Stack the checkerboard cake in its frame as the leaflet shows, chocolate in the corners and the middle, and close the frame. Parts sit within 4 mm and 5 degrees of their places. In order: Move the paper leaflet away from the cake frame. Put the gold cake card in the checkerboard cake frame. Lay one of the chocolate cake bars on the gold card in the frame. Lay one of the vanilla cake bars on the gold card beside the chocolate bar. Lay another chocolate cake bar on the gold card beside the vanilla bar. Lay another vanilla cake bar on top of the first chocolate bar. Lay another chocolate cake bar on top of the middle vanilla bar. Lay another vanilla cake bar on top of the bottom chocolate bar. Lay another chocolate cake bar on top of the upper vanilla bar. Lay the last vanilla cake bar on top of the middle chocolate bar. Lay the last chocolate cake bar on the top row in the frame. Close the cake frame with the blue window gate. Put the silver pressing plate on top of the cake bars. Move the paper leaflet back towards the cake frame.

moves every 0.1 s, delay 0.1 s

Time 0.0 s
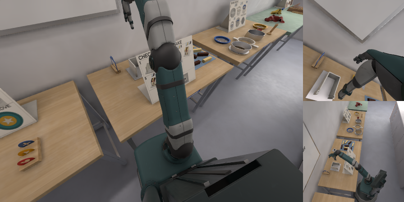C555 R468551419500600500463500593096t515488623i521606624m504606625e510546323

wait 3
Re501494496
Re502490494
R500500500e503488493
Re503488493
Re503486493
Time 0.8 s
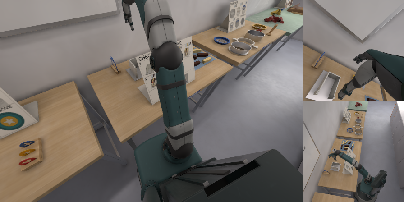C555 R468553419500600500463500593096t515488623i521606624m504606625e511545322

Re503484492
Re503483492
Re503482492
Re503481492
Re503480492
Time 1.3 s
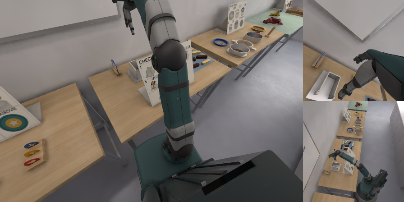C555 R468559419500600500463500593096t515488623i521606624m504606625e512542318

Re503479492
Re503478493
Re503477493
Re503477494
Re502477494
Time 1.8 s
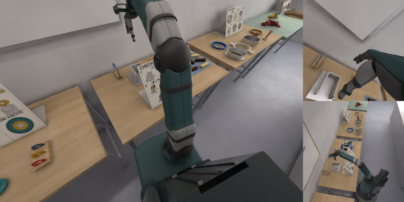C555 R468568419500600500463500593096t515488623i521606624m504606625e514540314

R500501500e502477495
Re502477496
Re501477496
Re501477497
Re501477498
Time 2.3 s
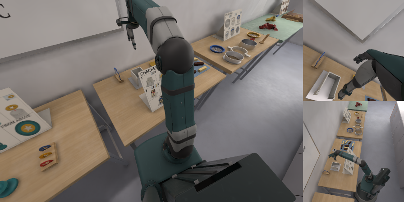C555 R468579419500600500463500593096t515488623i521606624m504606625e515538312

Re501478498
Re500479499
Re500479500
Re500479500
Re500479500
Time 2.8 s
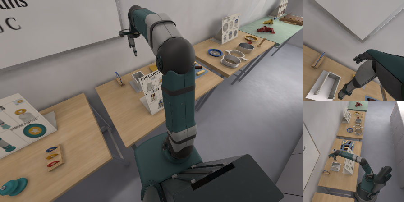C555 R468590419500600500463500593096t515488623i521606624m504606625e515538311

Re500480501
Re500480501
Re499480502
Re499480502
Re499481503
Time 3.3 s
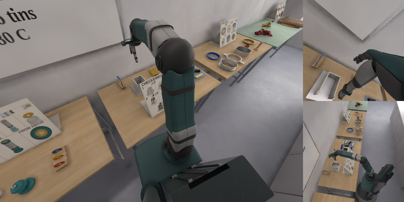C555 R468602419500600500463500593096t515488623i521606624m504606625e515538312

Re499481503
Re499481503
Re499481504
Re498481504
Re498481505
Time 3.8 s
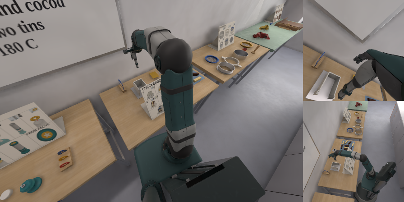C555 R468613419500600500463500593096t515488623i521606624m504606625e514539314

Re498481505
R500499500e498482505
Re498484505
Re498487504
Re499489504
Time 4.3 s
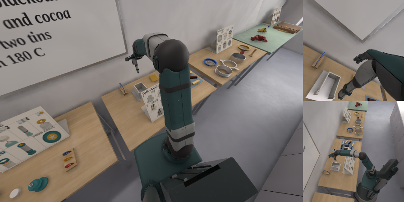C555 R468624419500600500463500593096t515488623i521606624m504606625e513541316

Re499490503
R501499500e499490503
Re499492503
Re499493503
hold
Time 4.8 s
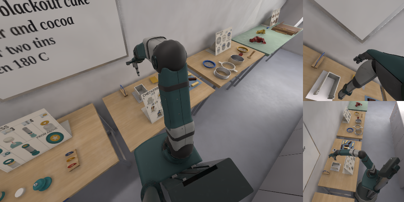C555 R468631419500600500463500593096t515488623i521606624m504606625e512542319

Re499495501
hold
R500498500
hold
R500499500
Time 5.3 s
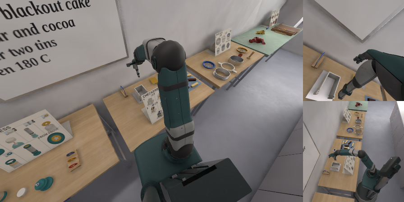C555 R468633419500600500463500593096t515488623i521606624m504606625e512543319

hold
hold
R508501498497499497500t500508501i500493501m500492500
R519503495494498494500t500512501i500488501m500488500
R530506492490496491500t500513501i500486501m500488500
R539507490487495489500t500512500i500489500m500488500
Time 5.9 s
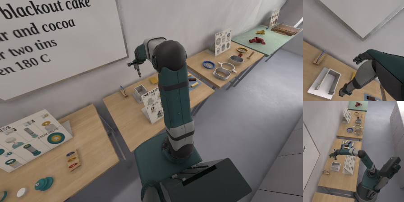C555 R472634418504600496462506592089t515495624i521598626m504599625e513543319

R546509489484494488500t500512500i500489500m500488500
R551510488482493488500t500512500i500489500m500488500
R553511488481493490500t500504500i500499500m500499500
R552511488481493492500t501513499i500493499m500497499
R546510489482494494500t500501500i500498500m500499500
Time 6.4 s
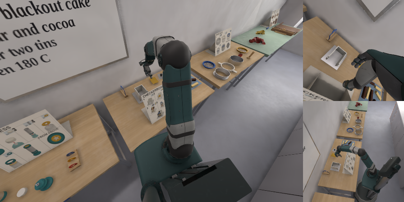C555 R497638410526592470456539581056t515512624i521582626m504583625e518545325

R538507492485495496500t500512499i500490499m500493499
R527505494489496498500t499497500i500500501m500497500
R517504496493498499500i500501500m500498500
R508502498
R502500499499499500500
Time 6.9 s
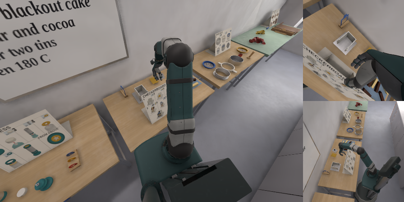C555 R515642406535580451453560565048t515516624i521579626m504580625e523551332

hold
R500500500
R501501500t500505500i500495500m500496500
R504507498
R508514496i500495500m500495500
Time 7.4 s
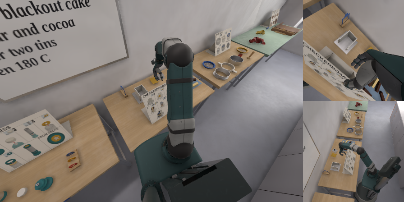C555 R515642405535580451453560565049t515515624i521578625m504579625e523551332

R511519494t500504500i500495500m500496500
R511521492t500504500i500495500m500496500
R510521491i500496500m500496500
R508521491t500504500m500496500
R507521491t501504499i500497499m500499500
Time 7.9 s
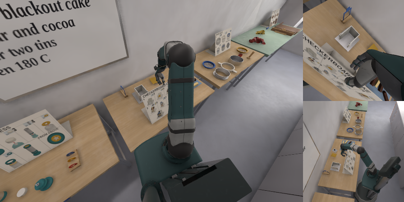C555 R520652402535580451453560564034t515522624i521570625m504572625e525551333

R506519491t500502500i500499500m500499500
R505516492t501506499i500495499m500498500
R504511494t500498500i500501500m500501500
R502506497t500505499i500497499m500498499
Rt500498501i500503501m500500501
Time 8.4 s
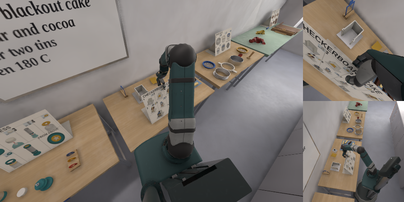C555 R524661398535580451453560565026t516527624i521566625m504569625e526552334

Rm500500501
Rt500502501i500498501m500496501
Rt500504500i500495500m500495500
Rt500505500i500494500m500494500
Rt500505500i500494500m500494500
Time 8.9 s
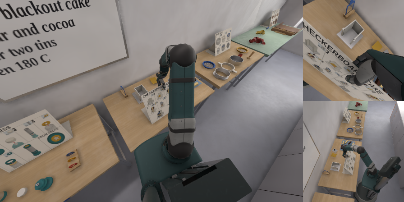C555 R524661398535580451453560565021t516529624i521565625m504565626e526552334

Ri500495500m500494500
Rt500504500i500494500m500494500
Rt499504500i500494500m500494500
Rt499504500i500494500m500494500
Rt500505500i500494500m500494500
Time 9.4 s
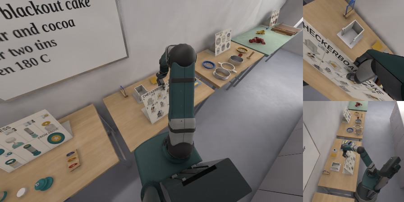C555 R524661398535580451453560565007t515535624i521556626m504556626e526552334

Rt500505500i500495500m500495500
Rt500505500m500499499
Rt500504498i500495498m500497498
Rt501512495i499491496m500495497
Rt502519492i498486494m500492496
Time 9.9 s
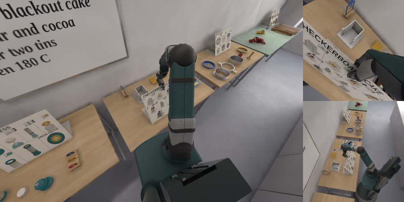C555 R524661398535580451453560565000t515538625i521552626m504553626e526552334

Rt503521491i498486493
R500499500i499486494
R501497500t503520492m501493497
R501495499
R501494498
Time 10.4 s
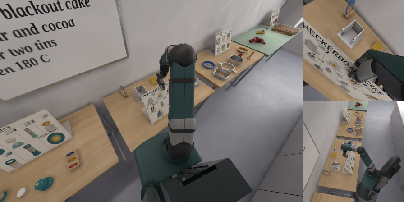C555 R524661397535580451453560565000t515539624i520552626m504552625e526552333

R501493498
R501492499
R501493499499501500500
R501494498
R501495498
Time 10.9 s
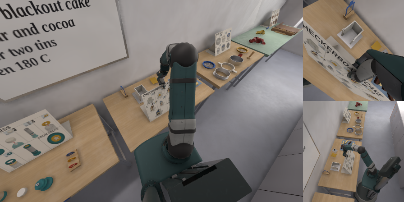C555 R524658397535580451453560565000t515539624i521552626m504552626e526550332

hold
R500498500
hold
hold
R493498492
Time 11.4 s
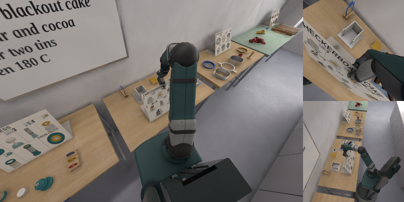C555 R525657396535580451454560565000t515539624i521552626m504552625e527549331

R486496482
R478494473
R472494468
R469496466
R469498466
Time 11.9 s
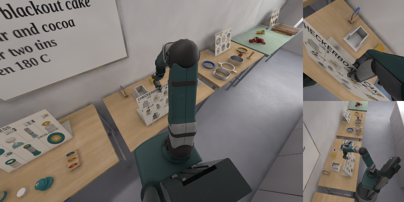C555 R514655384535580451453560565000t515539624i521552626m504552625e523544324

R468499466
R468499466
R468499466
R468500467
R468500467
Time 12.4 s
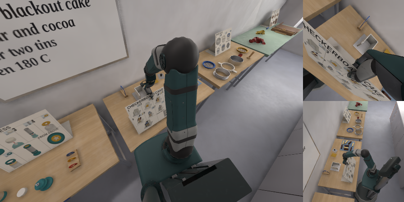C555 R497655366535580451453560565000t515539624i521552626m504552625e518538312

R468499466
R469499466
R469499466
R468499467
R468499467t501520492
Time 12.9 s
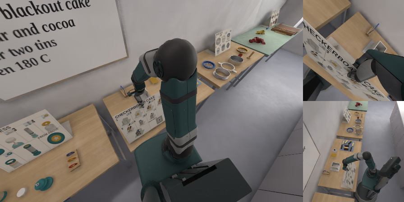C555 R480655347535580451453560565000t515539624i521552626m504552625e513535303

R470500469500500500500
R474500474
R481503483
R488507492
R493510499
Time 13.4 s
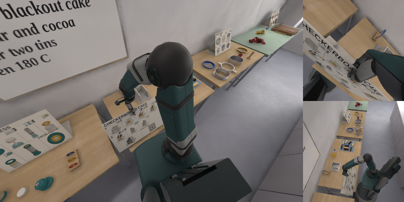C555 R467656334535580451453560565000t515538624i521551626m504552626e509534297

R496510503
R498509504
R499509503t501516494i499490495m500495497
R500507502t500505498i500496498m500498499
R500502501t500499500i500501500m500501500
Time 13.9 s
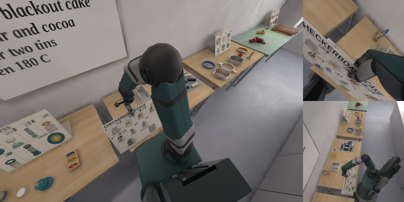C555 R465661335535580451453560565000t515538624i520552625m504552625e505536301

Rt500497500i500503500m500503500
Rt500495500i500505500m500505500
Rt500483500i500518500m500517500
Rt501485500m501514499
Rt501490500i500514500m500513500
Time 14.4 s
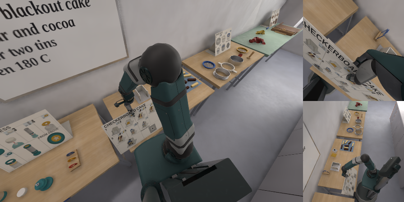C555 R465661335535580451453560565020t514528624i520563626m504563626e505537301

Ri501506500m500507500
hold
hold
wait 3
R500499500t500494500i500505500m500505500
Rt500493500i500507500m500507500
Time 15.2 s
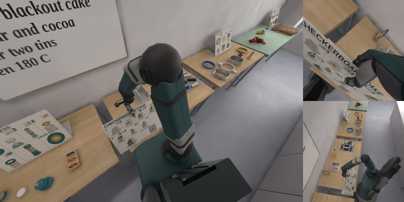C555 R465661335535580451453560565036t515521624i521573626m504573625e505537301

hold
hold
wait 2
R499499501
R497492504
R495485507
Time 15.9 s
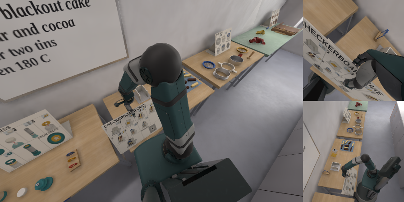C555 R465661335535580451453560565050t515515624i521579626m504580625e505537301

R493477510
R491472513
R491472513
R492474512
R494480509
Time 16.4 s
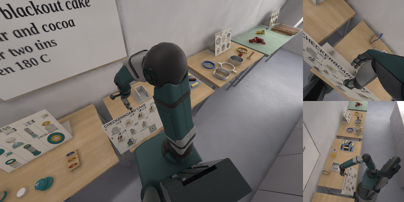C555 R461649341535580451453560565050t515515624i521579626m504580625e507535299

R496487506
R498494503
hold
hold
hold
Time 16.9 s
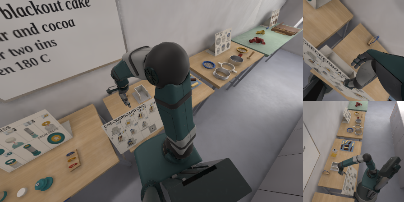C555 R459643344535580451453560565050t515515624i521579626m504580625e508535298

Rt500497501i499504501m500495498
Rt500489501i498512501m501482488
Rt500481501i496519500m501469471
Rt500480499i495518498m502470458
Rt500483498i496514497m501484465
Rt500491498m500495479
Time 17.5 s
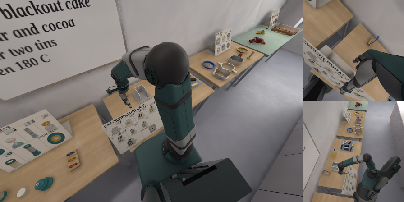C555 R459643343535580451453560565064t515494625i517600626m505546589e508535298

Rm501499491
hold
R499500500500499500500t500501501i500498501
R496497499502495502500m500500499
R493494498505491504500i500499500
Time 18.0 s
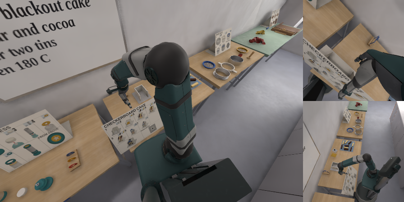C555 R459642343536581453451559564070t515488623i516604624m506543575e508535298

R489490496508485506500
R485487494510480508500
R481485493513476509500
R479484493515473510500
R479483492516473510500
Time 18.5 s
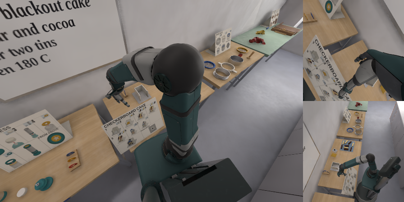C555 R451637342536591480424541551069t515489623i516604624m506544574e512532291

R479484492517474509500
R479484492518474509500
R479484492519475509500
R479484491520476509500
R479485491521476508500
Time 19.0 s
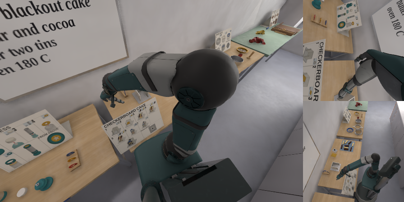C555 R440628340518595526402514517069t515489623i516604624m506544574e521529282

R479485492522477508500
R479485492522479508500
R479486492523480508500
R480487493523482508500
R483489494521485507500
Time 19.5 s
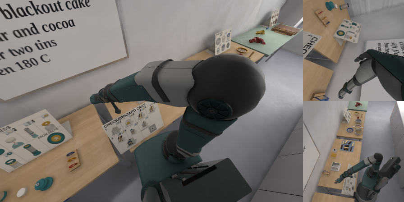C555 R427620338487575564402500479069t515489623i516604624m506544574e526529277

R486491495517488505500
R490494496512492504500
R494496497508495503500
R497498499
hold
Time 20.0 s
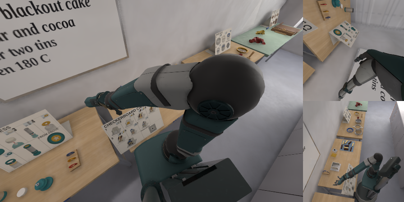C555 R421615337470556577407500464069t515489623i516604624m506544574e526529277

hold
hold
B498500498
B490500490
B477500476
B463501462
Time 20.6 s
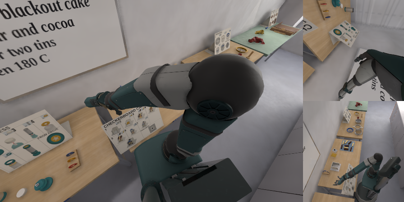C555 R421615336470556577407500464069t515489623i516604624m506544574e527529275

B451502450
R502499499 B443503442
B440503439
R500500500500500500500 B441503441
B445503445
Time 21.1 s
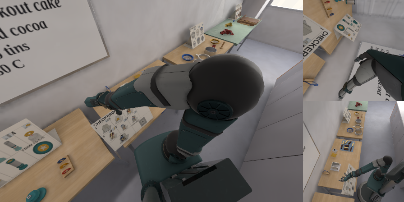C555 R421615337470556577407500464069t515489623i516604624m506544574e526529277

B453502453
B465501465
B479501479
hold
R498501502 B500500495
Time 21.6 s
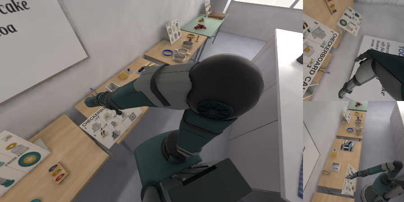C554 R421615337470556577407500464069t515489623i516604624m506544574e525529278

B501500489
B500500481
R502499499 B500500474
B500500466
B500500459
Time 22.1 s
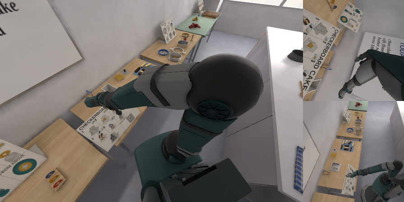C554 R421615337470556577407500464069t515489623i516604624m506544574e526529278

R500500501 B500500453
B500501447
B500501441
B500501436
R500500501 B500501432
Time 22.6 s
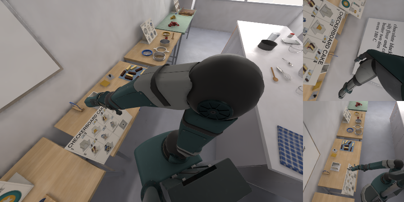C555 R421615337470556577407500464069t515489623i516604624m506544574e526529277

B500501428
B500501425
R501500501 B500501421
B501501419
B501501417
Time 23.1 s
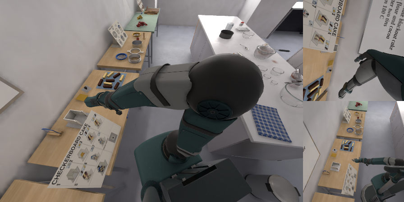C555 R421615337470556577407500464069t515489623i516604624m506544574e526529278

B500501415
B500501414
B500501415
B501501415
B501501417
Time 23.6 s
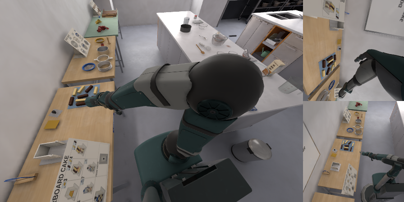C555 R421615337470556577407500464069t515489623i516604624m506544574e526529277

B501501418
B500501421
B500501424
B501501428
R500500500 B501501432
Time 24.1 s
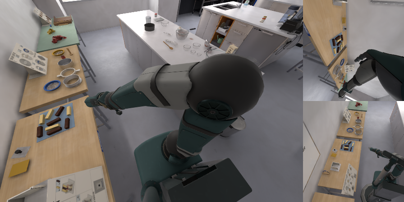C555 R421615337470556577407500464069t515489623i516604624m506544574e526529277

B501501436
B500501441
B500501447
B501501454
R500500500 B501501460
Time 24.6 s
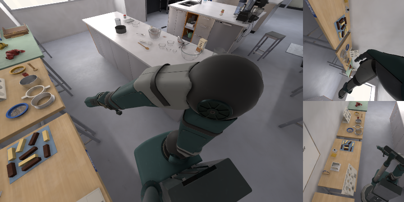C555 R421615337470556577407500464069t515489623i516604624m506544574e526529277

R500500500 B501501466
B501501473
B501501480
R500500500 B500501487
R499500499
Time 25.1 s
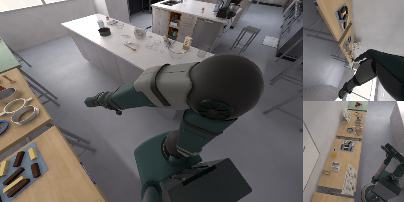C555 R421615337470556577407500464069t515489623i516604624m506544574e526529277

B503501502
R500500500 B508501508
B513501512
B519501515
B525501518
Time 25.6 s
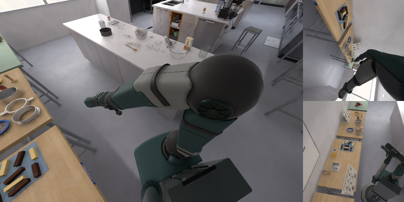C555 R421615337470556577407500464069t515489623i516604624m506544574e526529277

B530501521
B535501525
B540501530
R499500500 B544501536
R499500500 B549501542
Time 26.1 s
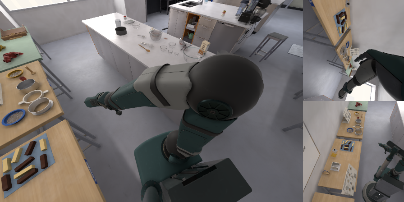C555 R421615337470556577407500464069t515489623i516604624m506544574e525529277

B553502547
B557502552
B560502556
B564502560
B566503565
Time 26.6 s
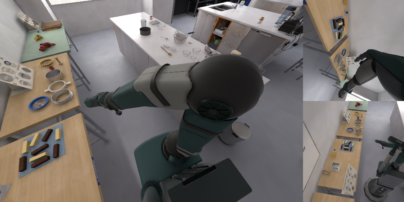C555 R421615336470556577407500464069t515489623i516604624m506544574e525529277

R499500500 B568503569
R499500499 B571503571
B572504573
R499501500 B573504577
B574505577
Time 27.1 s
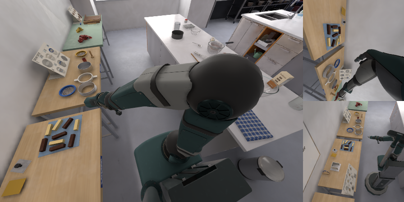C555 R421615336470556577407500464069t515489623i516604624m506544574e525529277

B575505578
B574505577
B573505575
B572505575
B571505573
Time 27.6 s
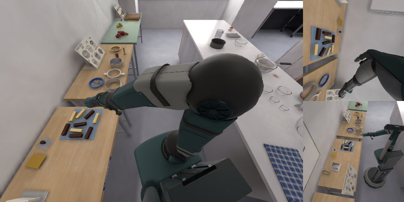C555 R421615336470556577407500464069t515489623i516604624m506544574e525529277

B569505571
B567504568
B564504565
B560504562
B556504559
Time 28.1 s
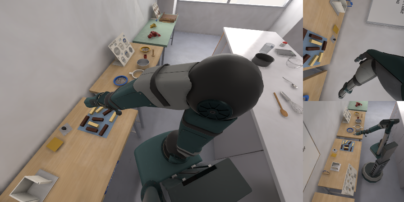C555 R421615336470556577407500464069t515489623i516604624m506544574e526529277

B553503554
B549503548
B545502544
B539502539
R501499499 B534502534
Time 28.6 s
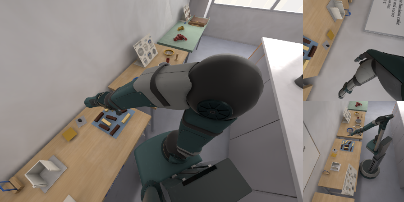C555 R421615336470556577407500464069t515489623i516604624m506544574e526529277

R501499499 B529501528
B524501521
B518501516
R501500500 B513501511
B507501506
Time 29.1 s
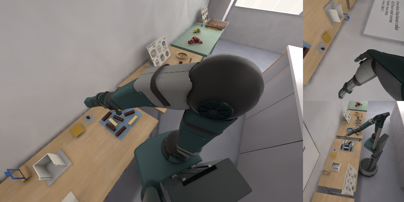C555 R421615336470556577407500464069t515489623i516604624m506544574e526529277

hold
hold
hold
hold
hold
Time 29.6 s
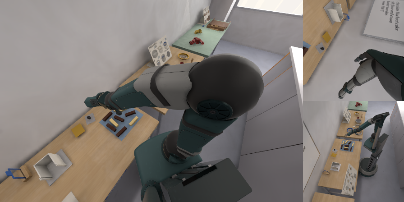C555 R421615337470556577407500464069t515489623i516604624m506544574e526529277

hold
hold
hold
hold
B500500500
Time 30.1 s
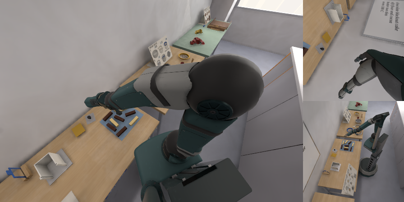C555 R421615337470556577407500464069t515489623i516604624m506544574e526529277

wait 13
R499501500
R494508498500499500500
R487517496500498500500
R479527493500496500500
R472535490500495500500
R468542489500495500500
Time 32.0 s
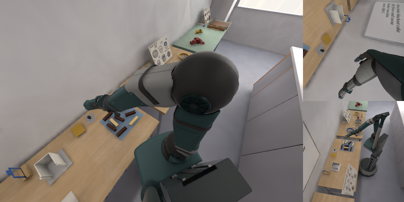C555 R416622335468556576408500461069t515489623i516604624m506544574e518530281

R465546488500495500500
R463547486500494501500
R463547485500494501500
R464547485500495500500
R464547485500495500500
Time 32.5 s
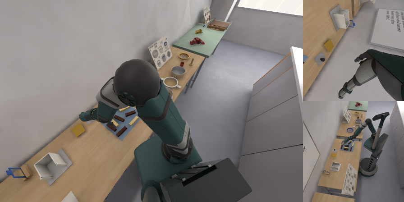C555 R397646329461556573412500453069t515489623i516604624m506544574e489540290

R463547486500495500500
R463547486500495501500
R463547485500495501500
R463547485500496500500
R463546485500496500500
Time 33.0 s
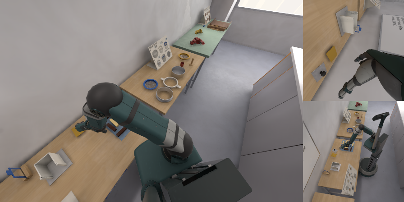C555 R376674322455556569416500445069t515489623i516604624m506544574e461566293

R464546485500496501500
R464546485500496501500
R465545485500496500500
R469539487500497500500
R474532489500497501500
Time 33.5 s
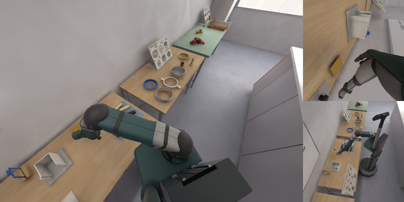C555 R359696316451556567420501440069t515489623i516604624m506544574e450587291

R482522491
R488513493
R494506496
hold
hold
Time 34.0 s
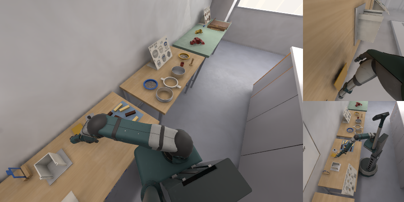C555 R350707312449556565421500438069t515489623i516604624m506544574e446601290

hold
hold
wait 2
R498506505501500501500
R497512509502500501500
R495515511502501501500
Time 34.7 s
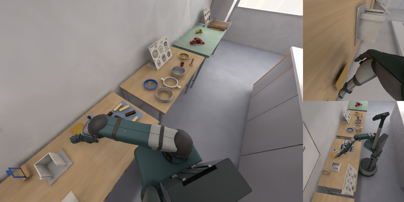C555 R349710314448554566421500438069t515489623i516604624m506544574e446604290

R495514510
R496512508501501501500
R497508505t500507501i500491501
R498504502i500490501
Ri500491501
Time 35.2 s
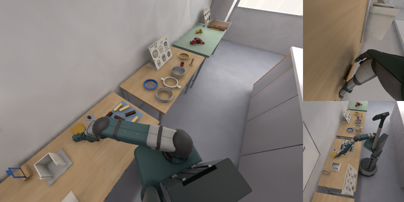C555 R347715318449553568421500439064t515492624i516599625m506544574e446611292

Ri499493500
Rt501499501i500496501
Rt500498500m500500498
Rt500499500i500498501
R499499500497501498500i500498500m500500498
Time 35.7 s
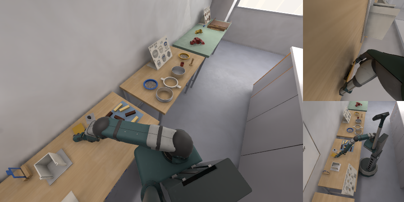C555 R347715318448553568421500439059t515494625i515592626m506544573e446612292

R499498500493503495500i500498500
R498497500490505493500m500500499
R497497500487506492500
R496497499485508491500
R496497499485509491500
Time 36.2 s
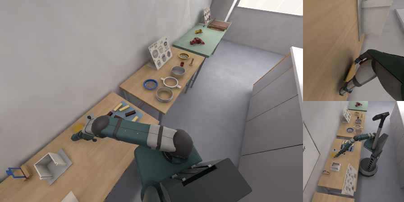C555 R346715317460568561416500446058t515494625i515591626m506544572e446609292

R497498499488508493500
R498498500491506495500
R498499500494505496500
R498499500496503498500
R500500499498502499500
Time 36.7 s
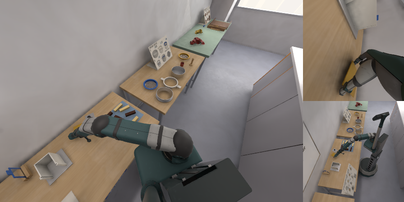C555 R345715317475582552410500457057t515495625i515590626m506544572e446609292

hold
R500500500
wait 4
Rt500499500i500503500
Rt500496499i500510500m500500502
Rt500494498i500512499m500500503
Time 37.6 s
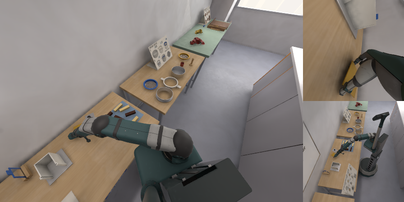C555 R345715317476583551409500458059t515494625i515592626m506544572e446609292

Ri500511498
Rt500496499
hold
hold
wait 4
R500498500t500502501i500499500
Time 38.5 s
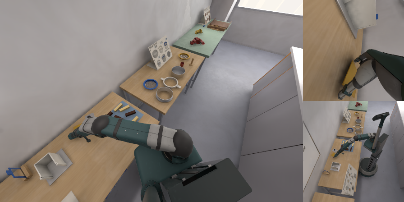C555 R345715317476583551409500458071t515488623i515604624m506544574e446609292

R501493499501499501500
R502487498503497502500
R504486495507494504500i500503499
R506489492511491506500
R508493491512491507500
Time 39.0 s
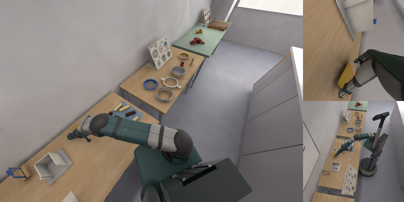C555 R346710315469578555412499452067t515490624i515599626m506544574e446604292

R508496491511492507500
R507498493508494505500
R505501495505496502500
R503502497503498501500
R501501499
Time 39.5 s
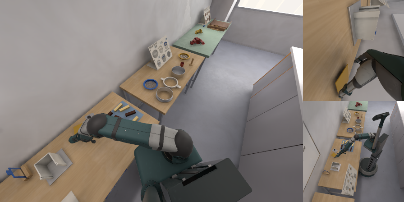C555 R349708312456565562419500442067t515490624i515600625m506544574e446600289

hold
hold
R500503503496502498500
R500506506494505496500
R499511508494504496500
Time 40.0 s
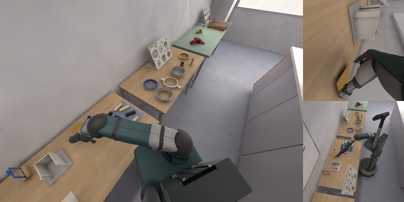C555 R349709312458568561417500444067t515490624i515600625m506544574e446600290

R497514508496503498500
R497513506498502499500
R498509504
R499504502
hold
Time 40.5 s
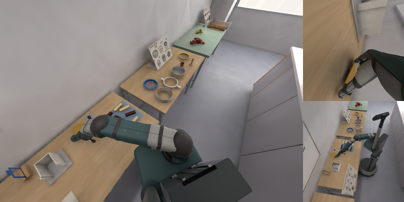C555 R348715315463572559415500447067t515490624i515600625m506544574e446607291

R500500500
Rt500507501i500497500
Ri500497500
Rt500506501i500498500
Rt500504500i500502499
Rt500504500
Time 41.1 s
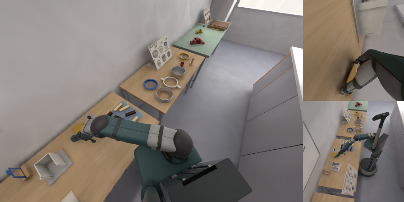C555 R348715315463572559415500447057t515496625i515594627m506544574e446607291

Rt500499500i500508498
R500499500t500499500i500506498m500500499
R500497500t500501500i500504499m500500498
R500494500t500502500
Rt500503500i500501499m500500501
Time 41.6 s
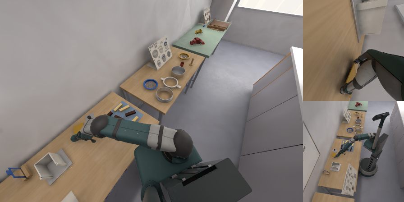C555 R348715315463572559415500447058t515497625i515597626m506544574e446607291

Rt500504500i500500499
Ri500501499
Rt500504500
Rt500499500i500507498
Rt500501500i500506499m500500499
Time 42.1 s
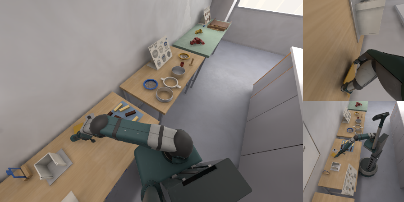C555 R348714315463572559415500447052t515502625i515594627m506544574e446606291

Rm500500498
hold
Rm500500501
R500499500t500504500i500497500
Ri500496500
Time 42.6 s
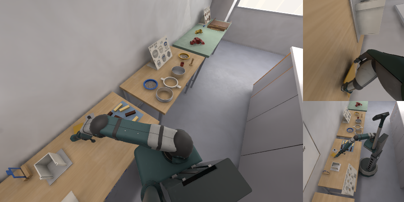C555 R348714315463572559415500447054t515502625i515599626m506544573e446606291

Rt500504500i500496500
Rt500504500i500497500
Rt500501500i500499500m500500499
Ri500501500
Rt500499500m500500501
Rt500497500i500503500m500500501
Rt500495500i500504500
Rt500493500i500502500
Rt500493500i500498500
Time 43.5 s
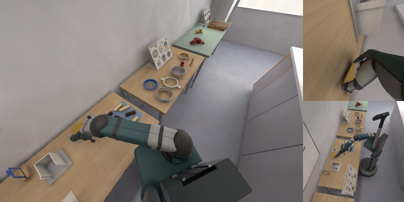C555 R347713315463572559415500447054t515503625i515600625m506544575e446606291

Rt500495500
Ri500499500
hold
R500502500
R500503500
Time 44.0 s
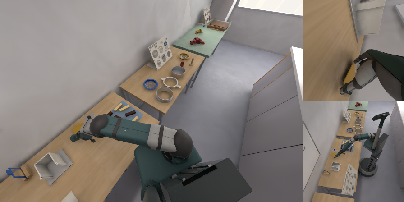C555 R347713315463572559415500447060t515496625i515598626m506544575e446606291

R501503500
hold
hold
Rt500504500i500495500
hold
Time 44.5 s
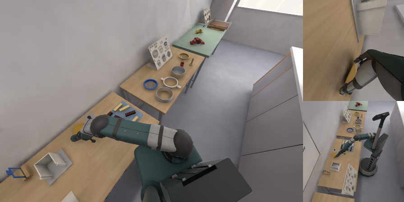C555 R348714315463572559415500447060t515496625i515598626m506544575e446607291

Rt500504500
Rt500504500i500496500
Rt500504500i500496500
Rt500501500i500499500
Rt500505501i500496501m500500498
Rt500506501i500494501m500500497
Rt500507501i500493501m500500497
Rt500506500m500500497
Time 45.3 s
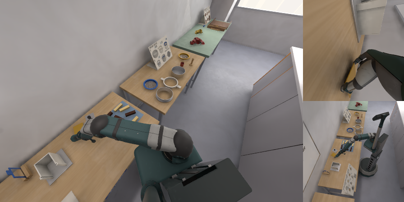C555 R348714315463572559415500447052t515501625i515592626m506544573e446607291

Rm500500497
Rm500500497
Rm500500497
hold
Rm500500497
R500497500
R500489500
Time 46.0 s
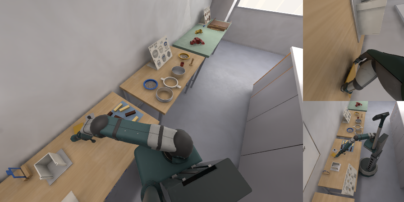C555 R348714315463572559415500447052t515501624i515592626m506544566e446607291

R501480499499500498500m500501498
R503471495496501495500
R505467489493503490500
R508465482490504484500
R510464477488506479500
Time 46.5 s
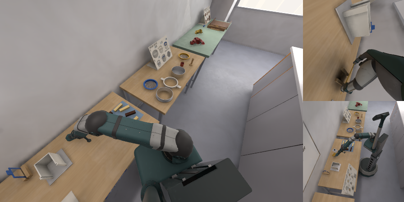C555 R350700310476581553414507450052t515501624i515592626m506545564e448591289

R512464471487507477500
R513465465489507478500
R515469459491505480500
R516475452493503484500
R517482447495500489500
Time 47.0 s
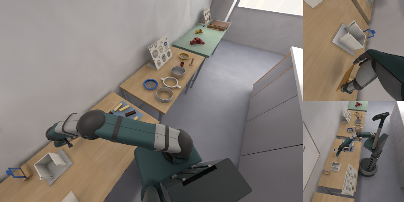C555 R358685293509592539415528455052t515501624i515592626m506545564e451582283

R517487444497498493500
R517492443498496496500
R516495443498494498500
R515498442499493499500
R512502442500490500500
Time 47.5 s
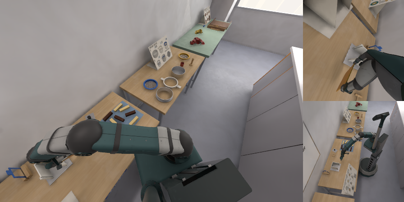C555 R367680264515592536422533448052t515501624i515592626m506545564e454574271

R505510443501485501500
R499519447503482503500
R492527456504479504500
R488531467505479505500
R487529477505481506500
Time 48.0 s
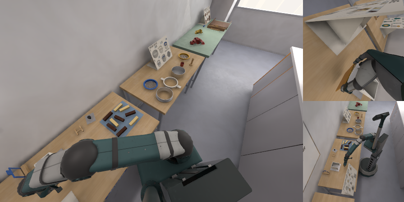C555 R366689238499590543440534427052t515501624i515592626m506545564e453580257

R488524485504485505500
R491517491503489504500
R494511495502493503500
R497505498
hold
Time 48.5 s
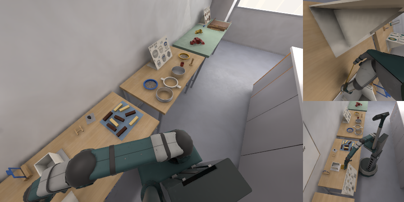C555 R361698232483587547454535418052t515501624i515592626m506545564e450592253

hold
R499503502500499501500
R496507505500499502500
R492508507
R489507509501500501500
R488504510
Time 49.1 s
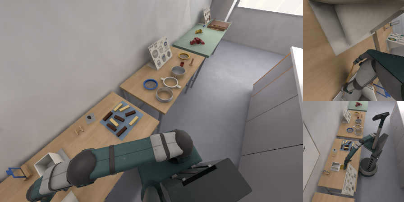C555 R359701234481586547454535418052t515501624i515592626m506545564e449595253

R487505511500500502500t500505501i500495500
R488507510499501507500t500504500i500497499
R491510509497502510500t500502499i500502499m500499510
R495506505498502508500t500500499i500498499
Rt500502500i500496500
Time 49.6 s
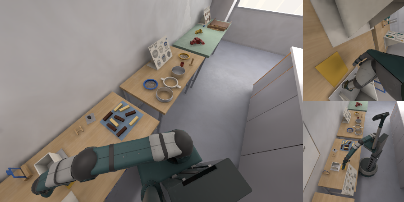C555 R352705239475585546450530419041t515509625i515585626m506544566e448599256

Rt500504500
R500500500500500500500t500505500i500495500m500500501
Ri500495500
R500501501500500502500t500495500i500506500
R498505503499501506500
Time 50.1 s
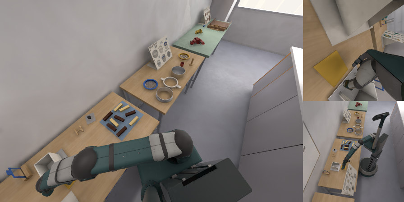C555 R352705239472584546449527419033t515513624i515578626m506544574e448599256

R496508505498501509500
R496511506497501511500
R495511505497502512500
R495511505497501512500
R495512506498501512500
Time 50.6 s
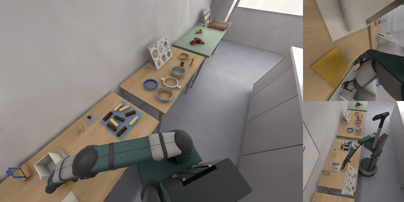C555 R349709241460581543443515419043t515507624i515586626m506544574e447600257

R495512506497501512500
R496510505497501511500t500490500i500510500
R497508504498501508500t500486500i500514500
R498505503499500505500i500511500
hold
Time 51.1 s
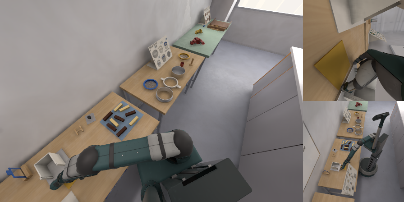C555 R346715244446574541440500420056t515499625i515596626m506544574e446606259

R500500500i500501500
R500499500500500500500
R502499499
R506499495500499500500
R511497492
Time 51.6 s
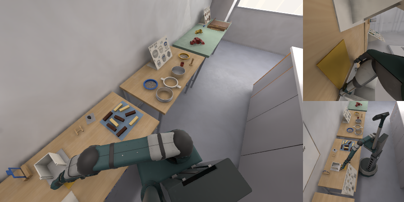C555 R346715244445573540440499420064t515493624i515600626m506544574e446607259

R514494490500498500500
R514493490500498500500
R511493492
R508495495500499500500
hold
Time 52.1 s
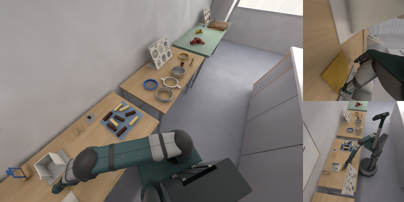C555 R353712239443573538443499418064t515493624i515600626m506544574e447601256

R501499499
hold
hold
R493502497501499501500
R485504493502497503500
R479505490503496504500
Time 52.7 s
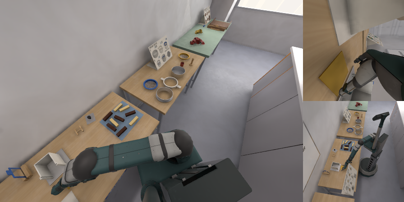C555 R351712238442572538444499417064t515493624i515600626m506544574e447601256

R477505489504496505500
R478504491503497504500
R479503495502498503500
R481502502502500503500
R484501508
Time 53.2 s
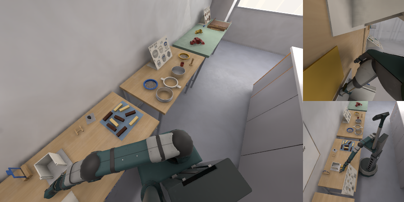C555 R339714234435566539448500414064t515493624i515600626m506544574e447614255

R487499509500502500500
R489500508
R490500507500501501500
R492500506500501501500
hold
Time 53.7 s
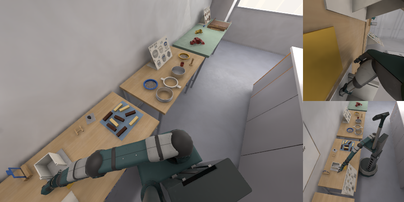C555 R332715239436565541446500416064t515493624i515600626m506544574e446621257

R499500501
hold
hold
R505496496500499500500
R511493491
R517494487500498500500
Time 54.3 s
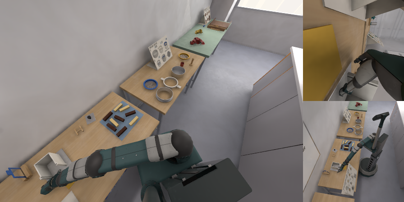C555 R333714238436565541447500415064t515493624i515600626m506544574e446621257

R519498486499498499500
R511501490496501494500
R500503496494505490500
R491503502495506491500
R486502507496505495500
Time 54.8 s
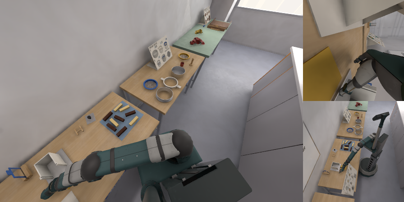C555 R338714233443573538444500417064t515493624i515600626m506544574e446615255

R485500510498504498500
R486500510
R488500509500501500500
R491500507500501500500
R495500504
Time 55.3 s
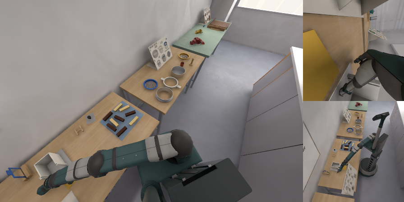C555 R330714238448576540440500420064t515493624i515600626m506544574e447626258

hold
hold
hold
R504496497
R509493493500499500500
R514493489500498500500
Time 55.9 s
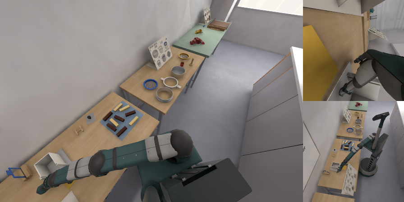C555 R330714238448576540440500420064t515493624i515600626m506544574e447625258

R518498488500498500500
R515503491500498501500
R509506497
R498505504501500500500
R489502509501501500500
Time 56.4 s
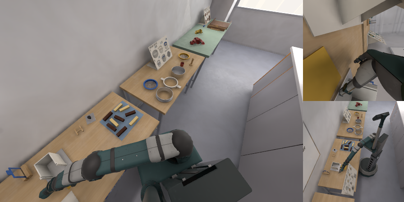C555 R337714234446575538442500418064t515493624i515600626m506544574e446616255

R486500510500502500500
R487499509
R490500507500501500500
R493500506500501500500
R496499504
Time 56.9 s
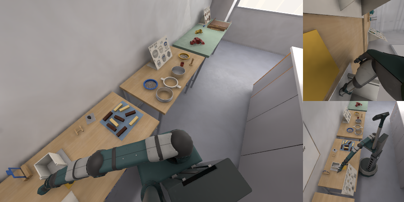C555 R331714238447575540441500420064t515493624i515600626m506544574e446624258

hold
hold
hold
R504496497
R509493493500499500500
R514494489500498500500
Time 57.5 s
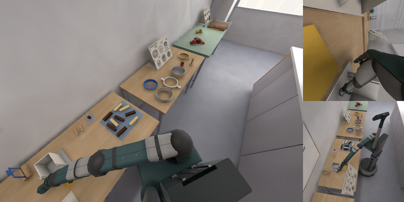C555 R331714239447575540440500420064t515493624i515600626m506544574e446624258

R517498488500498500500
R514503491500498500500
R508507495
R497506502500501499500
R489502509500502499500
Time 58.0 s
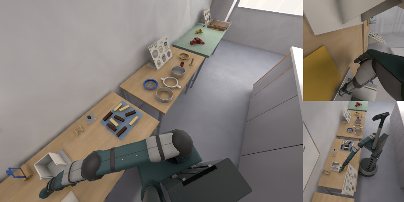C555 R337714234445575538443500418064t515493624i515600626m506544574e446616255

R486500511500502500500
R488499509
R490500507500501500500
R493500506500501500500
R496500503
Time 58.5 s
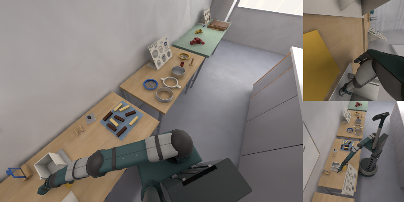C555 R331714238447575540440501420064t515493624i515600626m506544574e446624258

hold
R500499500
hold
hold
hold
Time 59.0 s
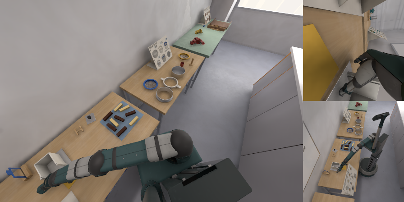C555 R330714239447575540440501420064t515493624i515600626m506544574e447626258

R507495495t500498500i500502500
R516491490500498501500
R527490491501497502500
R535492496502496503500
R542495502504495505500
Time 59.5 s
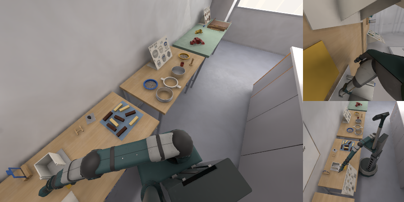C555 R338711236444573539443500418066t515491624i515602625m506544574e446614256

R545499507505495506500
R543501508504496506500
R538503508504496506500
R526508505503497504500
R514513503
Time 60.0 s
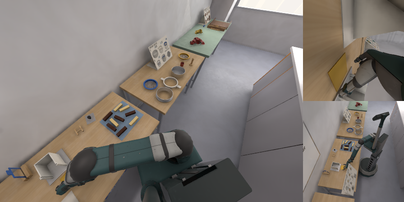C555 R360711239433563539450500413067t515491624i515602625m506544574e448597255

R506515501
R503513500
R501508500
hold
hold
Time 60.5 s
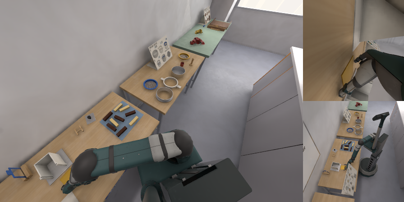C555 R362716239433563539450500413067t515491624i515602625m506544574e448601255

Rt500506501i500494501
Rt500506500i500493500
Rt500505500i500494500
Rt500504500i500496500
Rt500505500i500494500
Rt500505500
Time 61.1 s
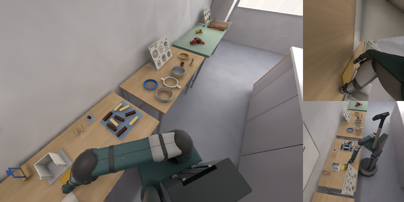C555 R362716239433563539450500413056t515498624i515594625m506544574e448601255

Rt500504500i500495500
Rt500501500i500498500
Rt500503500i500496500m500500498
Rm500500497
Rt500505500i500495500m500500497
Ri500495500m500500497
Rt501505500i501494500m500500497
Rt501505500
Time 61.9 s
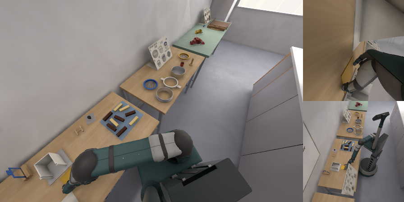C555 R362716239433563539450500413045t514504624i515586625m506544570e448601255

Rt501505500i500495500
Rt501505500i500495500m500500499
Rt501504500
hold
R504501503501500501500i501498500m500500501
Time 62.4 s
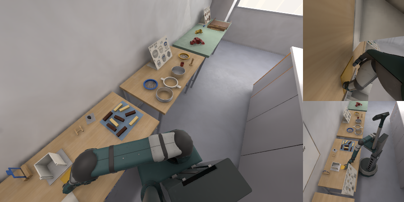C555 R362716239433563539450500413039t514508624i515582625m506544568e448601255

R509501505t501501500i501500500m500500504
R513501508i500502500m500500506
R515501510500501500500
R517501511500501500500i501501501
R518501511500501500500t502499501
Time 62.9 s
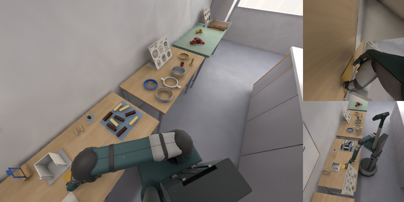C555 R369716243432562540449500414039t514510624i514585625m506544574e448598256

R518500510i501499501
R518501509500501499500t503499500i501498500
R515501508t502502500m500500499
R512501507500501499500t502504500i501497500m500500497
R508501504
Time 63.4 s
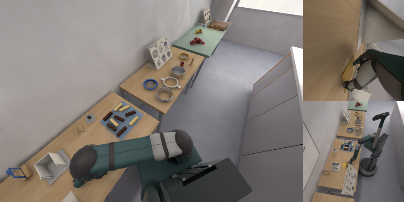C555 R377716247433563540448500414039t514511624i515586625m506544574e448595257

Rm500500497
Rm500500497
R500501501
R502501502
R509501503499501499500
R517500504499501498500
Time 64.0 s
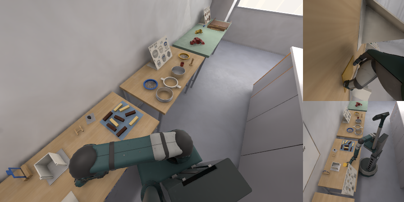C555 R378716247434563540448500415038t514512625i515586626m506544569e448595257

R523500505499501497500
R526500504498501497500
R528500503497502496500m500500499
R528500502497502495500
R528500500497501495500
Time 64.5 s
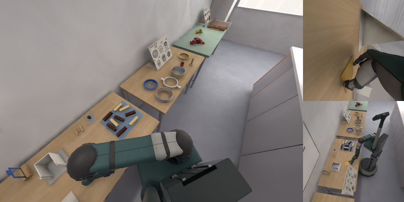C555 R390716249438567540446500416037t514512625i515586626m506544569e449590257

R527500498497501495500
R527500496497501494500
R527500495496501494500
R527500494496501494500
R526500493496501494500
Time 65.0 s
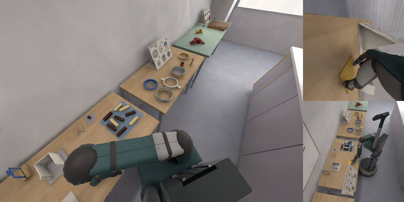C555 R405716247445575537444500417037t514512625i515586626m506544568e452585255

R526500491496501494500
R526500490496501494500
R526500489496501494500
R526500488496500494500
R525500487497500494500
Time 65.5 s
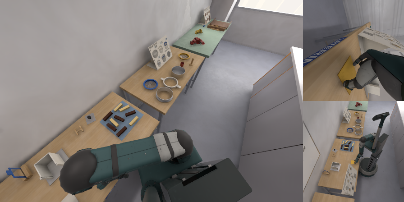C555 R419716243454583532443500418038t514512625i515586626m506544568e454582251

R524500487497500495500
R524500486496500495500
R523500485496500495500
R519500488497500495500
R514501491498500496500
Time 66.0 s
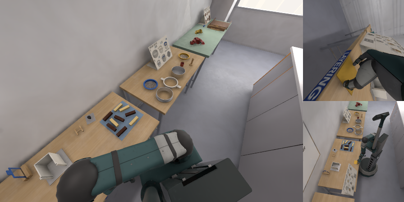C555 R433715235462589526443500418038t514512625i515586626m506544568e458579243

R507501495
hold
hold
R501501499
R501500499
R502497498t501496501i500502501m500500501
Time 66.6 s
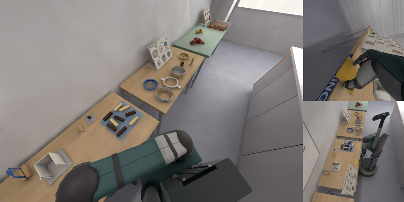C555 R435715234465590525443500418038t514512625i515586626m506544568e459578242

R504494497499500499500t501486501i500511501m500500504
R506495496t500481500i500515500m500500506
R507498495499500498500t500483498i500514498
R507500494499500498500
R508500494498500498500
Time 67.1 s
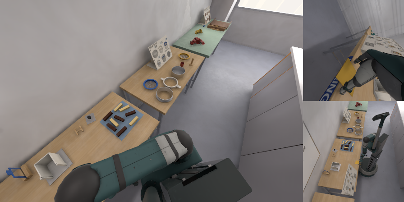C555 R438714232467591523443500418065t515493624i515601625m506544574e461576241

R508500495
R507500496499500498500
R505500497
hold
hold
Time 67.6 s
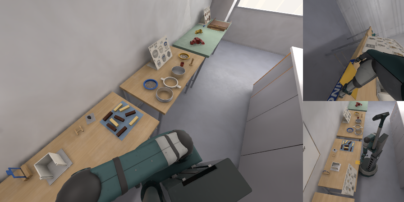C555 R442714230469593522443500418068t515490624i515603624m506544574e462576239

hold
R502504499t500502501i500498501
R503508498500499500500
R502508498
R500506499
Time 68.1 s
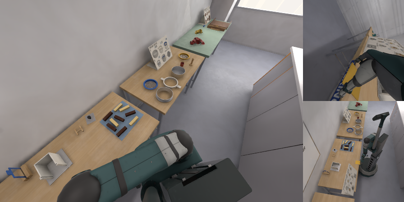C555 R443716229469593522443501418066t515491624i515601625m506544574e462578238

R500504500
hold
hold
Rt500504500i500497500
Ri500497500
hold
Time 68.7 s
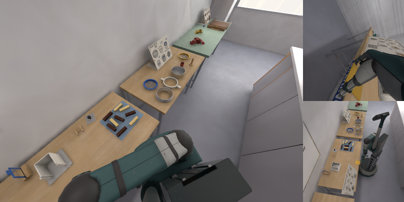C555 R442717229469593521443500418062t515493624i515597626m506544574e461580238

hold
Ri500504498
Rt500501499i500504498
Rt500504500i500509498
Rt500505500
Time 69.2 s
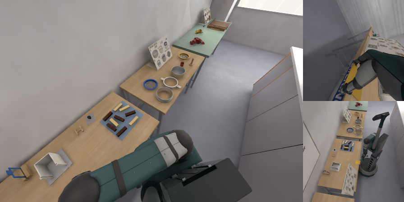C555 R442717229469593521443500418057t515497624i515593627m506544574e461580238

Rt500505500
Rt500504500
Rt500504500
Rt500504500
Rt500504500
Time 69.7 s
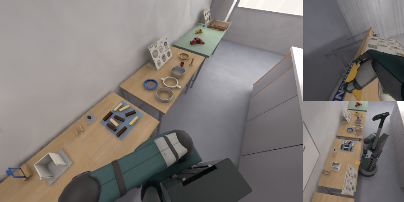C555 R442717229469593521443500418053t515504625i515601625m506544574e461580238

Rt500504500
Rt500504500
Rt499500500i500499500
Rt500501500i500497501m500500499
Rm500500498
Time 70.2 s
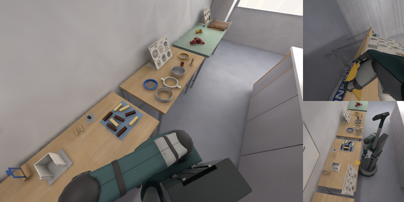C555 R442717229469593521443500418050t515507624i515601625m506544574e461580238

Rt500503500m500500497
Ri501500500
Ri500499500m500500498
hold
hold
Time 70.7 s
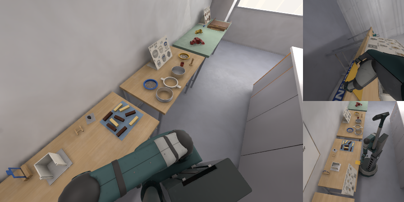C555 R442717229469593521443500418050t515506624i515599626m506544571e461580238

R500492500
R499485501t501502500i500502499
R497482501500501500500
R496483502
R496486502500501500500t500502500i500502499
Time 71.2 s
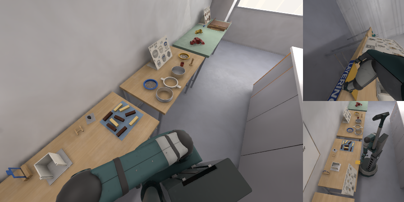C555 R442712229469593522443500418050t516506624i515598626m506544570e463574239

R497490502
R498494501t499504500i500502499m500500504
Ri500502499
Rt500504500
Rt500504500m500500501
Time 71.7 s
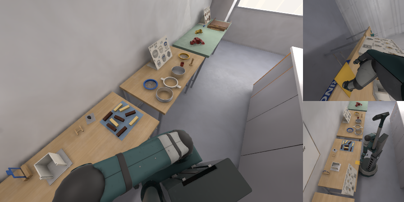C555 R440708230470593522442500418044t515510624i515594627m506544573e465569241

hold
Rt500503500i500504498
Rt500503500i500508498
hold
Rt500502500
Rt500499500i500502500
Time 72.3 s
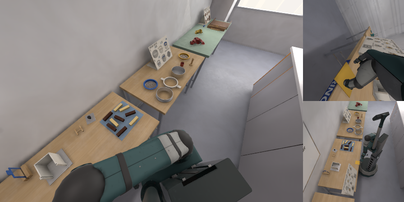C555 R440708230470593522442500418041t515515624i515599626m506544574e465569241

Rt500499500m500500499
Rt500502500i500497500m500499500
Rt500502500i500496500m500500501
Ri500496500m500500501
Rt500501500i500496500
Rt500501500i500496500
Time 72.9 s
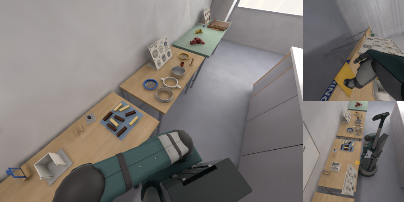C555 R440708230470593522442500418038t515516624i515595626m506544575e465569241

Rt500497500i500496500
Ri500496500
Ri500496500
Rt500497500i500496500
Ri500496500
Ri500496500
Rt500499500i500496500
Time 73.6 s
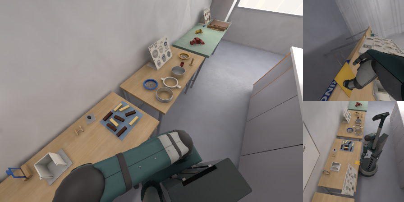C555 R440708230470593522442500418037t515513624i515586626m506544575e465569241

Rt500499500i500496500
Ri500496500
Rt500499500i500496500
Ri500496500
Ri500495500
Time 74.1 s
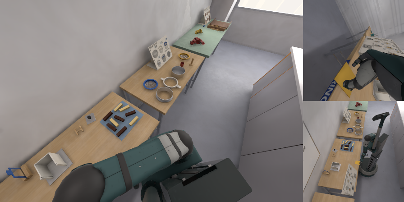C555 R440708230470593522442500418035t515511624i516580626m506544575e465569241

R500502500t500491500i500512500
R501507499499501499500t501485501i500521500
R501511498498502498500t501485501i500519500
R500512498498502498500t500488499i500512499
R500510498499502499500
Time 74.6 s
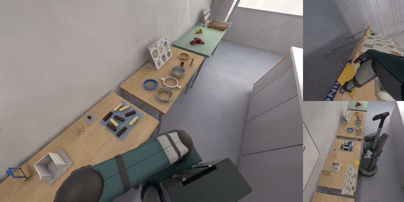C555 R441711229472594521440500420060t516496625i515599626m506544575e464572240

hold
hold
R500500500500500500500
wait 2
R501504500
R501509500
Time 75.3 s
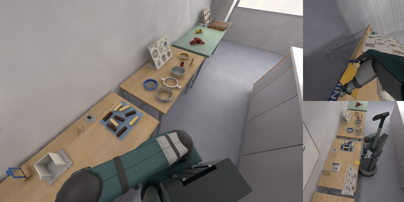C555 R441713229473594521440500420065t515492624i515600626m506544575e463574240

R500510499
R500508499
hold
hold
hold
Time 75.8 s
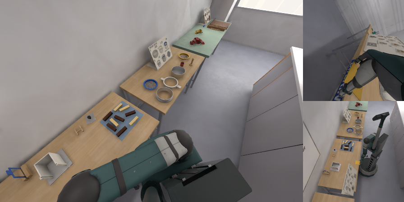C555 R441717229473594521440500420065t515492624i515600626m506544575e461579238

Rt500506500i500497500
Ri500497500
Rt500505500
Rt500505500i500502499
Rt500506500i500504498
Rt500503500i500508498
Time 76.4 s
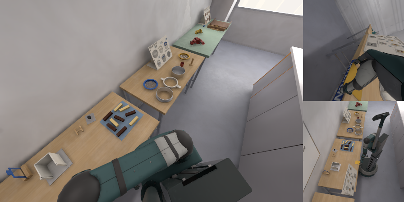C555 R441717229473594521440500420055t515498624i515593627m506544575e461579238

Ri500505499m500500498
Rm500500497
Rt500502501m500500497
Rm500500498
Rt500505500i500499499m500500502
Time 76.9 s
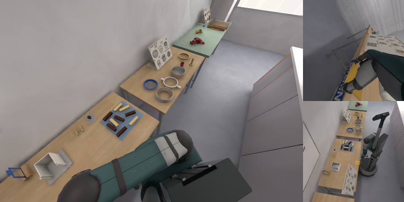C555 R441717229473594521440500420054t515502625i515598626m506544572e461579238

Rt500502499
Rt500502499i500498499
R500499500t500499500i500499501
R500497500m500500498
R500495500t500504500i500495500
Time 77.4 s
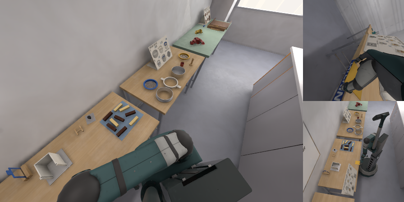C555 R441717229473594521440500420052t516503624i515598626m506544574e461578238

R500494500i500495500m500500497
R500495501
R500495501500501500500
R500495500
R500497500
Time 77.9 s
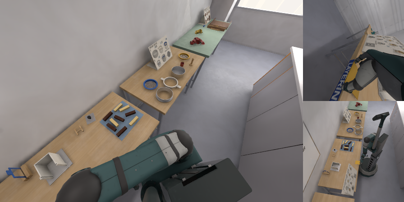C555 R441714229473594521439500421051t516504624i515596626m506544571e462576239

R500499500500500500500
hold
hold
R500495501
R499491501
R498490502500501500500
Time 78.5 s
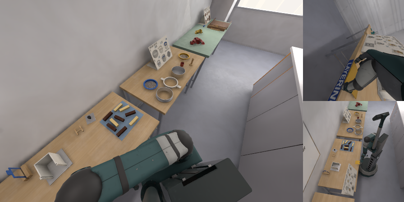C555 R441712229473594521439500421051t516504624i515596626m506544571e463574240

R498491502
R498491502500501500500
R497491502
R498494502
hold
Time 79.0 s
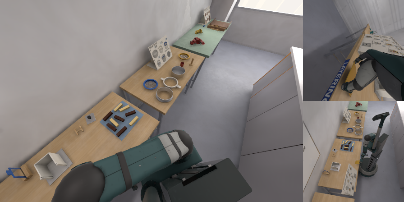C555 R439707230473594521438500421051t516504624i515596626m506544571e465569242

hold
hold
R500500500t500507501i500493501m500500499
Rt500509500i500491501m500500497
hold
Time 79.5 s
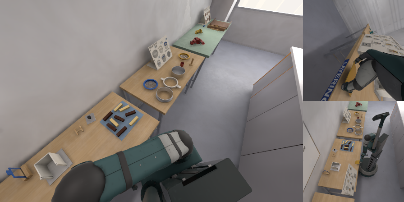C555 R439707230473594521438500421050t516504624i515596626m506544570e465568242

Rt500509500m500500497
Rm500500497
R499499501500501500500m500500497
R494492504500502500500
R489484508500504499500m500501498
R486476511500506496500
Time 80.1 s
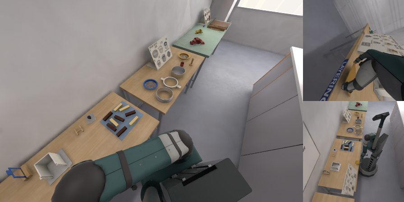C555 R438706231474594521437500422050t516505624i515595626m506544565e466567244

R485469511501508492500
R486461509501511485500
R488455507501514479500
R489451506502516477500
R485451507503516476500
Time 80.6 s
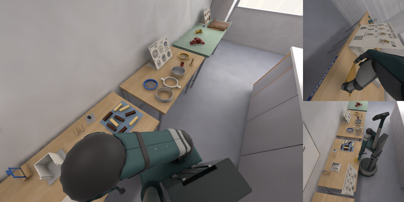C555 R432689235498597525426515435050t515505624i515595626m506545564e478549254

R474454510505513479500
R462459513505509483500
R452470516504503490500
R445482517503497496500
R441493516503491501500
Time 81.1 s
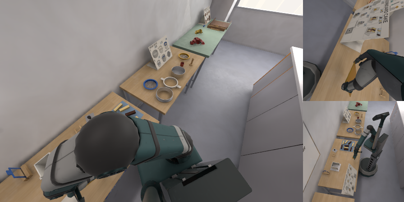C555 R417666241533590529424544452050t515505624i515595626m506545564e481545261

R441502513503488504500
R443512507503485506500
R445521501503483508500
R451531493503482509500
R458540487503482510500
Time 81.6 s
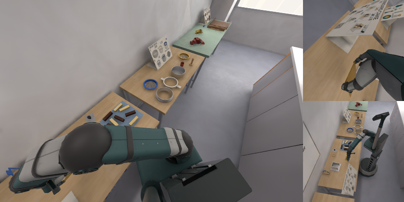C555 R386669245520589540434543438050t515505624i515595626m506545564e464561261

R464546482503482511500
R469547480503483511500
R474542481503485509500
R479536483502488508500
R485526487501491507500
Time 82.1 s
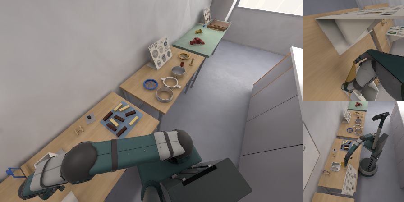C555 R366691238493588547450538422050t515505624i515595626m506545564e452583255

R491516491501494505500
R496507495
R500503498
hold
hold
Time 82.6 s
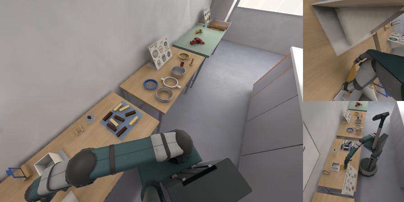C555 R361699234483586547455536418050t515505624i515595626m506545564e450592253

R497502501500500501500
R494504503
R493505505500500501500
R493505507
R492503507500500501500
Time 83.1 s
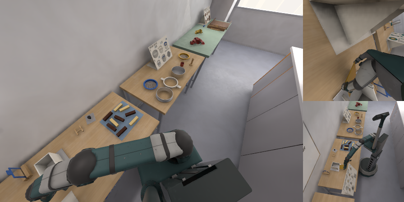C555 R359701235482586547454535418050t515505624i515595626m506545564e449595254

R491503507501500501500
R491503507
R491502507500500502500
R492504507499501505500
R493507507498502508500
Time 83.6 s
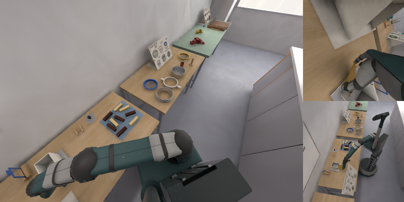C555 R354702239480585548453535419050t515505624i515595626m506545564e448599256

R494510507497503511500
R494510506496503513500
R495510506496502513500
R496511506497502513500
R496512506497502513500
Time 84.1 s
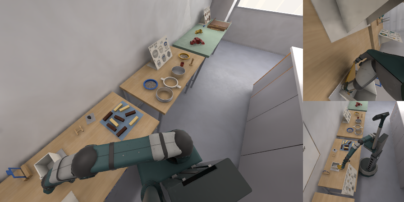C555 R350707242467583544444521419050t515505624i515595626m506545564e447599258

R495512505497502513500
R496512505497501513500
R496511505498501512500
R497510503498501508500
R499510501t500507500i500494501m500500499
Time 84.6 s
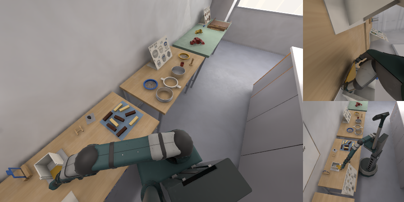C555 R347713244449576541439502420050t516505624i515595626m506545564e446604259

Rt500502500i500498500
R500502500t500499500i500501500m500500501
Rt500497500i500503500m500500501
Rt500495500i500504500
Rt500489500i500507499m500499504
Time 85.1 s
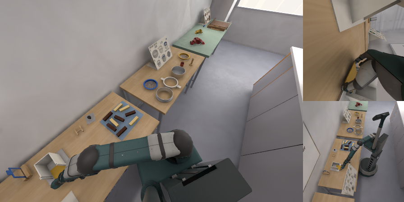C555 R346715245447575540439500421053t516503624i515597625m506545564e446607259

Rt500491500i500502500m500500506
Rm500500506
R502499499t499500500m500500506
R507499495500499501500
R511498489500498501500t500501500m500499503
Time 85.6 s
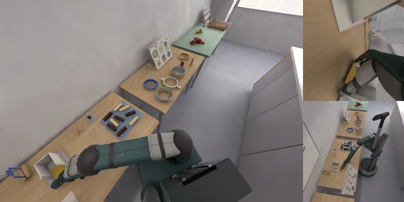C555 R347715244447575540439500421065t515493624i515601625m506544571e446606259

R504498482500497500500
R493498477500497499500m500500501
R485498474499497498500
R483498475
R482498485
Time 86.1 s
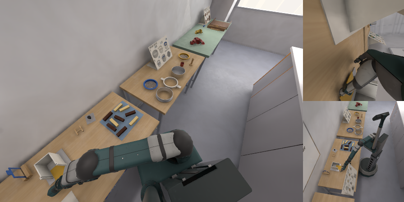C555 R346715235446575538443500418063t515494624i515601625m506543574e447608255

R482499497
R481500507500502500500
R482500511500502500500
R483500512500502500500
R485499511500502501500
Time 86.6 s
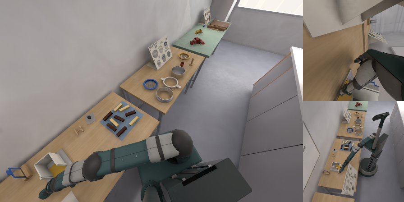C555 R336714234447576538442500419064t515493624i515601625m506544574e446619255

R488500509500502501500
R491500507
R495500504500501500500
R498499501
hold
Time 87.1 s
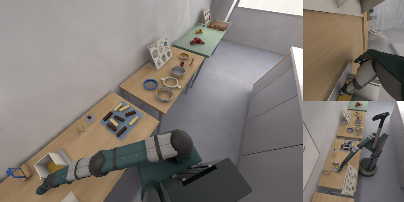C555 R330714238448576539440500420064t515493624i515601625m506544574e447627258

hold
R507496495500499500500
R515489491500498501500t500507500i500495500
R522477493501497504500t500513500i500489500
R527467501501497507500t500513500i500489500
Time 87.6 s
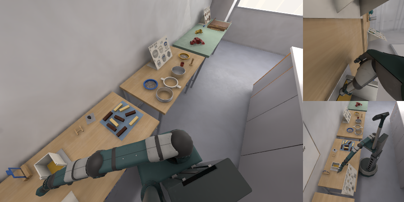C555 R333712236447576539441500420061t515495624i515599626m506544574e446620257

R528460512500499509500t500512500i500490500
R528458523499502509500t500513500i500489500
R526466537494508505500t500506500i500490500
R523477547488514501500t500504500i500496500
R520487554483518497500t500502500i500496500
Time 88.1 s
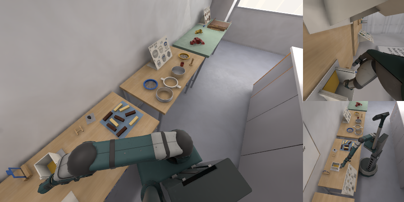C555 R347693244438569538439489421033t515514624i515581626m506544574e449589260

R517493556481520494500
R516496556481521494500t500499500i500498500
R516497556481522495500t500504500i500494499m500500499
R517497556481522496500t500499500i500499500m499500500
R517497556481522496500t500504499i500496499m500500499
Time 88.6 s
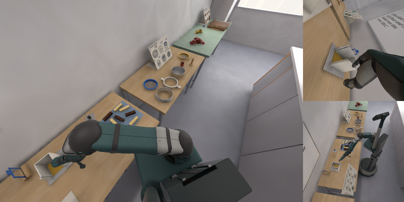C555 R357689271457585531415473455029t515515624i515576626m506544574e452577273

R517496555481523497500t500501500i500502500m500500501
R517497555481523498500t500501500
R518498556482523498500
R520500557484522498500
R522503557486521498500
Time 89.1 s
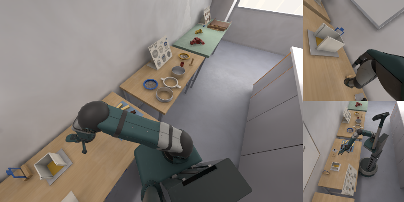C555 R367688299471595513405471504027t515518624i515576625m506544574e456572287

R523506557488520496500
R525509557490518494500
R526512556492516493500
R527515553495513492500
R526516550497509491500
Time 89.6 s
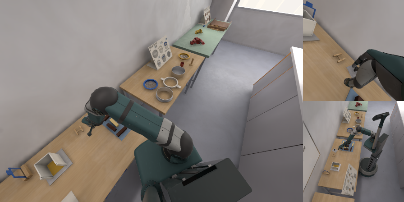C555 R380693331483599500412485545027t515518624i515576625m506544575e461572305

R524516543498506491500
R520515535499504491500
R514510525499502494500
R510506516499502496500
R506503508
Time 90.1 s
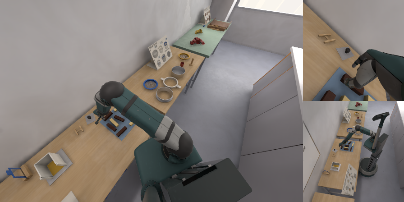C555 R390700348496600497415498553027t515518624i515576625m506544575e463576312

hold
hold
hold
hold
R500509501500499500500
R499519500
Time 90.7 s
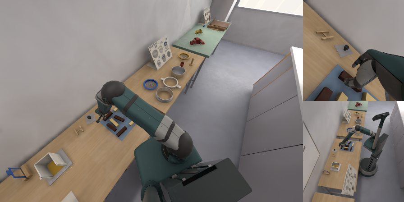C555 R392701350498600497416500554027t515518624i515576625m506544575e463576314

R499524500500499500500
R499522500
R500518499
R501513499
R500507500
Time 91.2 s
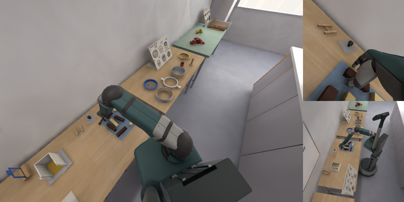C555 R391712350499600497415500553027t515518624i515576625m506544575e460585315

hold
hold
Rt500505500i500495500
R501499500500500500500
hold
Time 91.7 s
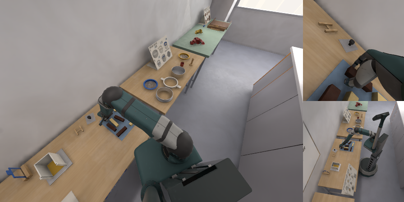C555 R391713349499600497415500553024t515520624i515574625m506544575e459586315

R500500500t500504500i500495500
hold
Rt500504500i500495500
Rt500504500i500495500
Rt500504500i500495500
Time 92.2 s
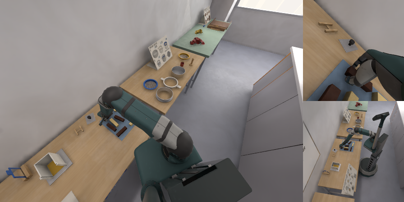C555 R391713349499600497415500553015t516525624i515568625m506544575e459586315

Rt500504500i500495500
Rt500501500i500499500
Ri500498499m500500498
hold
Rt500503499i500496499m500500498
Rt500504499i500497500m500500498
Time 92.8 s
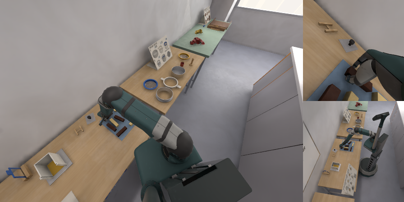C555 R391713349499600497415500553013t516526625i515565625m506544573e459586315

hold
hold
hold
R501493502
R503485505
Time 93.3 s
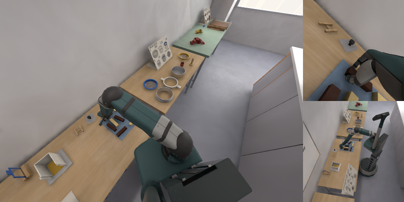C555 R391713349499600497415500553011t515527624i515564626m506544571e459586315

R505478508500501500500
R507474511501501500500
R508475513502500499500
R509480512502499498500
R506489508502498498500
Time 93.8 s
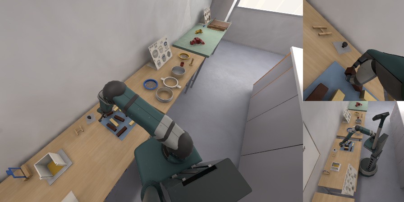C555 R394701355499600500416500554011t515528624i515564626m506544571e465576316

R503496503502496498500
hold
hold
R501500500500500500500t500504500i501496499
Rt500506499i501493498m500500498
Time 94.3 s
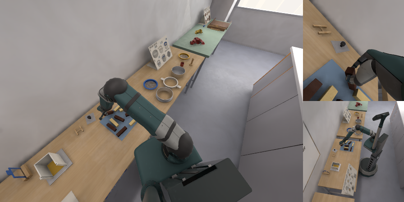C555 R396699356502600502414500551011t515528624i515564626m506544571e465575316

Rt500507499m500500497
R500498500t500507498i501493498m500500497
R500490499m500500497
R498481495501498500500m500500497
R491478483502494501500m500500497
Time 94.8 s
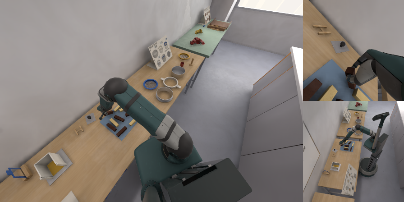C555 R396698356502600502414500551009t515529624i516563625m506544568e466574316

R485480469504491501500
R478487456505487502500
R474493448506484502500
R473497443507482502500
R473497442507481502500
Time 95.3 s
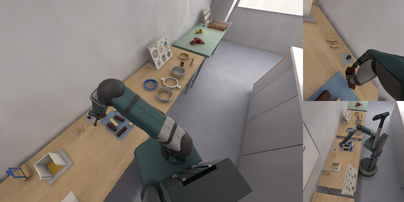C555 R387690339498600510406495533009t515530624i516563625m506544565e464568306

R473497442509480502500
R473496442511478502500
R475496442513476501500
R477496443514475500500
R478496444515474500500
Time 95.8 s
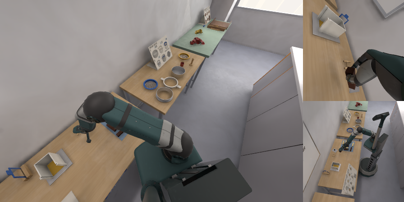C555 R373688309488596525401490492009t515530624i516563625m506544565e459568291

R479496446516474501500
R480496447516474502500
R480496447516475502500
R480496447517475503500
R480497446517475503500
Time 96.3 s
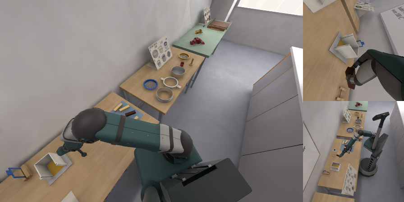C555 R361685282470585543416498445009t515530624i516563625m506544565e456571277

R480497446517476504500t501506499m500501499
R480499447516478505500
R478508449510483506500
R476518453504490505500
R479524465496497504500
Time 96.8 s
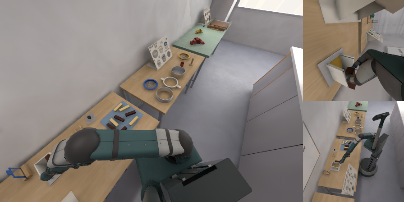C555 R349685255444568548445513418009t516530624i516563625m506545564e452579264

R484525477491503503500
R490520487491505502500
R495513493493504502500
R498506497
hold
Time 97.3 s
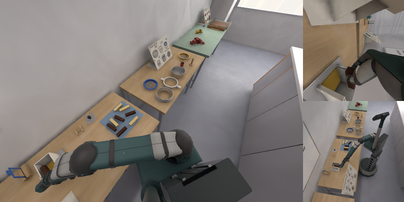C555 R341696243442570542443502418009t516530624i516563625m506545564e448594259

hold
R501500500
R500501500
R498507500499501499500
R496514500498501498500
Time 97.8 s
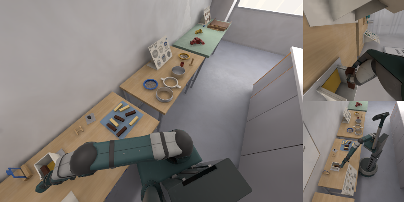C555 R341696243442570541443501418009t516530624i516563625m506545564e448595259

R493522499498502497500
R492525499498502497500
R494523498
R497519497499500499500
R499513498
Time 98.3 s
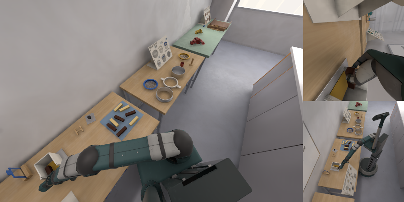C555 R338707242446574541440501420009t516530624i516562625m506545564e446607259

R500509499t501505499i500495499
Rt500502500i500498500
Rt500499500i500501500
Rt500497500i500503500
R500500500t500495500i500505500
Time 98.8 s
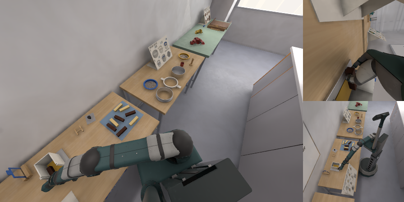C555 R337712242447574541440501420010t516529625i515563626m506545564e446612259

R500500500500500500500t500494500i500507500m500500502
Rt500496500i500505500m500497505
Rm500498508
R502500499m500500507
R509500494500499500500m500501505
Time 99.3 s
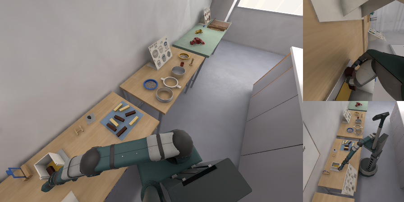C555 R337712242447574541440501420019t516523624i515571626m507542571e446612258

R515500490500498501500t500506500i500495500
R515500493501497502500t500505500
R511500498503497504500t500505500i500495500
R508502503503497506500t500504500i500495500
R506502505504497506500t500502499i500497499
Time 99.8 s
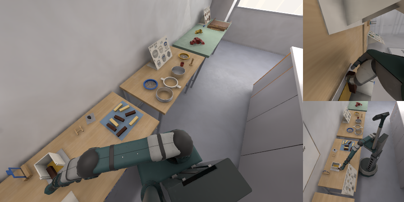C555 R343712239443572540444501417012t516528624i516566626m507543574e446607257

R505501506504497506500t500506498i501493498m500500498
R504501507504497507500t500501500i500498500m499500500
R502502508504498506500t500503499i500496499m500500499
R498501510503499505500t500503499i500496499m500500497
R490500512501501503500t499500501i499502501m500500501
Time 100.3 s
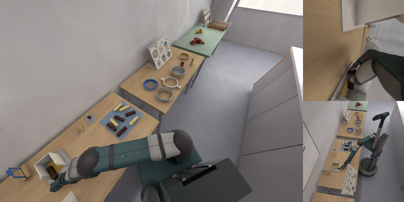C555 R345712242433561541448500415005t516532624i516561625m506543573e446607258

R484500513500502501500t500499501i500500501m500500501
R484500512500502500500t500502500i500497500m500500499
R488500510500502500500t500499500i500502500m500500501
R494500505
R498499502
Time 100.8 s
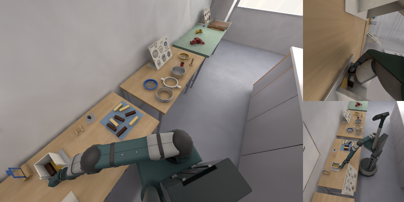C555 R338712248433559544445500416002t516534624i516558625m506543572e445612261

hold
hold
R508496495500499500500
R518491490499499501500t500493500i500507500
R528481494495501504500t500486500i500514500
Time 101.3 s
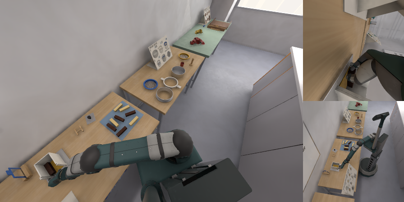C555 R340711247432559543446499416006t515532624i516562625m506543574e446611260

R535471502491503507500
R539462510488505509500
R541458517486507510500
R541459523483508509500
R540463529482510508500
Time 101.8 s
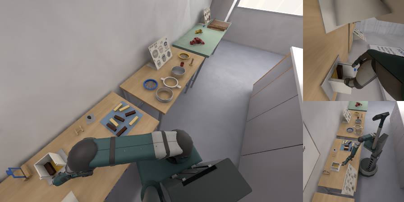C555 R359693250427557537441475423027t515518624i516576625m506543574e449589261

R538469539480512505500
R535477546478514502500
R530485552477516499500
R525493556476517496500
R523497558476518496500
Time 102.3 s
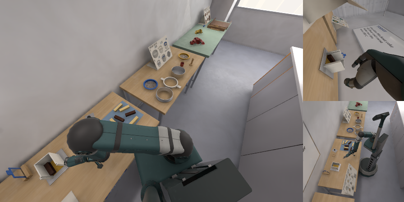C555 R378681272433568530427448455027t515518624i516576625m506543574e455573271

R522499559476519496500
R522499559476520497500
R522499558477521497500
R523501559478521498500
R523502560479521499500
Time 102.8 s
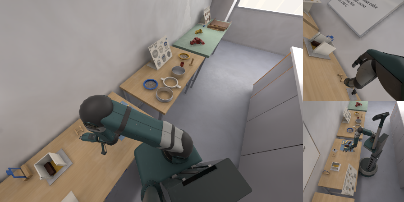C555 R390680300446583517417445508027t515518624i516576625m506543574e460566288

R522504561481521498500
R521506562484520496500
R520509563488518493500
R518512563492515490500
R516516562496511486500
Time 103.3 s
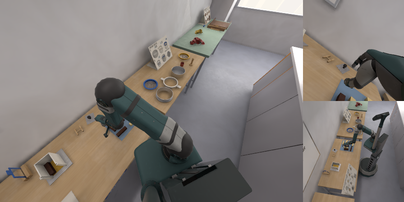C555 R402685334460591509425462554027t515518624i516576625m506543574e468564306

R514519561498507483500
R512522560500503480500
R511523558501499478500
R510521552501496480500
R508517544500496484500
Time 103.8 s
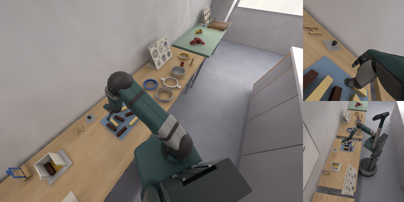C555 R408696361491599509419487557027t515518624i516576625m506543574e471568317

R506512532500497489500
R504507520500498493500
R503503510
hold
R501500501500500500500
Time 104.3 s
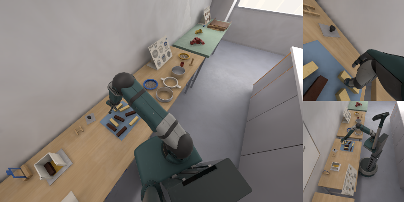C555 R410701373506599509416500554027t515518624i516576625m506543574e471575324

hold
hold
R500510500
R501519500
R500523501
R500522501
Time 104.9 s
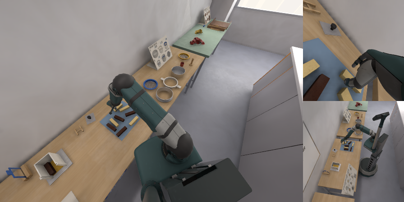C555 R410705373506599509416500554027t515518624i516576625m506543574e470578326

R501518500
R501513501
R501507501
R500502500
hold
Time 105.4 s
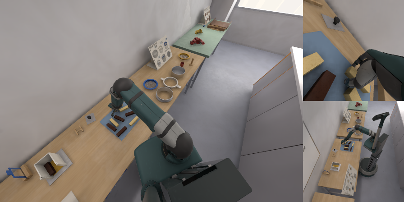C555 R411713374506599509416500554027t515518624i516576625m506543574e468585327

Rt500505500i500496500
hold
Ri500496500
Rt500503500i500496500
Rt500503500i500496500
Ri500496500
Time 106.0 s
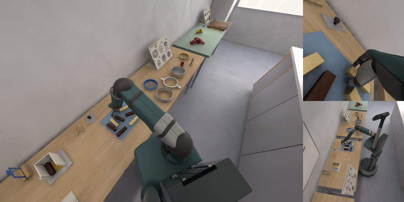C555 R410713374506599509416500554020t515523624i516572625m506543574e468585327

Rt499503500i499496500
Ri499496500
Rt500503500i500496500
Rt500503500i500495500
Rt500503500i500495500
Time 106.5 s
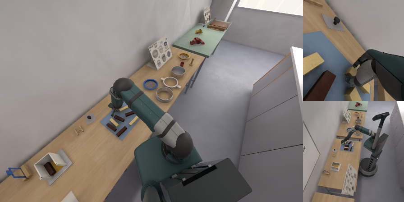C555 R410713374506599509416500554013t515526624i515566625m506543574e468585327

Rt501500500i500498499
Rm500500499
Rt500501500m500500498
Rt500503500i500499500
hold
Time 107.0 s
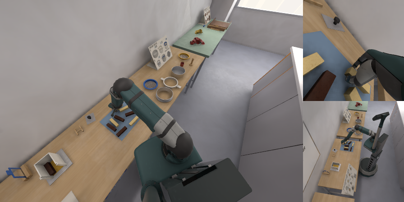C555 R410713374506599509416500554013t515526624i515564625m506543573e468585327

Rm500500499
Ri500498500
hold
R501499501
R502490503500501500500
R504481506
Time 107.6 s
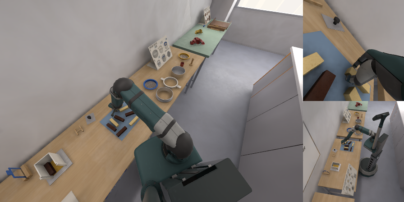C555 R411713374506599509416500554012t515527625i515565626m506543571e468585327

R507473510500502500500
R509472513500502500500
R508478512500502500500
R507487509
R504493506500501499500
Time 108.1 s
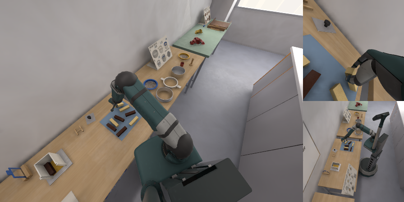C555 R414701379506599509418500557012t515527625i515564626m506543571e473576327

hold
hold
hold
Rt500505499i501495499m500500499
Rt500506498i501494498m500500497
Rt500507498i501492498
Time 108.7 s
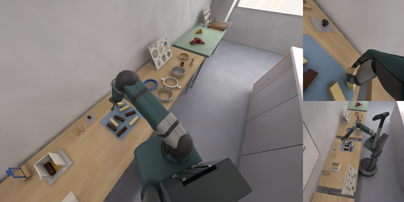C555 R415700380507599509418500557011t515528624i515564626m506543571e474575327

R500498500m500500497
R499490499t500507499m500500497
R497482495501499501500m500500497
R491479482502495501500
R483482468504491501500m500501498
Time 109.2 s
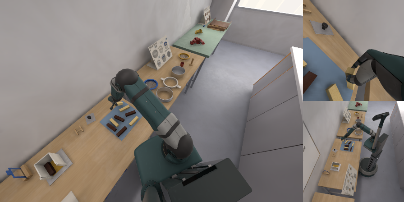C555 R414695378506599510417499556009t515529624i515562625m507544566e475572326

R475489456505488502500
R471495448506486503500
R470498444506485504500
R470498443506484503500
R470498442506484502500
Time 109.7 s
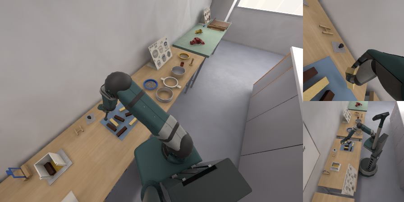C555 R400690354497598521406490533009t515529624i515562625m507545565e470566314

R470497442506483502500
R471496442506483502500
R473495441506483501500
R474494440506482500500
R475493440507481499500
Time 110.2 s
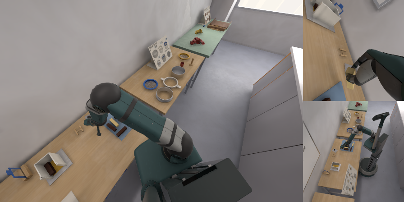C555 R385688324486595529401486501009t515529624i515562625m507545565e464565299

R476493440508481499500
R476493440508481499500
R476492440508481500500
R477492440508481500500
R477492440508482500500
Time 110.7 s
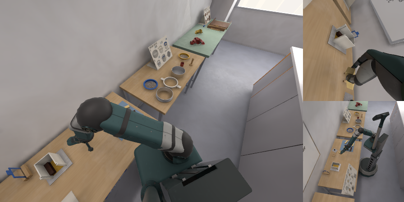C555 R372684293476590537407490464009t515529624i515562625m507545565e460565284

R477493440508482500500
R478493440508482501500
R478493440508483501500
R476495441508483502500
R474500445509483504500
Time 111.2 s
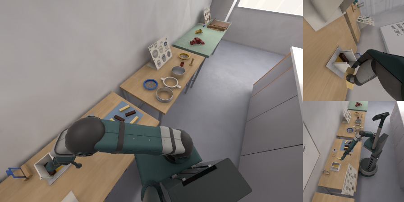C555 R359680263462584540424497435009t515529624i515562625m507545565e458568270

R472513456510484506500
R471525470510486509500
R475533488509491510500
R480534501507494509500
R487526506505497507500
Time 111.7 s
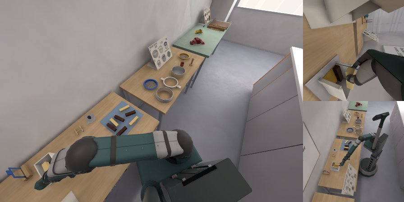C555 R344690247443570543442502419009t515529624i515562625m507545565e451585261

R493516506503499505500
R498508504
hold
hold
hold
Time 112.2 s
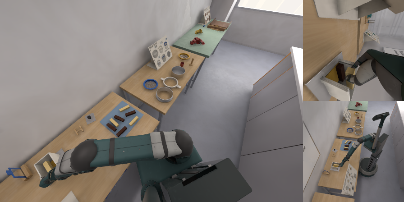C555 R341696249438565544443502418009t515529624i515562625m507545565e448594261

R498508502499501501500
R497517503498502501500
R497525504
R497527503499501501500t502507498i501495499
R498524501
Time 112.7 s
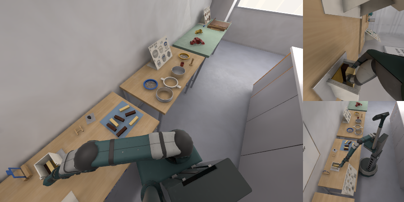C555 R340704250439566544442500419009t515529624i515562625m507545565e446601262

R499519499499500500500
R499513497t500505499
R499508497t500504499i500495499
R500504498t500501500i500498500
R500501499t500499500i500501500
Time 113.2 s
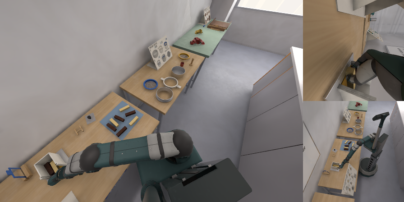C555 R339712249439566543442499419009t515530624i515563626m507545565e445610261

Rt500497500i500503500
Rt500495500i500505500
Rt500493500i500508500m500498503
Rt500496500i500505499m500498504
Rm500499507
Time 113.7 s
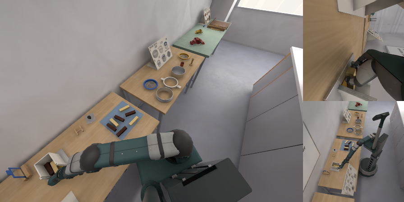C555 R339712249439566543442499419019t515523624i515571626m507543567e445611261

R501500499m500500506
R507500495m500501505
R514499491500498500500t500505500i500496500
R513499491i500491500
R509500493501498501500i500497500
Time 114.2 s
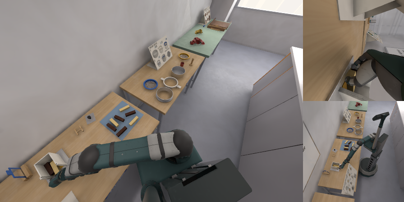C555 R343712246438566542443499418016t515525624i515569625m507543573e446608260

R503501496502498503500t500503500i500497500
R501501497503497504500t500503500i500497500
R500501498503497504500t500503500
R500501498503498504500t500501500i500499500
R500501499503498504500t500506499i500496499m500500498
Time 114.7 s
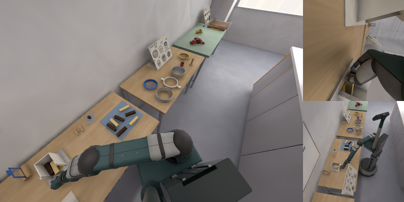C555 R344713245432560542447499415008t515530624i516563625m507543574e446608259

R499501499503498504500t500501500i500499500m499500500
R496502502502499503500t500504499i500496499m500500499
R493504505501500502500t500498501i500502501m500500502
R490505508501501501500t500502500i500498500m500500501
R489505508500501500500t500504499i500496499m500500497
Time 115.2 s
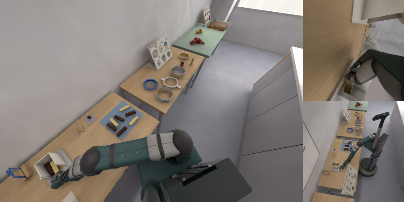C555 R341714246429555543448500414005t515532624i516561625m507543574e446612259

R490502507500501500500t500499500i500501500m500500501
R493502505500501500500m500500501
R496502503t500496501i499505501
Rt500497501
Rt500496501i499503501
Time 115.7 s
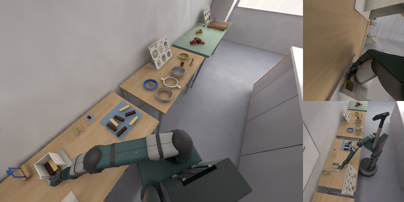C555 R337715248429555544447500415005t515533624i515562625m507543574e445616261

hold
R501501500i500500501
R507499496500499499500t500495502i500499500
R517495493t500489501i500505499
R528489500499500498500t500483500i500515499
R537484512497503497500t500488499i500513499
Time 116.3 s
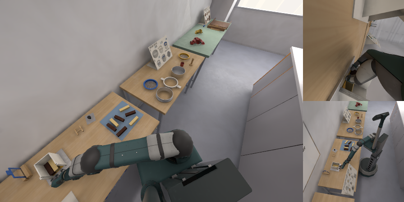C555 R343713247429556544448500415014t515526625i515565625m507544574e446612260

R541484526494507495500t500494499i500508500
R543485537490511495500
R542489543485515496500
R541492546482518497500
R541494548480520498500
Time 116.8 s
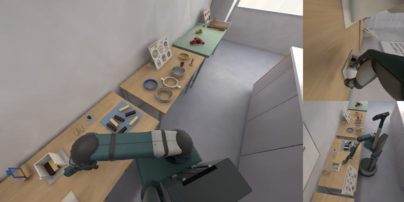C555 R365707263442569544433490427028t515517624i515577625m506544574e448591266

R541495549480521499500
R541495549480521500500
R540495548480522501500
R540496548480522501500
R540496548481522502500
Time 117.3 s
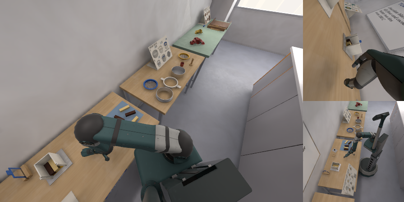C555 R387704286457584534412469465028t515517624i515577625m506544574e451581279

R541496548481523503500
R541496547481523504500
R540496546482524505500
R540496546482524505500
R540497545483524506500
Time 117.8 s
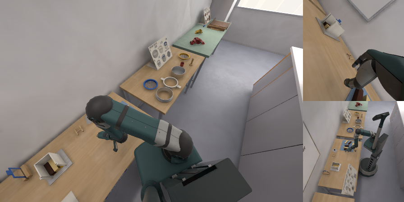C555 R408702309463591519410460516028t515517624i515577625m506544574e455577296

R540497545483524507500
R540497545484525508500
R539497546484525508500
R538498547485525505500
R535499550485524501500
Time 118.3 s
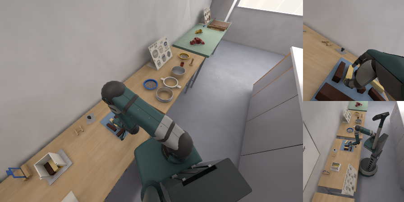C555 R428701331457590509434462565028t515517624i515577625m506544574e463577314

R531499553485522496500
R526500553485519491500
R519500548486513488500
R512500540488509488500
R508500529491505490500
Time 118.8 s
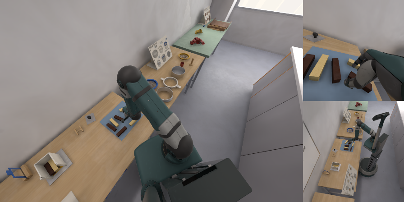C555 R440701356470595496457490590028t515517624i515577625m506544574e478568326

R505500519494502493500
R503500510
hold
R501499502500500499500
hold
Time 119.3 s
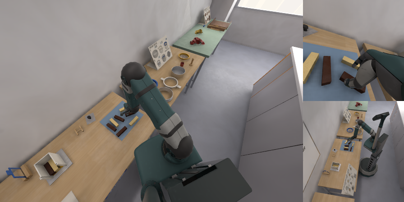C555 R442701362478597490459500591028t515517624i515577625m506544574e482565327

hold
R499510499
R498519498500499500500
R497523498
R497522499
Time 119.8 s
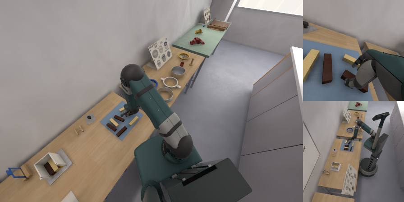C555 R441706362478597490458501591028t515517624i515577625m506544574e481569329

R498518499
R498513499
hold
R500502499
R501500500501500500500
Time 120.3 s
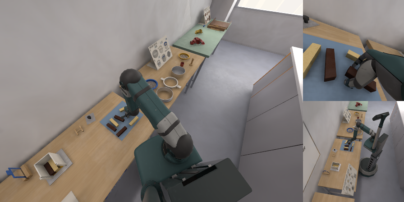C555 R440713362478597489458501591028t515517624i515577625m506544574e478576331

Rt500505500i500495500
R500500500
R500500500500500500500i500495500
Rt500504500i500495500
Ri500495500
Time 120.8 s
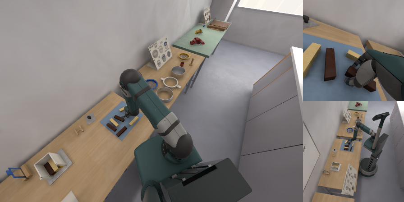C555 R441714362478597490458500591021t515521624i515572625m506543574e477576332

Rt500503500i500495500
Rt500503500i500495500
Rt500503500i500495500
Rt500504500i500495500
Ri500495500
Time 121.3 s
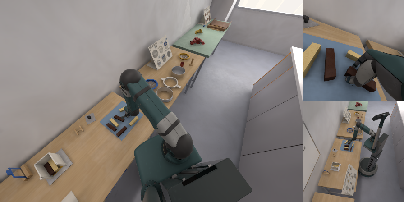C555 R441714362478597490458500591013t515526624i515564626m506543574e477576332

Rt500501500i500498499
Rm500500499
Rm500500498
hold
hold
Rt500502500i500498500m500500499
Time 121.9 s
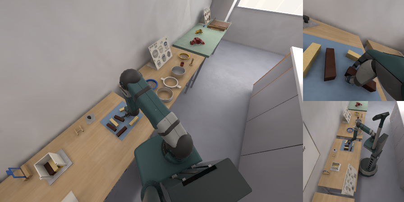C555 R441714362478597490458500591013t515525624i515563625m507544572e477576332

hold
hold
hold
R502491501
R505481502500500499500
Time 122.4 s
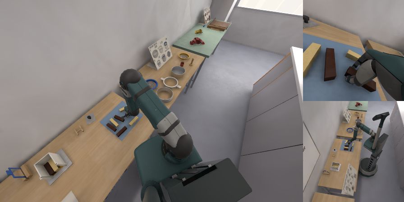C555 R441713362478597490458500591013t515526625i515563625m507544572e477576332

R512473503502497496500
R517470503504493493500
R516476501505489491500
R512485498506486489500t500503499
R508494495507483489500
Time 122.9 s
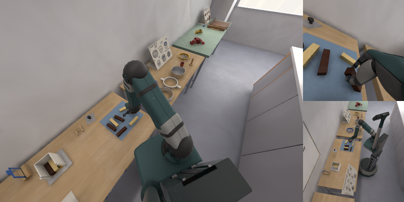C555 R447700363490599494447499585012t515526625i515563625m507544572e484564328

R505498493508481489500
R504500492508482490500
R504500493507485493500
R502500495505490495500
R501500497502494497500
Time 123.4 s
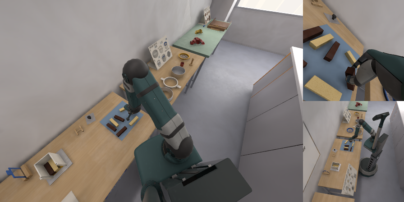C555 R451699360506599508424500565012t515527624i515563625m507544572e485561325

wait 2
R500500500500500500500
hold
Rt500504499i501496499
Rt500506499i501493498m500500497
hold
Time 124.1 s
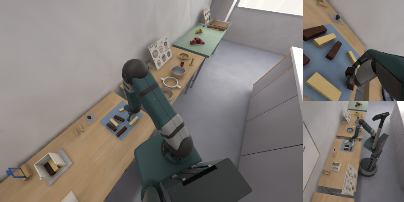C555 R451699359508599509422501562011t515527624i515563625m507544572e485561325

Rt501506499m500500497
R501498500m500500497
R501489500m500500497
R499480497500499500500t500506499m500500497
R492478485500496500500
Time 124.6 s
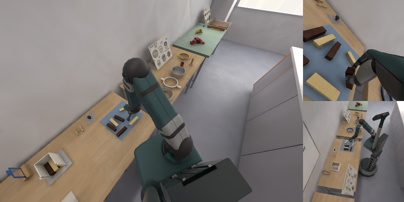C555 R451696359508599509422501562010t515528624i515561625m507544567e486559324

R483482471501491500500
R472488459503483499500
R465493452506477498500
R462495450507475498500
R461495448508474499500
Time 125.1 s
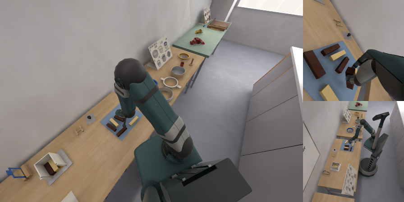C555 R439689341506598518408499538010t515528624i515562625m507544565e483552312

R461495447509473500500
R461495447509473500500
R460495447509474500500
R461496447509475501500
R461496447509476502500
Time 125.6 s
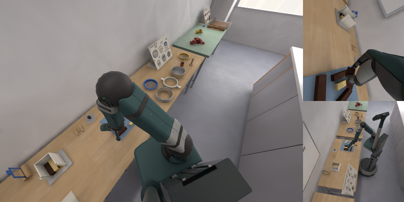C555 R419686316495593535400498491009t515528624i515562625m507544565e475552296

R462495447509477502500
R462495447509477502500
R462495447509478503500
R462496448509479504500
R463496448510479504500
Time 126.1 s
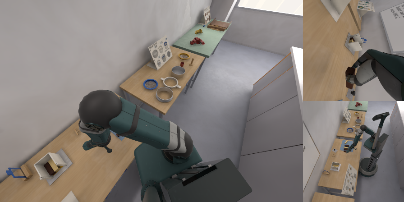C555 R398683290474586545413499451009t515528624i515562625m507544565e469554282

R463495448510480504500
R463495448509481504500
R463495449509482505500
R463496449509483506500
R463497449509484506500
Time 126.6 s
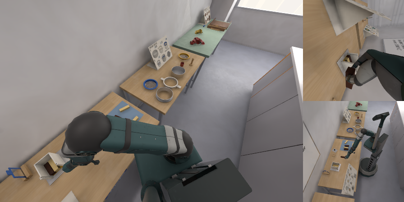C555 R378680264452574546435505424009t515528624i515562625m507544565e464560269

R463499450508485506500
R462509456504489505500
R463521464500495504500
R470531479495501502500
R479534492492505501500
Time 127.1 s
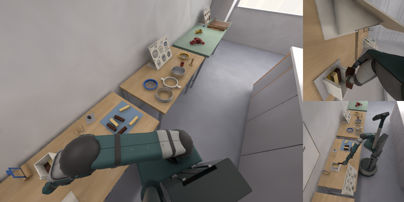C555 R357685242438567542449507414009t515528624i515562625m507544565e456574259

R488527499493505501500
R494518501494504500500
R498509501
R500504501499501500500
hold
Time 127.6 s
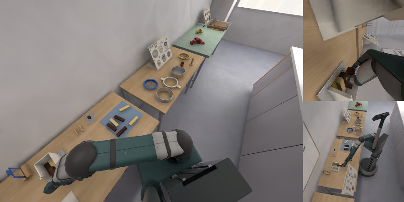C555 R353696241441571540443499418009t515528624i515561625m507544565e451587258

hold
R502505505500501501500
R503511511
R504515513
R504516511501501500500
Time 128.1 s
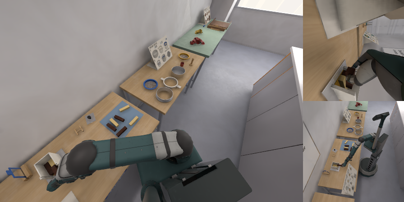C555 R354700245441570541442499419009t515528624i515561625m507544565e449589259

R503515507
R501514503
R500511501
R500508500
R500504500
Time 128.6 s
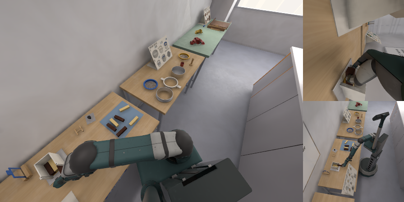C555 R354707247442570541442499419009t515528624i515561625m507544565e448594260

hold
R501500500t501506498i501495499m500501499
hold
R500501500
R500507500500500501500
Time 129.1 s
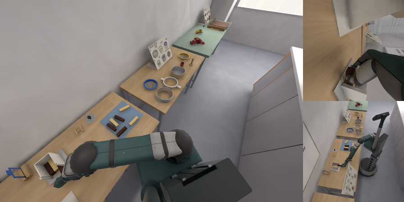C555 R354707247442570541442499419010t515529624i516562625m507545564e448595260

R499514501
R494512505501500502500
R488505509502500503500
R486502511503500504500
R486501511503500504500
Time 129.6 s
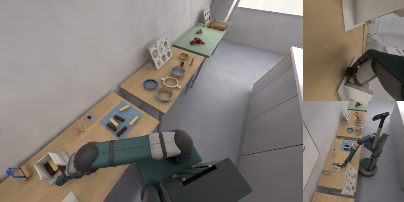C555 R351712249439567543442499419010t515529624i516562625m507545564e446601260

R488501510502500503500
R491500508502500502500t500504499i500496499
R495500504501500502500t500501500i500499500
Rt500499500i500501500
Rt500497500i500503500
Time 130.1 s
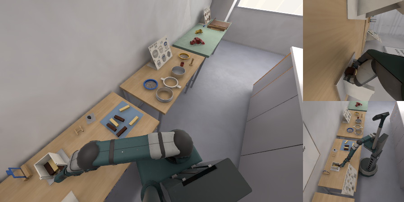C555 R346712253436563545442499419010t515528624i515563626m507545564e445605263

Rt500495500i500505500
Rt500493501i500508500m500500502
Rt499492501m500497505
Rt499493501i500503500m500498508
R501500499t499496500m499500507
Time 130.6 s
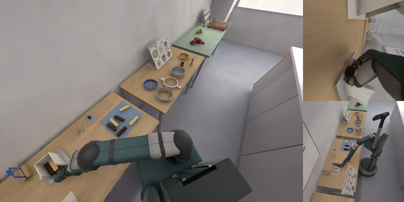C555 R346712253436563545442498419021t516521624i516571626m507543568e445605263

R508500495500499500500t500502500
R513500490500498500500t500508500i500495500m500501503
R512499489500498500500t500512500
R509500492t500505500i500494500m500500501
R504501495500499499500t500504500i500495500
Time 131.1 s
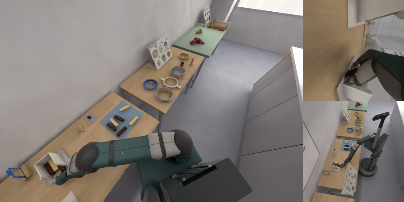C555 R350712249435563543444498417013t515528624i516567626m507544574e446603261

R499500496i500497499
R497500496501499500500t500506498i500494498m500500497
R498500496t500501500i500498500m500500499
R498500496500499499500t500503499i500496499m500500499
R497500497t500503499i500496499m500500497
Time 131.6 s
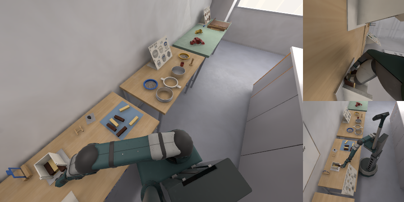C555 R350712247435563543445499417006t515531624i516561625m506544573e446603260

R494500501500500500500t499500500i499500500m500500501
R490500505500501500500t500503500i500498500m500500501
R486500509500502500500t500496501i500505501m500500503
R484499511500502500500t500502500i500499500m500500501
R486499511500502500500t500498501i500503501m500500501
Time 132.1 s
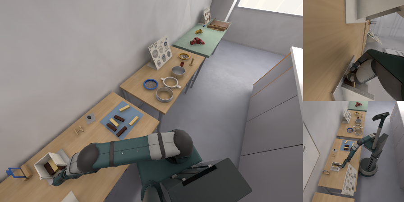C555 R344713249436563544444500417004t515532624i516560625m506544574e446606261

R489499509
R494499505500501500500
Ri499501500
R500500500
Rt499499500
R501500499
R508497495500499500500
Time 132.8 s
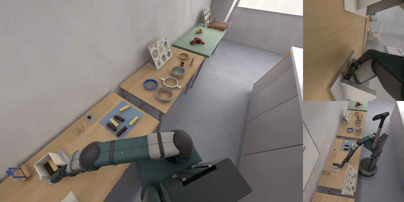C555 R340712252437563545442500419006t516532624i515562625m506544574e445609263

R518494492499499499500t500494500i500506500
R529490501496502497500t500486500i500514500
R538489514493506494500
R543490527492510492500
R546492536491512492500
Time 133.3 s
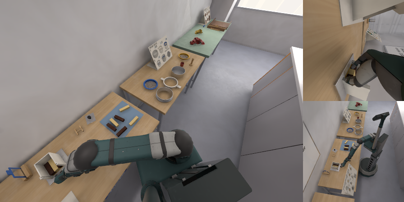C555 R352709253441568543439498421023t515520625i515573625m506544574e447597263

R546494540490514494500
R546496542490515494500
R546496543491515494500
R546496543491516495500
R547496543490517495500
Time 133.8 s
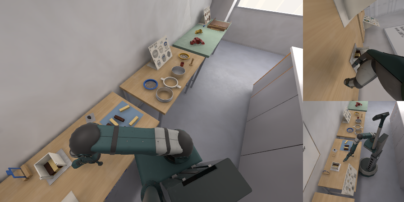C555 R377706272460582542422494438027t515517624i515576625m506544574e451581272

R547496543491517495500
R546496543491518496500
R546496544491519496500
R547496544490520496500
R547496544491521497500
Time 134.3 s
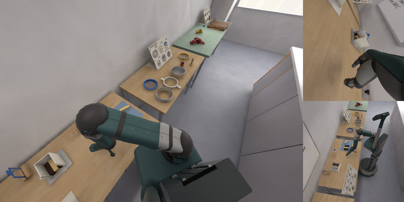C555 R403704293480591536406492468028t515517624i515576625m506544574e456571285

R547496544491522498500
R548497544491523498500
R548497545491524498500
R548497545491525498500
R547496545491526499500
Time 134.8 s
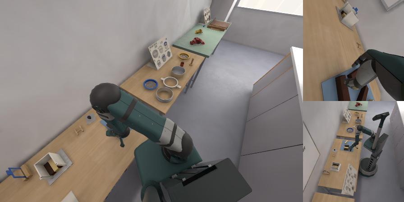C555 R428703314496597524401493509028t515517624i515576625m506544574e465565301

R546497544491527500500
R540497540492524500500
R533498534493520500500
R523499525495514500500
R515500517497509500500
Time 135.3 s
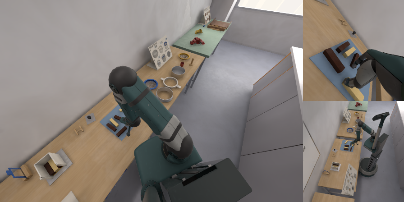C555 R450701335503600507415499553028t515517624i515576625m506544574e478560317

R508500510
R503499504500501500500
hold
R501500501
hold
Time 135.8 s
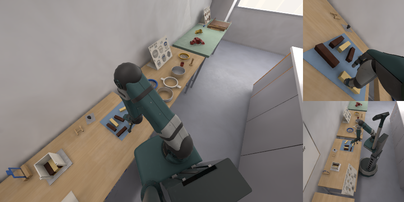C555 R453701338504600506419500558028t515517624i515576625m506544574e479560318

hold
hold
R501500501
hold
hold
R500500500
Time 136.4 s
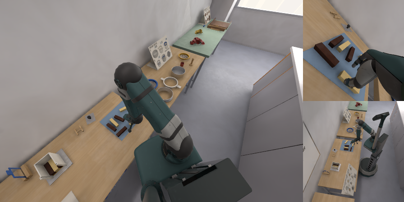C555 R453701338504600506419500558028t515517624i515576625m506544574e479560319

hold
R500505500
R500515500
R500521500500500500500
R500523500
R500520500
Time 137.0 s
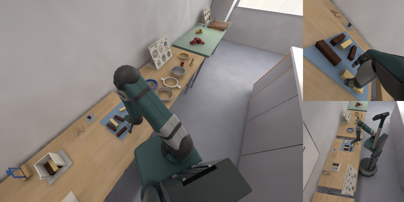C555 R453706338504600506419500558028t515517624i515576625m506544574e476565321

R500516500
R501510500
hold
hold
R500500500t500506500i500495500
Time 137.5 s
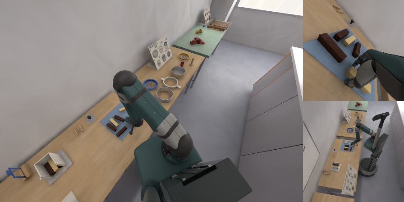C555 R453714338504600506419500558028t515517624i515576625m506544574e473573324

hold
Rt500506500
Rt500505500i500495500
Rt500504500
Rt500504500i500495500
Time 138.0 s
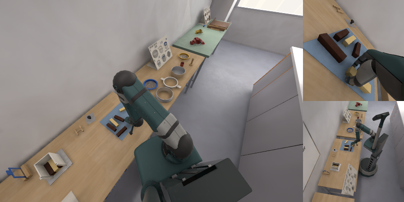C555 R453714338504600506419500558017t515525625i515570625m506543574e473573324

Rt500505500i500495500
Rt500505500i500495500
Rt500501500i500499500
Rt500501499i500498499m500500499
Rm500500498
Rt500504499i500496499
Ri500497500
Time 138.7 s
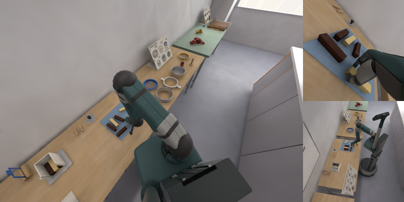C555 R453714338504600506419500558012t515527624i515566625m506544573e473573324

Rm500500499
Rt500503500
hold
hold
R502490503500501500500
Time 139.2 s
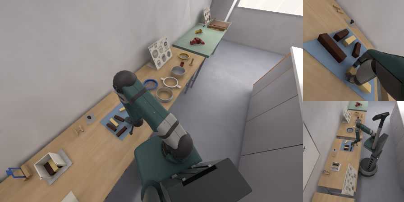C555 R453714338504600506419500558011t515529625i515565626m506544572e473573324

R504481506500502500500
R507474509500503500500
R508473512500503499500
R507479512500503499500
R506487509500503500500
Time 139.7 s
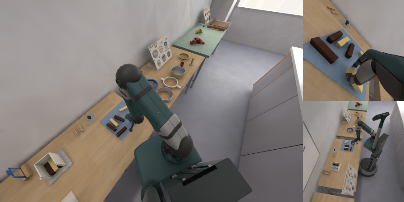C555 R455704342505600506421500561010t515529625i515565626m506544572e480563322

R504494505
R502498502
hold
hold
Rt501506498i501494498m500500499
Rt500507498i501493498m500500497
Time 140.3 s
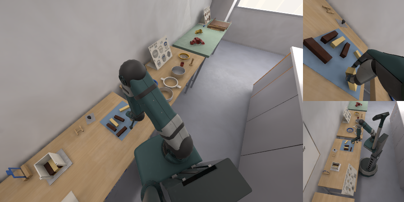C555 R457700344505600506423500563010t515529625i515565626m506544572e483559322

Rt500507498i501493498
R500498500m500500497
R499491500m500500497
R497482497501498500500m500500497
R489476488502493499500
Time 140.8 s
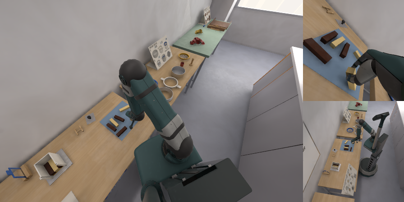C555 R457699344505600506423500563009t515530624i516564625m507544568e484558321

R479475478503487498500m500501498
R468479469505481498500
R461484461506477499500
R458487457507475499500
R456487456507475499500
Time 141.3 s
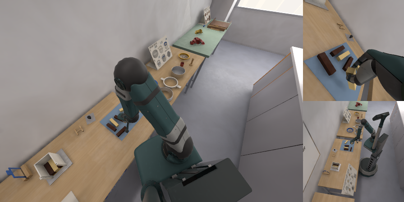C555 R444687332504599515408498540009t515530624i516564625m507545565e484549307

R456489456507476500500
R456490456508476501500
R455493455508476501500
R455494455509476501500
R455497455510477502500
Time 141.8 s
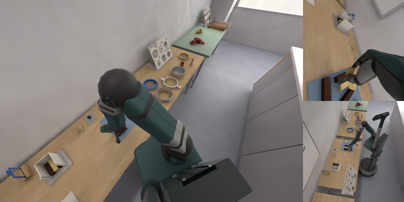C555 R422682311495595529400496496009t515530624i516564625m507545565e479547292

R455499456510477503500
R455501457511478503500
R455502457511478503500
R455504457512478504500
R455505458512479505500
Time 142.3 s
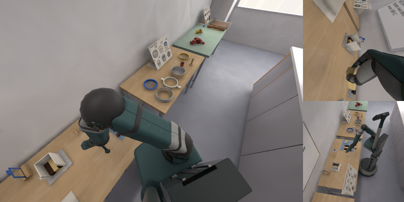C555 R395681287474587543413499451009t515530624i516563625m507545565e468555278

R455506459512480505500
R455506460512481506500
R455506460512482506500
R456506460512482506500
R456506459512483507500
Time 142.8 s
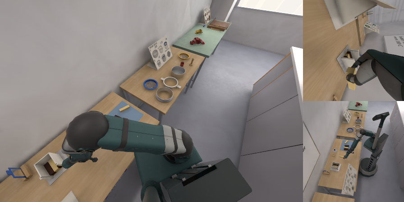C555 R370683267451572548435506424009t515530624i516563625m507545565e458567268

R456508460511485507500
R456513463506490505500t502506499
R459518466500495503500
R466521472494501501500
R475521480490505500500
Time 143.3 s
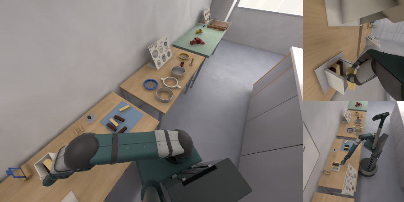C555 R349688250437563546449511415009t516530624i516564625m507545565e451583261

R485517488491505499500
R492511493494504499500
R496505496496502500500
R499502498
hold
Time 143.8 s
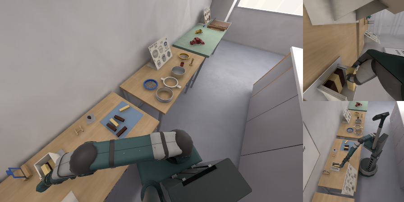C555 R341696243441569542443502418009t516530624i516564625m507545565e448595259

Rt499506499
R500501500
R497506500501499500500
R494512499502499501500
R492517499502498501500
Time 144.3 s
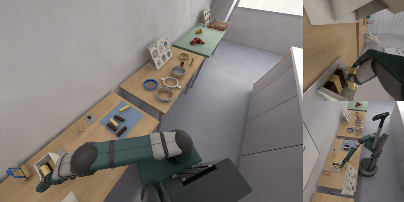C555 R340697243441569542443501418009t515530625i516564625m507545565e447596259

R492518498502498501500
R495515498
R498510498t500504499i500495499
R499505499500500500500t500502500i500499500
Rt500499500i500501500
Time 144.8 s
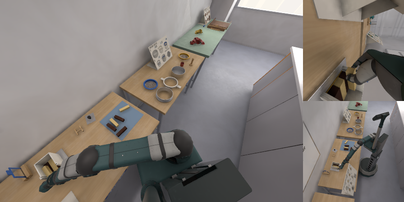C555 R337705242439567542445503416009t515530625i515563625m507545565e446606259

Rt500497500i500504500
Rt500495500i500506500
Rt500493499i500508500m500498503
Ri500508500m500499507
Rt500497500i500506500m500499507
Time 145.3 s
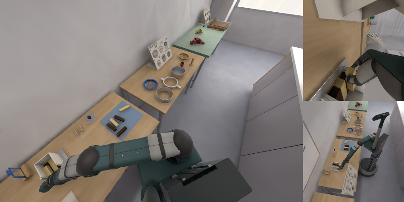C555 R337706242439567542445503416016t515525625i516569625m507544565e446607258

R502500499i499500500m500500506
R509500494500499500500t500501500i500497500
R515499490500498500500t500506500i500496500
R515499493500498501500i500490500
R510500498501499503500
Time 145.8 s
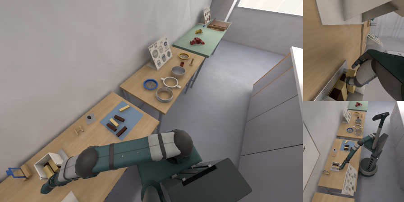C555 R340706240439567541446503416019t515523624i515571625m507543574e447604257

R507501503501499503500t500504500i500496500
R505501505501499504500t499500500
R504501506501499504500t500504499i501496499m500500499
R504501506501500504500t500503500i500498500m499500501
R502501507501500504500t500503499i500498499m499500500
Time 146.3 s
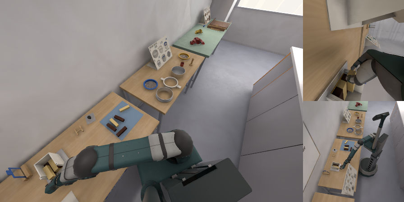C555 R344706241434563541448501415010t515529624i515564625m507543574e447602257

R498500508501500503500t500505499i500496499m500500497
R491500511501501502500t500501500i500499500m500501500
R485500513500502501500t500504500i500497500m500500499
R484500513500502500500t500503499i500497499m500500497
R487500510500502500500t500500501i500501500m500500501
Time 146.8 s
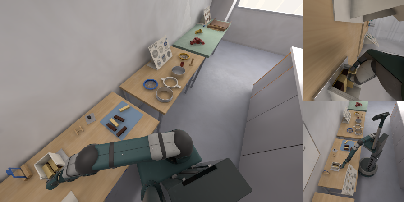C555 R341706246432559543447500415003t515533624i516560625m506543573e446604260

R493499505t500496501i500504501
Ri499504502m500500502
Rm500500502
hold
hold
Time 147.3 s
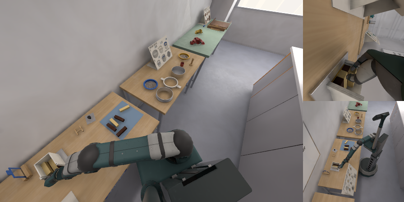C555 R337706248432559544445500416006t515531624i515562626m506543573e445607261

hold
R508497495500499500500
R518495491500498499500t500495500i500505500
R530495494500499496500t500483500i500517500
R538496502499500493500
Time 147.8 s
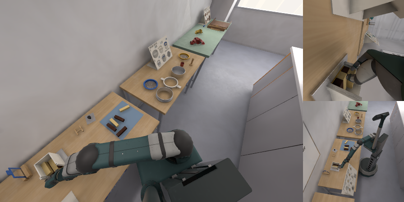C555 R342705246432560543447501415010t515529625i515564626m506543575e447600260

R542497518499503494500
R543499534499505497500
R543500543500506499500
R542501546500507500500
R541500546500507501500
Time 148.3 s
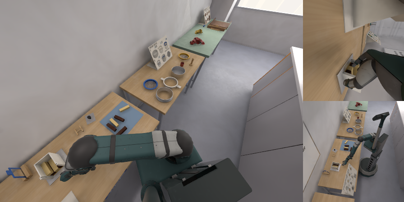C555 R363704258439564546442503419032t515515624i515579626m506543575e449587264

R541500546500508501500
R541500547500509501500
R542501547500509501500
R541500547500509501500
R541500547501510501500
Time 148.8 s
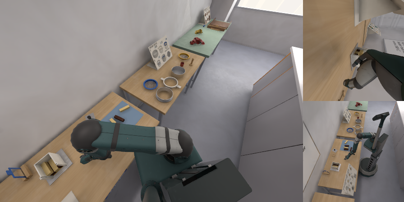C555 R385704281445563554431501428032t515514624i515579626m506543575e451581275

R541500548501511501500
R541500547500511501500
R541500546500512501500
R540500545501512501500
R536501540502510501500
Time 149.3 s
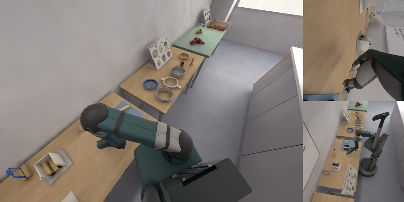C555 R409703307456562565417499444032t515514624i515579626m506543575e453579293

R531501532503508502500
R523501521504504502500
R515502510505501502500
R507501504504500501500
R503501502
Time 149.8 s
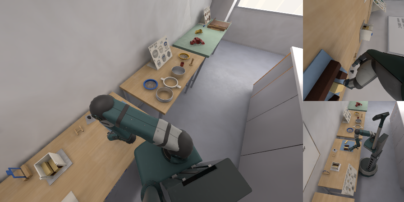C555 R422704318460557572412500452032t515514624i515579626m506543575e454583301

R501500502501500500500
hold
R500501501
R497508505500501500500
R495514510500502500500
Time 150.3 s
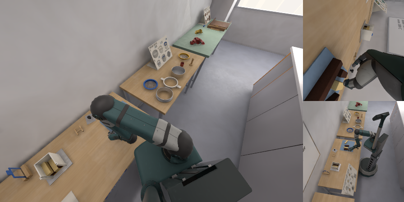C555 R422704319460556573412500452032t515514624i515579626m506543575e454584301

R494518513500503500500
R494518512
R496515509500502500500
R497510507
R498505504
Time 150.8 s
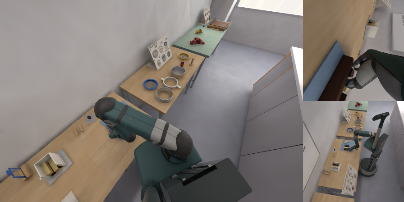C555 R419713325463556574411500455032t515514624i515579626m506543575e452592305

hold
hold
Rt500507500i500495500
hold
Ri500494500
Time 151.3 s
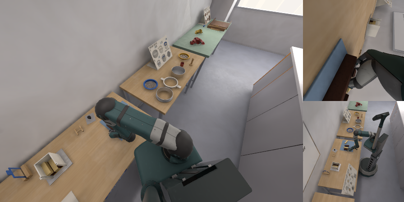C555 R419714326463556574410500456028t515517625i515577626m506543575e452593306

Rt500504500i500493500
Rt500504500i500494500
Rt500504500i500493500
Rt500504500i500493500
Rt500505500i500493500
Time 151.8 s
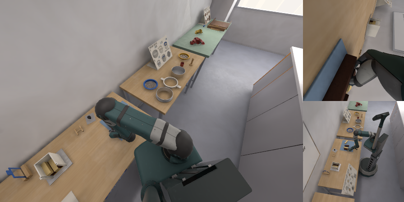C555 R419714326463556574410500456016t515524625i515567626m506543575e452593306

Rt500502499i500497499m500500499
Rm500500498
hold
Rm500500498
Rt500502500i500498500
hold
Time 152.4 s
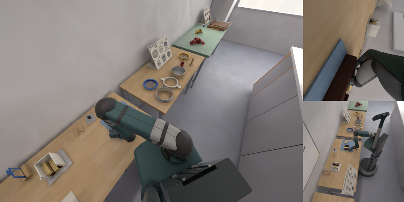C555 R419714326463556574410500456015t515524624i515566625m506544572e452593306

Rm500500499
Rt500503500i500497499
hold
R500499500
R497491500
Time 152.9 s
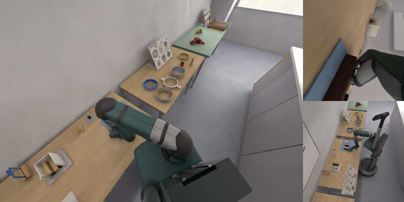C555 R419714326463556574410500456014t516525624i515565625m506544571e452593306

R493482501
R485475501499499500500
R479473500497499499500
R481480499490503496500
R486489498483507493500
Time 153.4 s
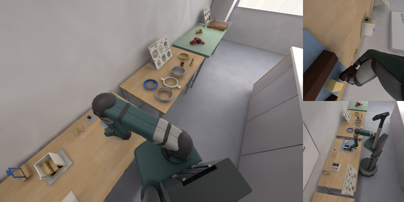C555 R412703326464559572411500455013t516526624i515564625m506544571e455582303

R489494498479510492500
R490496497478512492500
R489497498479514493500
R488497498480515495500
R488498499480517496500
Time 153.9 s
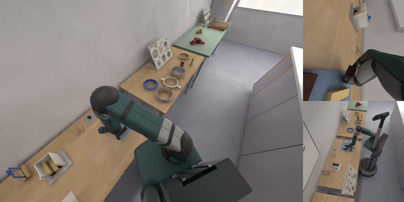C555 R406702324489588547402499479013t515526624i515564625m506544571e461569301

R488498500481518497500
R488498501482518499500
R489499502484519501500
R490500502485518501500t499502500
R491500502487516501500
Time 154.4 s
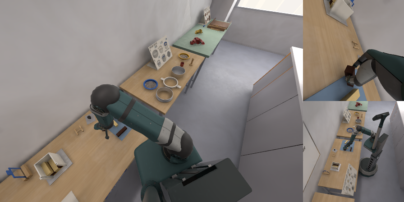C555 R401702323501598520401499510013t515526624i515564625m506544571e462569301

R493499502492511502500
R496499501495507501500t500502499i500498500
hold
hold
hold
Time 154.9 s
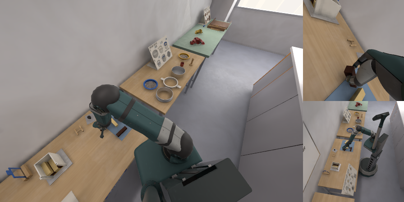C555 R398702323503600508403501525012t515527624i515564626m506544571e461569302

Rt501506499i501494499m500500499
Rt501507499m500500497
hold
R500498500t501507499i501493498m500500497
R500490500m500500497
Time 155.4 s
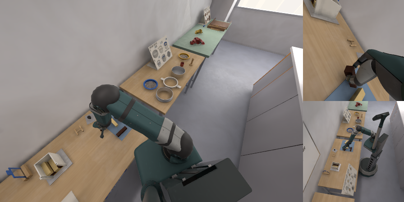C555 R398702323503600509403500525010t515528624i515563626m507544569e462569302

R500482498500500501500m500500497
R497476489499499502500
R492474477499497502500
R484478463501492503500
R477483453503487504500
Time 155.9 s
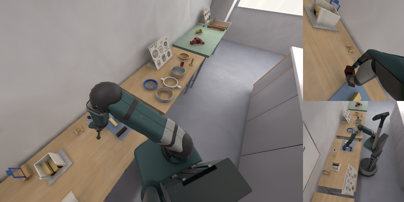C555 R394690314498600509402497519009t515529624i516562625m507544565e465561295

R473485449505485504500
R471485449505484504500
R471485448505484505500m500501499
R472486448506484505500
R471486448506484505500
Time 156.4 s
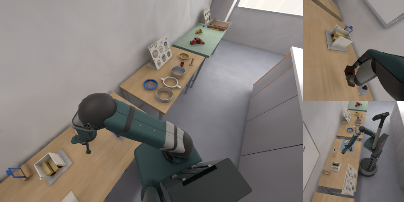C555 R379682288487598517401488489009t515529624i516562625m507544565e463560282

R471486448505485505500
R472486448505485505500
R472486449505486506500
R471488449506486506500
R469493451507485506500
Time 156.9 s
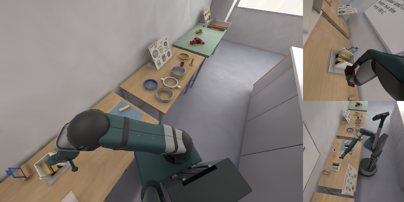C555 R363675262472594521410482461009t515529624i516562625m507545564e461563270

R468503457510484506500
R468513466512484507500
R470525478514485506500
R474534489515486505500
R479537499515488504500
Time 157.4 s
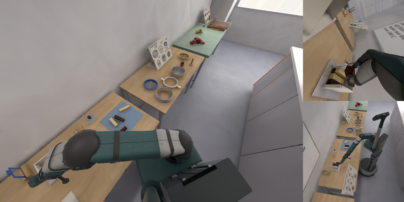C555 R348681247458585531424486436009t516529624i516562625m507545564e454576263

R484535505513491504500
R490526506509494503500
R495517506505497501500
R498507504503498501500
hold
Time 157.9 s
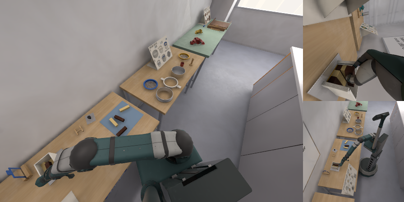C555 R341695249450577540433495426009t516529624i516562625m507545564e448593262

R501500500
hold
R500502500
R499508501501499501500
R498515500503498502500
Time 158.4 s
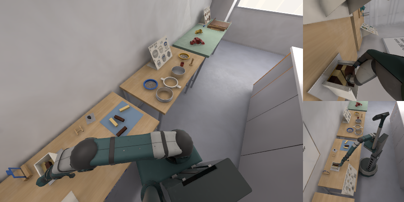C555 R341696249449576540434495425009t516529624i516562625m507545564e448593262

R497517499
R498517499
R499513498
R499510498t500504499i500496499
R500506499500500500500t500501500i500499500
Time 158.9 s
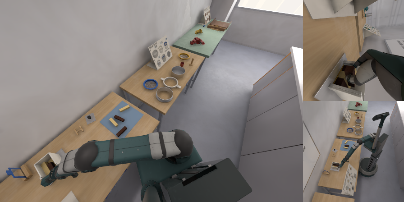C555 R340704248447575541435496424009t516529624i516562625m507545564e446601262

Rt500499500i500501500
Rt500497500i500503500
Rt500495500i500505500
Rt500494500i500508500m500500502
Rt500497500i500506500m500497504
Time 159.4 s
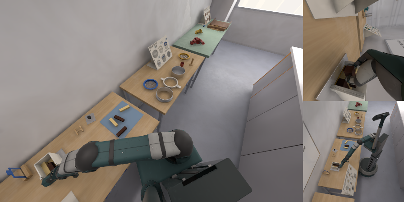C555 R340705248447575541435496424016t515525624i515566625m507545564e446603262

Ri500503500m500499507
R501500499m500500507
R508500494500499500500
R515499488500498500500t500506500i500495500m500500503
R517499487500497501500t500505500
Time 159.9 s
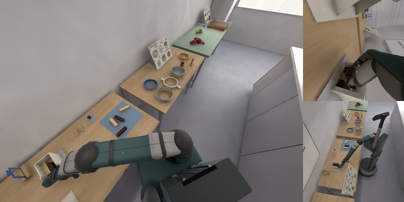C555 R342705247447575540436496423019t515523624i515571625m507544573e446602261

R515501489501497501500t500505500i500495500
R509501493503496503500t500504500i500495500
R503502497506495506500t499500500i500499500
R501503499507494507500t500504499i500495499m500501499
R500503498507494507500t500502500i500498500m499501500
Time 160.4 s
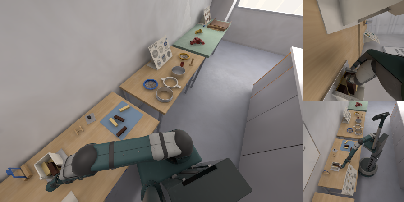C555 R346705243439568540443497418010t515529624i516564626m507543574e447599258

R500502498507495507500t500503499i500496499
R500502499507495507500t500505499i500494499m500500497
R497502502505497506500t500501500i500498500m500500501
R493501505503499504500t500503499i500496499m500500499
R487500509502501502500t500498501i500504501m500500502
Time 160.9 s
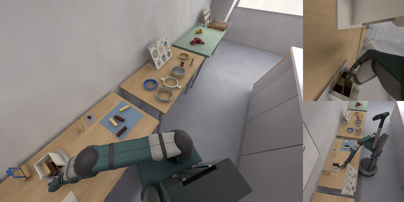C555 R345706243428556542449499414003t515533623i516559625m506544573e447602258

R483499512
R484500512500502500500
R488499509m500500501
R494500505500501500500
Ri499500500
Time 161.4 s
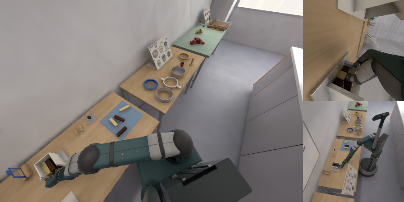C555 R338706248429555544447500415006t516532624i516562626m506544574e446607260

hold
Rt499499500
R501499499
R508497495500499500500
R518495492500499499500t500494500i500506500
R530496497499500494500t500486500i500514500
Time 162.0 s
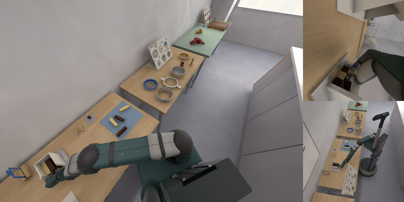C555 R340705247429555544448500415007t515531624i515562626m506544574e446606260

R539498508498502490500
R542497525496507489500
R540495540493511489500
R535492549490515492500
R530491553488518495500
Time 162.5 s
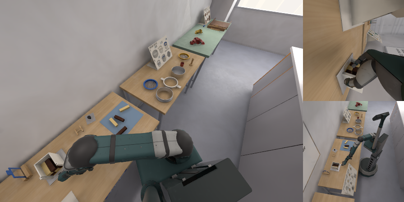C555 R360704258444569546439503421027t515518624i515576626m506544575e449589263

R528490556488519496500
R528489557488519496500
R528488557488520497500
R528488557488521498500
R528489557488521499500
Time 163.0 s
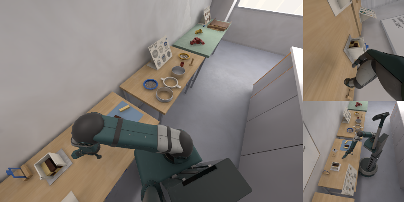C555 R376698286464582544415492447027t515518624i515576626m506544575e453576277

R528490557488521499500
R528489558488522499500
R529489558489522500500
R529489558489522501500
R529489558489523501500
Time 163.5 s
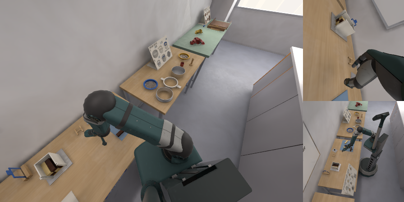C555 R391693314481591536402484487027t515518624i515576626m506544575e460567293

R530490558489523501500
R530491557489523502500
R530493557488524503500
R531497557488525503500
R531503556487525502500
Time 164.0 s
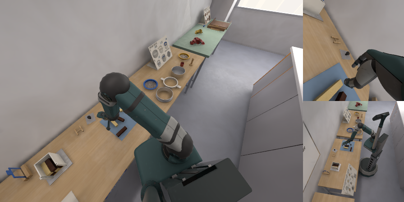C555 R407689343490597521407483533027t515518624i515576626m506544575e470561307

R530509553486525502500
R529515550486525503500
R527519546487524503500
R523520538488521502500
R519519530490517502500
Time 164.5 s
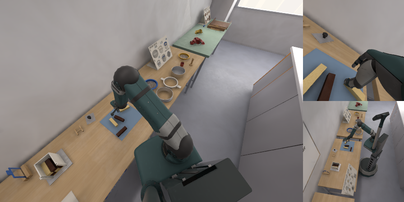C555 R421696367490599500433493574027t515518624i515576626m506544575e477565321

R514514520493512501500
R510509513496508501500
R506504507
R503502503500501500500
R501500501
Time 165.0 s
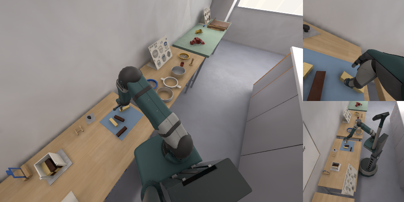C555 R425701374487599492446500584027t515518624i515576626m506544575e478571328

hold
hold
hold
R499510499
R498519498
R498523498500499500500
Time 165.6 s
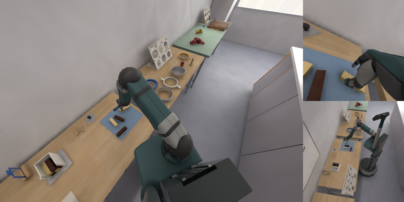C555 R425705374487599492446500584027t515518624i515576626m506544575e477574329

R498522498
R499518498
R499513499
hold
R500502500
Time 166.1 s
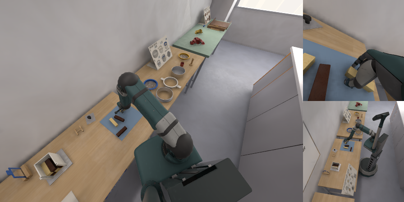C555 R425713373487599492445500584027t515518624i515576626m506544575e474580331

R500500500
Rt500506500i500494500
hold
Ri500494500
Rt500504500i500494500
Rt500504500i500494500
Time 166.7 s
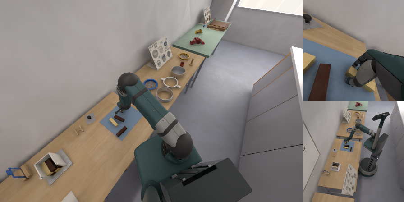C555 R424714373487599492445500584019t515523624i515570626m506544574e474581331

Ri500494500
Rt500504500i500494500
Rt500504500
Rt500501500i500497499m500500499
Rm500500498
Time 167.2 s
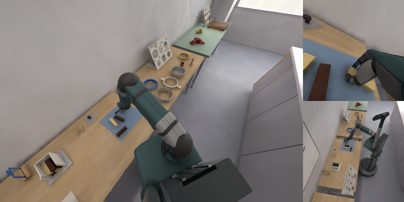C555 R424713374487599492445500584012t515526625i515564626m506544574e474581331

hold
Rm500500498
hold
hold
R503491501
R506480503500500499500
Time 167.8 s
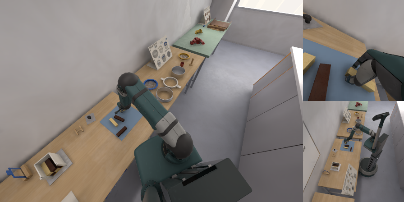C555 R425712374487599492445500584013t515526625i515563625m506544572e475580331

R511472506502498497500
R516470507503495495500
R516477504506490492500t500503499i500498499
R512486499508485490500
R508494496508483491500i500498500
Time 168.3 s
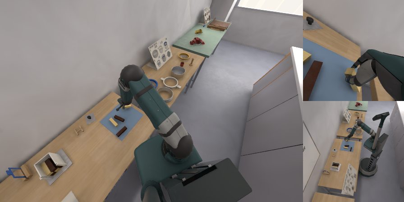C555 R431700376497600498436499577012t515526624i515563625m506544572e480569329

R505499494508485492500
R503500496505489494500
R502500497503493496500
hold
hold
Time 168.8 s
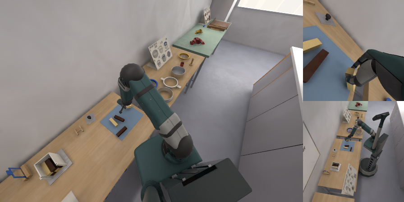C555 R434699374507599509421500562012t515526624i515563626m506544572e481567327

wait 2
Rt500504499i500496499m500500499
Rt501507499i501494498m500500497
Ri501493498
R500498500m500500497
R500490499m500500497
R499482495501498500500m500500497
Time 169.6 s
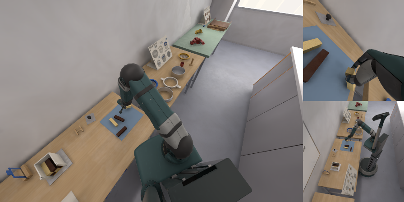C555 R434699374507599509421500562010t515528624i515562625m506544568e481566327

R493480481503493499500m500500497
R487483465504487498500
R480490453506482497500
R474496446507478497500
R469497444508476498500
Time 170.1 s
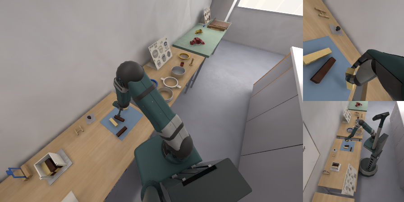C555 R429691361507598517412498547010t515528624i515561625m507544565e480559318

R467496445509476498500
R466496445509476499500
R465496444508476499500
R465496444509476499500
R466496445509476500500
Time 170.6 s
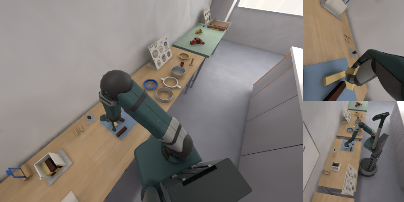C555 R412689334499594534400498504010t515528624i515561625m507544565e472557303

R466496445509477501500
R466496444509478501500
R466496444509478501500
R467496444509478501500
R467496445509479502500t500506499
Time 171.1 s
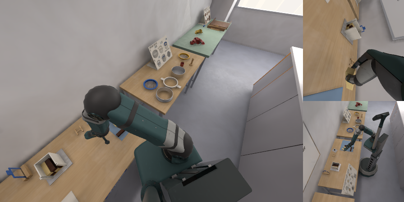C555 R394686306481587546407500462010t515528624i515561625m507544565e466559288

R467496445509480503500
R467496445509480503500
R467496446510481504500
R468497446509481504500
R468496446509482504500
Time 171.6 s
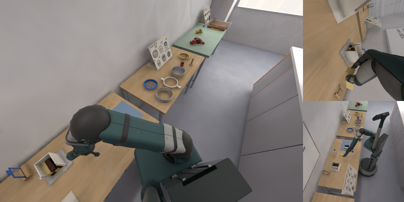C555 R374683276457575550430507429010t515528624i515561625m507544565e460565272

R468496446509483505500
R469498447508484505500
R471507450504488506500
R474518455498494506500
R482527468492500504500
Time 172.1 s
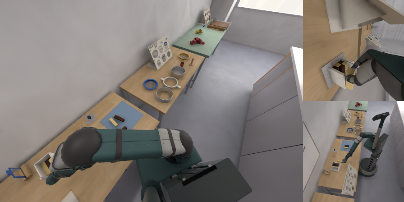C555 R358683251439565546449513415009t515528624i515561625m507544565e456573262

R490530482489505503500
R496523492490505502500
R500515497493504501500
R501507498
hold
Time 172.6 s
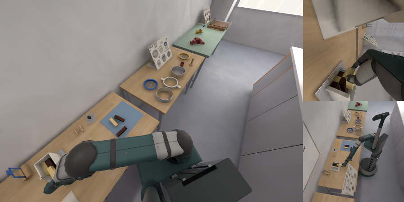C555 R353696242439568540444498417009t515528624i515561625m507544565e450587258

R501500500500500501500
hold
hold
R502500508500501499500
R505501515501502498500
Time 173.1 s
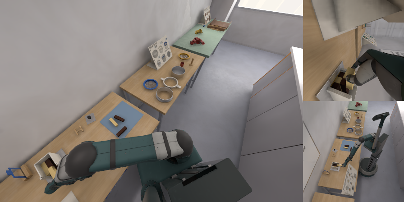C555 R353696241438568539444497417009t515528624i515561625m507544565e450587258

R505506513
R503512508
R501518504500501500500
R499521503
R494515506501500502500
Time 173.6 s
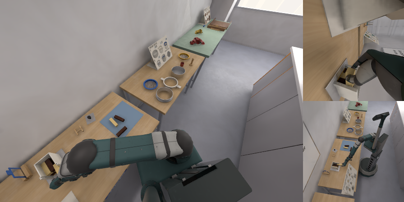C555 R355701246440569541442499418009t515528624i515561625m507544565e449589260

R488507509502500503500
R485503511503500504500
R485501511503500504500
R488501510503500503500t499506498i501495499
R491500508502500503500t500505499i501496499
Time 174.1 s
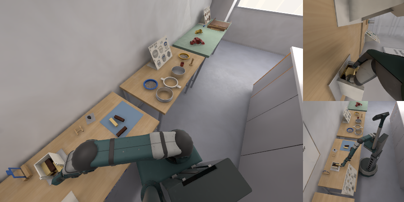C555 R348706251437564544442499418009t515528624i515561625m507544565e447597262

R495500504t500501500i500499500
Rt501498500i500501500
Rt500496500i499503500
Rt500494500i500504500
Rt499492500i500508499m500500502
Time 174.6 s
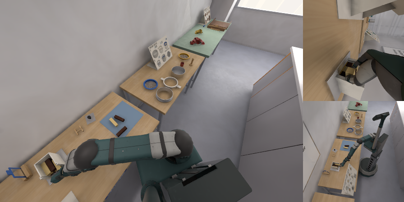C555 R346706253436562545442499418011t516528624i515564626m507544565e446599263

Rt499492501
Ri500504500m500499507
R501500499t499500500m500499507
R507500495500499500500t500503500m500500506
R513500491500498500500t500508500i500496500
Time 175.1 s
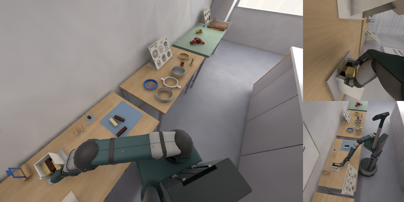C555 R346706253436562545442499418023t515519625i515571625m507543571e446599263

R512500490500498500500i500495500
R507500492t500506500i500495500
R502500495500499499500t500506500i500495500
R499500496t500501500i500499500
R498500496t500505499i500495499m500500499
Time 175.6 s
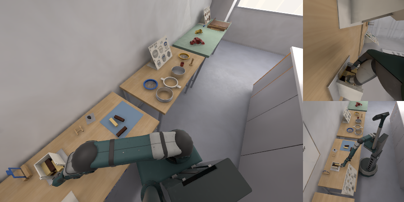C555 R350706249435562543444499417012t515528625i516566625m507544574e447597260

R498500496t500501500i500499500m500500501
R497500496500500499500t500505499i500496499m499500500
R497500497t500506499i500495499m500500497
R494500501t499500500i500501500m500500501
R490500505500501500500t500502500i500499500m500500501
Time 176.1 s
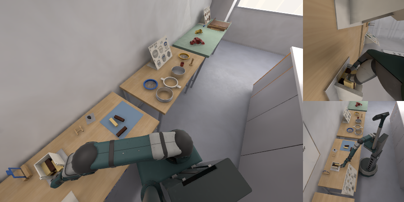C555 R348706247435563543445500417004t515533624i516561625m506544573e447598260

R486500509500502500500t500497501i500502501
R485499511500502500500
R487499510500502500500
R490500508
R494500505
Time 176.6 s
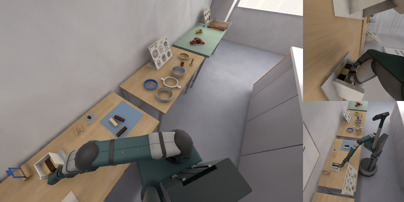C555 R342706251437563544443500418006t515532625i516562625m506544574e446602262

hold
R500499500500500500500
R500500500i499500500
R500500500t498499500
hold
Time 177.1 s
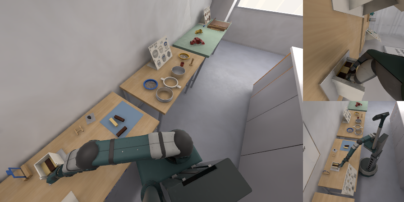C555 R340706252437563545442500419006t516532625i515562625m506544574e446603263

R505498498
R513495493499499500500t499499499
R524494497496502498500t500488500i500511500
R534494510491507496500t501486500i500514500
R541495524486513494500
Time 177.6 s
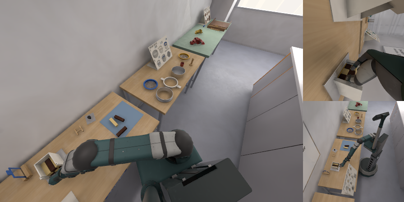C555 R348704251439566543440498420014t515526624i515567626m506544574e447598262

R545496534482517492500
R547497540481520491500t500498500
R547497542481521492500
R547497542481522492500
R546497542481523493500
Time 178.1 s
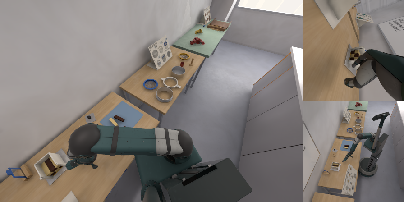C555 R373703269462586535417485447028t515517625i515576626m506544574e451581270

R546498542482524494500
R546498542482524494500
R545498541483525495500
R545498541483526496500
R545499541483527496500
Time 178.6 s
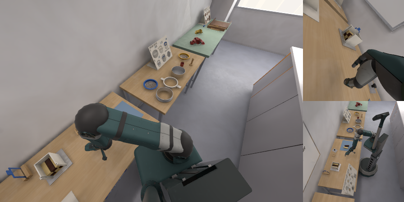C555 R397702289483597515402484494028t515517625i515576626m506544574e456570282

R544499540484527497500
R544499540485527498500
R544499539485528498500
R540500536486526498500
R534500531489523499500
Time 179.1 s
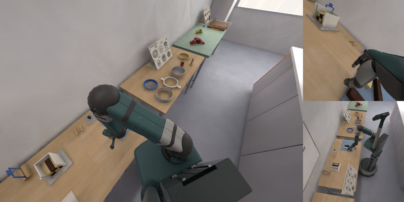C555 R420701307489599493411493545028t515517625i515576626m506544574e463564296

R527500524492518500500
R518500516495512500500
R510500510497507500500
hold
R502500502
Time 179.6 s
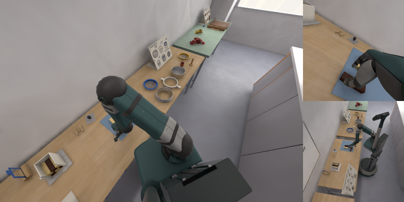C555 R430701315486598484425500566028t515517625i515576626m506544574e468563304

R501500501
hold
R500505500
R499514499
R498521498500499500500
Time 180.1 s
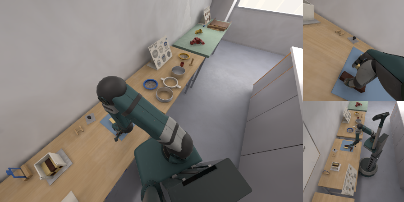C555 R430704316486598484425500566028t515517625i515576626m506544574e466565306

R498523498
R499520498500499500500
R499515499
R500509499
R500504500
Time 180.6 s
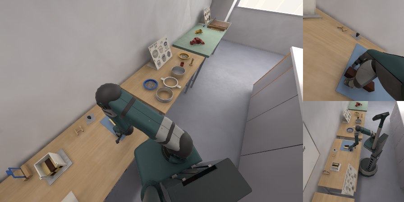C555 R429713315487598484424500565028t515517625i515576626m506544574e461573307

hold
hold
Rt500506500i500495500
hold
Rt500506500i500495500
Rt500505500i500494500
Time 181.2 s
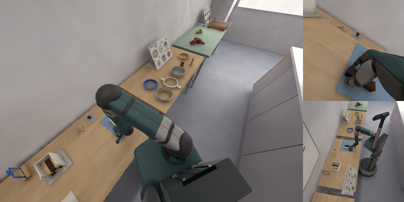C555 R429713315486598484424500565021t515522625i515572626m506544574e461574307

Rt500504500i500494500
Rt500504500i500494500
Rt500505500i500494500
Rt500505500i500494500
Rt500502499i500497499
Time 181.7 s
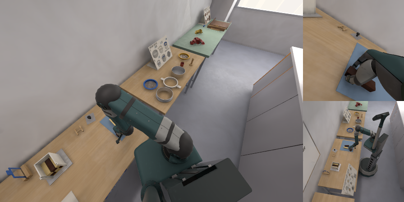C555 R429713315486598484424500565012t515527625i515566626m506544574e461574307

Rm500500499
Rm500500498
hold
Rm500500498
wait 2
R502491502
R504481504501501499500
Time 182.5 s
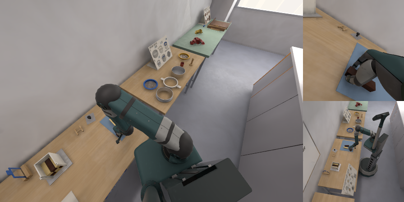C555 R430713315487598484424500565012t515527624i515564625m506544571e461574307

R508473509502500498500
R512471511504497497500
R513476509507492495500
R511485505509488494500
R509493500509486493500
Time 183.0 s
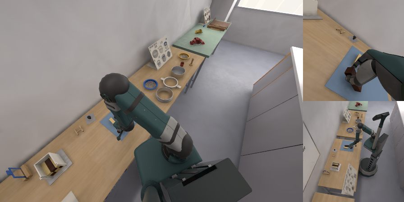C555 R435700319493599491419499559012t515527624i515564625m506544571e470562307

R506498497508486494500
R504500496506490496500
R502500497503494498500
hold
hold
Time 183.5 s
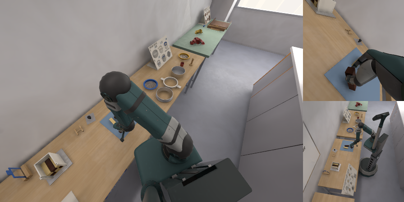C555 R438699318501600502410500543012t515527624i515564625m506544571e472559305

R500500500500500500500
hold
Rt500504499i500497499
Rt500506499i501495499m500500498
Rm500500497
Rt500506499i501495499m500500497
R500498500i500494499m500500497
R499490499500499500500m500500497
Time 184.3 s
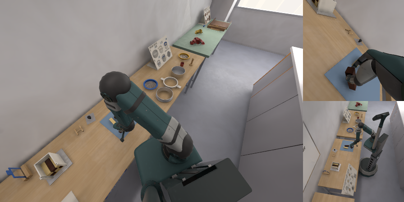C555 R438699318501600502410500543010t515529624i516564625m506544569e472559305

R497482497501498500500t500506499m500500497
R487479486503492501500
R476481474504486501500
R465488464506481501500
R459495458507478502500
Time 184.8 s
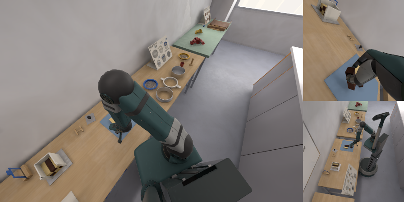C555 R432691313499600506405498532009t515529624i515563625m506544565e475552298

R456498455508477503500
R455497454509476503500
R454496454510476503500
R453496456511476502500
R452496458513475502500
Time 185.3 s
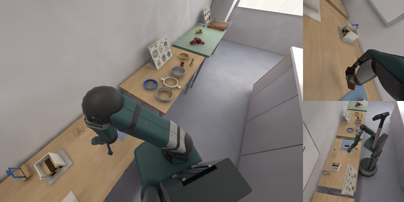C555 R406689289489597522401492485009t515530624i515563625m506544565e467556282

R453496459514475502500
R452494460515475503500
R452494461516475503500
R452494462517476503500
R452495463517476504500
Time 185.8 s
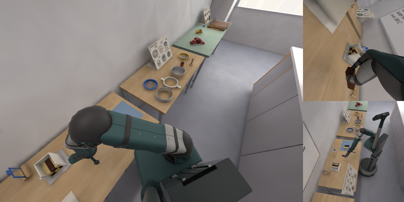C555 R383686272474589538416498445009t515530624i515563625m506544565e462561273

R451495463516477505500
R451497463515480505500
R452502465510485506500
R454508468504491508500
R461512473499497508500
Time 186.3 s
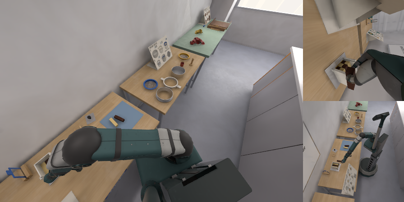C555 R353684251450573546443512419009t515530624i515563625m506544565e453578262

R469514479495500507500
R480511486495502505500
R489507492496502503500
R495503497497501502500
hold
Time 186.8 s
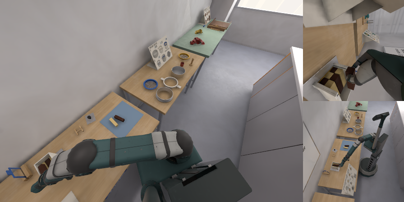C555 R341690243444572542442502418009t515530624i515563625m506544565e449590259

hold
hold
R497506499500500501500
R494512498499500502500
R492516498499500503500
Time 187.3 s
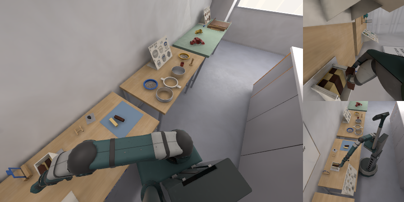C555 R340692243443571541442500419009t515530624i515563625m506544565e448593259

R493517498499500502500
R496514498
R498510498t501504499
R499506499t500501500i500499500
Rt500499500i500502500
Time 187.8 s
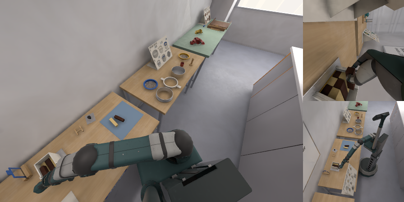C555 R337698242441570540442498419009t515529624i515563625m506544565e447600259

Rt500497500i500504500
Rt500495500i500506500
Rt500494500i500508500m500500502
Ri500508500
Rt500499500i500504500m500499507
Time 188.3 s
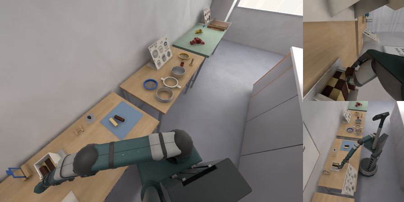C555 R337699242441570540442498419017t515524624i515568625m506544566e447601259

R502500500i499500500m500500506
R508500494500499500500i500498500m500500506
R515500489500498500500t500506500i500495500
R515499492501498502500t500505500i500495500
R511500498502498503500t500505500i500495500
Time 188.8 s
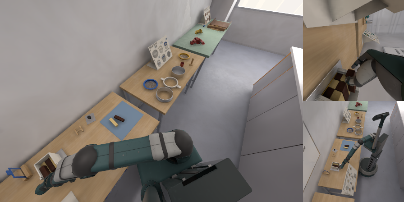C555 R340699239441570540443498418018t515524624i515571625m507543573e447598257

R508501503503498503500t500504500i500495500
R506501506504498504500t500500499i500499500
R505501507504498504500t500504499i500495499m500500499
R504501507504498504500t500502500i500497500m500500501
R501501508503499504500t500502500i500496499m499500500
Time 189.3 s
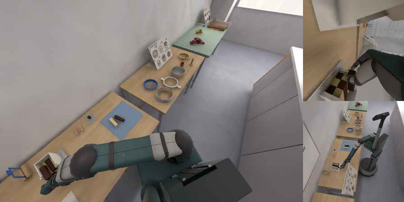C555 R344699241435564540447499415010t515529624i515565625m507543574e448596258

R497501509502500503500t500504499i501495499m500500497
R490501511502501501500t499500500i500499500m500501500
R484500513501502501500t500503499i500497499m500500499
R484500513500502500500t500497501i499503501m500500502
R488500510500502500500t500501500i500499500m500500501
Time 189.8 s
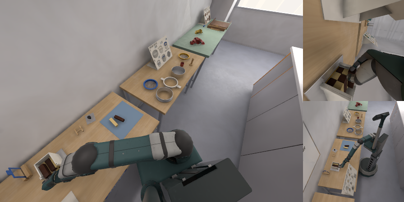C555 R340699246432559543446500416004t515533623i516560625m506544573e447599260

R494499505t500504499i500497499m500500497
Rt500499500i500502500m500500501
Rt500498501
Ri499504501m500500502
R501499499
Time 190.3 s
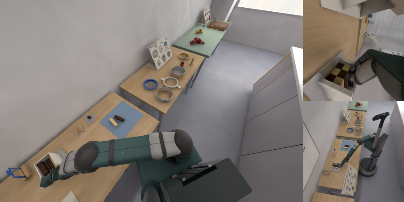C555 R337700249433560544445500417004t515533624i516561625m506544574e446601261

R507497495500499500500
R515494491499499499500t500494500i500507500
R526489494497501495500t500484500i500516500
R534487502495504491500
R538491520495506493500
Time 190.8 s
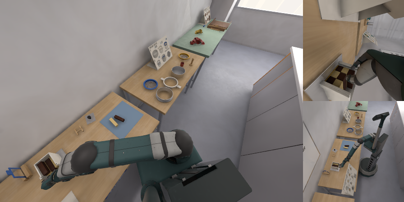C555 R344697246435562543445500416015t515526625i515569625m506544574e448594260

R539498536496508496500
R539502544498508498500
R539503547499508499500
R539503548498509499500
R539504548498509499500
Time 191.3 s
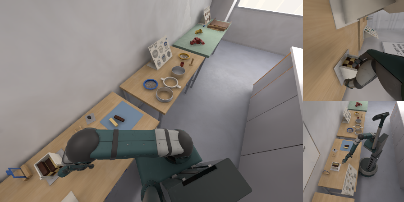C555 R365696263444569546435499424031t515515624i515578625m506544574e452579267

R539504548499510500500
R539503548499510500500
R539504548499511500500
R538504548499511500500
R538504548499512500500
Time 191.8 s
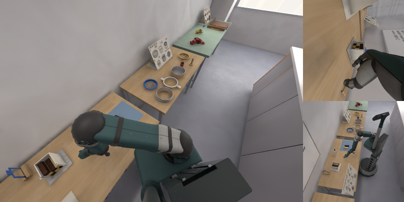C555 R387698290454571553422496438031t515515624i515578625m506544574e455573282

R539503548499512500500
R539503548499512500500
R539504548500512501500
R540507546505510502500
R540509542510506503500
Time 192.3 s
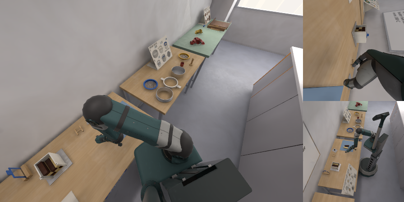C555 R406699312465572560411494455031t515515624i515578625m506544574e457572294

R535510534513503503500
R528510525515500502500
R519508516512499502500
R512505509508499501500
R506503505504500500500
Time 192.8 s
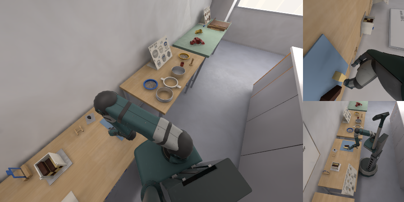C555 R422703327465556575409499458031t515515624i515578625m506544574e456583306

hold
hold
hold
R498507506500501500500
R496515512500502500500
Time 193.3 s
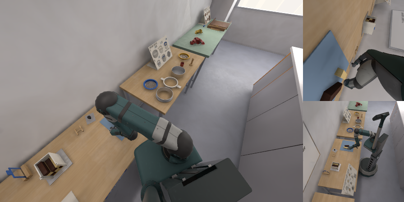C555 R423704329465553577409500458031t515515624i515578625m506544574e456585307

R494519514500502500500
R495518513500502500500
R496514510500502500500
R497510507
R499506504
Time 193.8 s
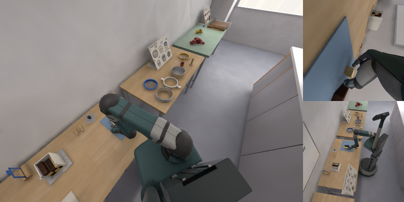C555 R421713335468553578408500462031t515515624i515578625m506544574e455593311

hold
hold
Rt500506500i500495500
hold
Rt500506500
Rt500505500i500496500
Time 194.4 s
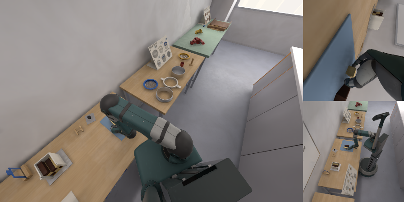C555 R421714336468553578407500462025t515519624i515575625m506544574e455595312

Rt500504500i500496500
Rt500504500i500496500
Rt500504500i500496500
Rt500505500i500496500
Rt500500499i499500500
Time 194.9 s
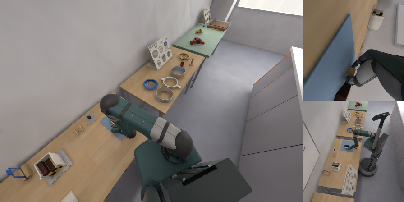C555 R421714336468553578407500462017t515525625i515570625m506544574e455595312

Rt500501500i500499500m500500499
Rt500502500i500497500
Ri500497500m500500498
hold
Rt500503499i500497499
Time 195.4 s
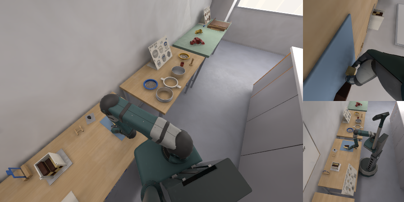C555 R421714336468553578407500462014t515527625i515568626m506544573e455595312

Rm500500499
Rt500503499
hold
R499498500
R497491501
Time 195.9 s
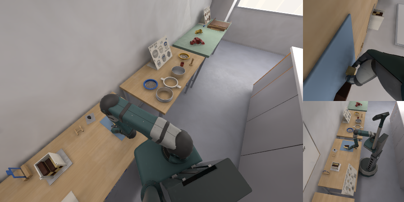C555 R421714336468553578407500462013t515528624i515568625m507544571e455595312

R493482501
R487477501497500499500
R482476501493501498500
R484483500487504496500
R487491499481508494500
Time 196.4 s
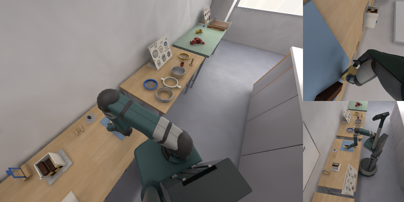C555 R414705336470559575407500463012t515529624i515567625m507544571e457584310

R489495498478511493500
R489496498478512494500
R488497498478514495500
R487498499479516497500
R486498500480517498500
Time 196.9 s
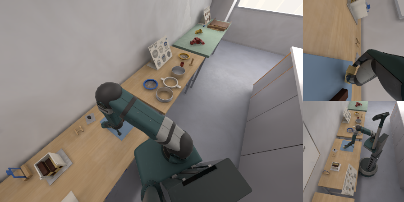C555 R409704335492586550401499485012t515529624i515567625m507544571e462572307

R487498501482517499500
R488498502484517500500
R489499502486515501500
R492499501490511501500
R496500500494507501500
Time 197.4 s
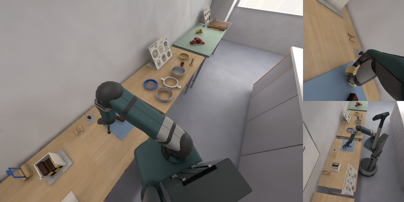C555 R403703334503597522401500515012t515529624i515567625m507544571e463571307

R498500500
hold
hold
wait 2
Rt500503500i501497500
Rt500506499i501494499m500500498
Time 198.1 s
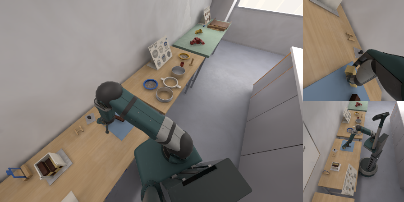C555 R402703334504598519402500519011t515529624i515567625m507544571e463571307

Rm500500497
R500498500i500494499m500500497
R500490500m500500497
R499482497501498500500t500506499m500500497
R493482486503492499500i501494499
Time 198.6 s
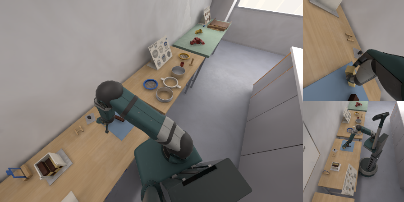C555 R402701334504598519402500519009t515530624i515565625m507544567e464570306

R485487474506486499500
R475493463509481500500t500506499m500501499
R468497456510479501500
R465495453509479503500
R464492452508481504500
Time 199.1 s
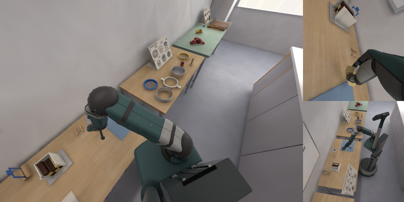C555 R391696318495594533401499488009t515531624i516565625m507545565e462567297

R463490452508482504500
R463491452508482504500
R463491452508483505500
R464491452507484506500
R464491452507485506500
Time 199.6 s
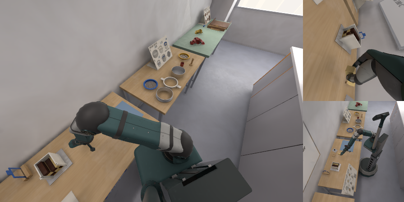C555 R368690291474587542412496454008t515531624i516565625m507545565e456571281

R464491452508485506500
R463490453508485506500
R464491453508486506500
R465492453507487506500
R467494454506488506500
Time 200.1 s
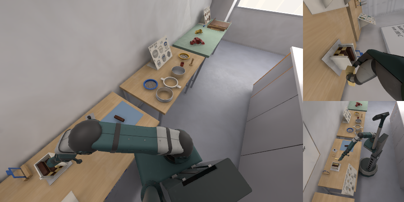C555 R350685269455578545426496433008t515531624i516565625m507545565e453577272

R476502458503491503500
R487510464500495500500
R496512474498497499500
R500510484498499499500
R501506492
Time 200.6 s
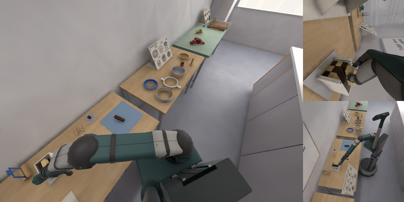C555 R341688251449575541434496425008t515531624i516565625m507545565e449587264

hold
hold
hold
hold
R500503501499501499500
R499507501
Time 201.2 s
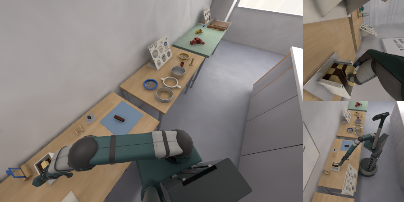C555 R341689250449576540434496425008t515531624i516565625m507545565e449589262

R499511500499501499500
R499514499
R499513499
R498510498
R499509498
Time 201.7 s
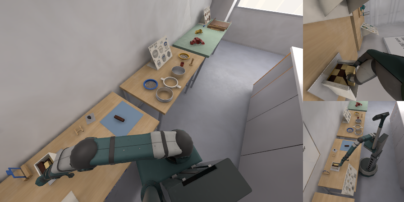C555 R340696249451577540433496426008t515531624i516565625m507545565e447595262

R499508498499500500500t501504499i500495499
Rt500501500i500498500
R500501499t500499500i500501500
R500499500500500500500t500497500i501503500
Rt500495500i501505500
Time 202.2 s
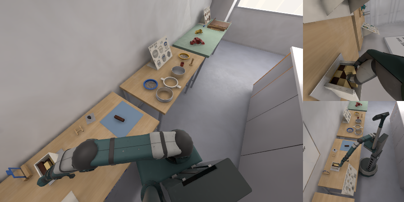C555 R340699249451578540433495426010t515530625i515565626m507545565e447597262

Rt500492500i500506500m500499503
Rt500494500i499503500m500500506
Rt500497500m500499507
R502500499m499500506
R508500494500499500500m499500502
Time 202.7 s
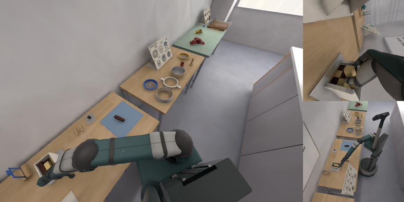C555 R340699249451578540433496426020t515523625i515571626m507544571e447597262

R514500489500498500500t500506500i500494500m500500502
R516500489501497501500
R513500490502496502500t500506500i500493500
R507501493504495504500t500502500i500497500
R503502496506494506500t500504499i500494499m500500499
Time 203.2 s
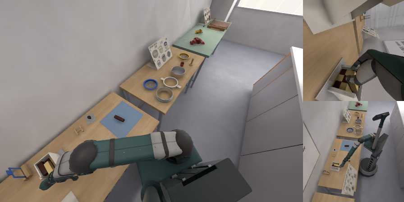C555 R346698244448576539436496423011t515528625i515566626m507543574e448593260

R501502498507494508500t500503500i500498500m500500501
R500502498508494508500t500503499i501495499m499500500
R500502498508494508500t500499500i500501500m500500501
R499502498508494508500t499500500i500501500
R496502501506496506500
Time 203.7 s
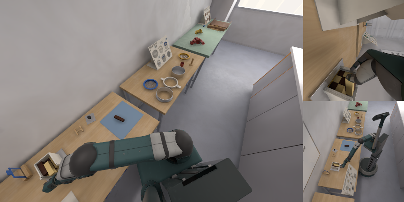C555 R346699243434563541446498416005t515532624i516560625m506543574e448595258

R493501504504498504500
R489500508502500502500
R485500511500502501500t501500500
R485500511
R489499509500502500500
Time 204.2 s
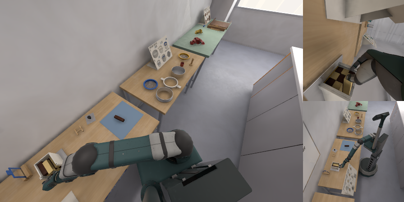C555 R341699245429556543448500415006t515531624i516562625m507543574e447599260

R494499505
hold
Rt499500500
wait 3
R500500499t499499501
hold
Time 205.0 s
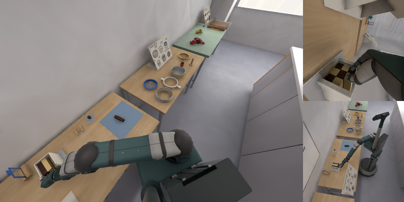C555 R337699248430556544447500415006t515532624i516562625m507543574e446601261

hold
hold
hold
R508497495500499500500
R518494492501498498500t500503499i500499500
R527492502502499491500t500502499i500498500
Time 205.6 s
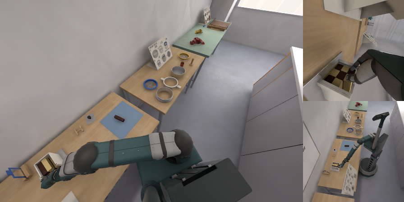C555 R340699246430556544448500415007t515531625i516562625m507543574e447600260

R533491517502502484500
R535491534500506485500
R534492546497510489500
R533492553495512494500
R532491555495513497500
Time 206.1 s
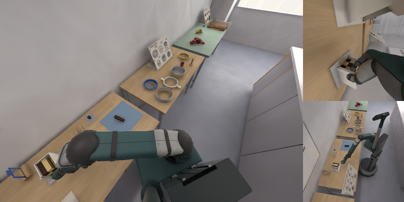C555 R357695261447569549441511420004t515533624i516560625m507543574e451582265

R532491555495514499500
R532492556494515499500
R532492557494515499500
R531492557495515500500
R531494557495516500500
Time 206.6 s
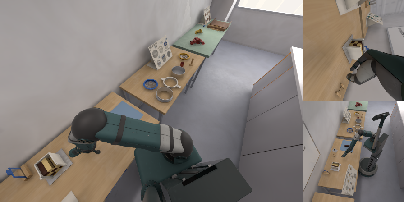C555 R375690289461575553423504437004t515533624i516560625m507543574e456570278

R532497557494516500500
R532501557495517500500
R531505557495517499500
R530509557495516499500
R530512556496516499500
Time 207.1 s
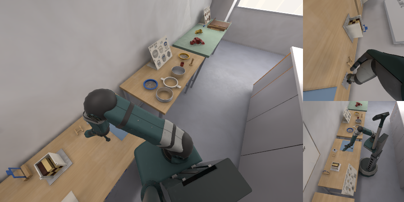C555 R392691318477581554407499462004t515533624i516560625m507543574e462565292

R529517555496516499500
R528520553495516499500
R525520546496514499500
R520518537497511498500
R514513527498507499500
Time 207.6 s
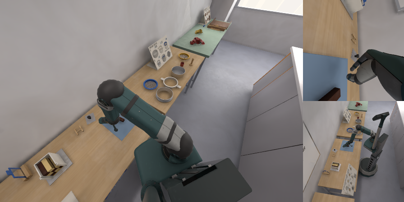C555 R406701343493586551401499489004t515533624i516560625m507543574e464570308

R510508517499505499500
R506503509
hold
R500500501
hold
R500502500
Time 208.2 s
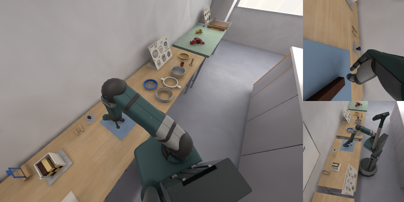C555 R409704350498587550400500495004t515533624i516560625m507543574e465573313

R501509500
R501517501
R501522502
R501522502500501500500
R503513506500502501500
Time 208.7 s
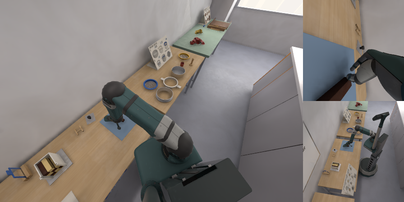C555 R410711350498587550400501495004t515533624i516560625m507543574e463578315

R505505511500503500500
R506500514500503500500
R507500514500503500500
R506500514500503500500
R506500514500503500500
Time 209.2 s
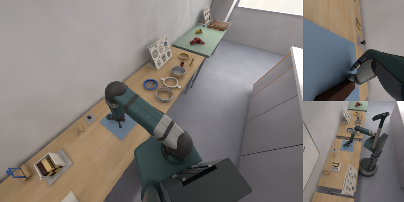C555 R412714356500587550400500500004t515533624i516560625m507543574e463582319

R506499513500503500500
R506499511
hold
R501500503
R500500501500500500500
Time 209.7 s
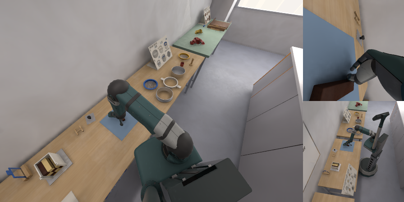C555 R415714361502587550400500504004t515533624i516560625m507543574e465582321

hold
R501499500
R500492498
R500483496501499500500t500494500i499507500
R504477493503497500500t500484500i499517500
R511476488506495500500
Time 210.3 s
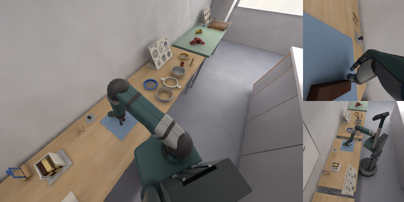C555 R415710361502586550400500503005t515532624i516561625m507543574e466579320

R521485478511491501500i500510500
R527496468517487503500
R529503463520485504500
R528504463520486504500
R524503468518488503500
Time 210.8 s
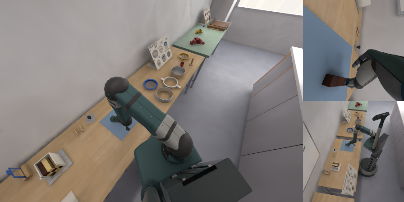C555 R425703348487572568401498484028t515517624i515577626m507543574e465575316

R519502475515490503500
R513501483511493502500
R509500490507496500500
R505500496504498500500
hold
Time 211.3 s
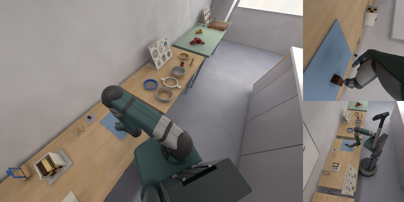C555 R433703337473554580405499468028t515517624i515577626m507543574e460584315

R500501500500500500500
hold
R500501501t500498500i500502500
R501505507500502500500
R502510514500503500500
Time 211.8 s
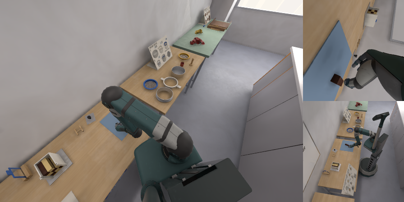C555 R434703337473553580405500468029t515516624i515577626m507543574e459586316

R502514520500504500500
R502516521500505500500
R501516518500504500500
R499514514500503500500
R498511510
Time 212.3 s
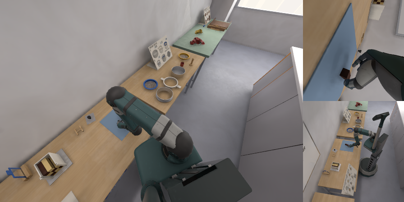C555 R435711346478553582403500474030t515515624i515578626m507543574e461592321

R499509507500501500500
hold
R500501501
hold
Rt500505500i500495500
hold
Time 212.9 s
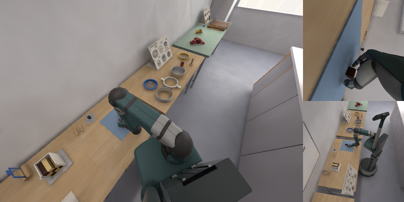C555 R434714349480553583403500476030t515515624i515578626m507543574e461596323

Rt500505500i500495500
Rt500504500i500494500
Rt500503500i500494500
Rt500503500i500494500
Rt500503500i500494500
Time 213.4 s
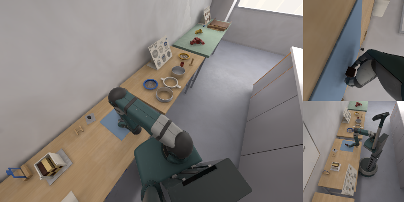C555 R434714349480553582403500476020t515522624i515570626m507543574e461596323

Rt500504500i500494500
Ri500494500
Rt500501500i500497499m500500499
Rm500500498
hold
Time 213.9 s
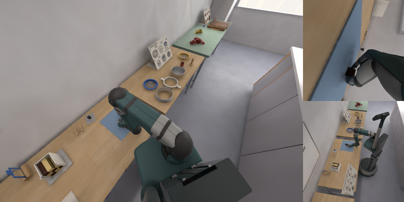C555 R434714349480553582403500476015t515523624i515565626m507543574e461596323

Rm500500498
Rt500503500i500498500
hold
hold
hold
R498491501
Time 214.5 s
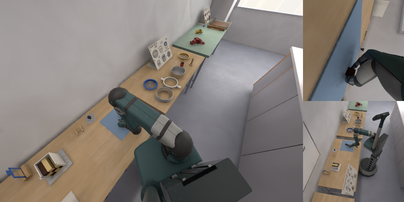C555 R434714349480553582403500476015t515524625i515564626m507544572e461596323

R494482503
R487476504497500499500t500503499i500496499
R483476504494501499500t500503499
R484483503487504498500
R488492501481507496500
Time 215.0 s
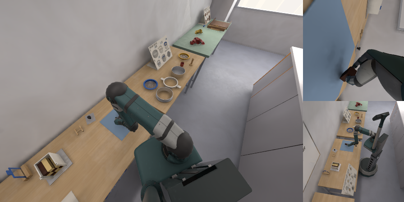C555 R428704351483561577402499478013t515525624i515563625m507543572e464581319

R489495500478510496500
R489496499478512497500
R488497500478514499500
R488498501479515500500
R487498502480516501500
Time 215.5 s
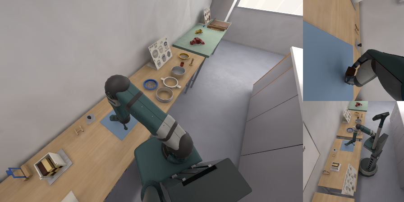C555 R423704350498585552400499499012t515526624i515563625m507543572e468571316

R487498503482517501500
R488498503484516502500
R490498503487514503500
R493499502491510502500
R496500501495506501500
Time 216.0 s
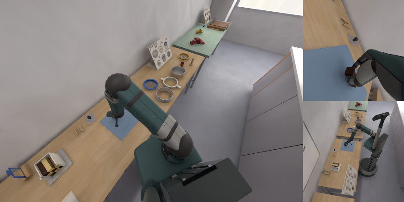C555 R417704350506597524404500527012t515526624i515563625m507543572e469569316

hold
hold
R500499500500500500500
hold
hold
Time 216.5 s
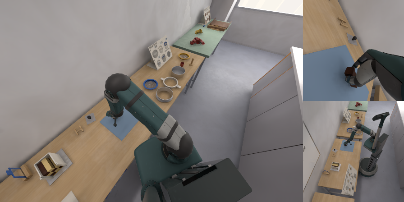C555 R417703350507598521405500530012t515526624i515563625m507543572e469569316

Rt501504499i501496499
Rt501507499i501494499m500500497
Ri501493499
R501498500m500500497
R501489500i501493498m500500497
R499480496499499499500m500500497
R496479482497496496500
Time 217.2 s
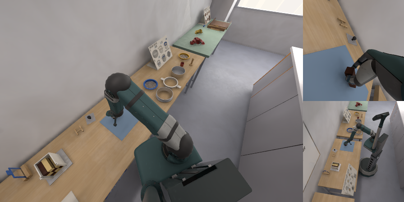C555 R417702350507598521405500530010t515527624i516561626m507544568e470568315

R491483466496492493500t500506499m500501498
R481488454500486495500
R472492447504481500500
R468493444507479503500
R467493444507479504500
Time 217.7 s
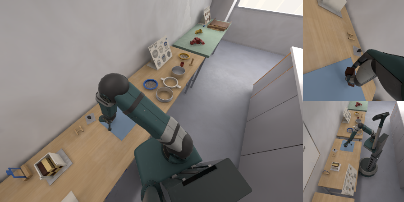C555 R408693329507597524400506507010t515527624i516561625m507545565e468560301

R467493444507480505500
R466494443507480506500
R466494443507480506500
R467493443507481506500
R468493444506482506500
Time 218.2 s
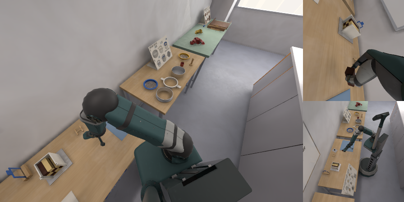C555 R391690304489593536403499474010t515527624i516561625m507545565e464561288

R468494444506482507500
R467494444507483507500
R467494444506483507500
R468494444506484508500
R468493444506485508500
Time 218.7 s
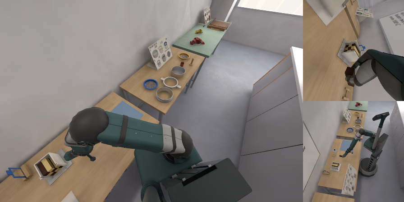C555 R373686275467585540417494444010t515527624i516561625m507545565e459566274

R468494445506486508500
R469496447505487507500
R471500455501492501500
R475505465498498494500
R482507478496501492500
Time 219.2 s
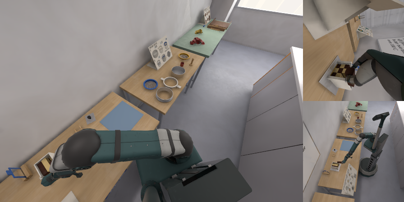C555 R356684248450578538433492426010t516527624i516561625m507545565e455575262

R490506488497502493500
R496503494
hold
hold
R501500500
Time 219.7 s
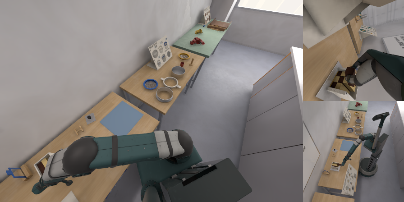C555 R351687242458584535431496427010t515527624i516561625m507545565e453580259

hold
hold
R503497509501500499500
R505497516502500498500
R505504514502500499500
R503513508
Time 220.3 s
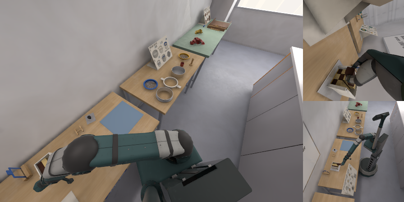C555 R352686245459584537431498428010t515527624i516561625m507545565e453579261

R501521503
R500525502500500500500
R497523504501500500500
R492517506501500501500
R488509509502500502500
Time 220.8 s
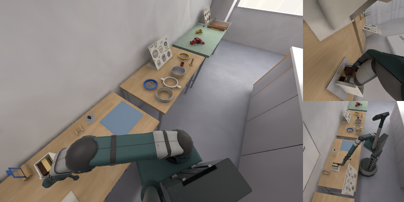C555 R352696248459583538431499428010t515527624i516561625m507545565e450586261

R485503512502500503500i500496499
R485501512502500503500
R488501509502500503500t500505499i500497499
R493500505t500501500i500499500
Rt500499500i500501500
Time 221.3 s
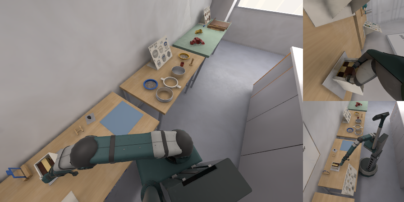C555 R345699253456580541431499427010t515527624i515561625m507545565e448592263

Rt500496500i500503500
Rt499494500i500504500
Rt499493500i500509500m500499503
Rt499494500i500507500m500499505
Rt500499500m499501504
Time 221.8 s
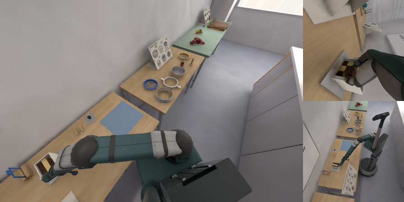C555 R344699253455580541431499427020t515521624i515568626m507544567e447593264

R502500499t500502500m499500506
R508500494500499500500t500503500
R514499490500498500500t500506500i500494500m500499504
R516499488501497501500i500494500
R513500489502496502500t500505500i500494500
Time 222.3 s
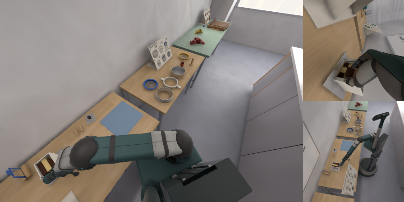C555 R348699251455580540432499427019t515523624i515570626m506543573e448591263

R507501492503495504500t500504500i500495500
R501501495505495505500t500504500
R499502497505495506500t500504500
R498502497505495506500t500503499i500495498m500500499
R498502497506495507500t500502500i500499500m500500501
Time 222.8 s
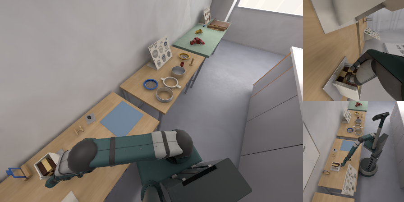C555 R350699247445573541439499421008t516529624i516563626m506543574e449590261

R498501497506495507500i500501500
R495501501504497505500m500500501
R490500506502499503500
R486500510501501501500
R484500511500502500500
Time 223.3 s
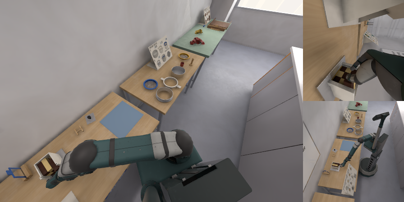C555 R347699248436564543444500417006t516531624i516562625m506543575e448593260

R485500511500502500500
R489500509
R494499505500501500500
hold
Rt499500500
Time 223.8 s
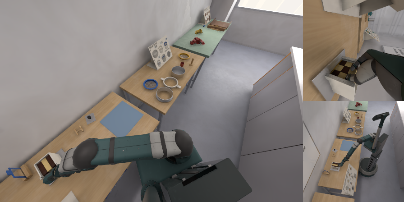C555 R341700252437564545442500419006t516532624i516562625m506543575e447597263

hold
R501499499
R507497495500499500500t499499500
R514492490500498500500t499494500i499505500
R517479489500498500500t500495500
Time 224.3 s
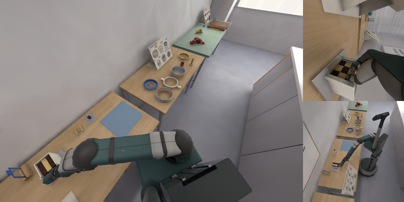C555 R342699251437564545442500418006t515532624i516562625m506543575e447596262

R516467490500498500500t500496500
R513463493
R509465496500499500500
R505473498
R503482499
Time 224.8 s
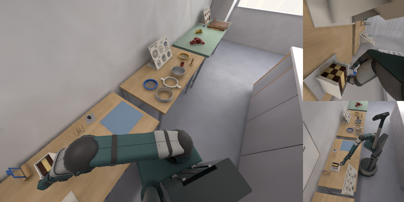C555 R349683247435563542445500417014t515527624i515567625m506543575e452580261

R501491500
hold
hold
hold
R501489500
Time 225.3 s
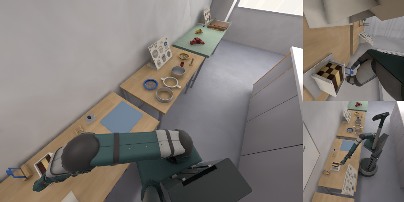C555 R349679246435563542445500416014t515527624i515567625m506543575e454576261

R502476500501499501500
R502461500501499502500
R503451499501499502500
R503443499502499502500
R503439500502499502500
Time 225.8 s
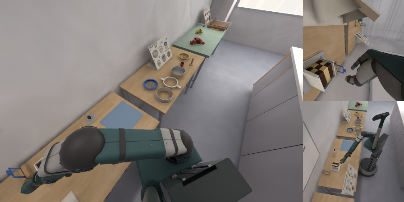C555 R350660246433561542446500416014t515527624i515567625m506543575e460566262

R503437500502499502500
R503438500502499502500
R502445500501499502500
R502455500501499502500
R501468500
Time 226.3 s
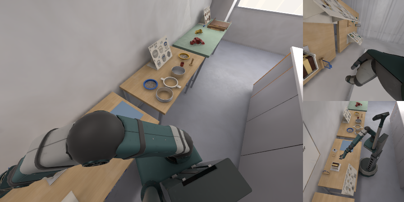C555 R351629245429557542448500414014t515527624i515567625m506543575e474550264

R500479500
R500490500
hold
hold
hold
B498500495
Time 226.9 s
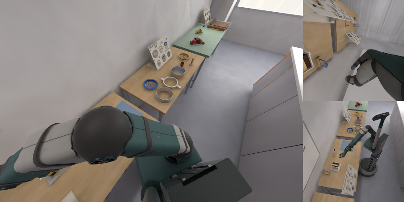C555 R352621245429556542449500414014t515527624i515567625m506543575e478547265

B495500486
B490500476
R501499501 B486500467
B483501458
R500500501 B480501449
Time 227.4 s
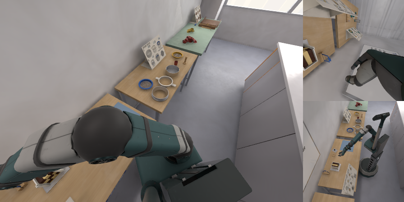C555 R352621246429556542449500414014t515527624i515567625m506543575e478547265

B477501442
B474502436
B471502429
R501499501 B470502426
B469502423
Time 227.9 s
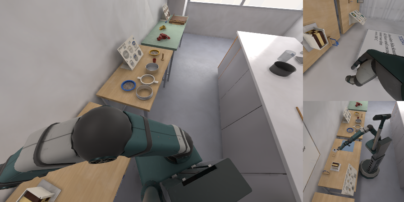C555 R352621246429556542449500414014t515527624i515567625m506543575e477547265

R500500501 B468502420
B467503418
B467503418
B467503421
B469502425
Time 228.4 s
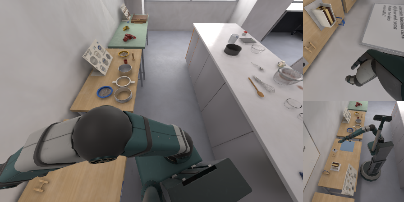C555 R352621246429556543449500414014t515527624i515567625m506543575e478547265

B471502428
B473502432
B475502437
R500500500 B478502445
B481501453
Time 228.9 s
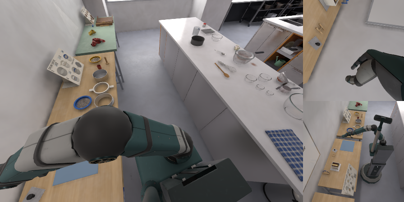C555 R352621246429556543449500414014t515527624i515567625m506543575e478547265

R500500500 B484501462
B488501470
R500500500 B492501479
R500500500 B496501489
R500500499 B496501500
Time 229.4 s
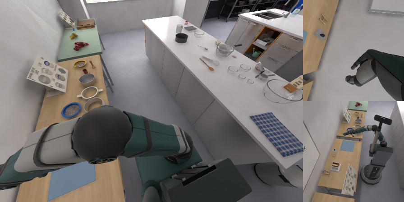C555 R352621246429556542449500414014t515527624i515567625m506543575e478547265

B490500513
B479500528
B469499543
R501499496 B460498557
R501499498 B452497567
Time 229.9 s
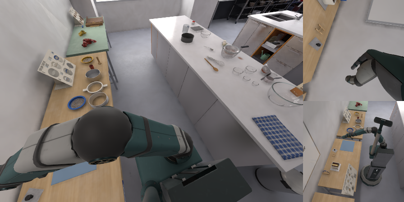C555 R352621245429556542449500414014t515526624i515567625m506543575e478547268

R501499499 B447497573
R502499498 B444496577
B443496580
B444496577
R501499501500500501500 B447496572
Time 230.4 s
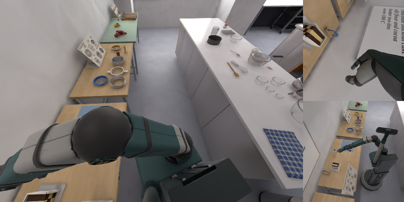C554 R352621245429556542449500414014t515526624i515567625m506543575e477547269

B451496565
B459497555
B468498542
R500500503500500500500 B478498529
R500500504 B488499514
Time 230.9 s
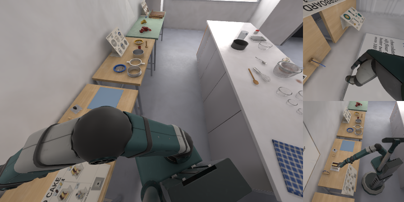C554 R352621245428556542449500414014t515526624i515567625m506543575e478547267

R500500503 B499499504
B510499504
B521499510
B530499517
B539500523
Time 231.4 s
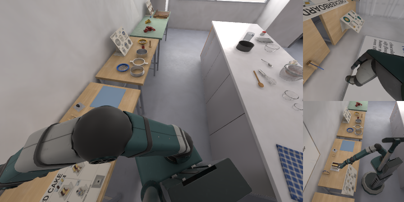C555 R352621246429556542449500414014t515526624i515567625m506543575e479547264

R500500500 B547500528
R499500500 B555501531
B561501534
B565502536
R500500500 B568502538
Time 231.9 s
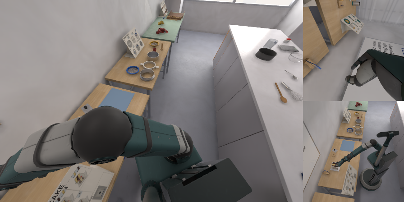C555 R352621245429556542449500414014t515526624i515567625m506543575e479547262

B569502539
B569502538
B568503538
B565503536
B560502532
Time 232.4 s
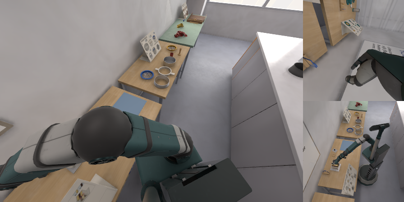C555 R352621245429556542449500414014t515526624i515567625m506543575e479547262

B554502527
B547502524
R501500499 B539501520
B529501514
B519501510
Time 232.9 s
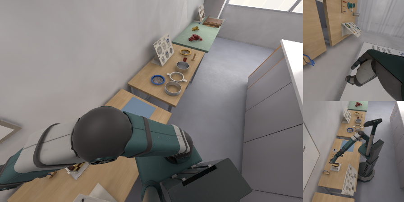C555 R352621245429556542449500414014t515526624i515567625m506543575e478547264

R501499499 B510501504
hold
hold
hold
hold
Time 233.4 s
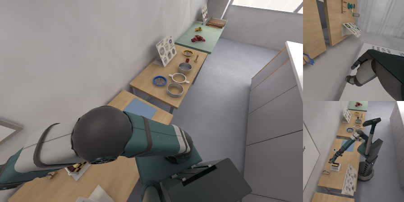C555 R352621245429556542449500414014t515526624i515567625m506543575e478547265

R496509501 B500500500
R491520500
R486532500499501499500
R482542501
R479549501499501499500
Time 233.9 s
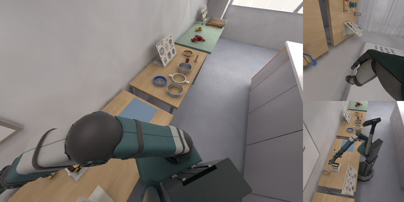C555 R346634246430557543448500415014t515526624i515567625m506543575e470554264

R477553501499501499500
R477554501499501499500
R477555500
R477554500500501499500
R478553500499501499500
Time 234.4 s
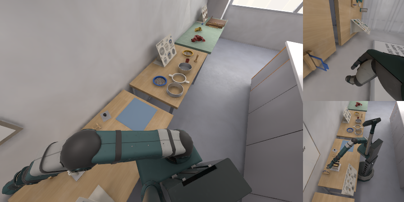C555 R335660246432559544446500416014t515526624i515567625m506543575e456572262

R481547500
R484538499
R489526499500500500500
R494516499
R498507499
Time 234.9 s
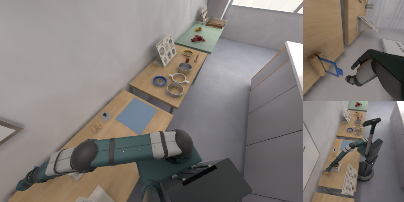C555 R326681247434560544445501417014t515526624i515567625m506543575e447595261

hold
hold
R500500500
hold
R499501501
R496506502499501500500
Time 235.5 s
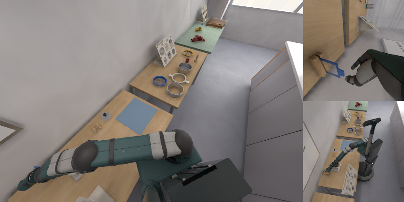C555 R326682247433560544445500417014t515526624i515567625m506543575e447598261

R492513504
R490517505500501500500
R491517506
R493513505
R495509503
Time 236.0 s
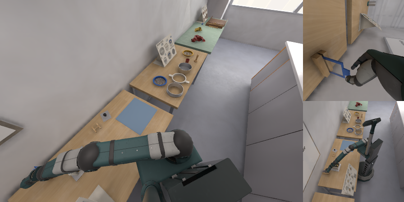C555 R322689249434560545443500418014t515526624i515567625m506543575e445610262

R498505501500500500500
hold
hold
Rt500505500i500495500
hold
Rt500505500i500495500
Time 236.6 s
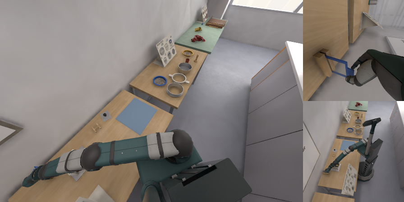C555 R320691250434560545443500418013t515527624i515566625m506543575e445612263

Rt500504500i501495500
Rt500504500i501495500
Rt500504500i501495500
Rt500504500i500495500
Rt500504500i500495500
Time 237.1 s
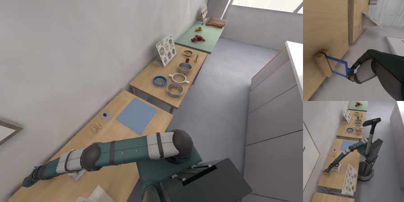C555 R320691250434560545443500418001t515534624i516558626m506543575e445612263

Rt500504500i500494500
Rt500505500
Rt500501499i500497499
Rt500502499m500500498
hold
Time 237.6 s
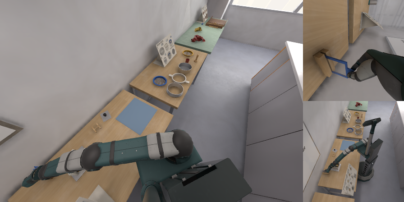C555 R320691250434560545443500418000t515538625i516554626m506543575e445612263

Rm500500497
hold
hold
R500490500
R500480500
R500478500
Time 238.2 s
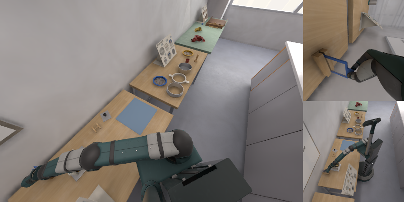C555 R320688250434560545443500418000t515537624i516554626m506543572e445611263

R501483500
R500490501
hold
hold
R500499500
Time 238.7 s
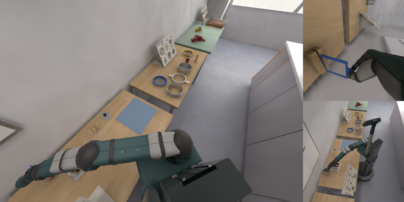C555 R320683250434560545443500418000t515537624i516554626m506543572e446605263

R501498501
R506492505499501500500
R511484510499502500500
R518475517499503499500
R524468523498504499500
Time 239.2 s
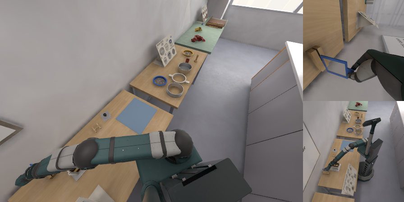C555 R324678252435561546442500419000t515537624i516554626m506543571e446599263

R528462527498505499500
R530459529498505498500
R531458531498506498500
R532458532497506498500
R532458532497506498500
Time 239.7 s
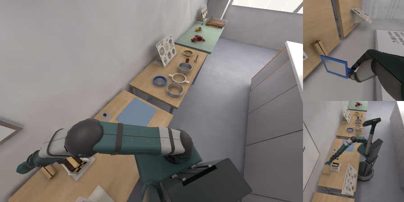C555 R339658267440564549435497424000t515537624i516554626m506543571e456571269

R532459534497507498500
R532461535497507497500
R533463538497508497500
R534466540497509497500
R536469542496510497500
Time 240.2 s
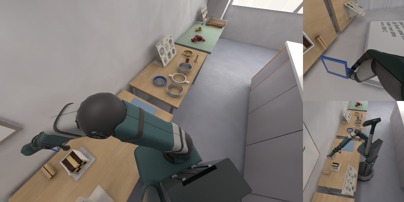C555 R357637284449568552426496433000t515537624i516554626m506543571e473550276

R536472544496511497500
R536475547496512497500
R537478549495513497500
R537480550495513497500
R537482550495514497500
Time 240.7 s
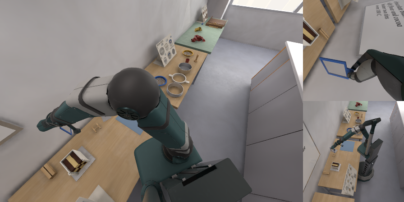C555 R376624307463575555413494451000t515537624i516554626m506543571e492538281

R537483551495514497500
R538483551495515497500
R538482551495515497500
R538483552495516498500
R538483552495516498500
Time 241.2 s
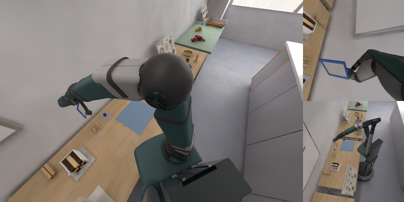C555 R396615332481581555403494475000t515537624i516554626m506543571e506533284

R538483552495516498500
R539482552494517498500
R539483552494517499500
R539482553495517499500
R539483553495517499500
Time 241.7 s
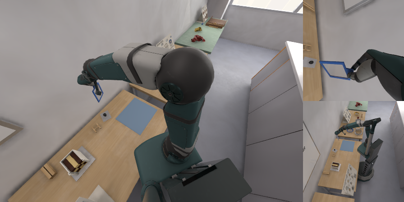C555 R416606357499587549400495505000t515537624i516554626m506543571e514531286

R540482552495517499500
R540483552495517500500
R540483552495517500500
R540483552495517500500
R539483550495516500500
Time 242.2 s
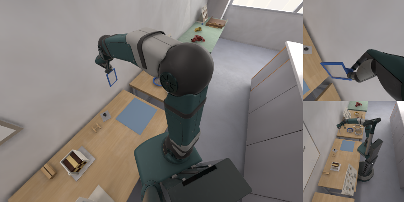C555 R436597383512592538407498536000t515537624i516554626m506543571e516531290

R535486544496514500500
R529488536497511500500
R522492526498508500500
R515495517499505500500
R508497509
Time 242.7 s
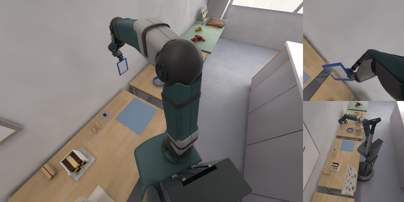C555 R450592400519594529416500554000t515537624i516554626m506543571e514533298

hold
hold
hold
R500500500502498499500t501504499i500497499
R500500499504495498500t502505498i501495498m500500498
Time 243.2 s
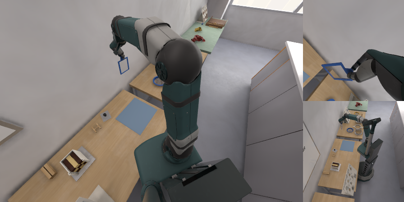C555 R451591402519594529416500555000t515537624i516554626m506543571e514534299

R500500498505494497500t502506498m500500497
R500500499505494497500m500500497
R500500500504495498500m500500497
R500501500503497499500t500505499m500501498
hold
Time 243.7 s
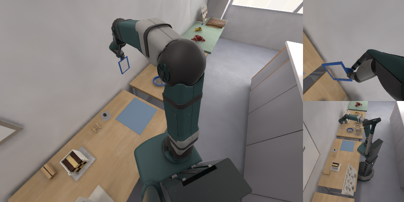C555 R451591402520590538411500546000t516538624i517553625m506543568e515533297

hold
R500499500
hold
hold
B496500496
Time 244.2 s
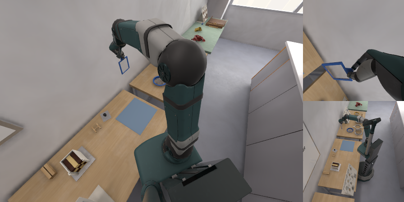C555 R451591402520590539411500546000t516538624i517553625m506544567e515533297

B489500489
B481500481
B473501473
R502499499 B466501465
B459501459
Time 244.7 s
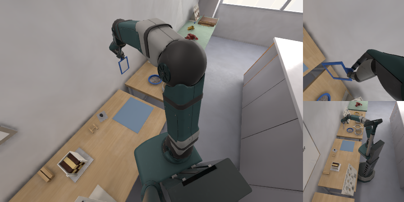C555 R451591402520590539411500546000t516538624i517553625m506544567e514533298

B452502453
R501499498 B446503446
B441503442
B437503439
B434504434
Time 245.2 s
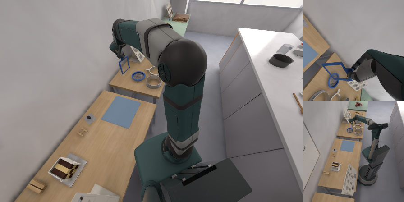C555 R451591402520590539411500546000t516538624i517553625m506544567e513533299

B431505430
R501499500 B429505430
R501499500 B428505430
B428505430
B429505430
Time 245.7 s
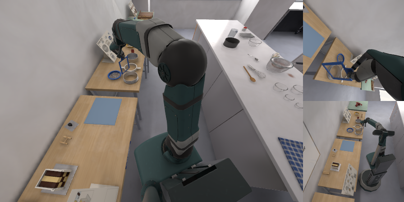C555 R452591402520590539411500546000t516538624i517553625m506544567e513533300

B431505432
B433504435
B437504439
B441504442
B447503447
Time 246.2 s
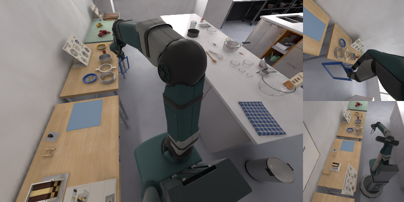C555 R452591402520590539411500546000t516538624i517553625m506544567e515533297

R499501501 B453503455
B459502460
B465502468
R500500500 B473501475
B481501482
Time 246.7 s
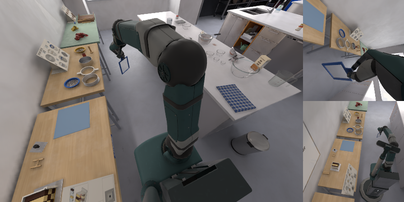C554 R451591402520590539411500546000t516538624i517553625m506544567e514533299

R498500501 B489501489
B495501496
B494501504
R500501501500500499500 B487501514
B478500526
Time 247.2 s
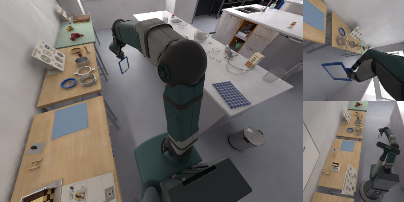C555 R451591401520590539411500546000t516538624i517553625m506544567e516533297

R501498496 B470500540
R500498497 B462499550
R500499499500500500500 B455498560
R500499498 B448497568
B443496574
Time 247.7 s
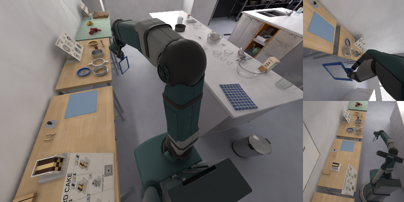C555 R451591401520590539411500545000t516538624i517553625m506544567e515533299

B438495579
B434494582
B432494584
R501499499 B431493584
B431493583
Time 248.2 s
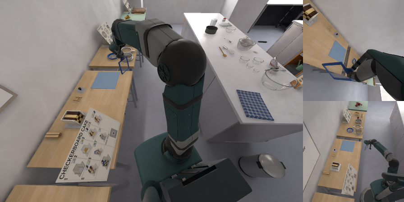C555 R451591401520590539411500545000t516538624i517553625m506544567e515533301

B431494580
B434494576
B437494573
B441495567
B446496559
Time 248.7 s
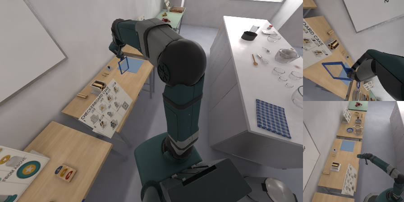C555 R451591401520590539411500545000t516538624i517553625m506544567e515533301

B452496553
B459497546
R500500501 B467497536
B475498527
R500501503 B484498516
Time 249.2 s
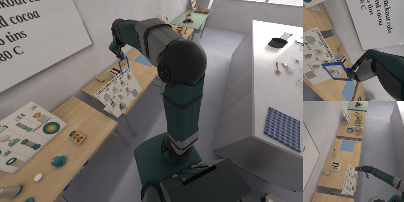C554 R451591402520590539411500545000t516538624i517553625m506544567e515533298

R501501503 B492498507
B502498507
B514499517
R498501501 B526499536
B537501555
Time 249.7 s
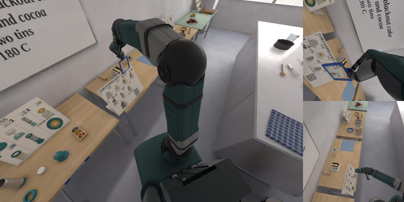C554 R451591402520590539411500546000t516538624i517553625m506544567e516533297

R497501501 B547502568
B554503575
B559504581
B561505584
B561505582
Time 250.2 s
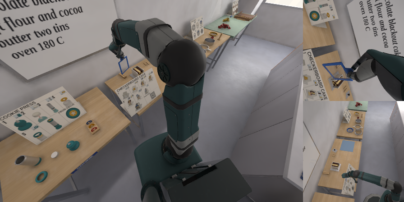C555 R451591401520590539411500545000t516538624i517553625m506544567e517533294

B558505577
B553505570
B545504559
B536503544
R501499498 B524503529
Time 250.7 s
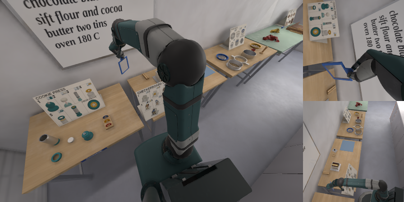C555 R451591401520590539411500545000t516538624i517553625m506544567e516533297

B511502514
R503498498
hold
hold
hold
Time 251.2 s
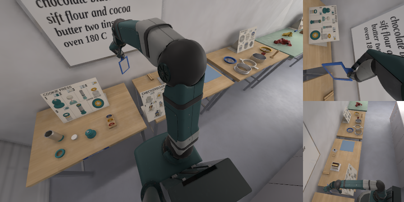C554 R451591402520590539411500546000t516538624i517553625m506544567e515533297

hold
hold
R508505505500502500500 B500500500
R516511512500504500500
R525518520501506501500
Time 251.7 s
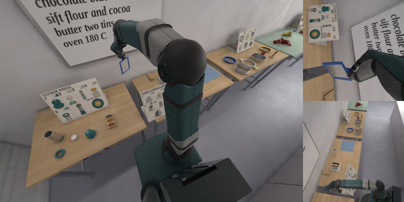C555 R453592403521590538412500547000t516538624i517553625m506544567e516533298

R533524525501508501500
R538527529501509501500
R542529532502509500500
R544531533502509500500
R544531533502510501500
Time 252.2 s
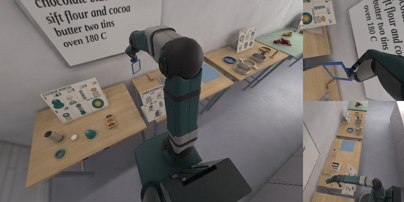C555 R474608419526589537421498561000t516538624i517553625m506544567e517536306

R544530533502510501500
R545530533502509500500
R545530533502509500500
R545530533502509500500
R544530533502509500500
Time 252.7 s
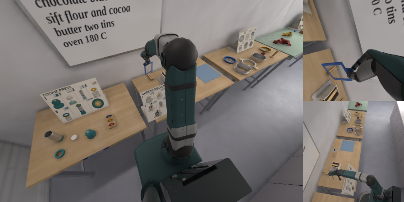C555 R494623435531589534432495573000t516538624i517553625m506544567e519541317

R544531533502508500500
R544531532502508500500
R544530533502508500500
R544530533502508500500
R544530533503507500500
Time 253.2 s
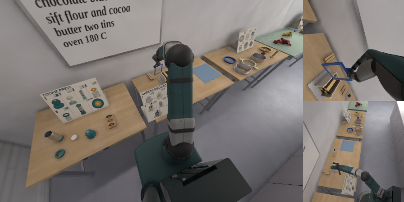C555 R517639452535588531444493582000t516538624i517553625m506544567e524552334

R544531532503507500500
R544530532502507500500
R541529531502506500500
R538527529502505499500
R530523522502504499500
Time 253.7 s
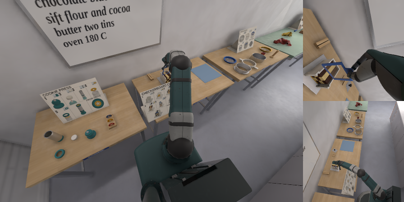C555 R539656469538588529454491588000t516538624i517553625m506544567e531571349

R520518515502503500500
R511514508
R504511504
R501507501
hold
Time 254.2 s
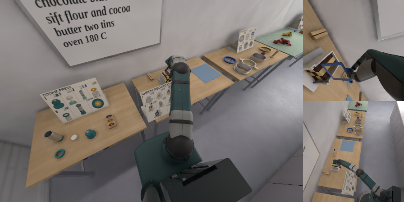C555 R547664475540587529457490590000t516538624i517553625m506544567e535584355

hold
hold
R498503499
R497506498501500501500
R497506498
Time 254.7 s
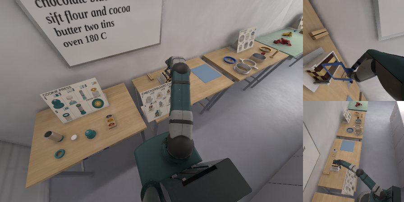C555 R547665475539587529457489590000t516538624i517553625m506544567e535584355

R498504499
R499504499
R500503500
hold
R500501499
R503502495499500500500
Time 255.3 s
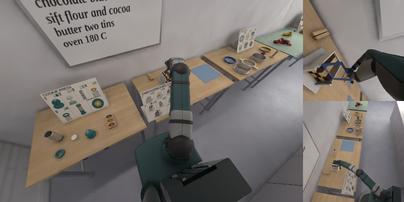C555 R546667475539587530458488590000t515538624i517553625m506544567e535584355

R505502490498500500500
R506503487498500499500
R506504488498500499500
R506504488498500499500
R506505489498500499500
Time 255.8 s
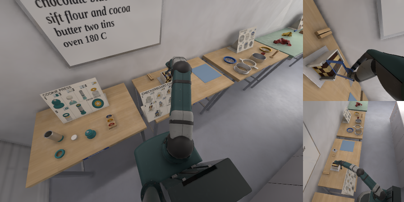C555 R548668470540587528458491590000t515538624i516553625m506544567e536580354

R506504490498500499500
R505502492498500500500
R504501494498500500500
R503501493
R504500494499500499500
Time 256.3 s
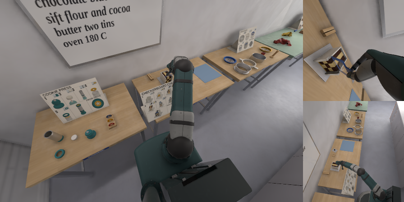C555 R551670465541588525458494590000t516537625i516554625m506544567e537577352

R504499494
R502500496499500500500
R501500499
hold
hold
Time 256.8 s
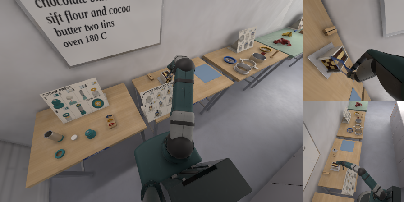C555 R552670462542588524458495590000t516537625i516553625m506544567e537576351

Rt499507498m500500499
hold
hold
R501500499
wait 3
R498499505
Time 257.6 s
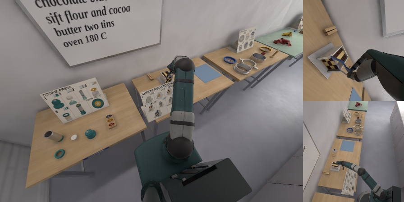C555 R552670462542588524458496591000t516537625i516554625m506544566e538576351

R496498510500500501500
R495498512501500501500
R495498512502500501500
R494499512502500501500
R494500512502500501500
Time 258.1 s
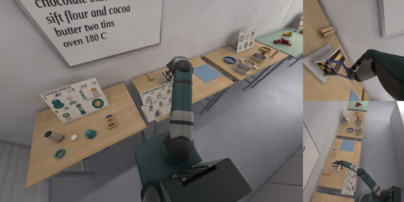C555 R550669468540588525458493590000t515538625i516554625m506544566e537580353

R495501510
R496500507502500500500
hold
R499500501
R500500500500500500500
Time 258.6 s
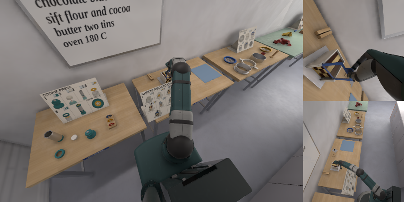C555 R548669472540588527458491590000t515539624i516554625m506544566e536583354

R500500500
R500501500
R500509500
R500518500500499499500
R499527501498497497500
R498532500497496496500
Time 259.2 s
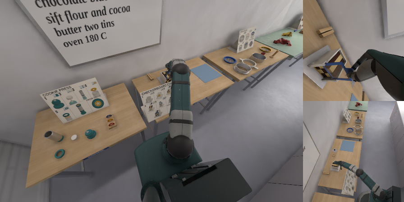C555 R548674472540587527457492590000t515539624i516554625m506544566e536585355

R498533500497495495500
R498530500497495495500
R499522500498497497500
R499514500t500504499i500496499
R500506500500499499500t500501500i500499500
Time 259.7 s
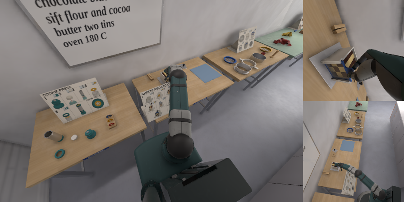C555 R547689472545586526450500587000t515539624i516554625m506544566e536597359

Rt500499500i500501500
Rt500496500i500503500
Rt500495500i500505500
Rt500488500i499513499m500500502
Rt500491500i499510500m500501504
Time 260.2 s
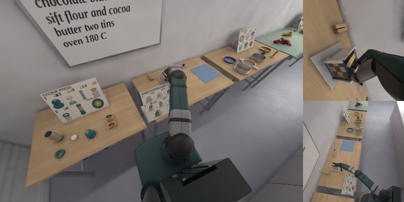C555 R547690472545585526449500586004t515533625i516560626m506544566e536598359

Rt500494500m500499507
hold
hold
Rm500500502
R498496499
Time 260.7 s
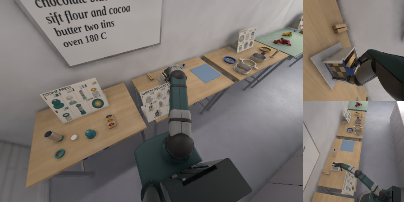C555 R547690472545585526449500586013t515527625i515567626m506543573e536598359

R498493498
R498495499
hold
hold
hold
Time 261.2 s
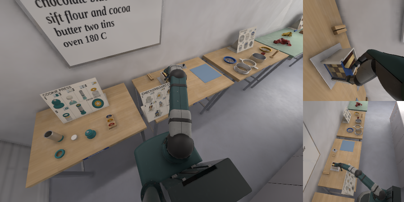C555 R547689471545585526449500586013t515527625i515567626m506543574e535597359

R498491498500500500500
R494481497500499500500t500495500i500505500
R487472495500497499500t500492500i500508500
R479466493501495498500t500492500
R471460491502494498500
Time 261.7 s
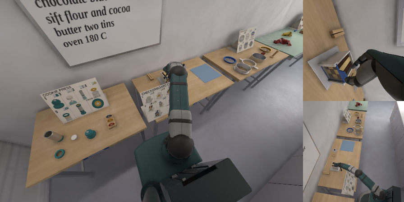C555 R541678469545584529446500584023t515520625i515573626m506543574e533586356

R465458490502492497500
R461457490503491496500
R461457490503491496500
R462457490503491496500
R461457490503491496500
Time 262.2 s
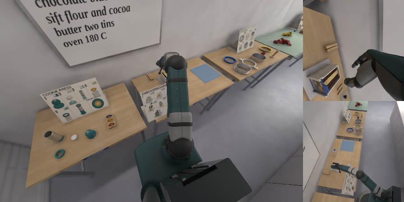C555 R524657465545580540434499575026t515518625i515575626m506543574e526571349

R461457490503491497500
R461457490503491497500
R462458490503491496500
R463459490503491497500
R467464491503492497500
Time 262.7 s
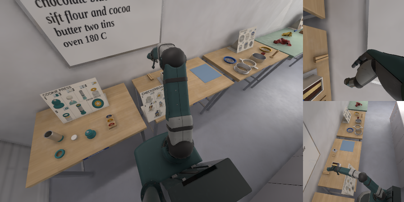C555 R503633460542574553422500563026t515518625i515575626m506543574e519557338

R473471493502494498500
R481480496501496499500
R488487498501497499500
R494494498
R498498499
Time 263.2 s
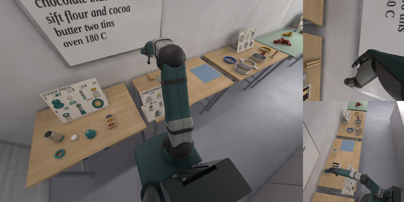C555 R492621457539571559417500555026t515518625i515575626m506543574e516552332

hold
hold
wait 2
B497500497
B489500487
B478501473
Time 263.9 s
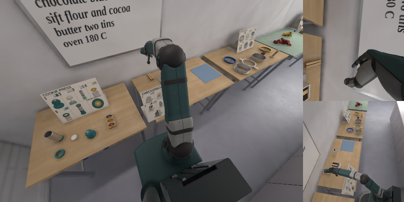C555 R492621457539571559417500555026t515518625i515575626m506543574e516551331

R503498498 B466501459
B456502448
R501499498 B449503438
B443504430
B439504428
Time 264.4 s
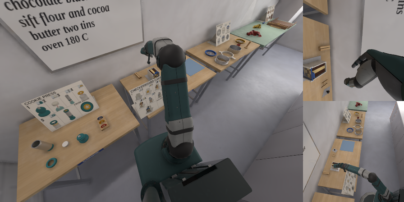C555 R493621457539571559417500556026t515518625i515575626m506543574e516551332

R501499499 B438504426
B440504428
B443504432
R499501501500500500500 B449503440
R499500500 B458502450
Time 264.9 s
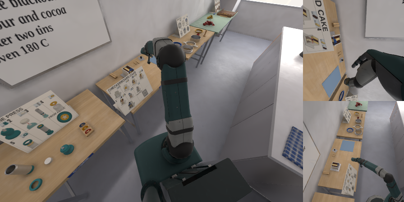C555 R493621457539571559417500556026t515518625i515575626m506543574e516551332

B468502462
R498502502 B479501474
R498502502 B491501489
R498501501 B503501493
B514500484
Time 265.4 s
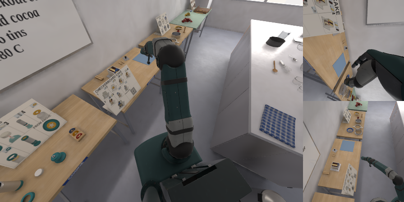C554 R492621457539571559417500555026t515518625i515575626m506543574e515551333

B524500468
R502501503 B534499454
B542498443
R501501502 B549497435
B556497429
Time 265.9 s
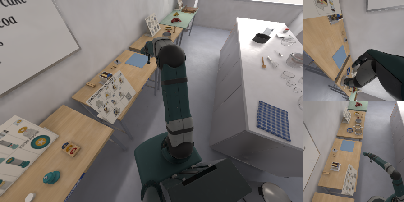C555 R492621457539571559417500556026t515518625i515575626m506543574e516551332

B560496425
R501501502 B562495421
B563495420
B562495423
B559495427
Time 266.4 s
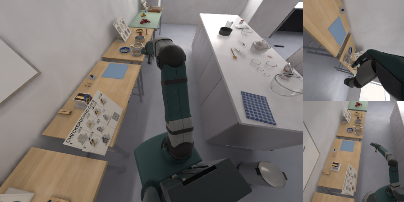C555 R493621457540571559417500556026t515518625i515575626m506543574e517551332

B554496433
B548497442
R500499498 B541497452
B532498462
B521499475
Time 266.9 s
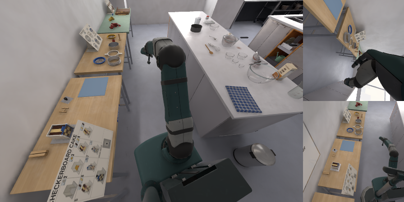C555 R493621457539571559417500556026t515518625i515575626m506543574e516551331

R500498497 B511499488
R499498497 B506499500
R499498498 B510499512
B520500524
R498502503 B531500537
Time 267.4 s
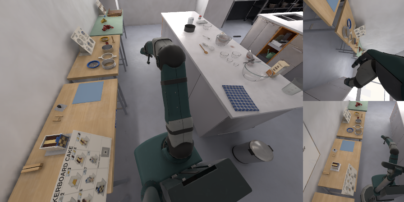C554 R492621457539571559417500555026t515518625i515575626m506543574e516551333

B541501549
R498501501500500500500 B549502559
B556503568
R499501500 B561504574
B566505578
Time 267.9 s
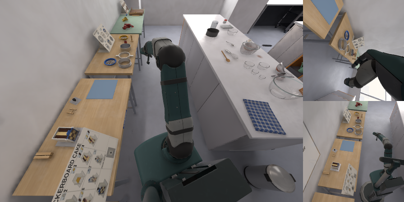C555 R491621457539571559417500555026t515518625i515575626m506543574e515551332

R499500500 B568505580
B569505580
B568505579
B565505575
B560505569
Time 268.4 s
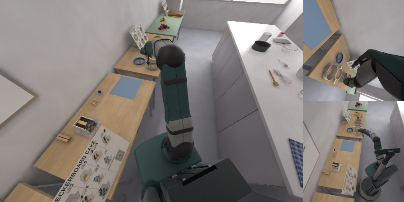C555 R491621457539571559417500555026t515518625i515575626m506543574e516551331

B554504561
B546503551
R501499499 B537502541
B528502531
R501498498 B518501519
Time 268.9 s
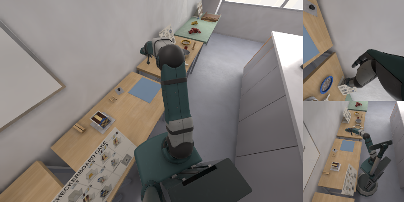C555 R492622457539571559417500555026t515518625i515575626m506543574e516551331

R501499498 B508501507
R503499499
hold
hold
hold
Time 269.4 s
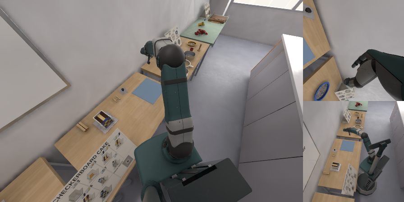C555 R492621457539571559417500556026t515518625i515575626m506543574e516551332

hold
hold
R494506498500499500500 B500500500
R486515496500498500500
R477524494500496500500
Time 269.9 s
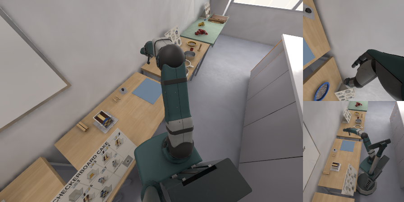C555 R491622457539571559417500555026t515518625i515575626m506543574e516552332

R471531491500495500500
R466536489500495500500
R462539489500494500500
R460541488500494500500
R459542488499494500500
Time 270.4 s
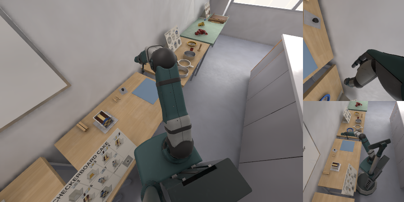C555 R476639452534571562412500548026t515518625i515575626m506543574e509557335

R460541488499494500500
R460541487500494500500
R460541487500494501500
R459541487500494501500
R459541488500494500500
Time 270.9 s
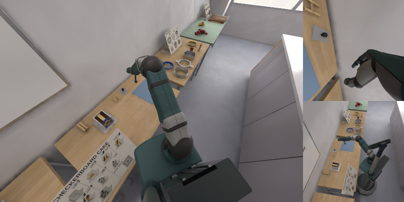C555 R455661446526572565407500537026t515518625i515575626m506543574e499568340

R460541488500494500500
R460541487500494500500
R460541487500494500500
R460540487500494500500
R461539488500494501500
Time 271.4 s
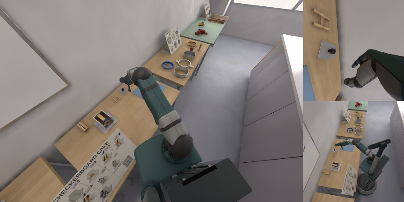C555 R434684440519572567404501527026t515518625i515575626m506543574e487585344

R466534489501495501500
R472527491500496501500
R481519493500497500500
R487512495
hold
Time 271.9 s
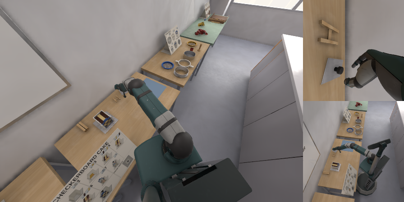C555 R418700435513572568402500519026t515518625i515575626m506543574e479601343

R498501499
hold
R499500499500500500500
hold
R500500500
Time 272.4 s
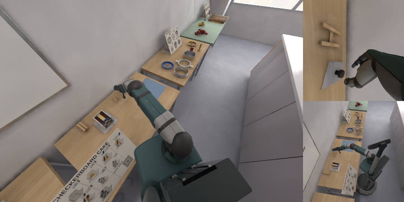C555 R416702434513572568402500518026t515518625i515575626m506543574e478603343

hold
R500500501
hold
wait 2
R502507504
R503515508500501500500
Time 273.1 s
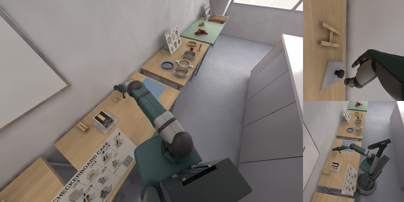C555 R416702435513572568402500518026t515518625i515575626m506543574e478603343

R503519509
R503518509500501500500
R502514507
R501511505
R500506503
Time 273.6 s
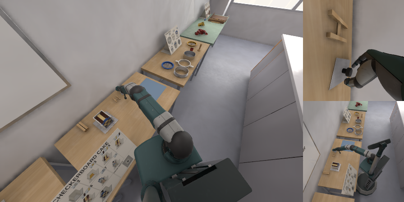C555 R417710439514572568402500520026t515518625i515575626m506543574e479614344

hold
hold
R500500499500500501500t500507500i500494500
R500500500
R500500500500500500500t500507500i500494500
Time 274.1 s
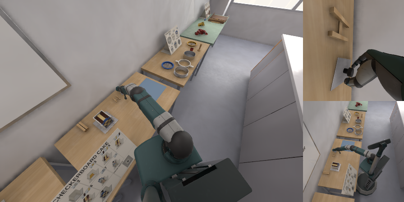C555 R417712440514572568402500520022t515521625i515572626m506543574e479617345

R501500500t500505500i500494500
Rt500505500i500494500
Rt500505500i500493500
Rt500501499i500497499
Rt500503499i500496499m500500499
Rt500503499m500500497
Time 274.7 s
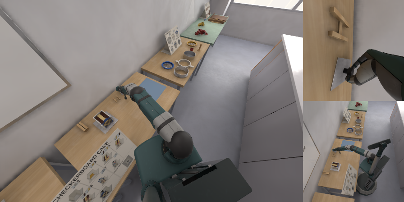C555 R417712440514572568402500520013t515527625i515565626m506543574e479617345

hold
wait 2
R500499501496503501500
R500498501492505502500
R499498502489507503500
R499498502488508504500
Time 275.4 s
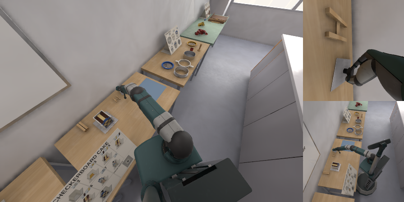C555 R417711440515576563403500524012t515527625i515565626m507544571e480617345

R500498502491507503500
R500499501494505502500
hold
hold
Rt501505499i501496499m500500499
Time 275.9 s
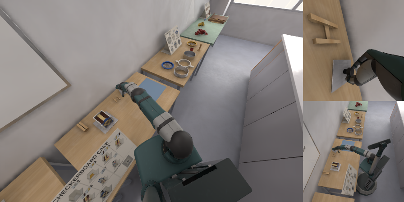C555 R417711440518585550406500534012t515527625i515565626m507544571e480620345

Rt501507498i501494498m500500497
hold
R500498500t501508498i501493498m500500497
R500493500m500500497
R500486500m500500497
R499479495498500499500
R497474488495500499500m500501498
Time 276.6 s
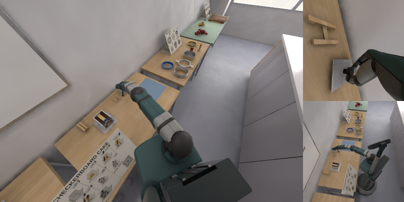C555 R417707440518585550406500534011t515528624i515564625m507544566e480614345

R492476473493499498500
R487481458491498497500
R485482449492497497500
R484482445494495498500
R484481444496494498500
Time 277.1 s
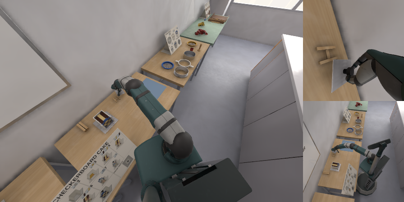C555 R413697423520589541405507531012t515528624i515564625m507545565e477596340

R484481444496494498500
R484482444496494499500
R484482443496493498500
R483482443496493498500
R483482443497493498500
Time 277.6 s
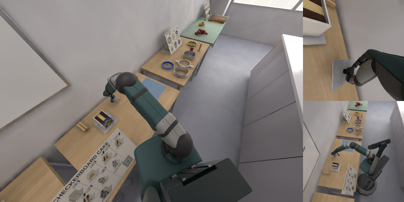C555 R405688393517591537402511519012t515528624i515564625m507545565e473576327

R483482443497492498500
R483482443497492498500
R484485443499491500500
R486488444502490503500
R490494450505490507500
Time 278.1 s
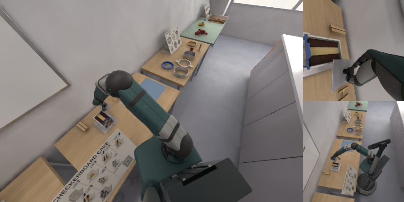C555 R396678361512592537401513502012t515528624i515564625m507545565e472562310

R494499460507491510500
R497502473506494509500
R499502484504496506500
R499501492
hold
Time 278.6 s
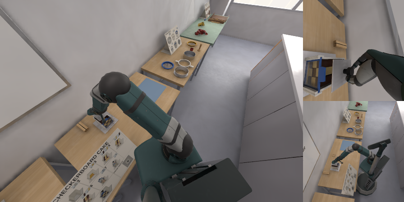C555 R393677346496588546400500490012t515528624i515564625m507545565e471559304

hold
hold
R500506500
R501513500
R501516500499501500500
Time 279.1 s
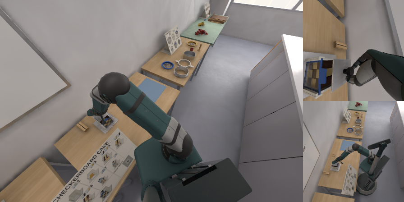C555 R393678345495588547400500490012t515528624i515564625m507545565e471559304

R500514500
R500510500
R501508499
R500507499500500501500
R500508500
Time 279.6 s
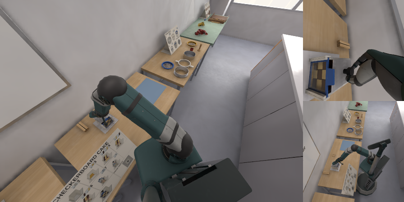C555 R393685345496589546400500491012t515528624i515564625m507545565e468563306

R500508499
R501507498t500506499i501494499
R501504498t499502500i500498500
Rt500499500i500501500
R500502500t500497500i500503500
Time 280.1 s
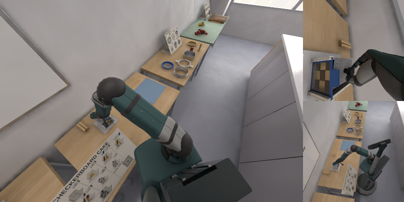C555 R393688345495589546400499491012t515527624i515565626m507545565e466566306

Rt500495500i500505500
Rt500491500i500510500m500500502
Rt500495500i500507500m500499507
Rm500499508
hold
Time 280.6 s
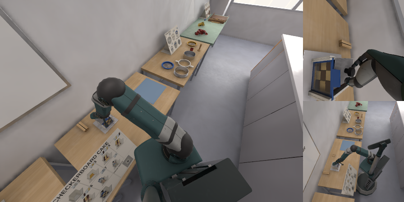C555 R393689345495589546400499491025t515520624i515574626m507544567e466566306

Rm499500503
R500499499m499500502
R501492497500499500500
R501484495m500500501
R502476494500499500500
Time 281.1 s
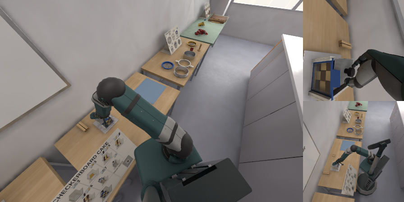C555 R393688344495589546400499491025t515519624i515575626m506543574e467565306

R505471492
R514466489
R523462487
R527461486
R527462487500500499500
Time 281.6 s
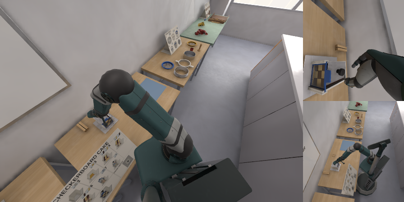C555 R400669338494589546401499489025t515519624i515575626m506543574e480548298

R524467489
R520474491500500499500
R514482494
R509488496
hold
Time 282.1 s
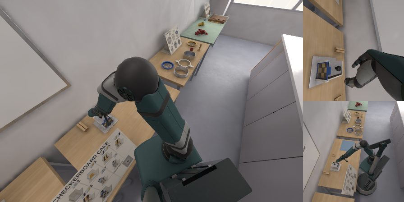C555 R410656333494589546401499489025t515519624i515575626m506543574e492539293

R501498500500500500500
hold
hold
R496505504496504501500
R491511507492509502500
R487517510488514502500
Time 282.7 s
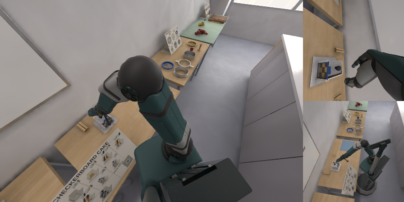C555 R410655333495590544400498491025t515519624i515575626m506543574e493539293

R484520512485517503500
R483522513485519504500
R483523514485519504500
R483523514485519504500
R484522513485519504500
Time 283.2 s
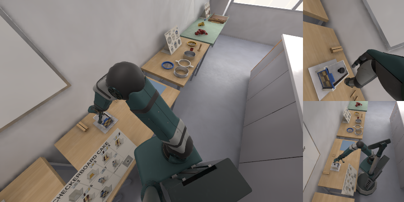C555 R402666339500598520403495523025t515519624i515575626m506543574e482547300

R485521513486519504500
R486520512488517503500
R490515509491512502500
R494509506495508502500
R498504502498504502500
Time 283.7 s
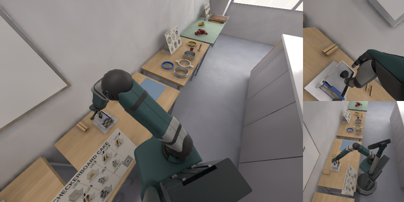C555 R394677344498600496415500553025t515519624i515575626m506543574e473558306

hold
R500500500500500500500
hold
hold
R500506500i500498500
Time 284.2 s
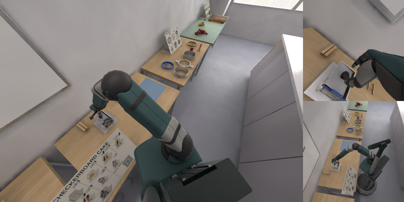C555 R394678344496600494417500556025t515519624i515575626m506543574e472559307

R500513500t500504499i500495499m500500499
R499517501t501503500i500497500m500500501
R499517501t500503500i500496500m500500499
R500515500t500500501i500499500m500500501
R500510500
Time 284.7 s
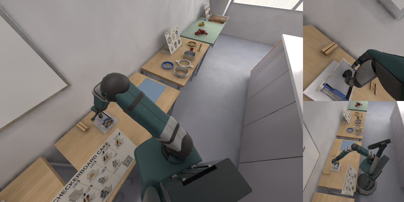C555 R393685345496600494417500556020t515523624i515571626m506543574e469564309

R501505500i500501500
R501502500
hold
Rt500507500i499495500
hold
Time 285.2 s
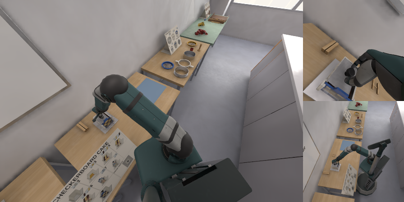C555 R393688345496600494417500556021t515522625i516572626m506543574e468565309

Rt500507500i500494500
Rt500506500i500494500
Rt500502499i500497499
Rt500504499i500496499m500500498
Ri501496499m500500497
hold
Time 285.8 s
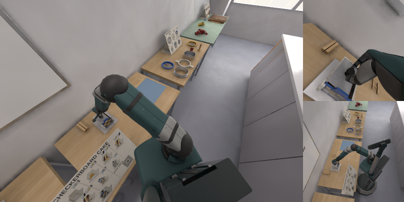C555 R393687345496600494417500556012t515528625i515566626m506543574e468565309

Rm500500497
hold
hold
R501499501
R502499503
R502500503
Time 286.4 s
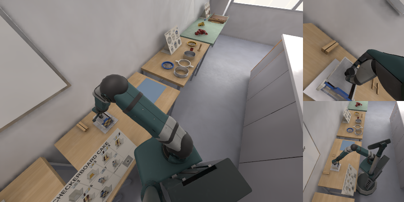C555 R394687345496600494417500556012t515528625i515566626m506543570e468565309

R501500502
R500501501
R500502499
R499503498
R499503498
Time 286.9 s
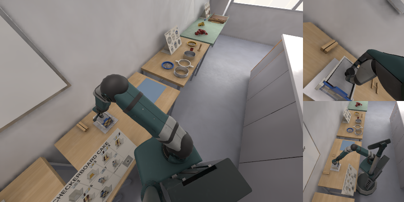C555 R394688345496600495417500556012t515528625i515566626m506543570e468565309

hold
R500501500
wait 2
Rt501507498i500494498
Rt502508498i501493498
Rt500503500i500498500
Rt500498500i500502500
Rt500496500i500504500
Rt500494500i500505500
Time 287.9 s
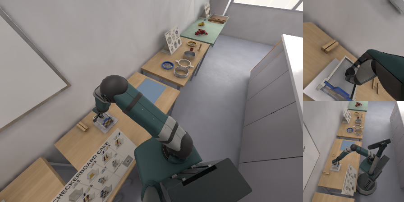C555 R393689345496600495417500556013t515527625i515567626m506543570e468566310

Rt500491500i500508500m500500502
Rt500494500i500505500
Rm500500502
Rm500500502
Rm500500502
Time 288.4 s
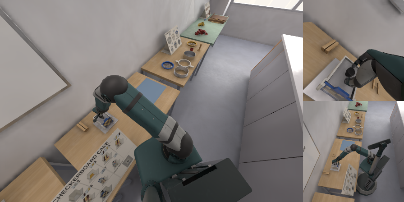C555 R394689345496600494417500556025t515519625i515575626m506543572e468566309

R500498500
R500492500
R501485499
R504478498
R507472497
R509464496
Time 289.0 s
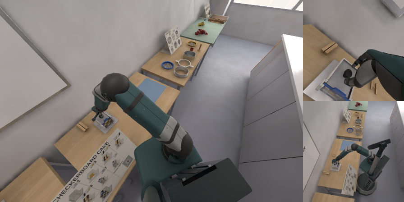C555 R394683345496600495417500556025t515519625i515575626m506543574e470562308

R511459494
R511462494
R509468495
R506477497
R504485498
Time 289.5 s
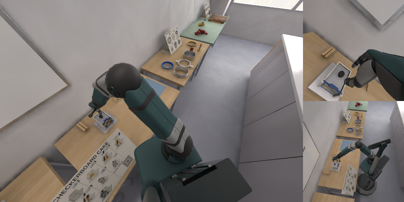C555 R399664342496600495417499556025t515519625i515575626m506543574e481549302

R502493499
hold
hold
hold
hold
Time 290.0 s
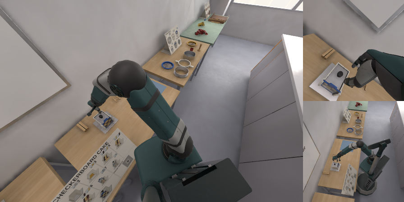C555 R400660342496600495417500556025t515519625i515575626m506543574e484547301

Rt500497501i500504501m500500505
Rt500488501i501514501m499502519
Rt500477500i504525500m498522542
Rt500474498i505525498m498555545
Rt500480497i505515498m499554530
Ri503507498m500538509
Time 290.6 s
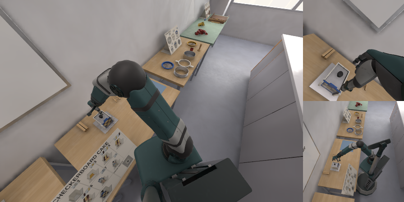C555 R400660342496600495417500556068t515498626i519599626m504563616e484547301

Ri501503499m500519500
hold
R500500499t500505501i500495501m500493500
R501498491498500498500t500511501i500488501m500488500
R503495480495500496500t500515501m500488500
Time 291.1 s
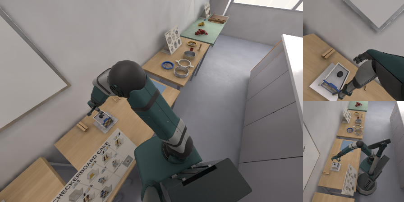C555 R400660341497600494417500556094t515491624i521600626m504600626e484546300

R505491468493500494500t500513500i500493499m500488500
R506489458492500493500t500512500i500493499m500488500
R507488449490500491500t500512500i500490500m500488500
R507488444490500489500t500506500i500489500m500495500
R507487442490499488500t500504500i500496500m500497500
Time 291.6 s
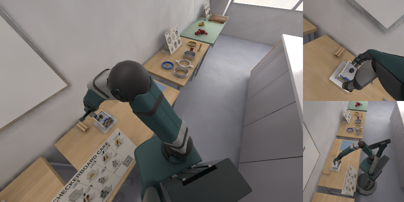C555 R403656323507598482418516555060t515509624i521586626m504583625e487542293

R507487441491499487500t500502500i500497500
R506487441492499487500t501506499i500497499m500496499
R506487441493499486500t500501500i500498500m500499500
R506487441495498486500t500507499i500495499m500497499
R507488442496498486500t500498500i500501500m500501500
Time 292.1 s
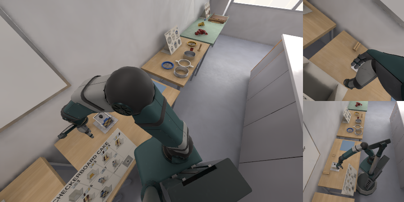C555 R409649292530590468424542550047t515516624i521579625m504578625e489539283

R506489448497498488500i500501500
R505491458499498490500
R503494470499499492500
R502496481500499495500
R501498491
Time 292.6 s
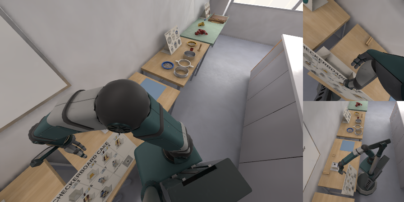C555 R412643268548581466433559545050t515514624i521579625m504579625e486540276

R501499498500500499500
hold
hold
R505509497t500505500i500495500m500496500
R509518495i500497500m500499500
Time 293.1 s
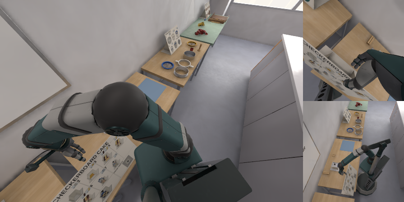C555 R413642266550580466434560545050t515514624i521579625m504579625e486541275

R512523494500499500500i500496500m500496500
R512524493t500504500i500495500m500496500
R511524492500500500500
R511522492t500503500i500495500m500496500
R509519494t500503500m500496500
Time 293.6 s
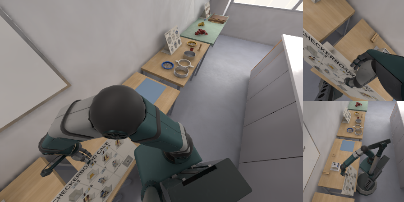C555 R418654262550580466434560545037t515520624i521572625m504573625e484542273

R507514496t500503500
R504508498t500505499i500496499m500499500
Rt500502500i501500500m500499500
Rt500506499i500496499m500498499
R500499500t499502501i500497501m500496501
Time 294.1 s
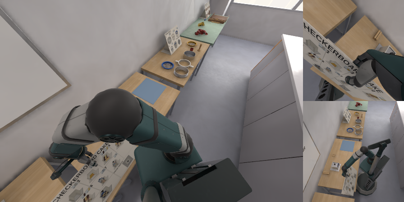C555 R421661261550580466434560545029t516525624i521568625m504570625e483543273

Rt499502501m500496501
Rt500502501i500497501m500496501
Rt500504500i500494500m500494500
Rt500505500i500493500m500494500
Rt500505500i500493500m500494500
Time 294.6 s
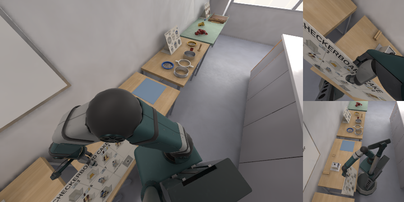C555 R421660261550580466434560545017t515530624i521562626m504563626e483543273

Rt500504500i500493500m500494500
Rt500505500i500493500m500494500
Rt500505500i500498499m500494499
Rt500505500m500494499
Rt500505500
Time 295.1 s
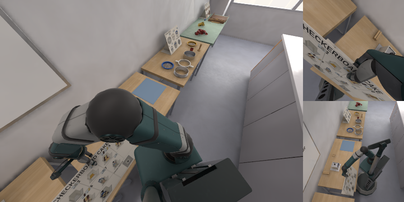C555 R421660261550580466434560545003t515536625i521554626m504555626e483543273

Rt500501500i500498500m500499500
Rt501508497i499493498m500497498
Rt501516493i499488495m500494496
Rt502521491i499486494m500492495
hold
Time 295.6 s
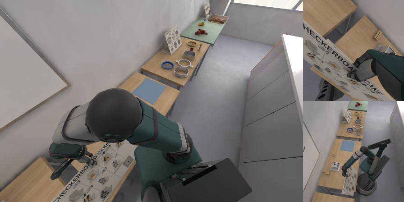C555 R421660261550580466434560545000t515539624i521553625m504553625e483543273

R501497500t502519492
R502495499
R502494499
R502494499
R502494499
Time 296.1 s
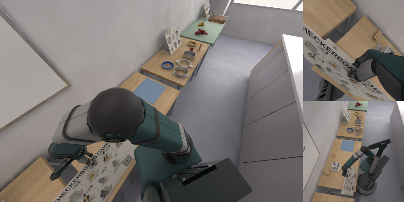C555 R422659260550580466434560545000t515539624i522552625m503553625e484542272

R502493499
R502493499
R502494499
hold
hold
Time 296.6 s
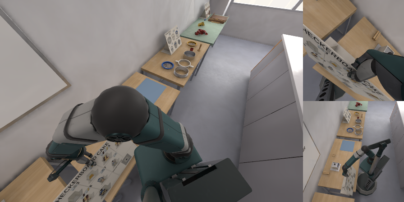C555 R423656259550580466434560545000t515539624i522552625m503553625e486540272

R504497510
R510496521
R515494532
R518494538500499499500
R518496541
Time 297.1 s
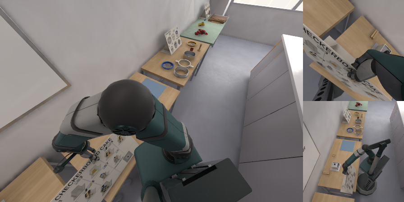C555 R427655267550580466434560545000t515539624i522552625m503553625e490538275

R518499542
R518499543
R518499543500499500500
R518499543
R517499543
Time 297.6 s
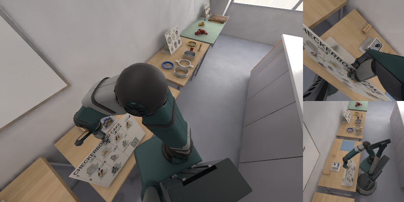C555 R436654290550580467433560544000t515539624i522552625m503553625e496536283

R518500543
R518500544
R518499543500499499500
R517499543
R517500543500499500500
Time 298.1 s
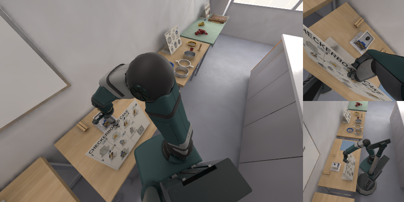C555 R445654313551580467433560543000t515539624i522552625m503553625e499536291

R517500543
R516499540
R514500534
R508504524
R502507514
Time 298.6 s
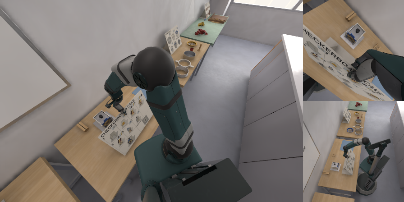C555 R454654335551580467433560543000t515539624i522552625m503553625e501537299

R498509507
R497510504
R497509502
R497509502t501515494i498490496m501495498
R498506501t500505498i499497499m500498499
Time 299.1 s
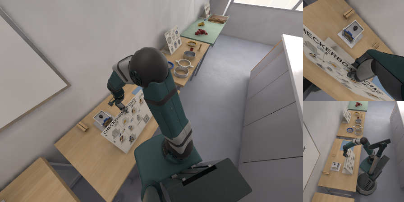C555 R454659339551580467433561543000t515539624i522552625m503553625e498540303

Rt500499500i500501500m500501500
Rt500497500i501503500m500503500
Rt500495500i501505500m500505500
Rt500482500i500516500m500516500
Rt500485500i501523499m500513499
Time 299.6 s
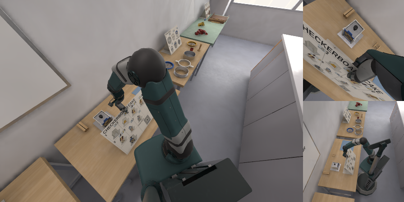C555 R453660340551580467433560543005t515536624i522555625m504556625e496541304

Ri500516499m500513500
Ri499506500
Ri499498501m501503501
hold
hold
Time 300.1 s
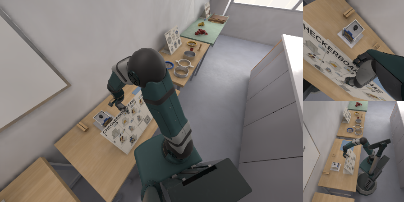C555 R453660339551580467433560543037t515521624i521573625m504572625e497541304

R500499500t500494500i500506500m500506500
Rt500493500i500507500m500507500
hold
hold
hold
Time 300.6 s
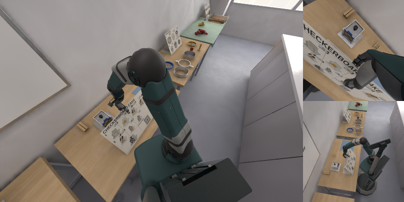C555 R453660339551580467433560543050t515514624i521579626m504579625e497541304

hold
R499499501
R496492503
R493485505
R490477507
R487472508
R486472508
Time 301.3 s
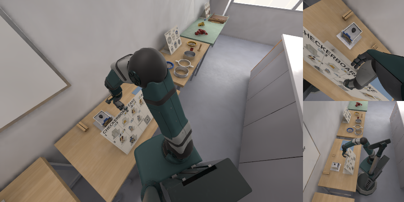C555 R450654341551580467433560543050t515514624i521579626m504579625e497540303

R487474508
R491480507
R495487504
R498494502
hold
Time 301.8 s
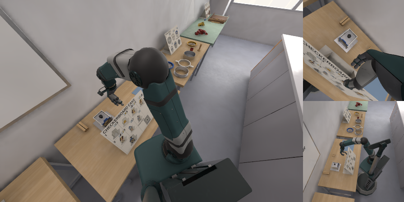C555 R444642345551580468433560543050t515514624i521579626m504579625e498539302

hold
R500493500t500495500i500505500m500506500
R500483500t500490500i500510500m500510500
R500474500
R500468500
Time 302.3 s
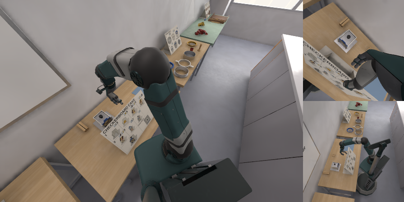C555 R444639345551580467433560543059t515510624i521584626m504584626e499539301

R500468500
R500471500
R500479500
R500487500
R500494500
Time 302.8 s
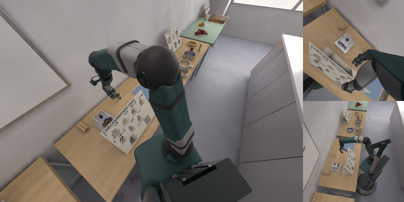C555 R444623345551580468433560543069t515504624i521589626m504589625e503536298

hold
hold
hold
hold
hold
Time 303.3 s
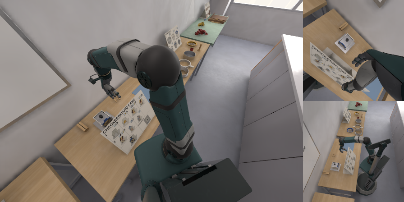C555 R444622345551580467433560543069t515504624i521589626m504589625e503536298

hold
hold
hold
hold
hold
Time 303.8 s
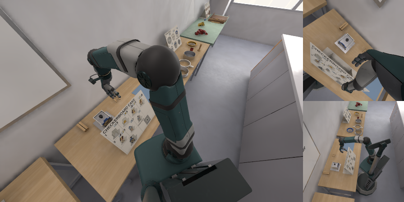C555 R444622345551580467433560543069t515504624i521589626m504589625e503536298

done
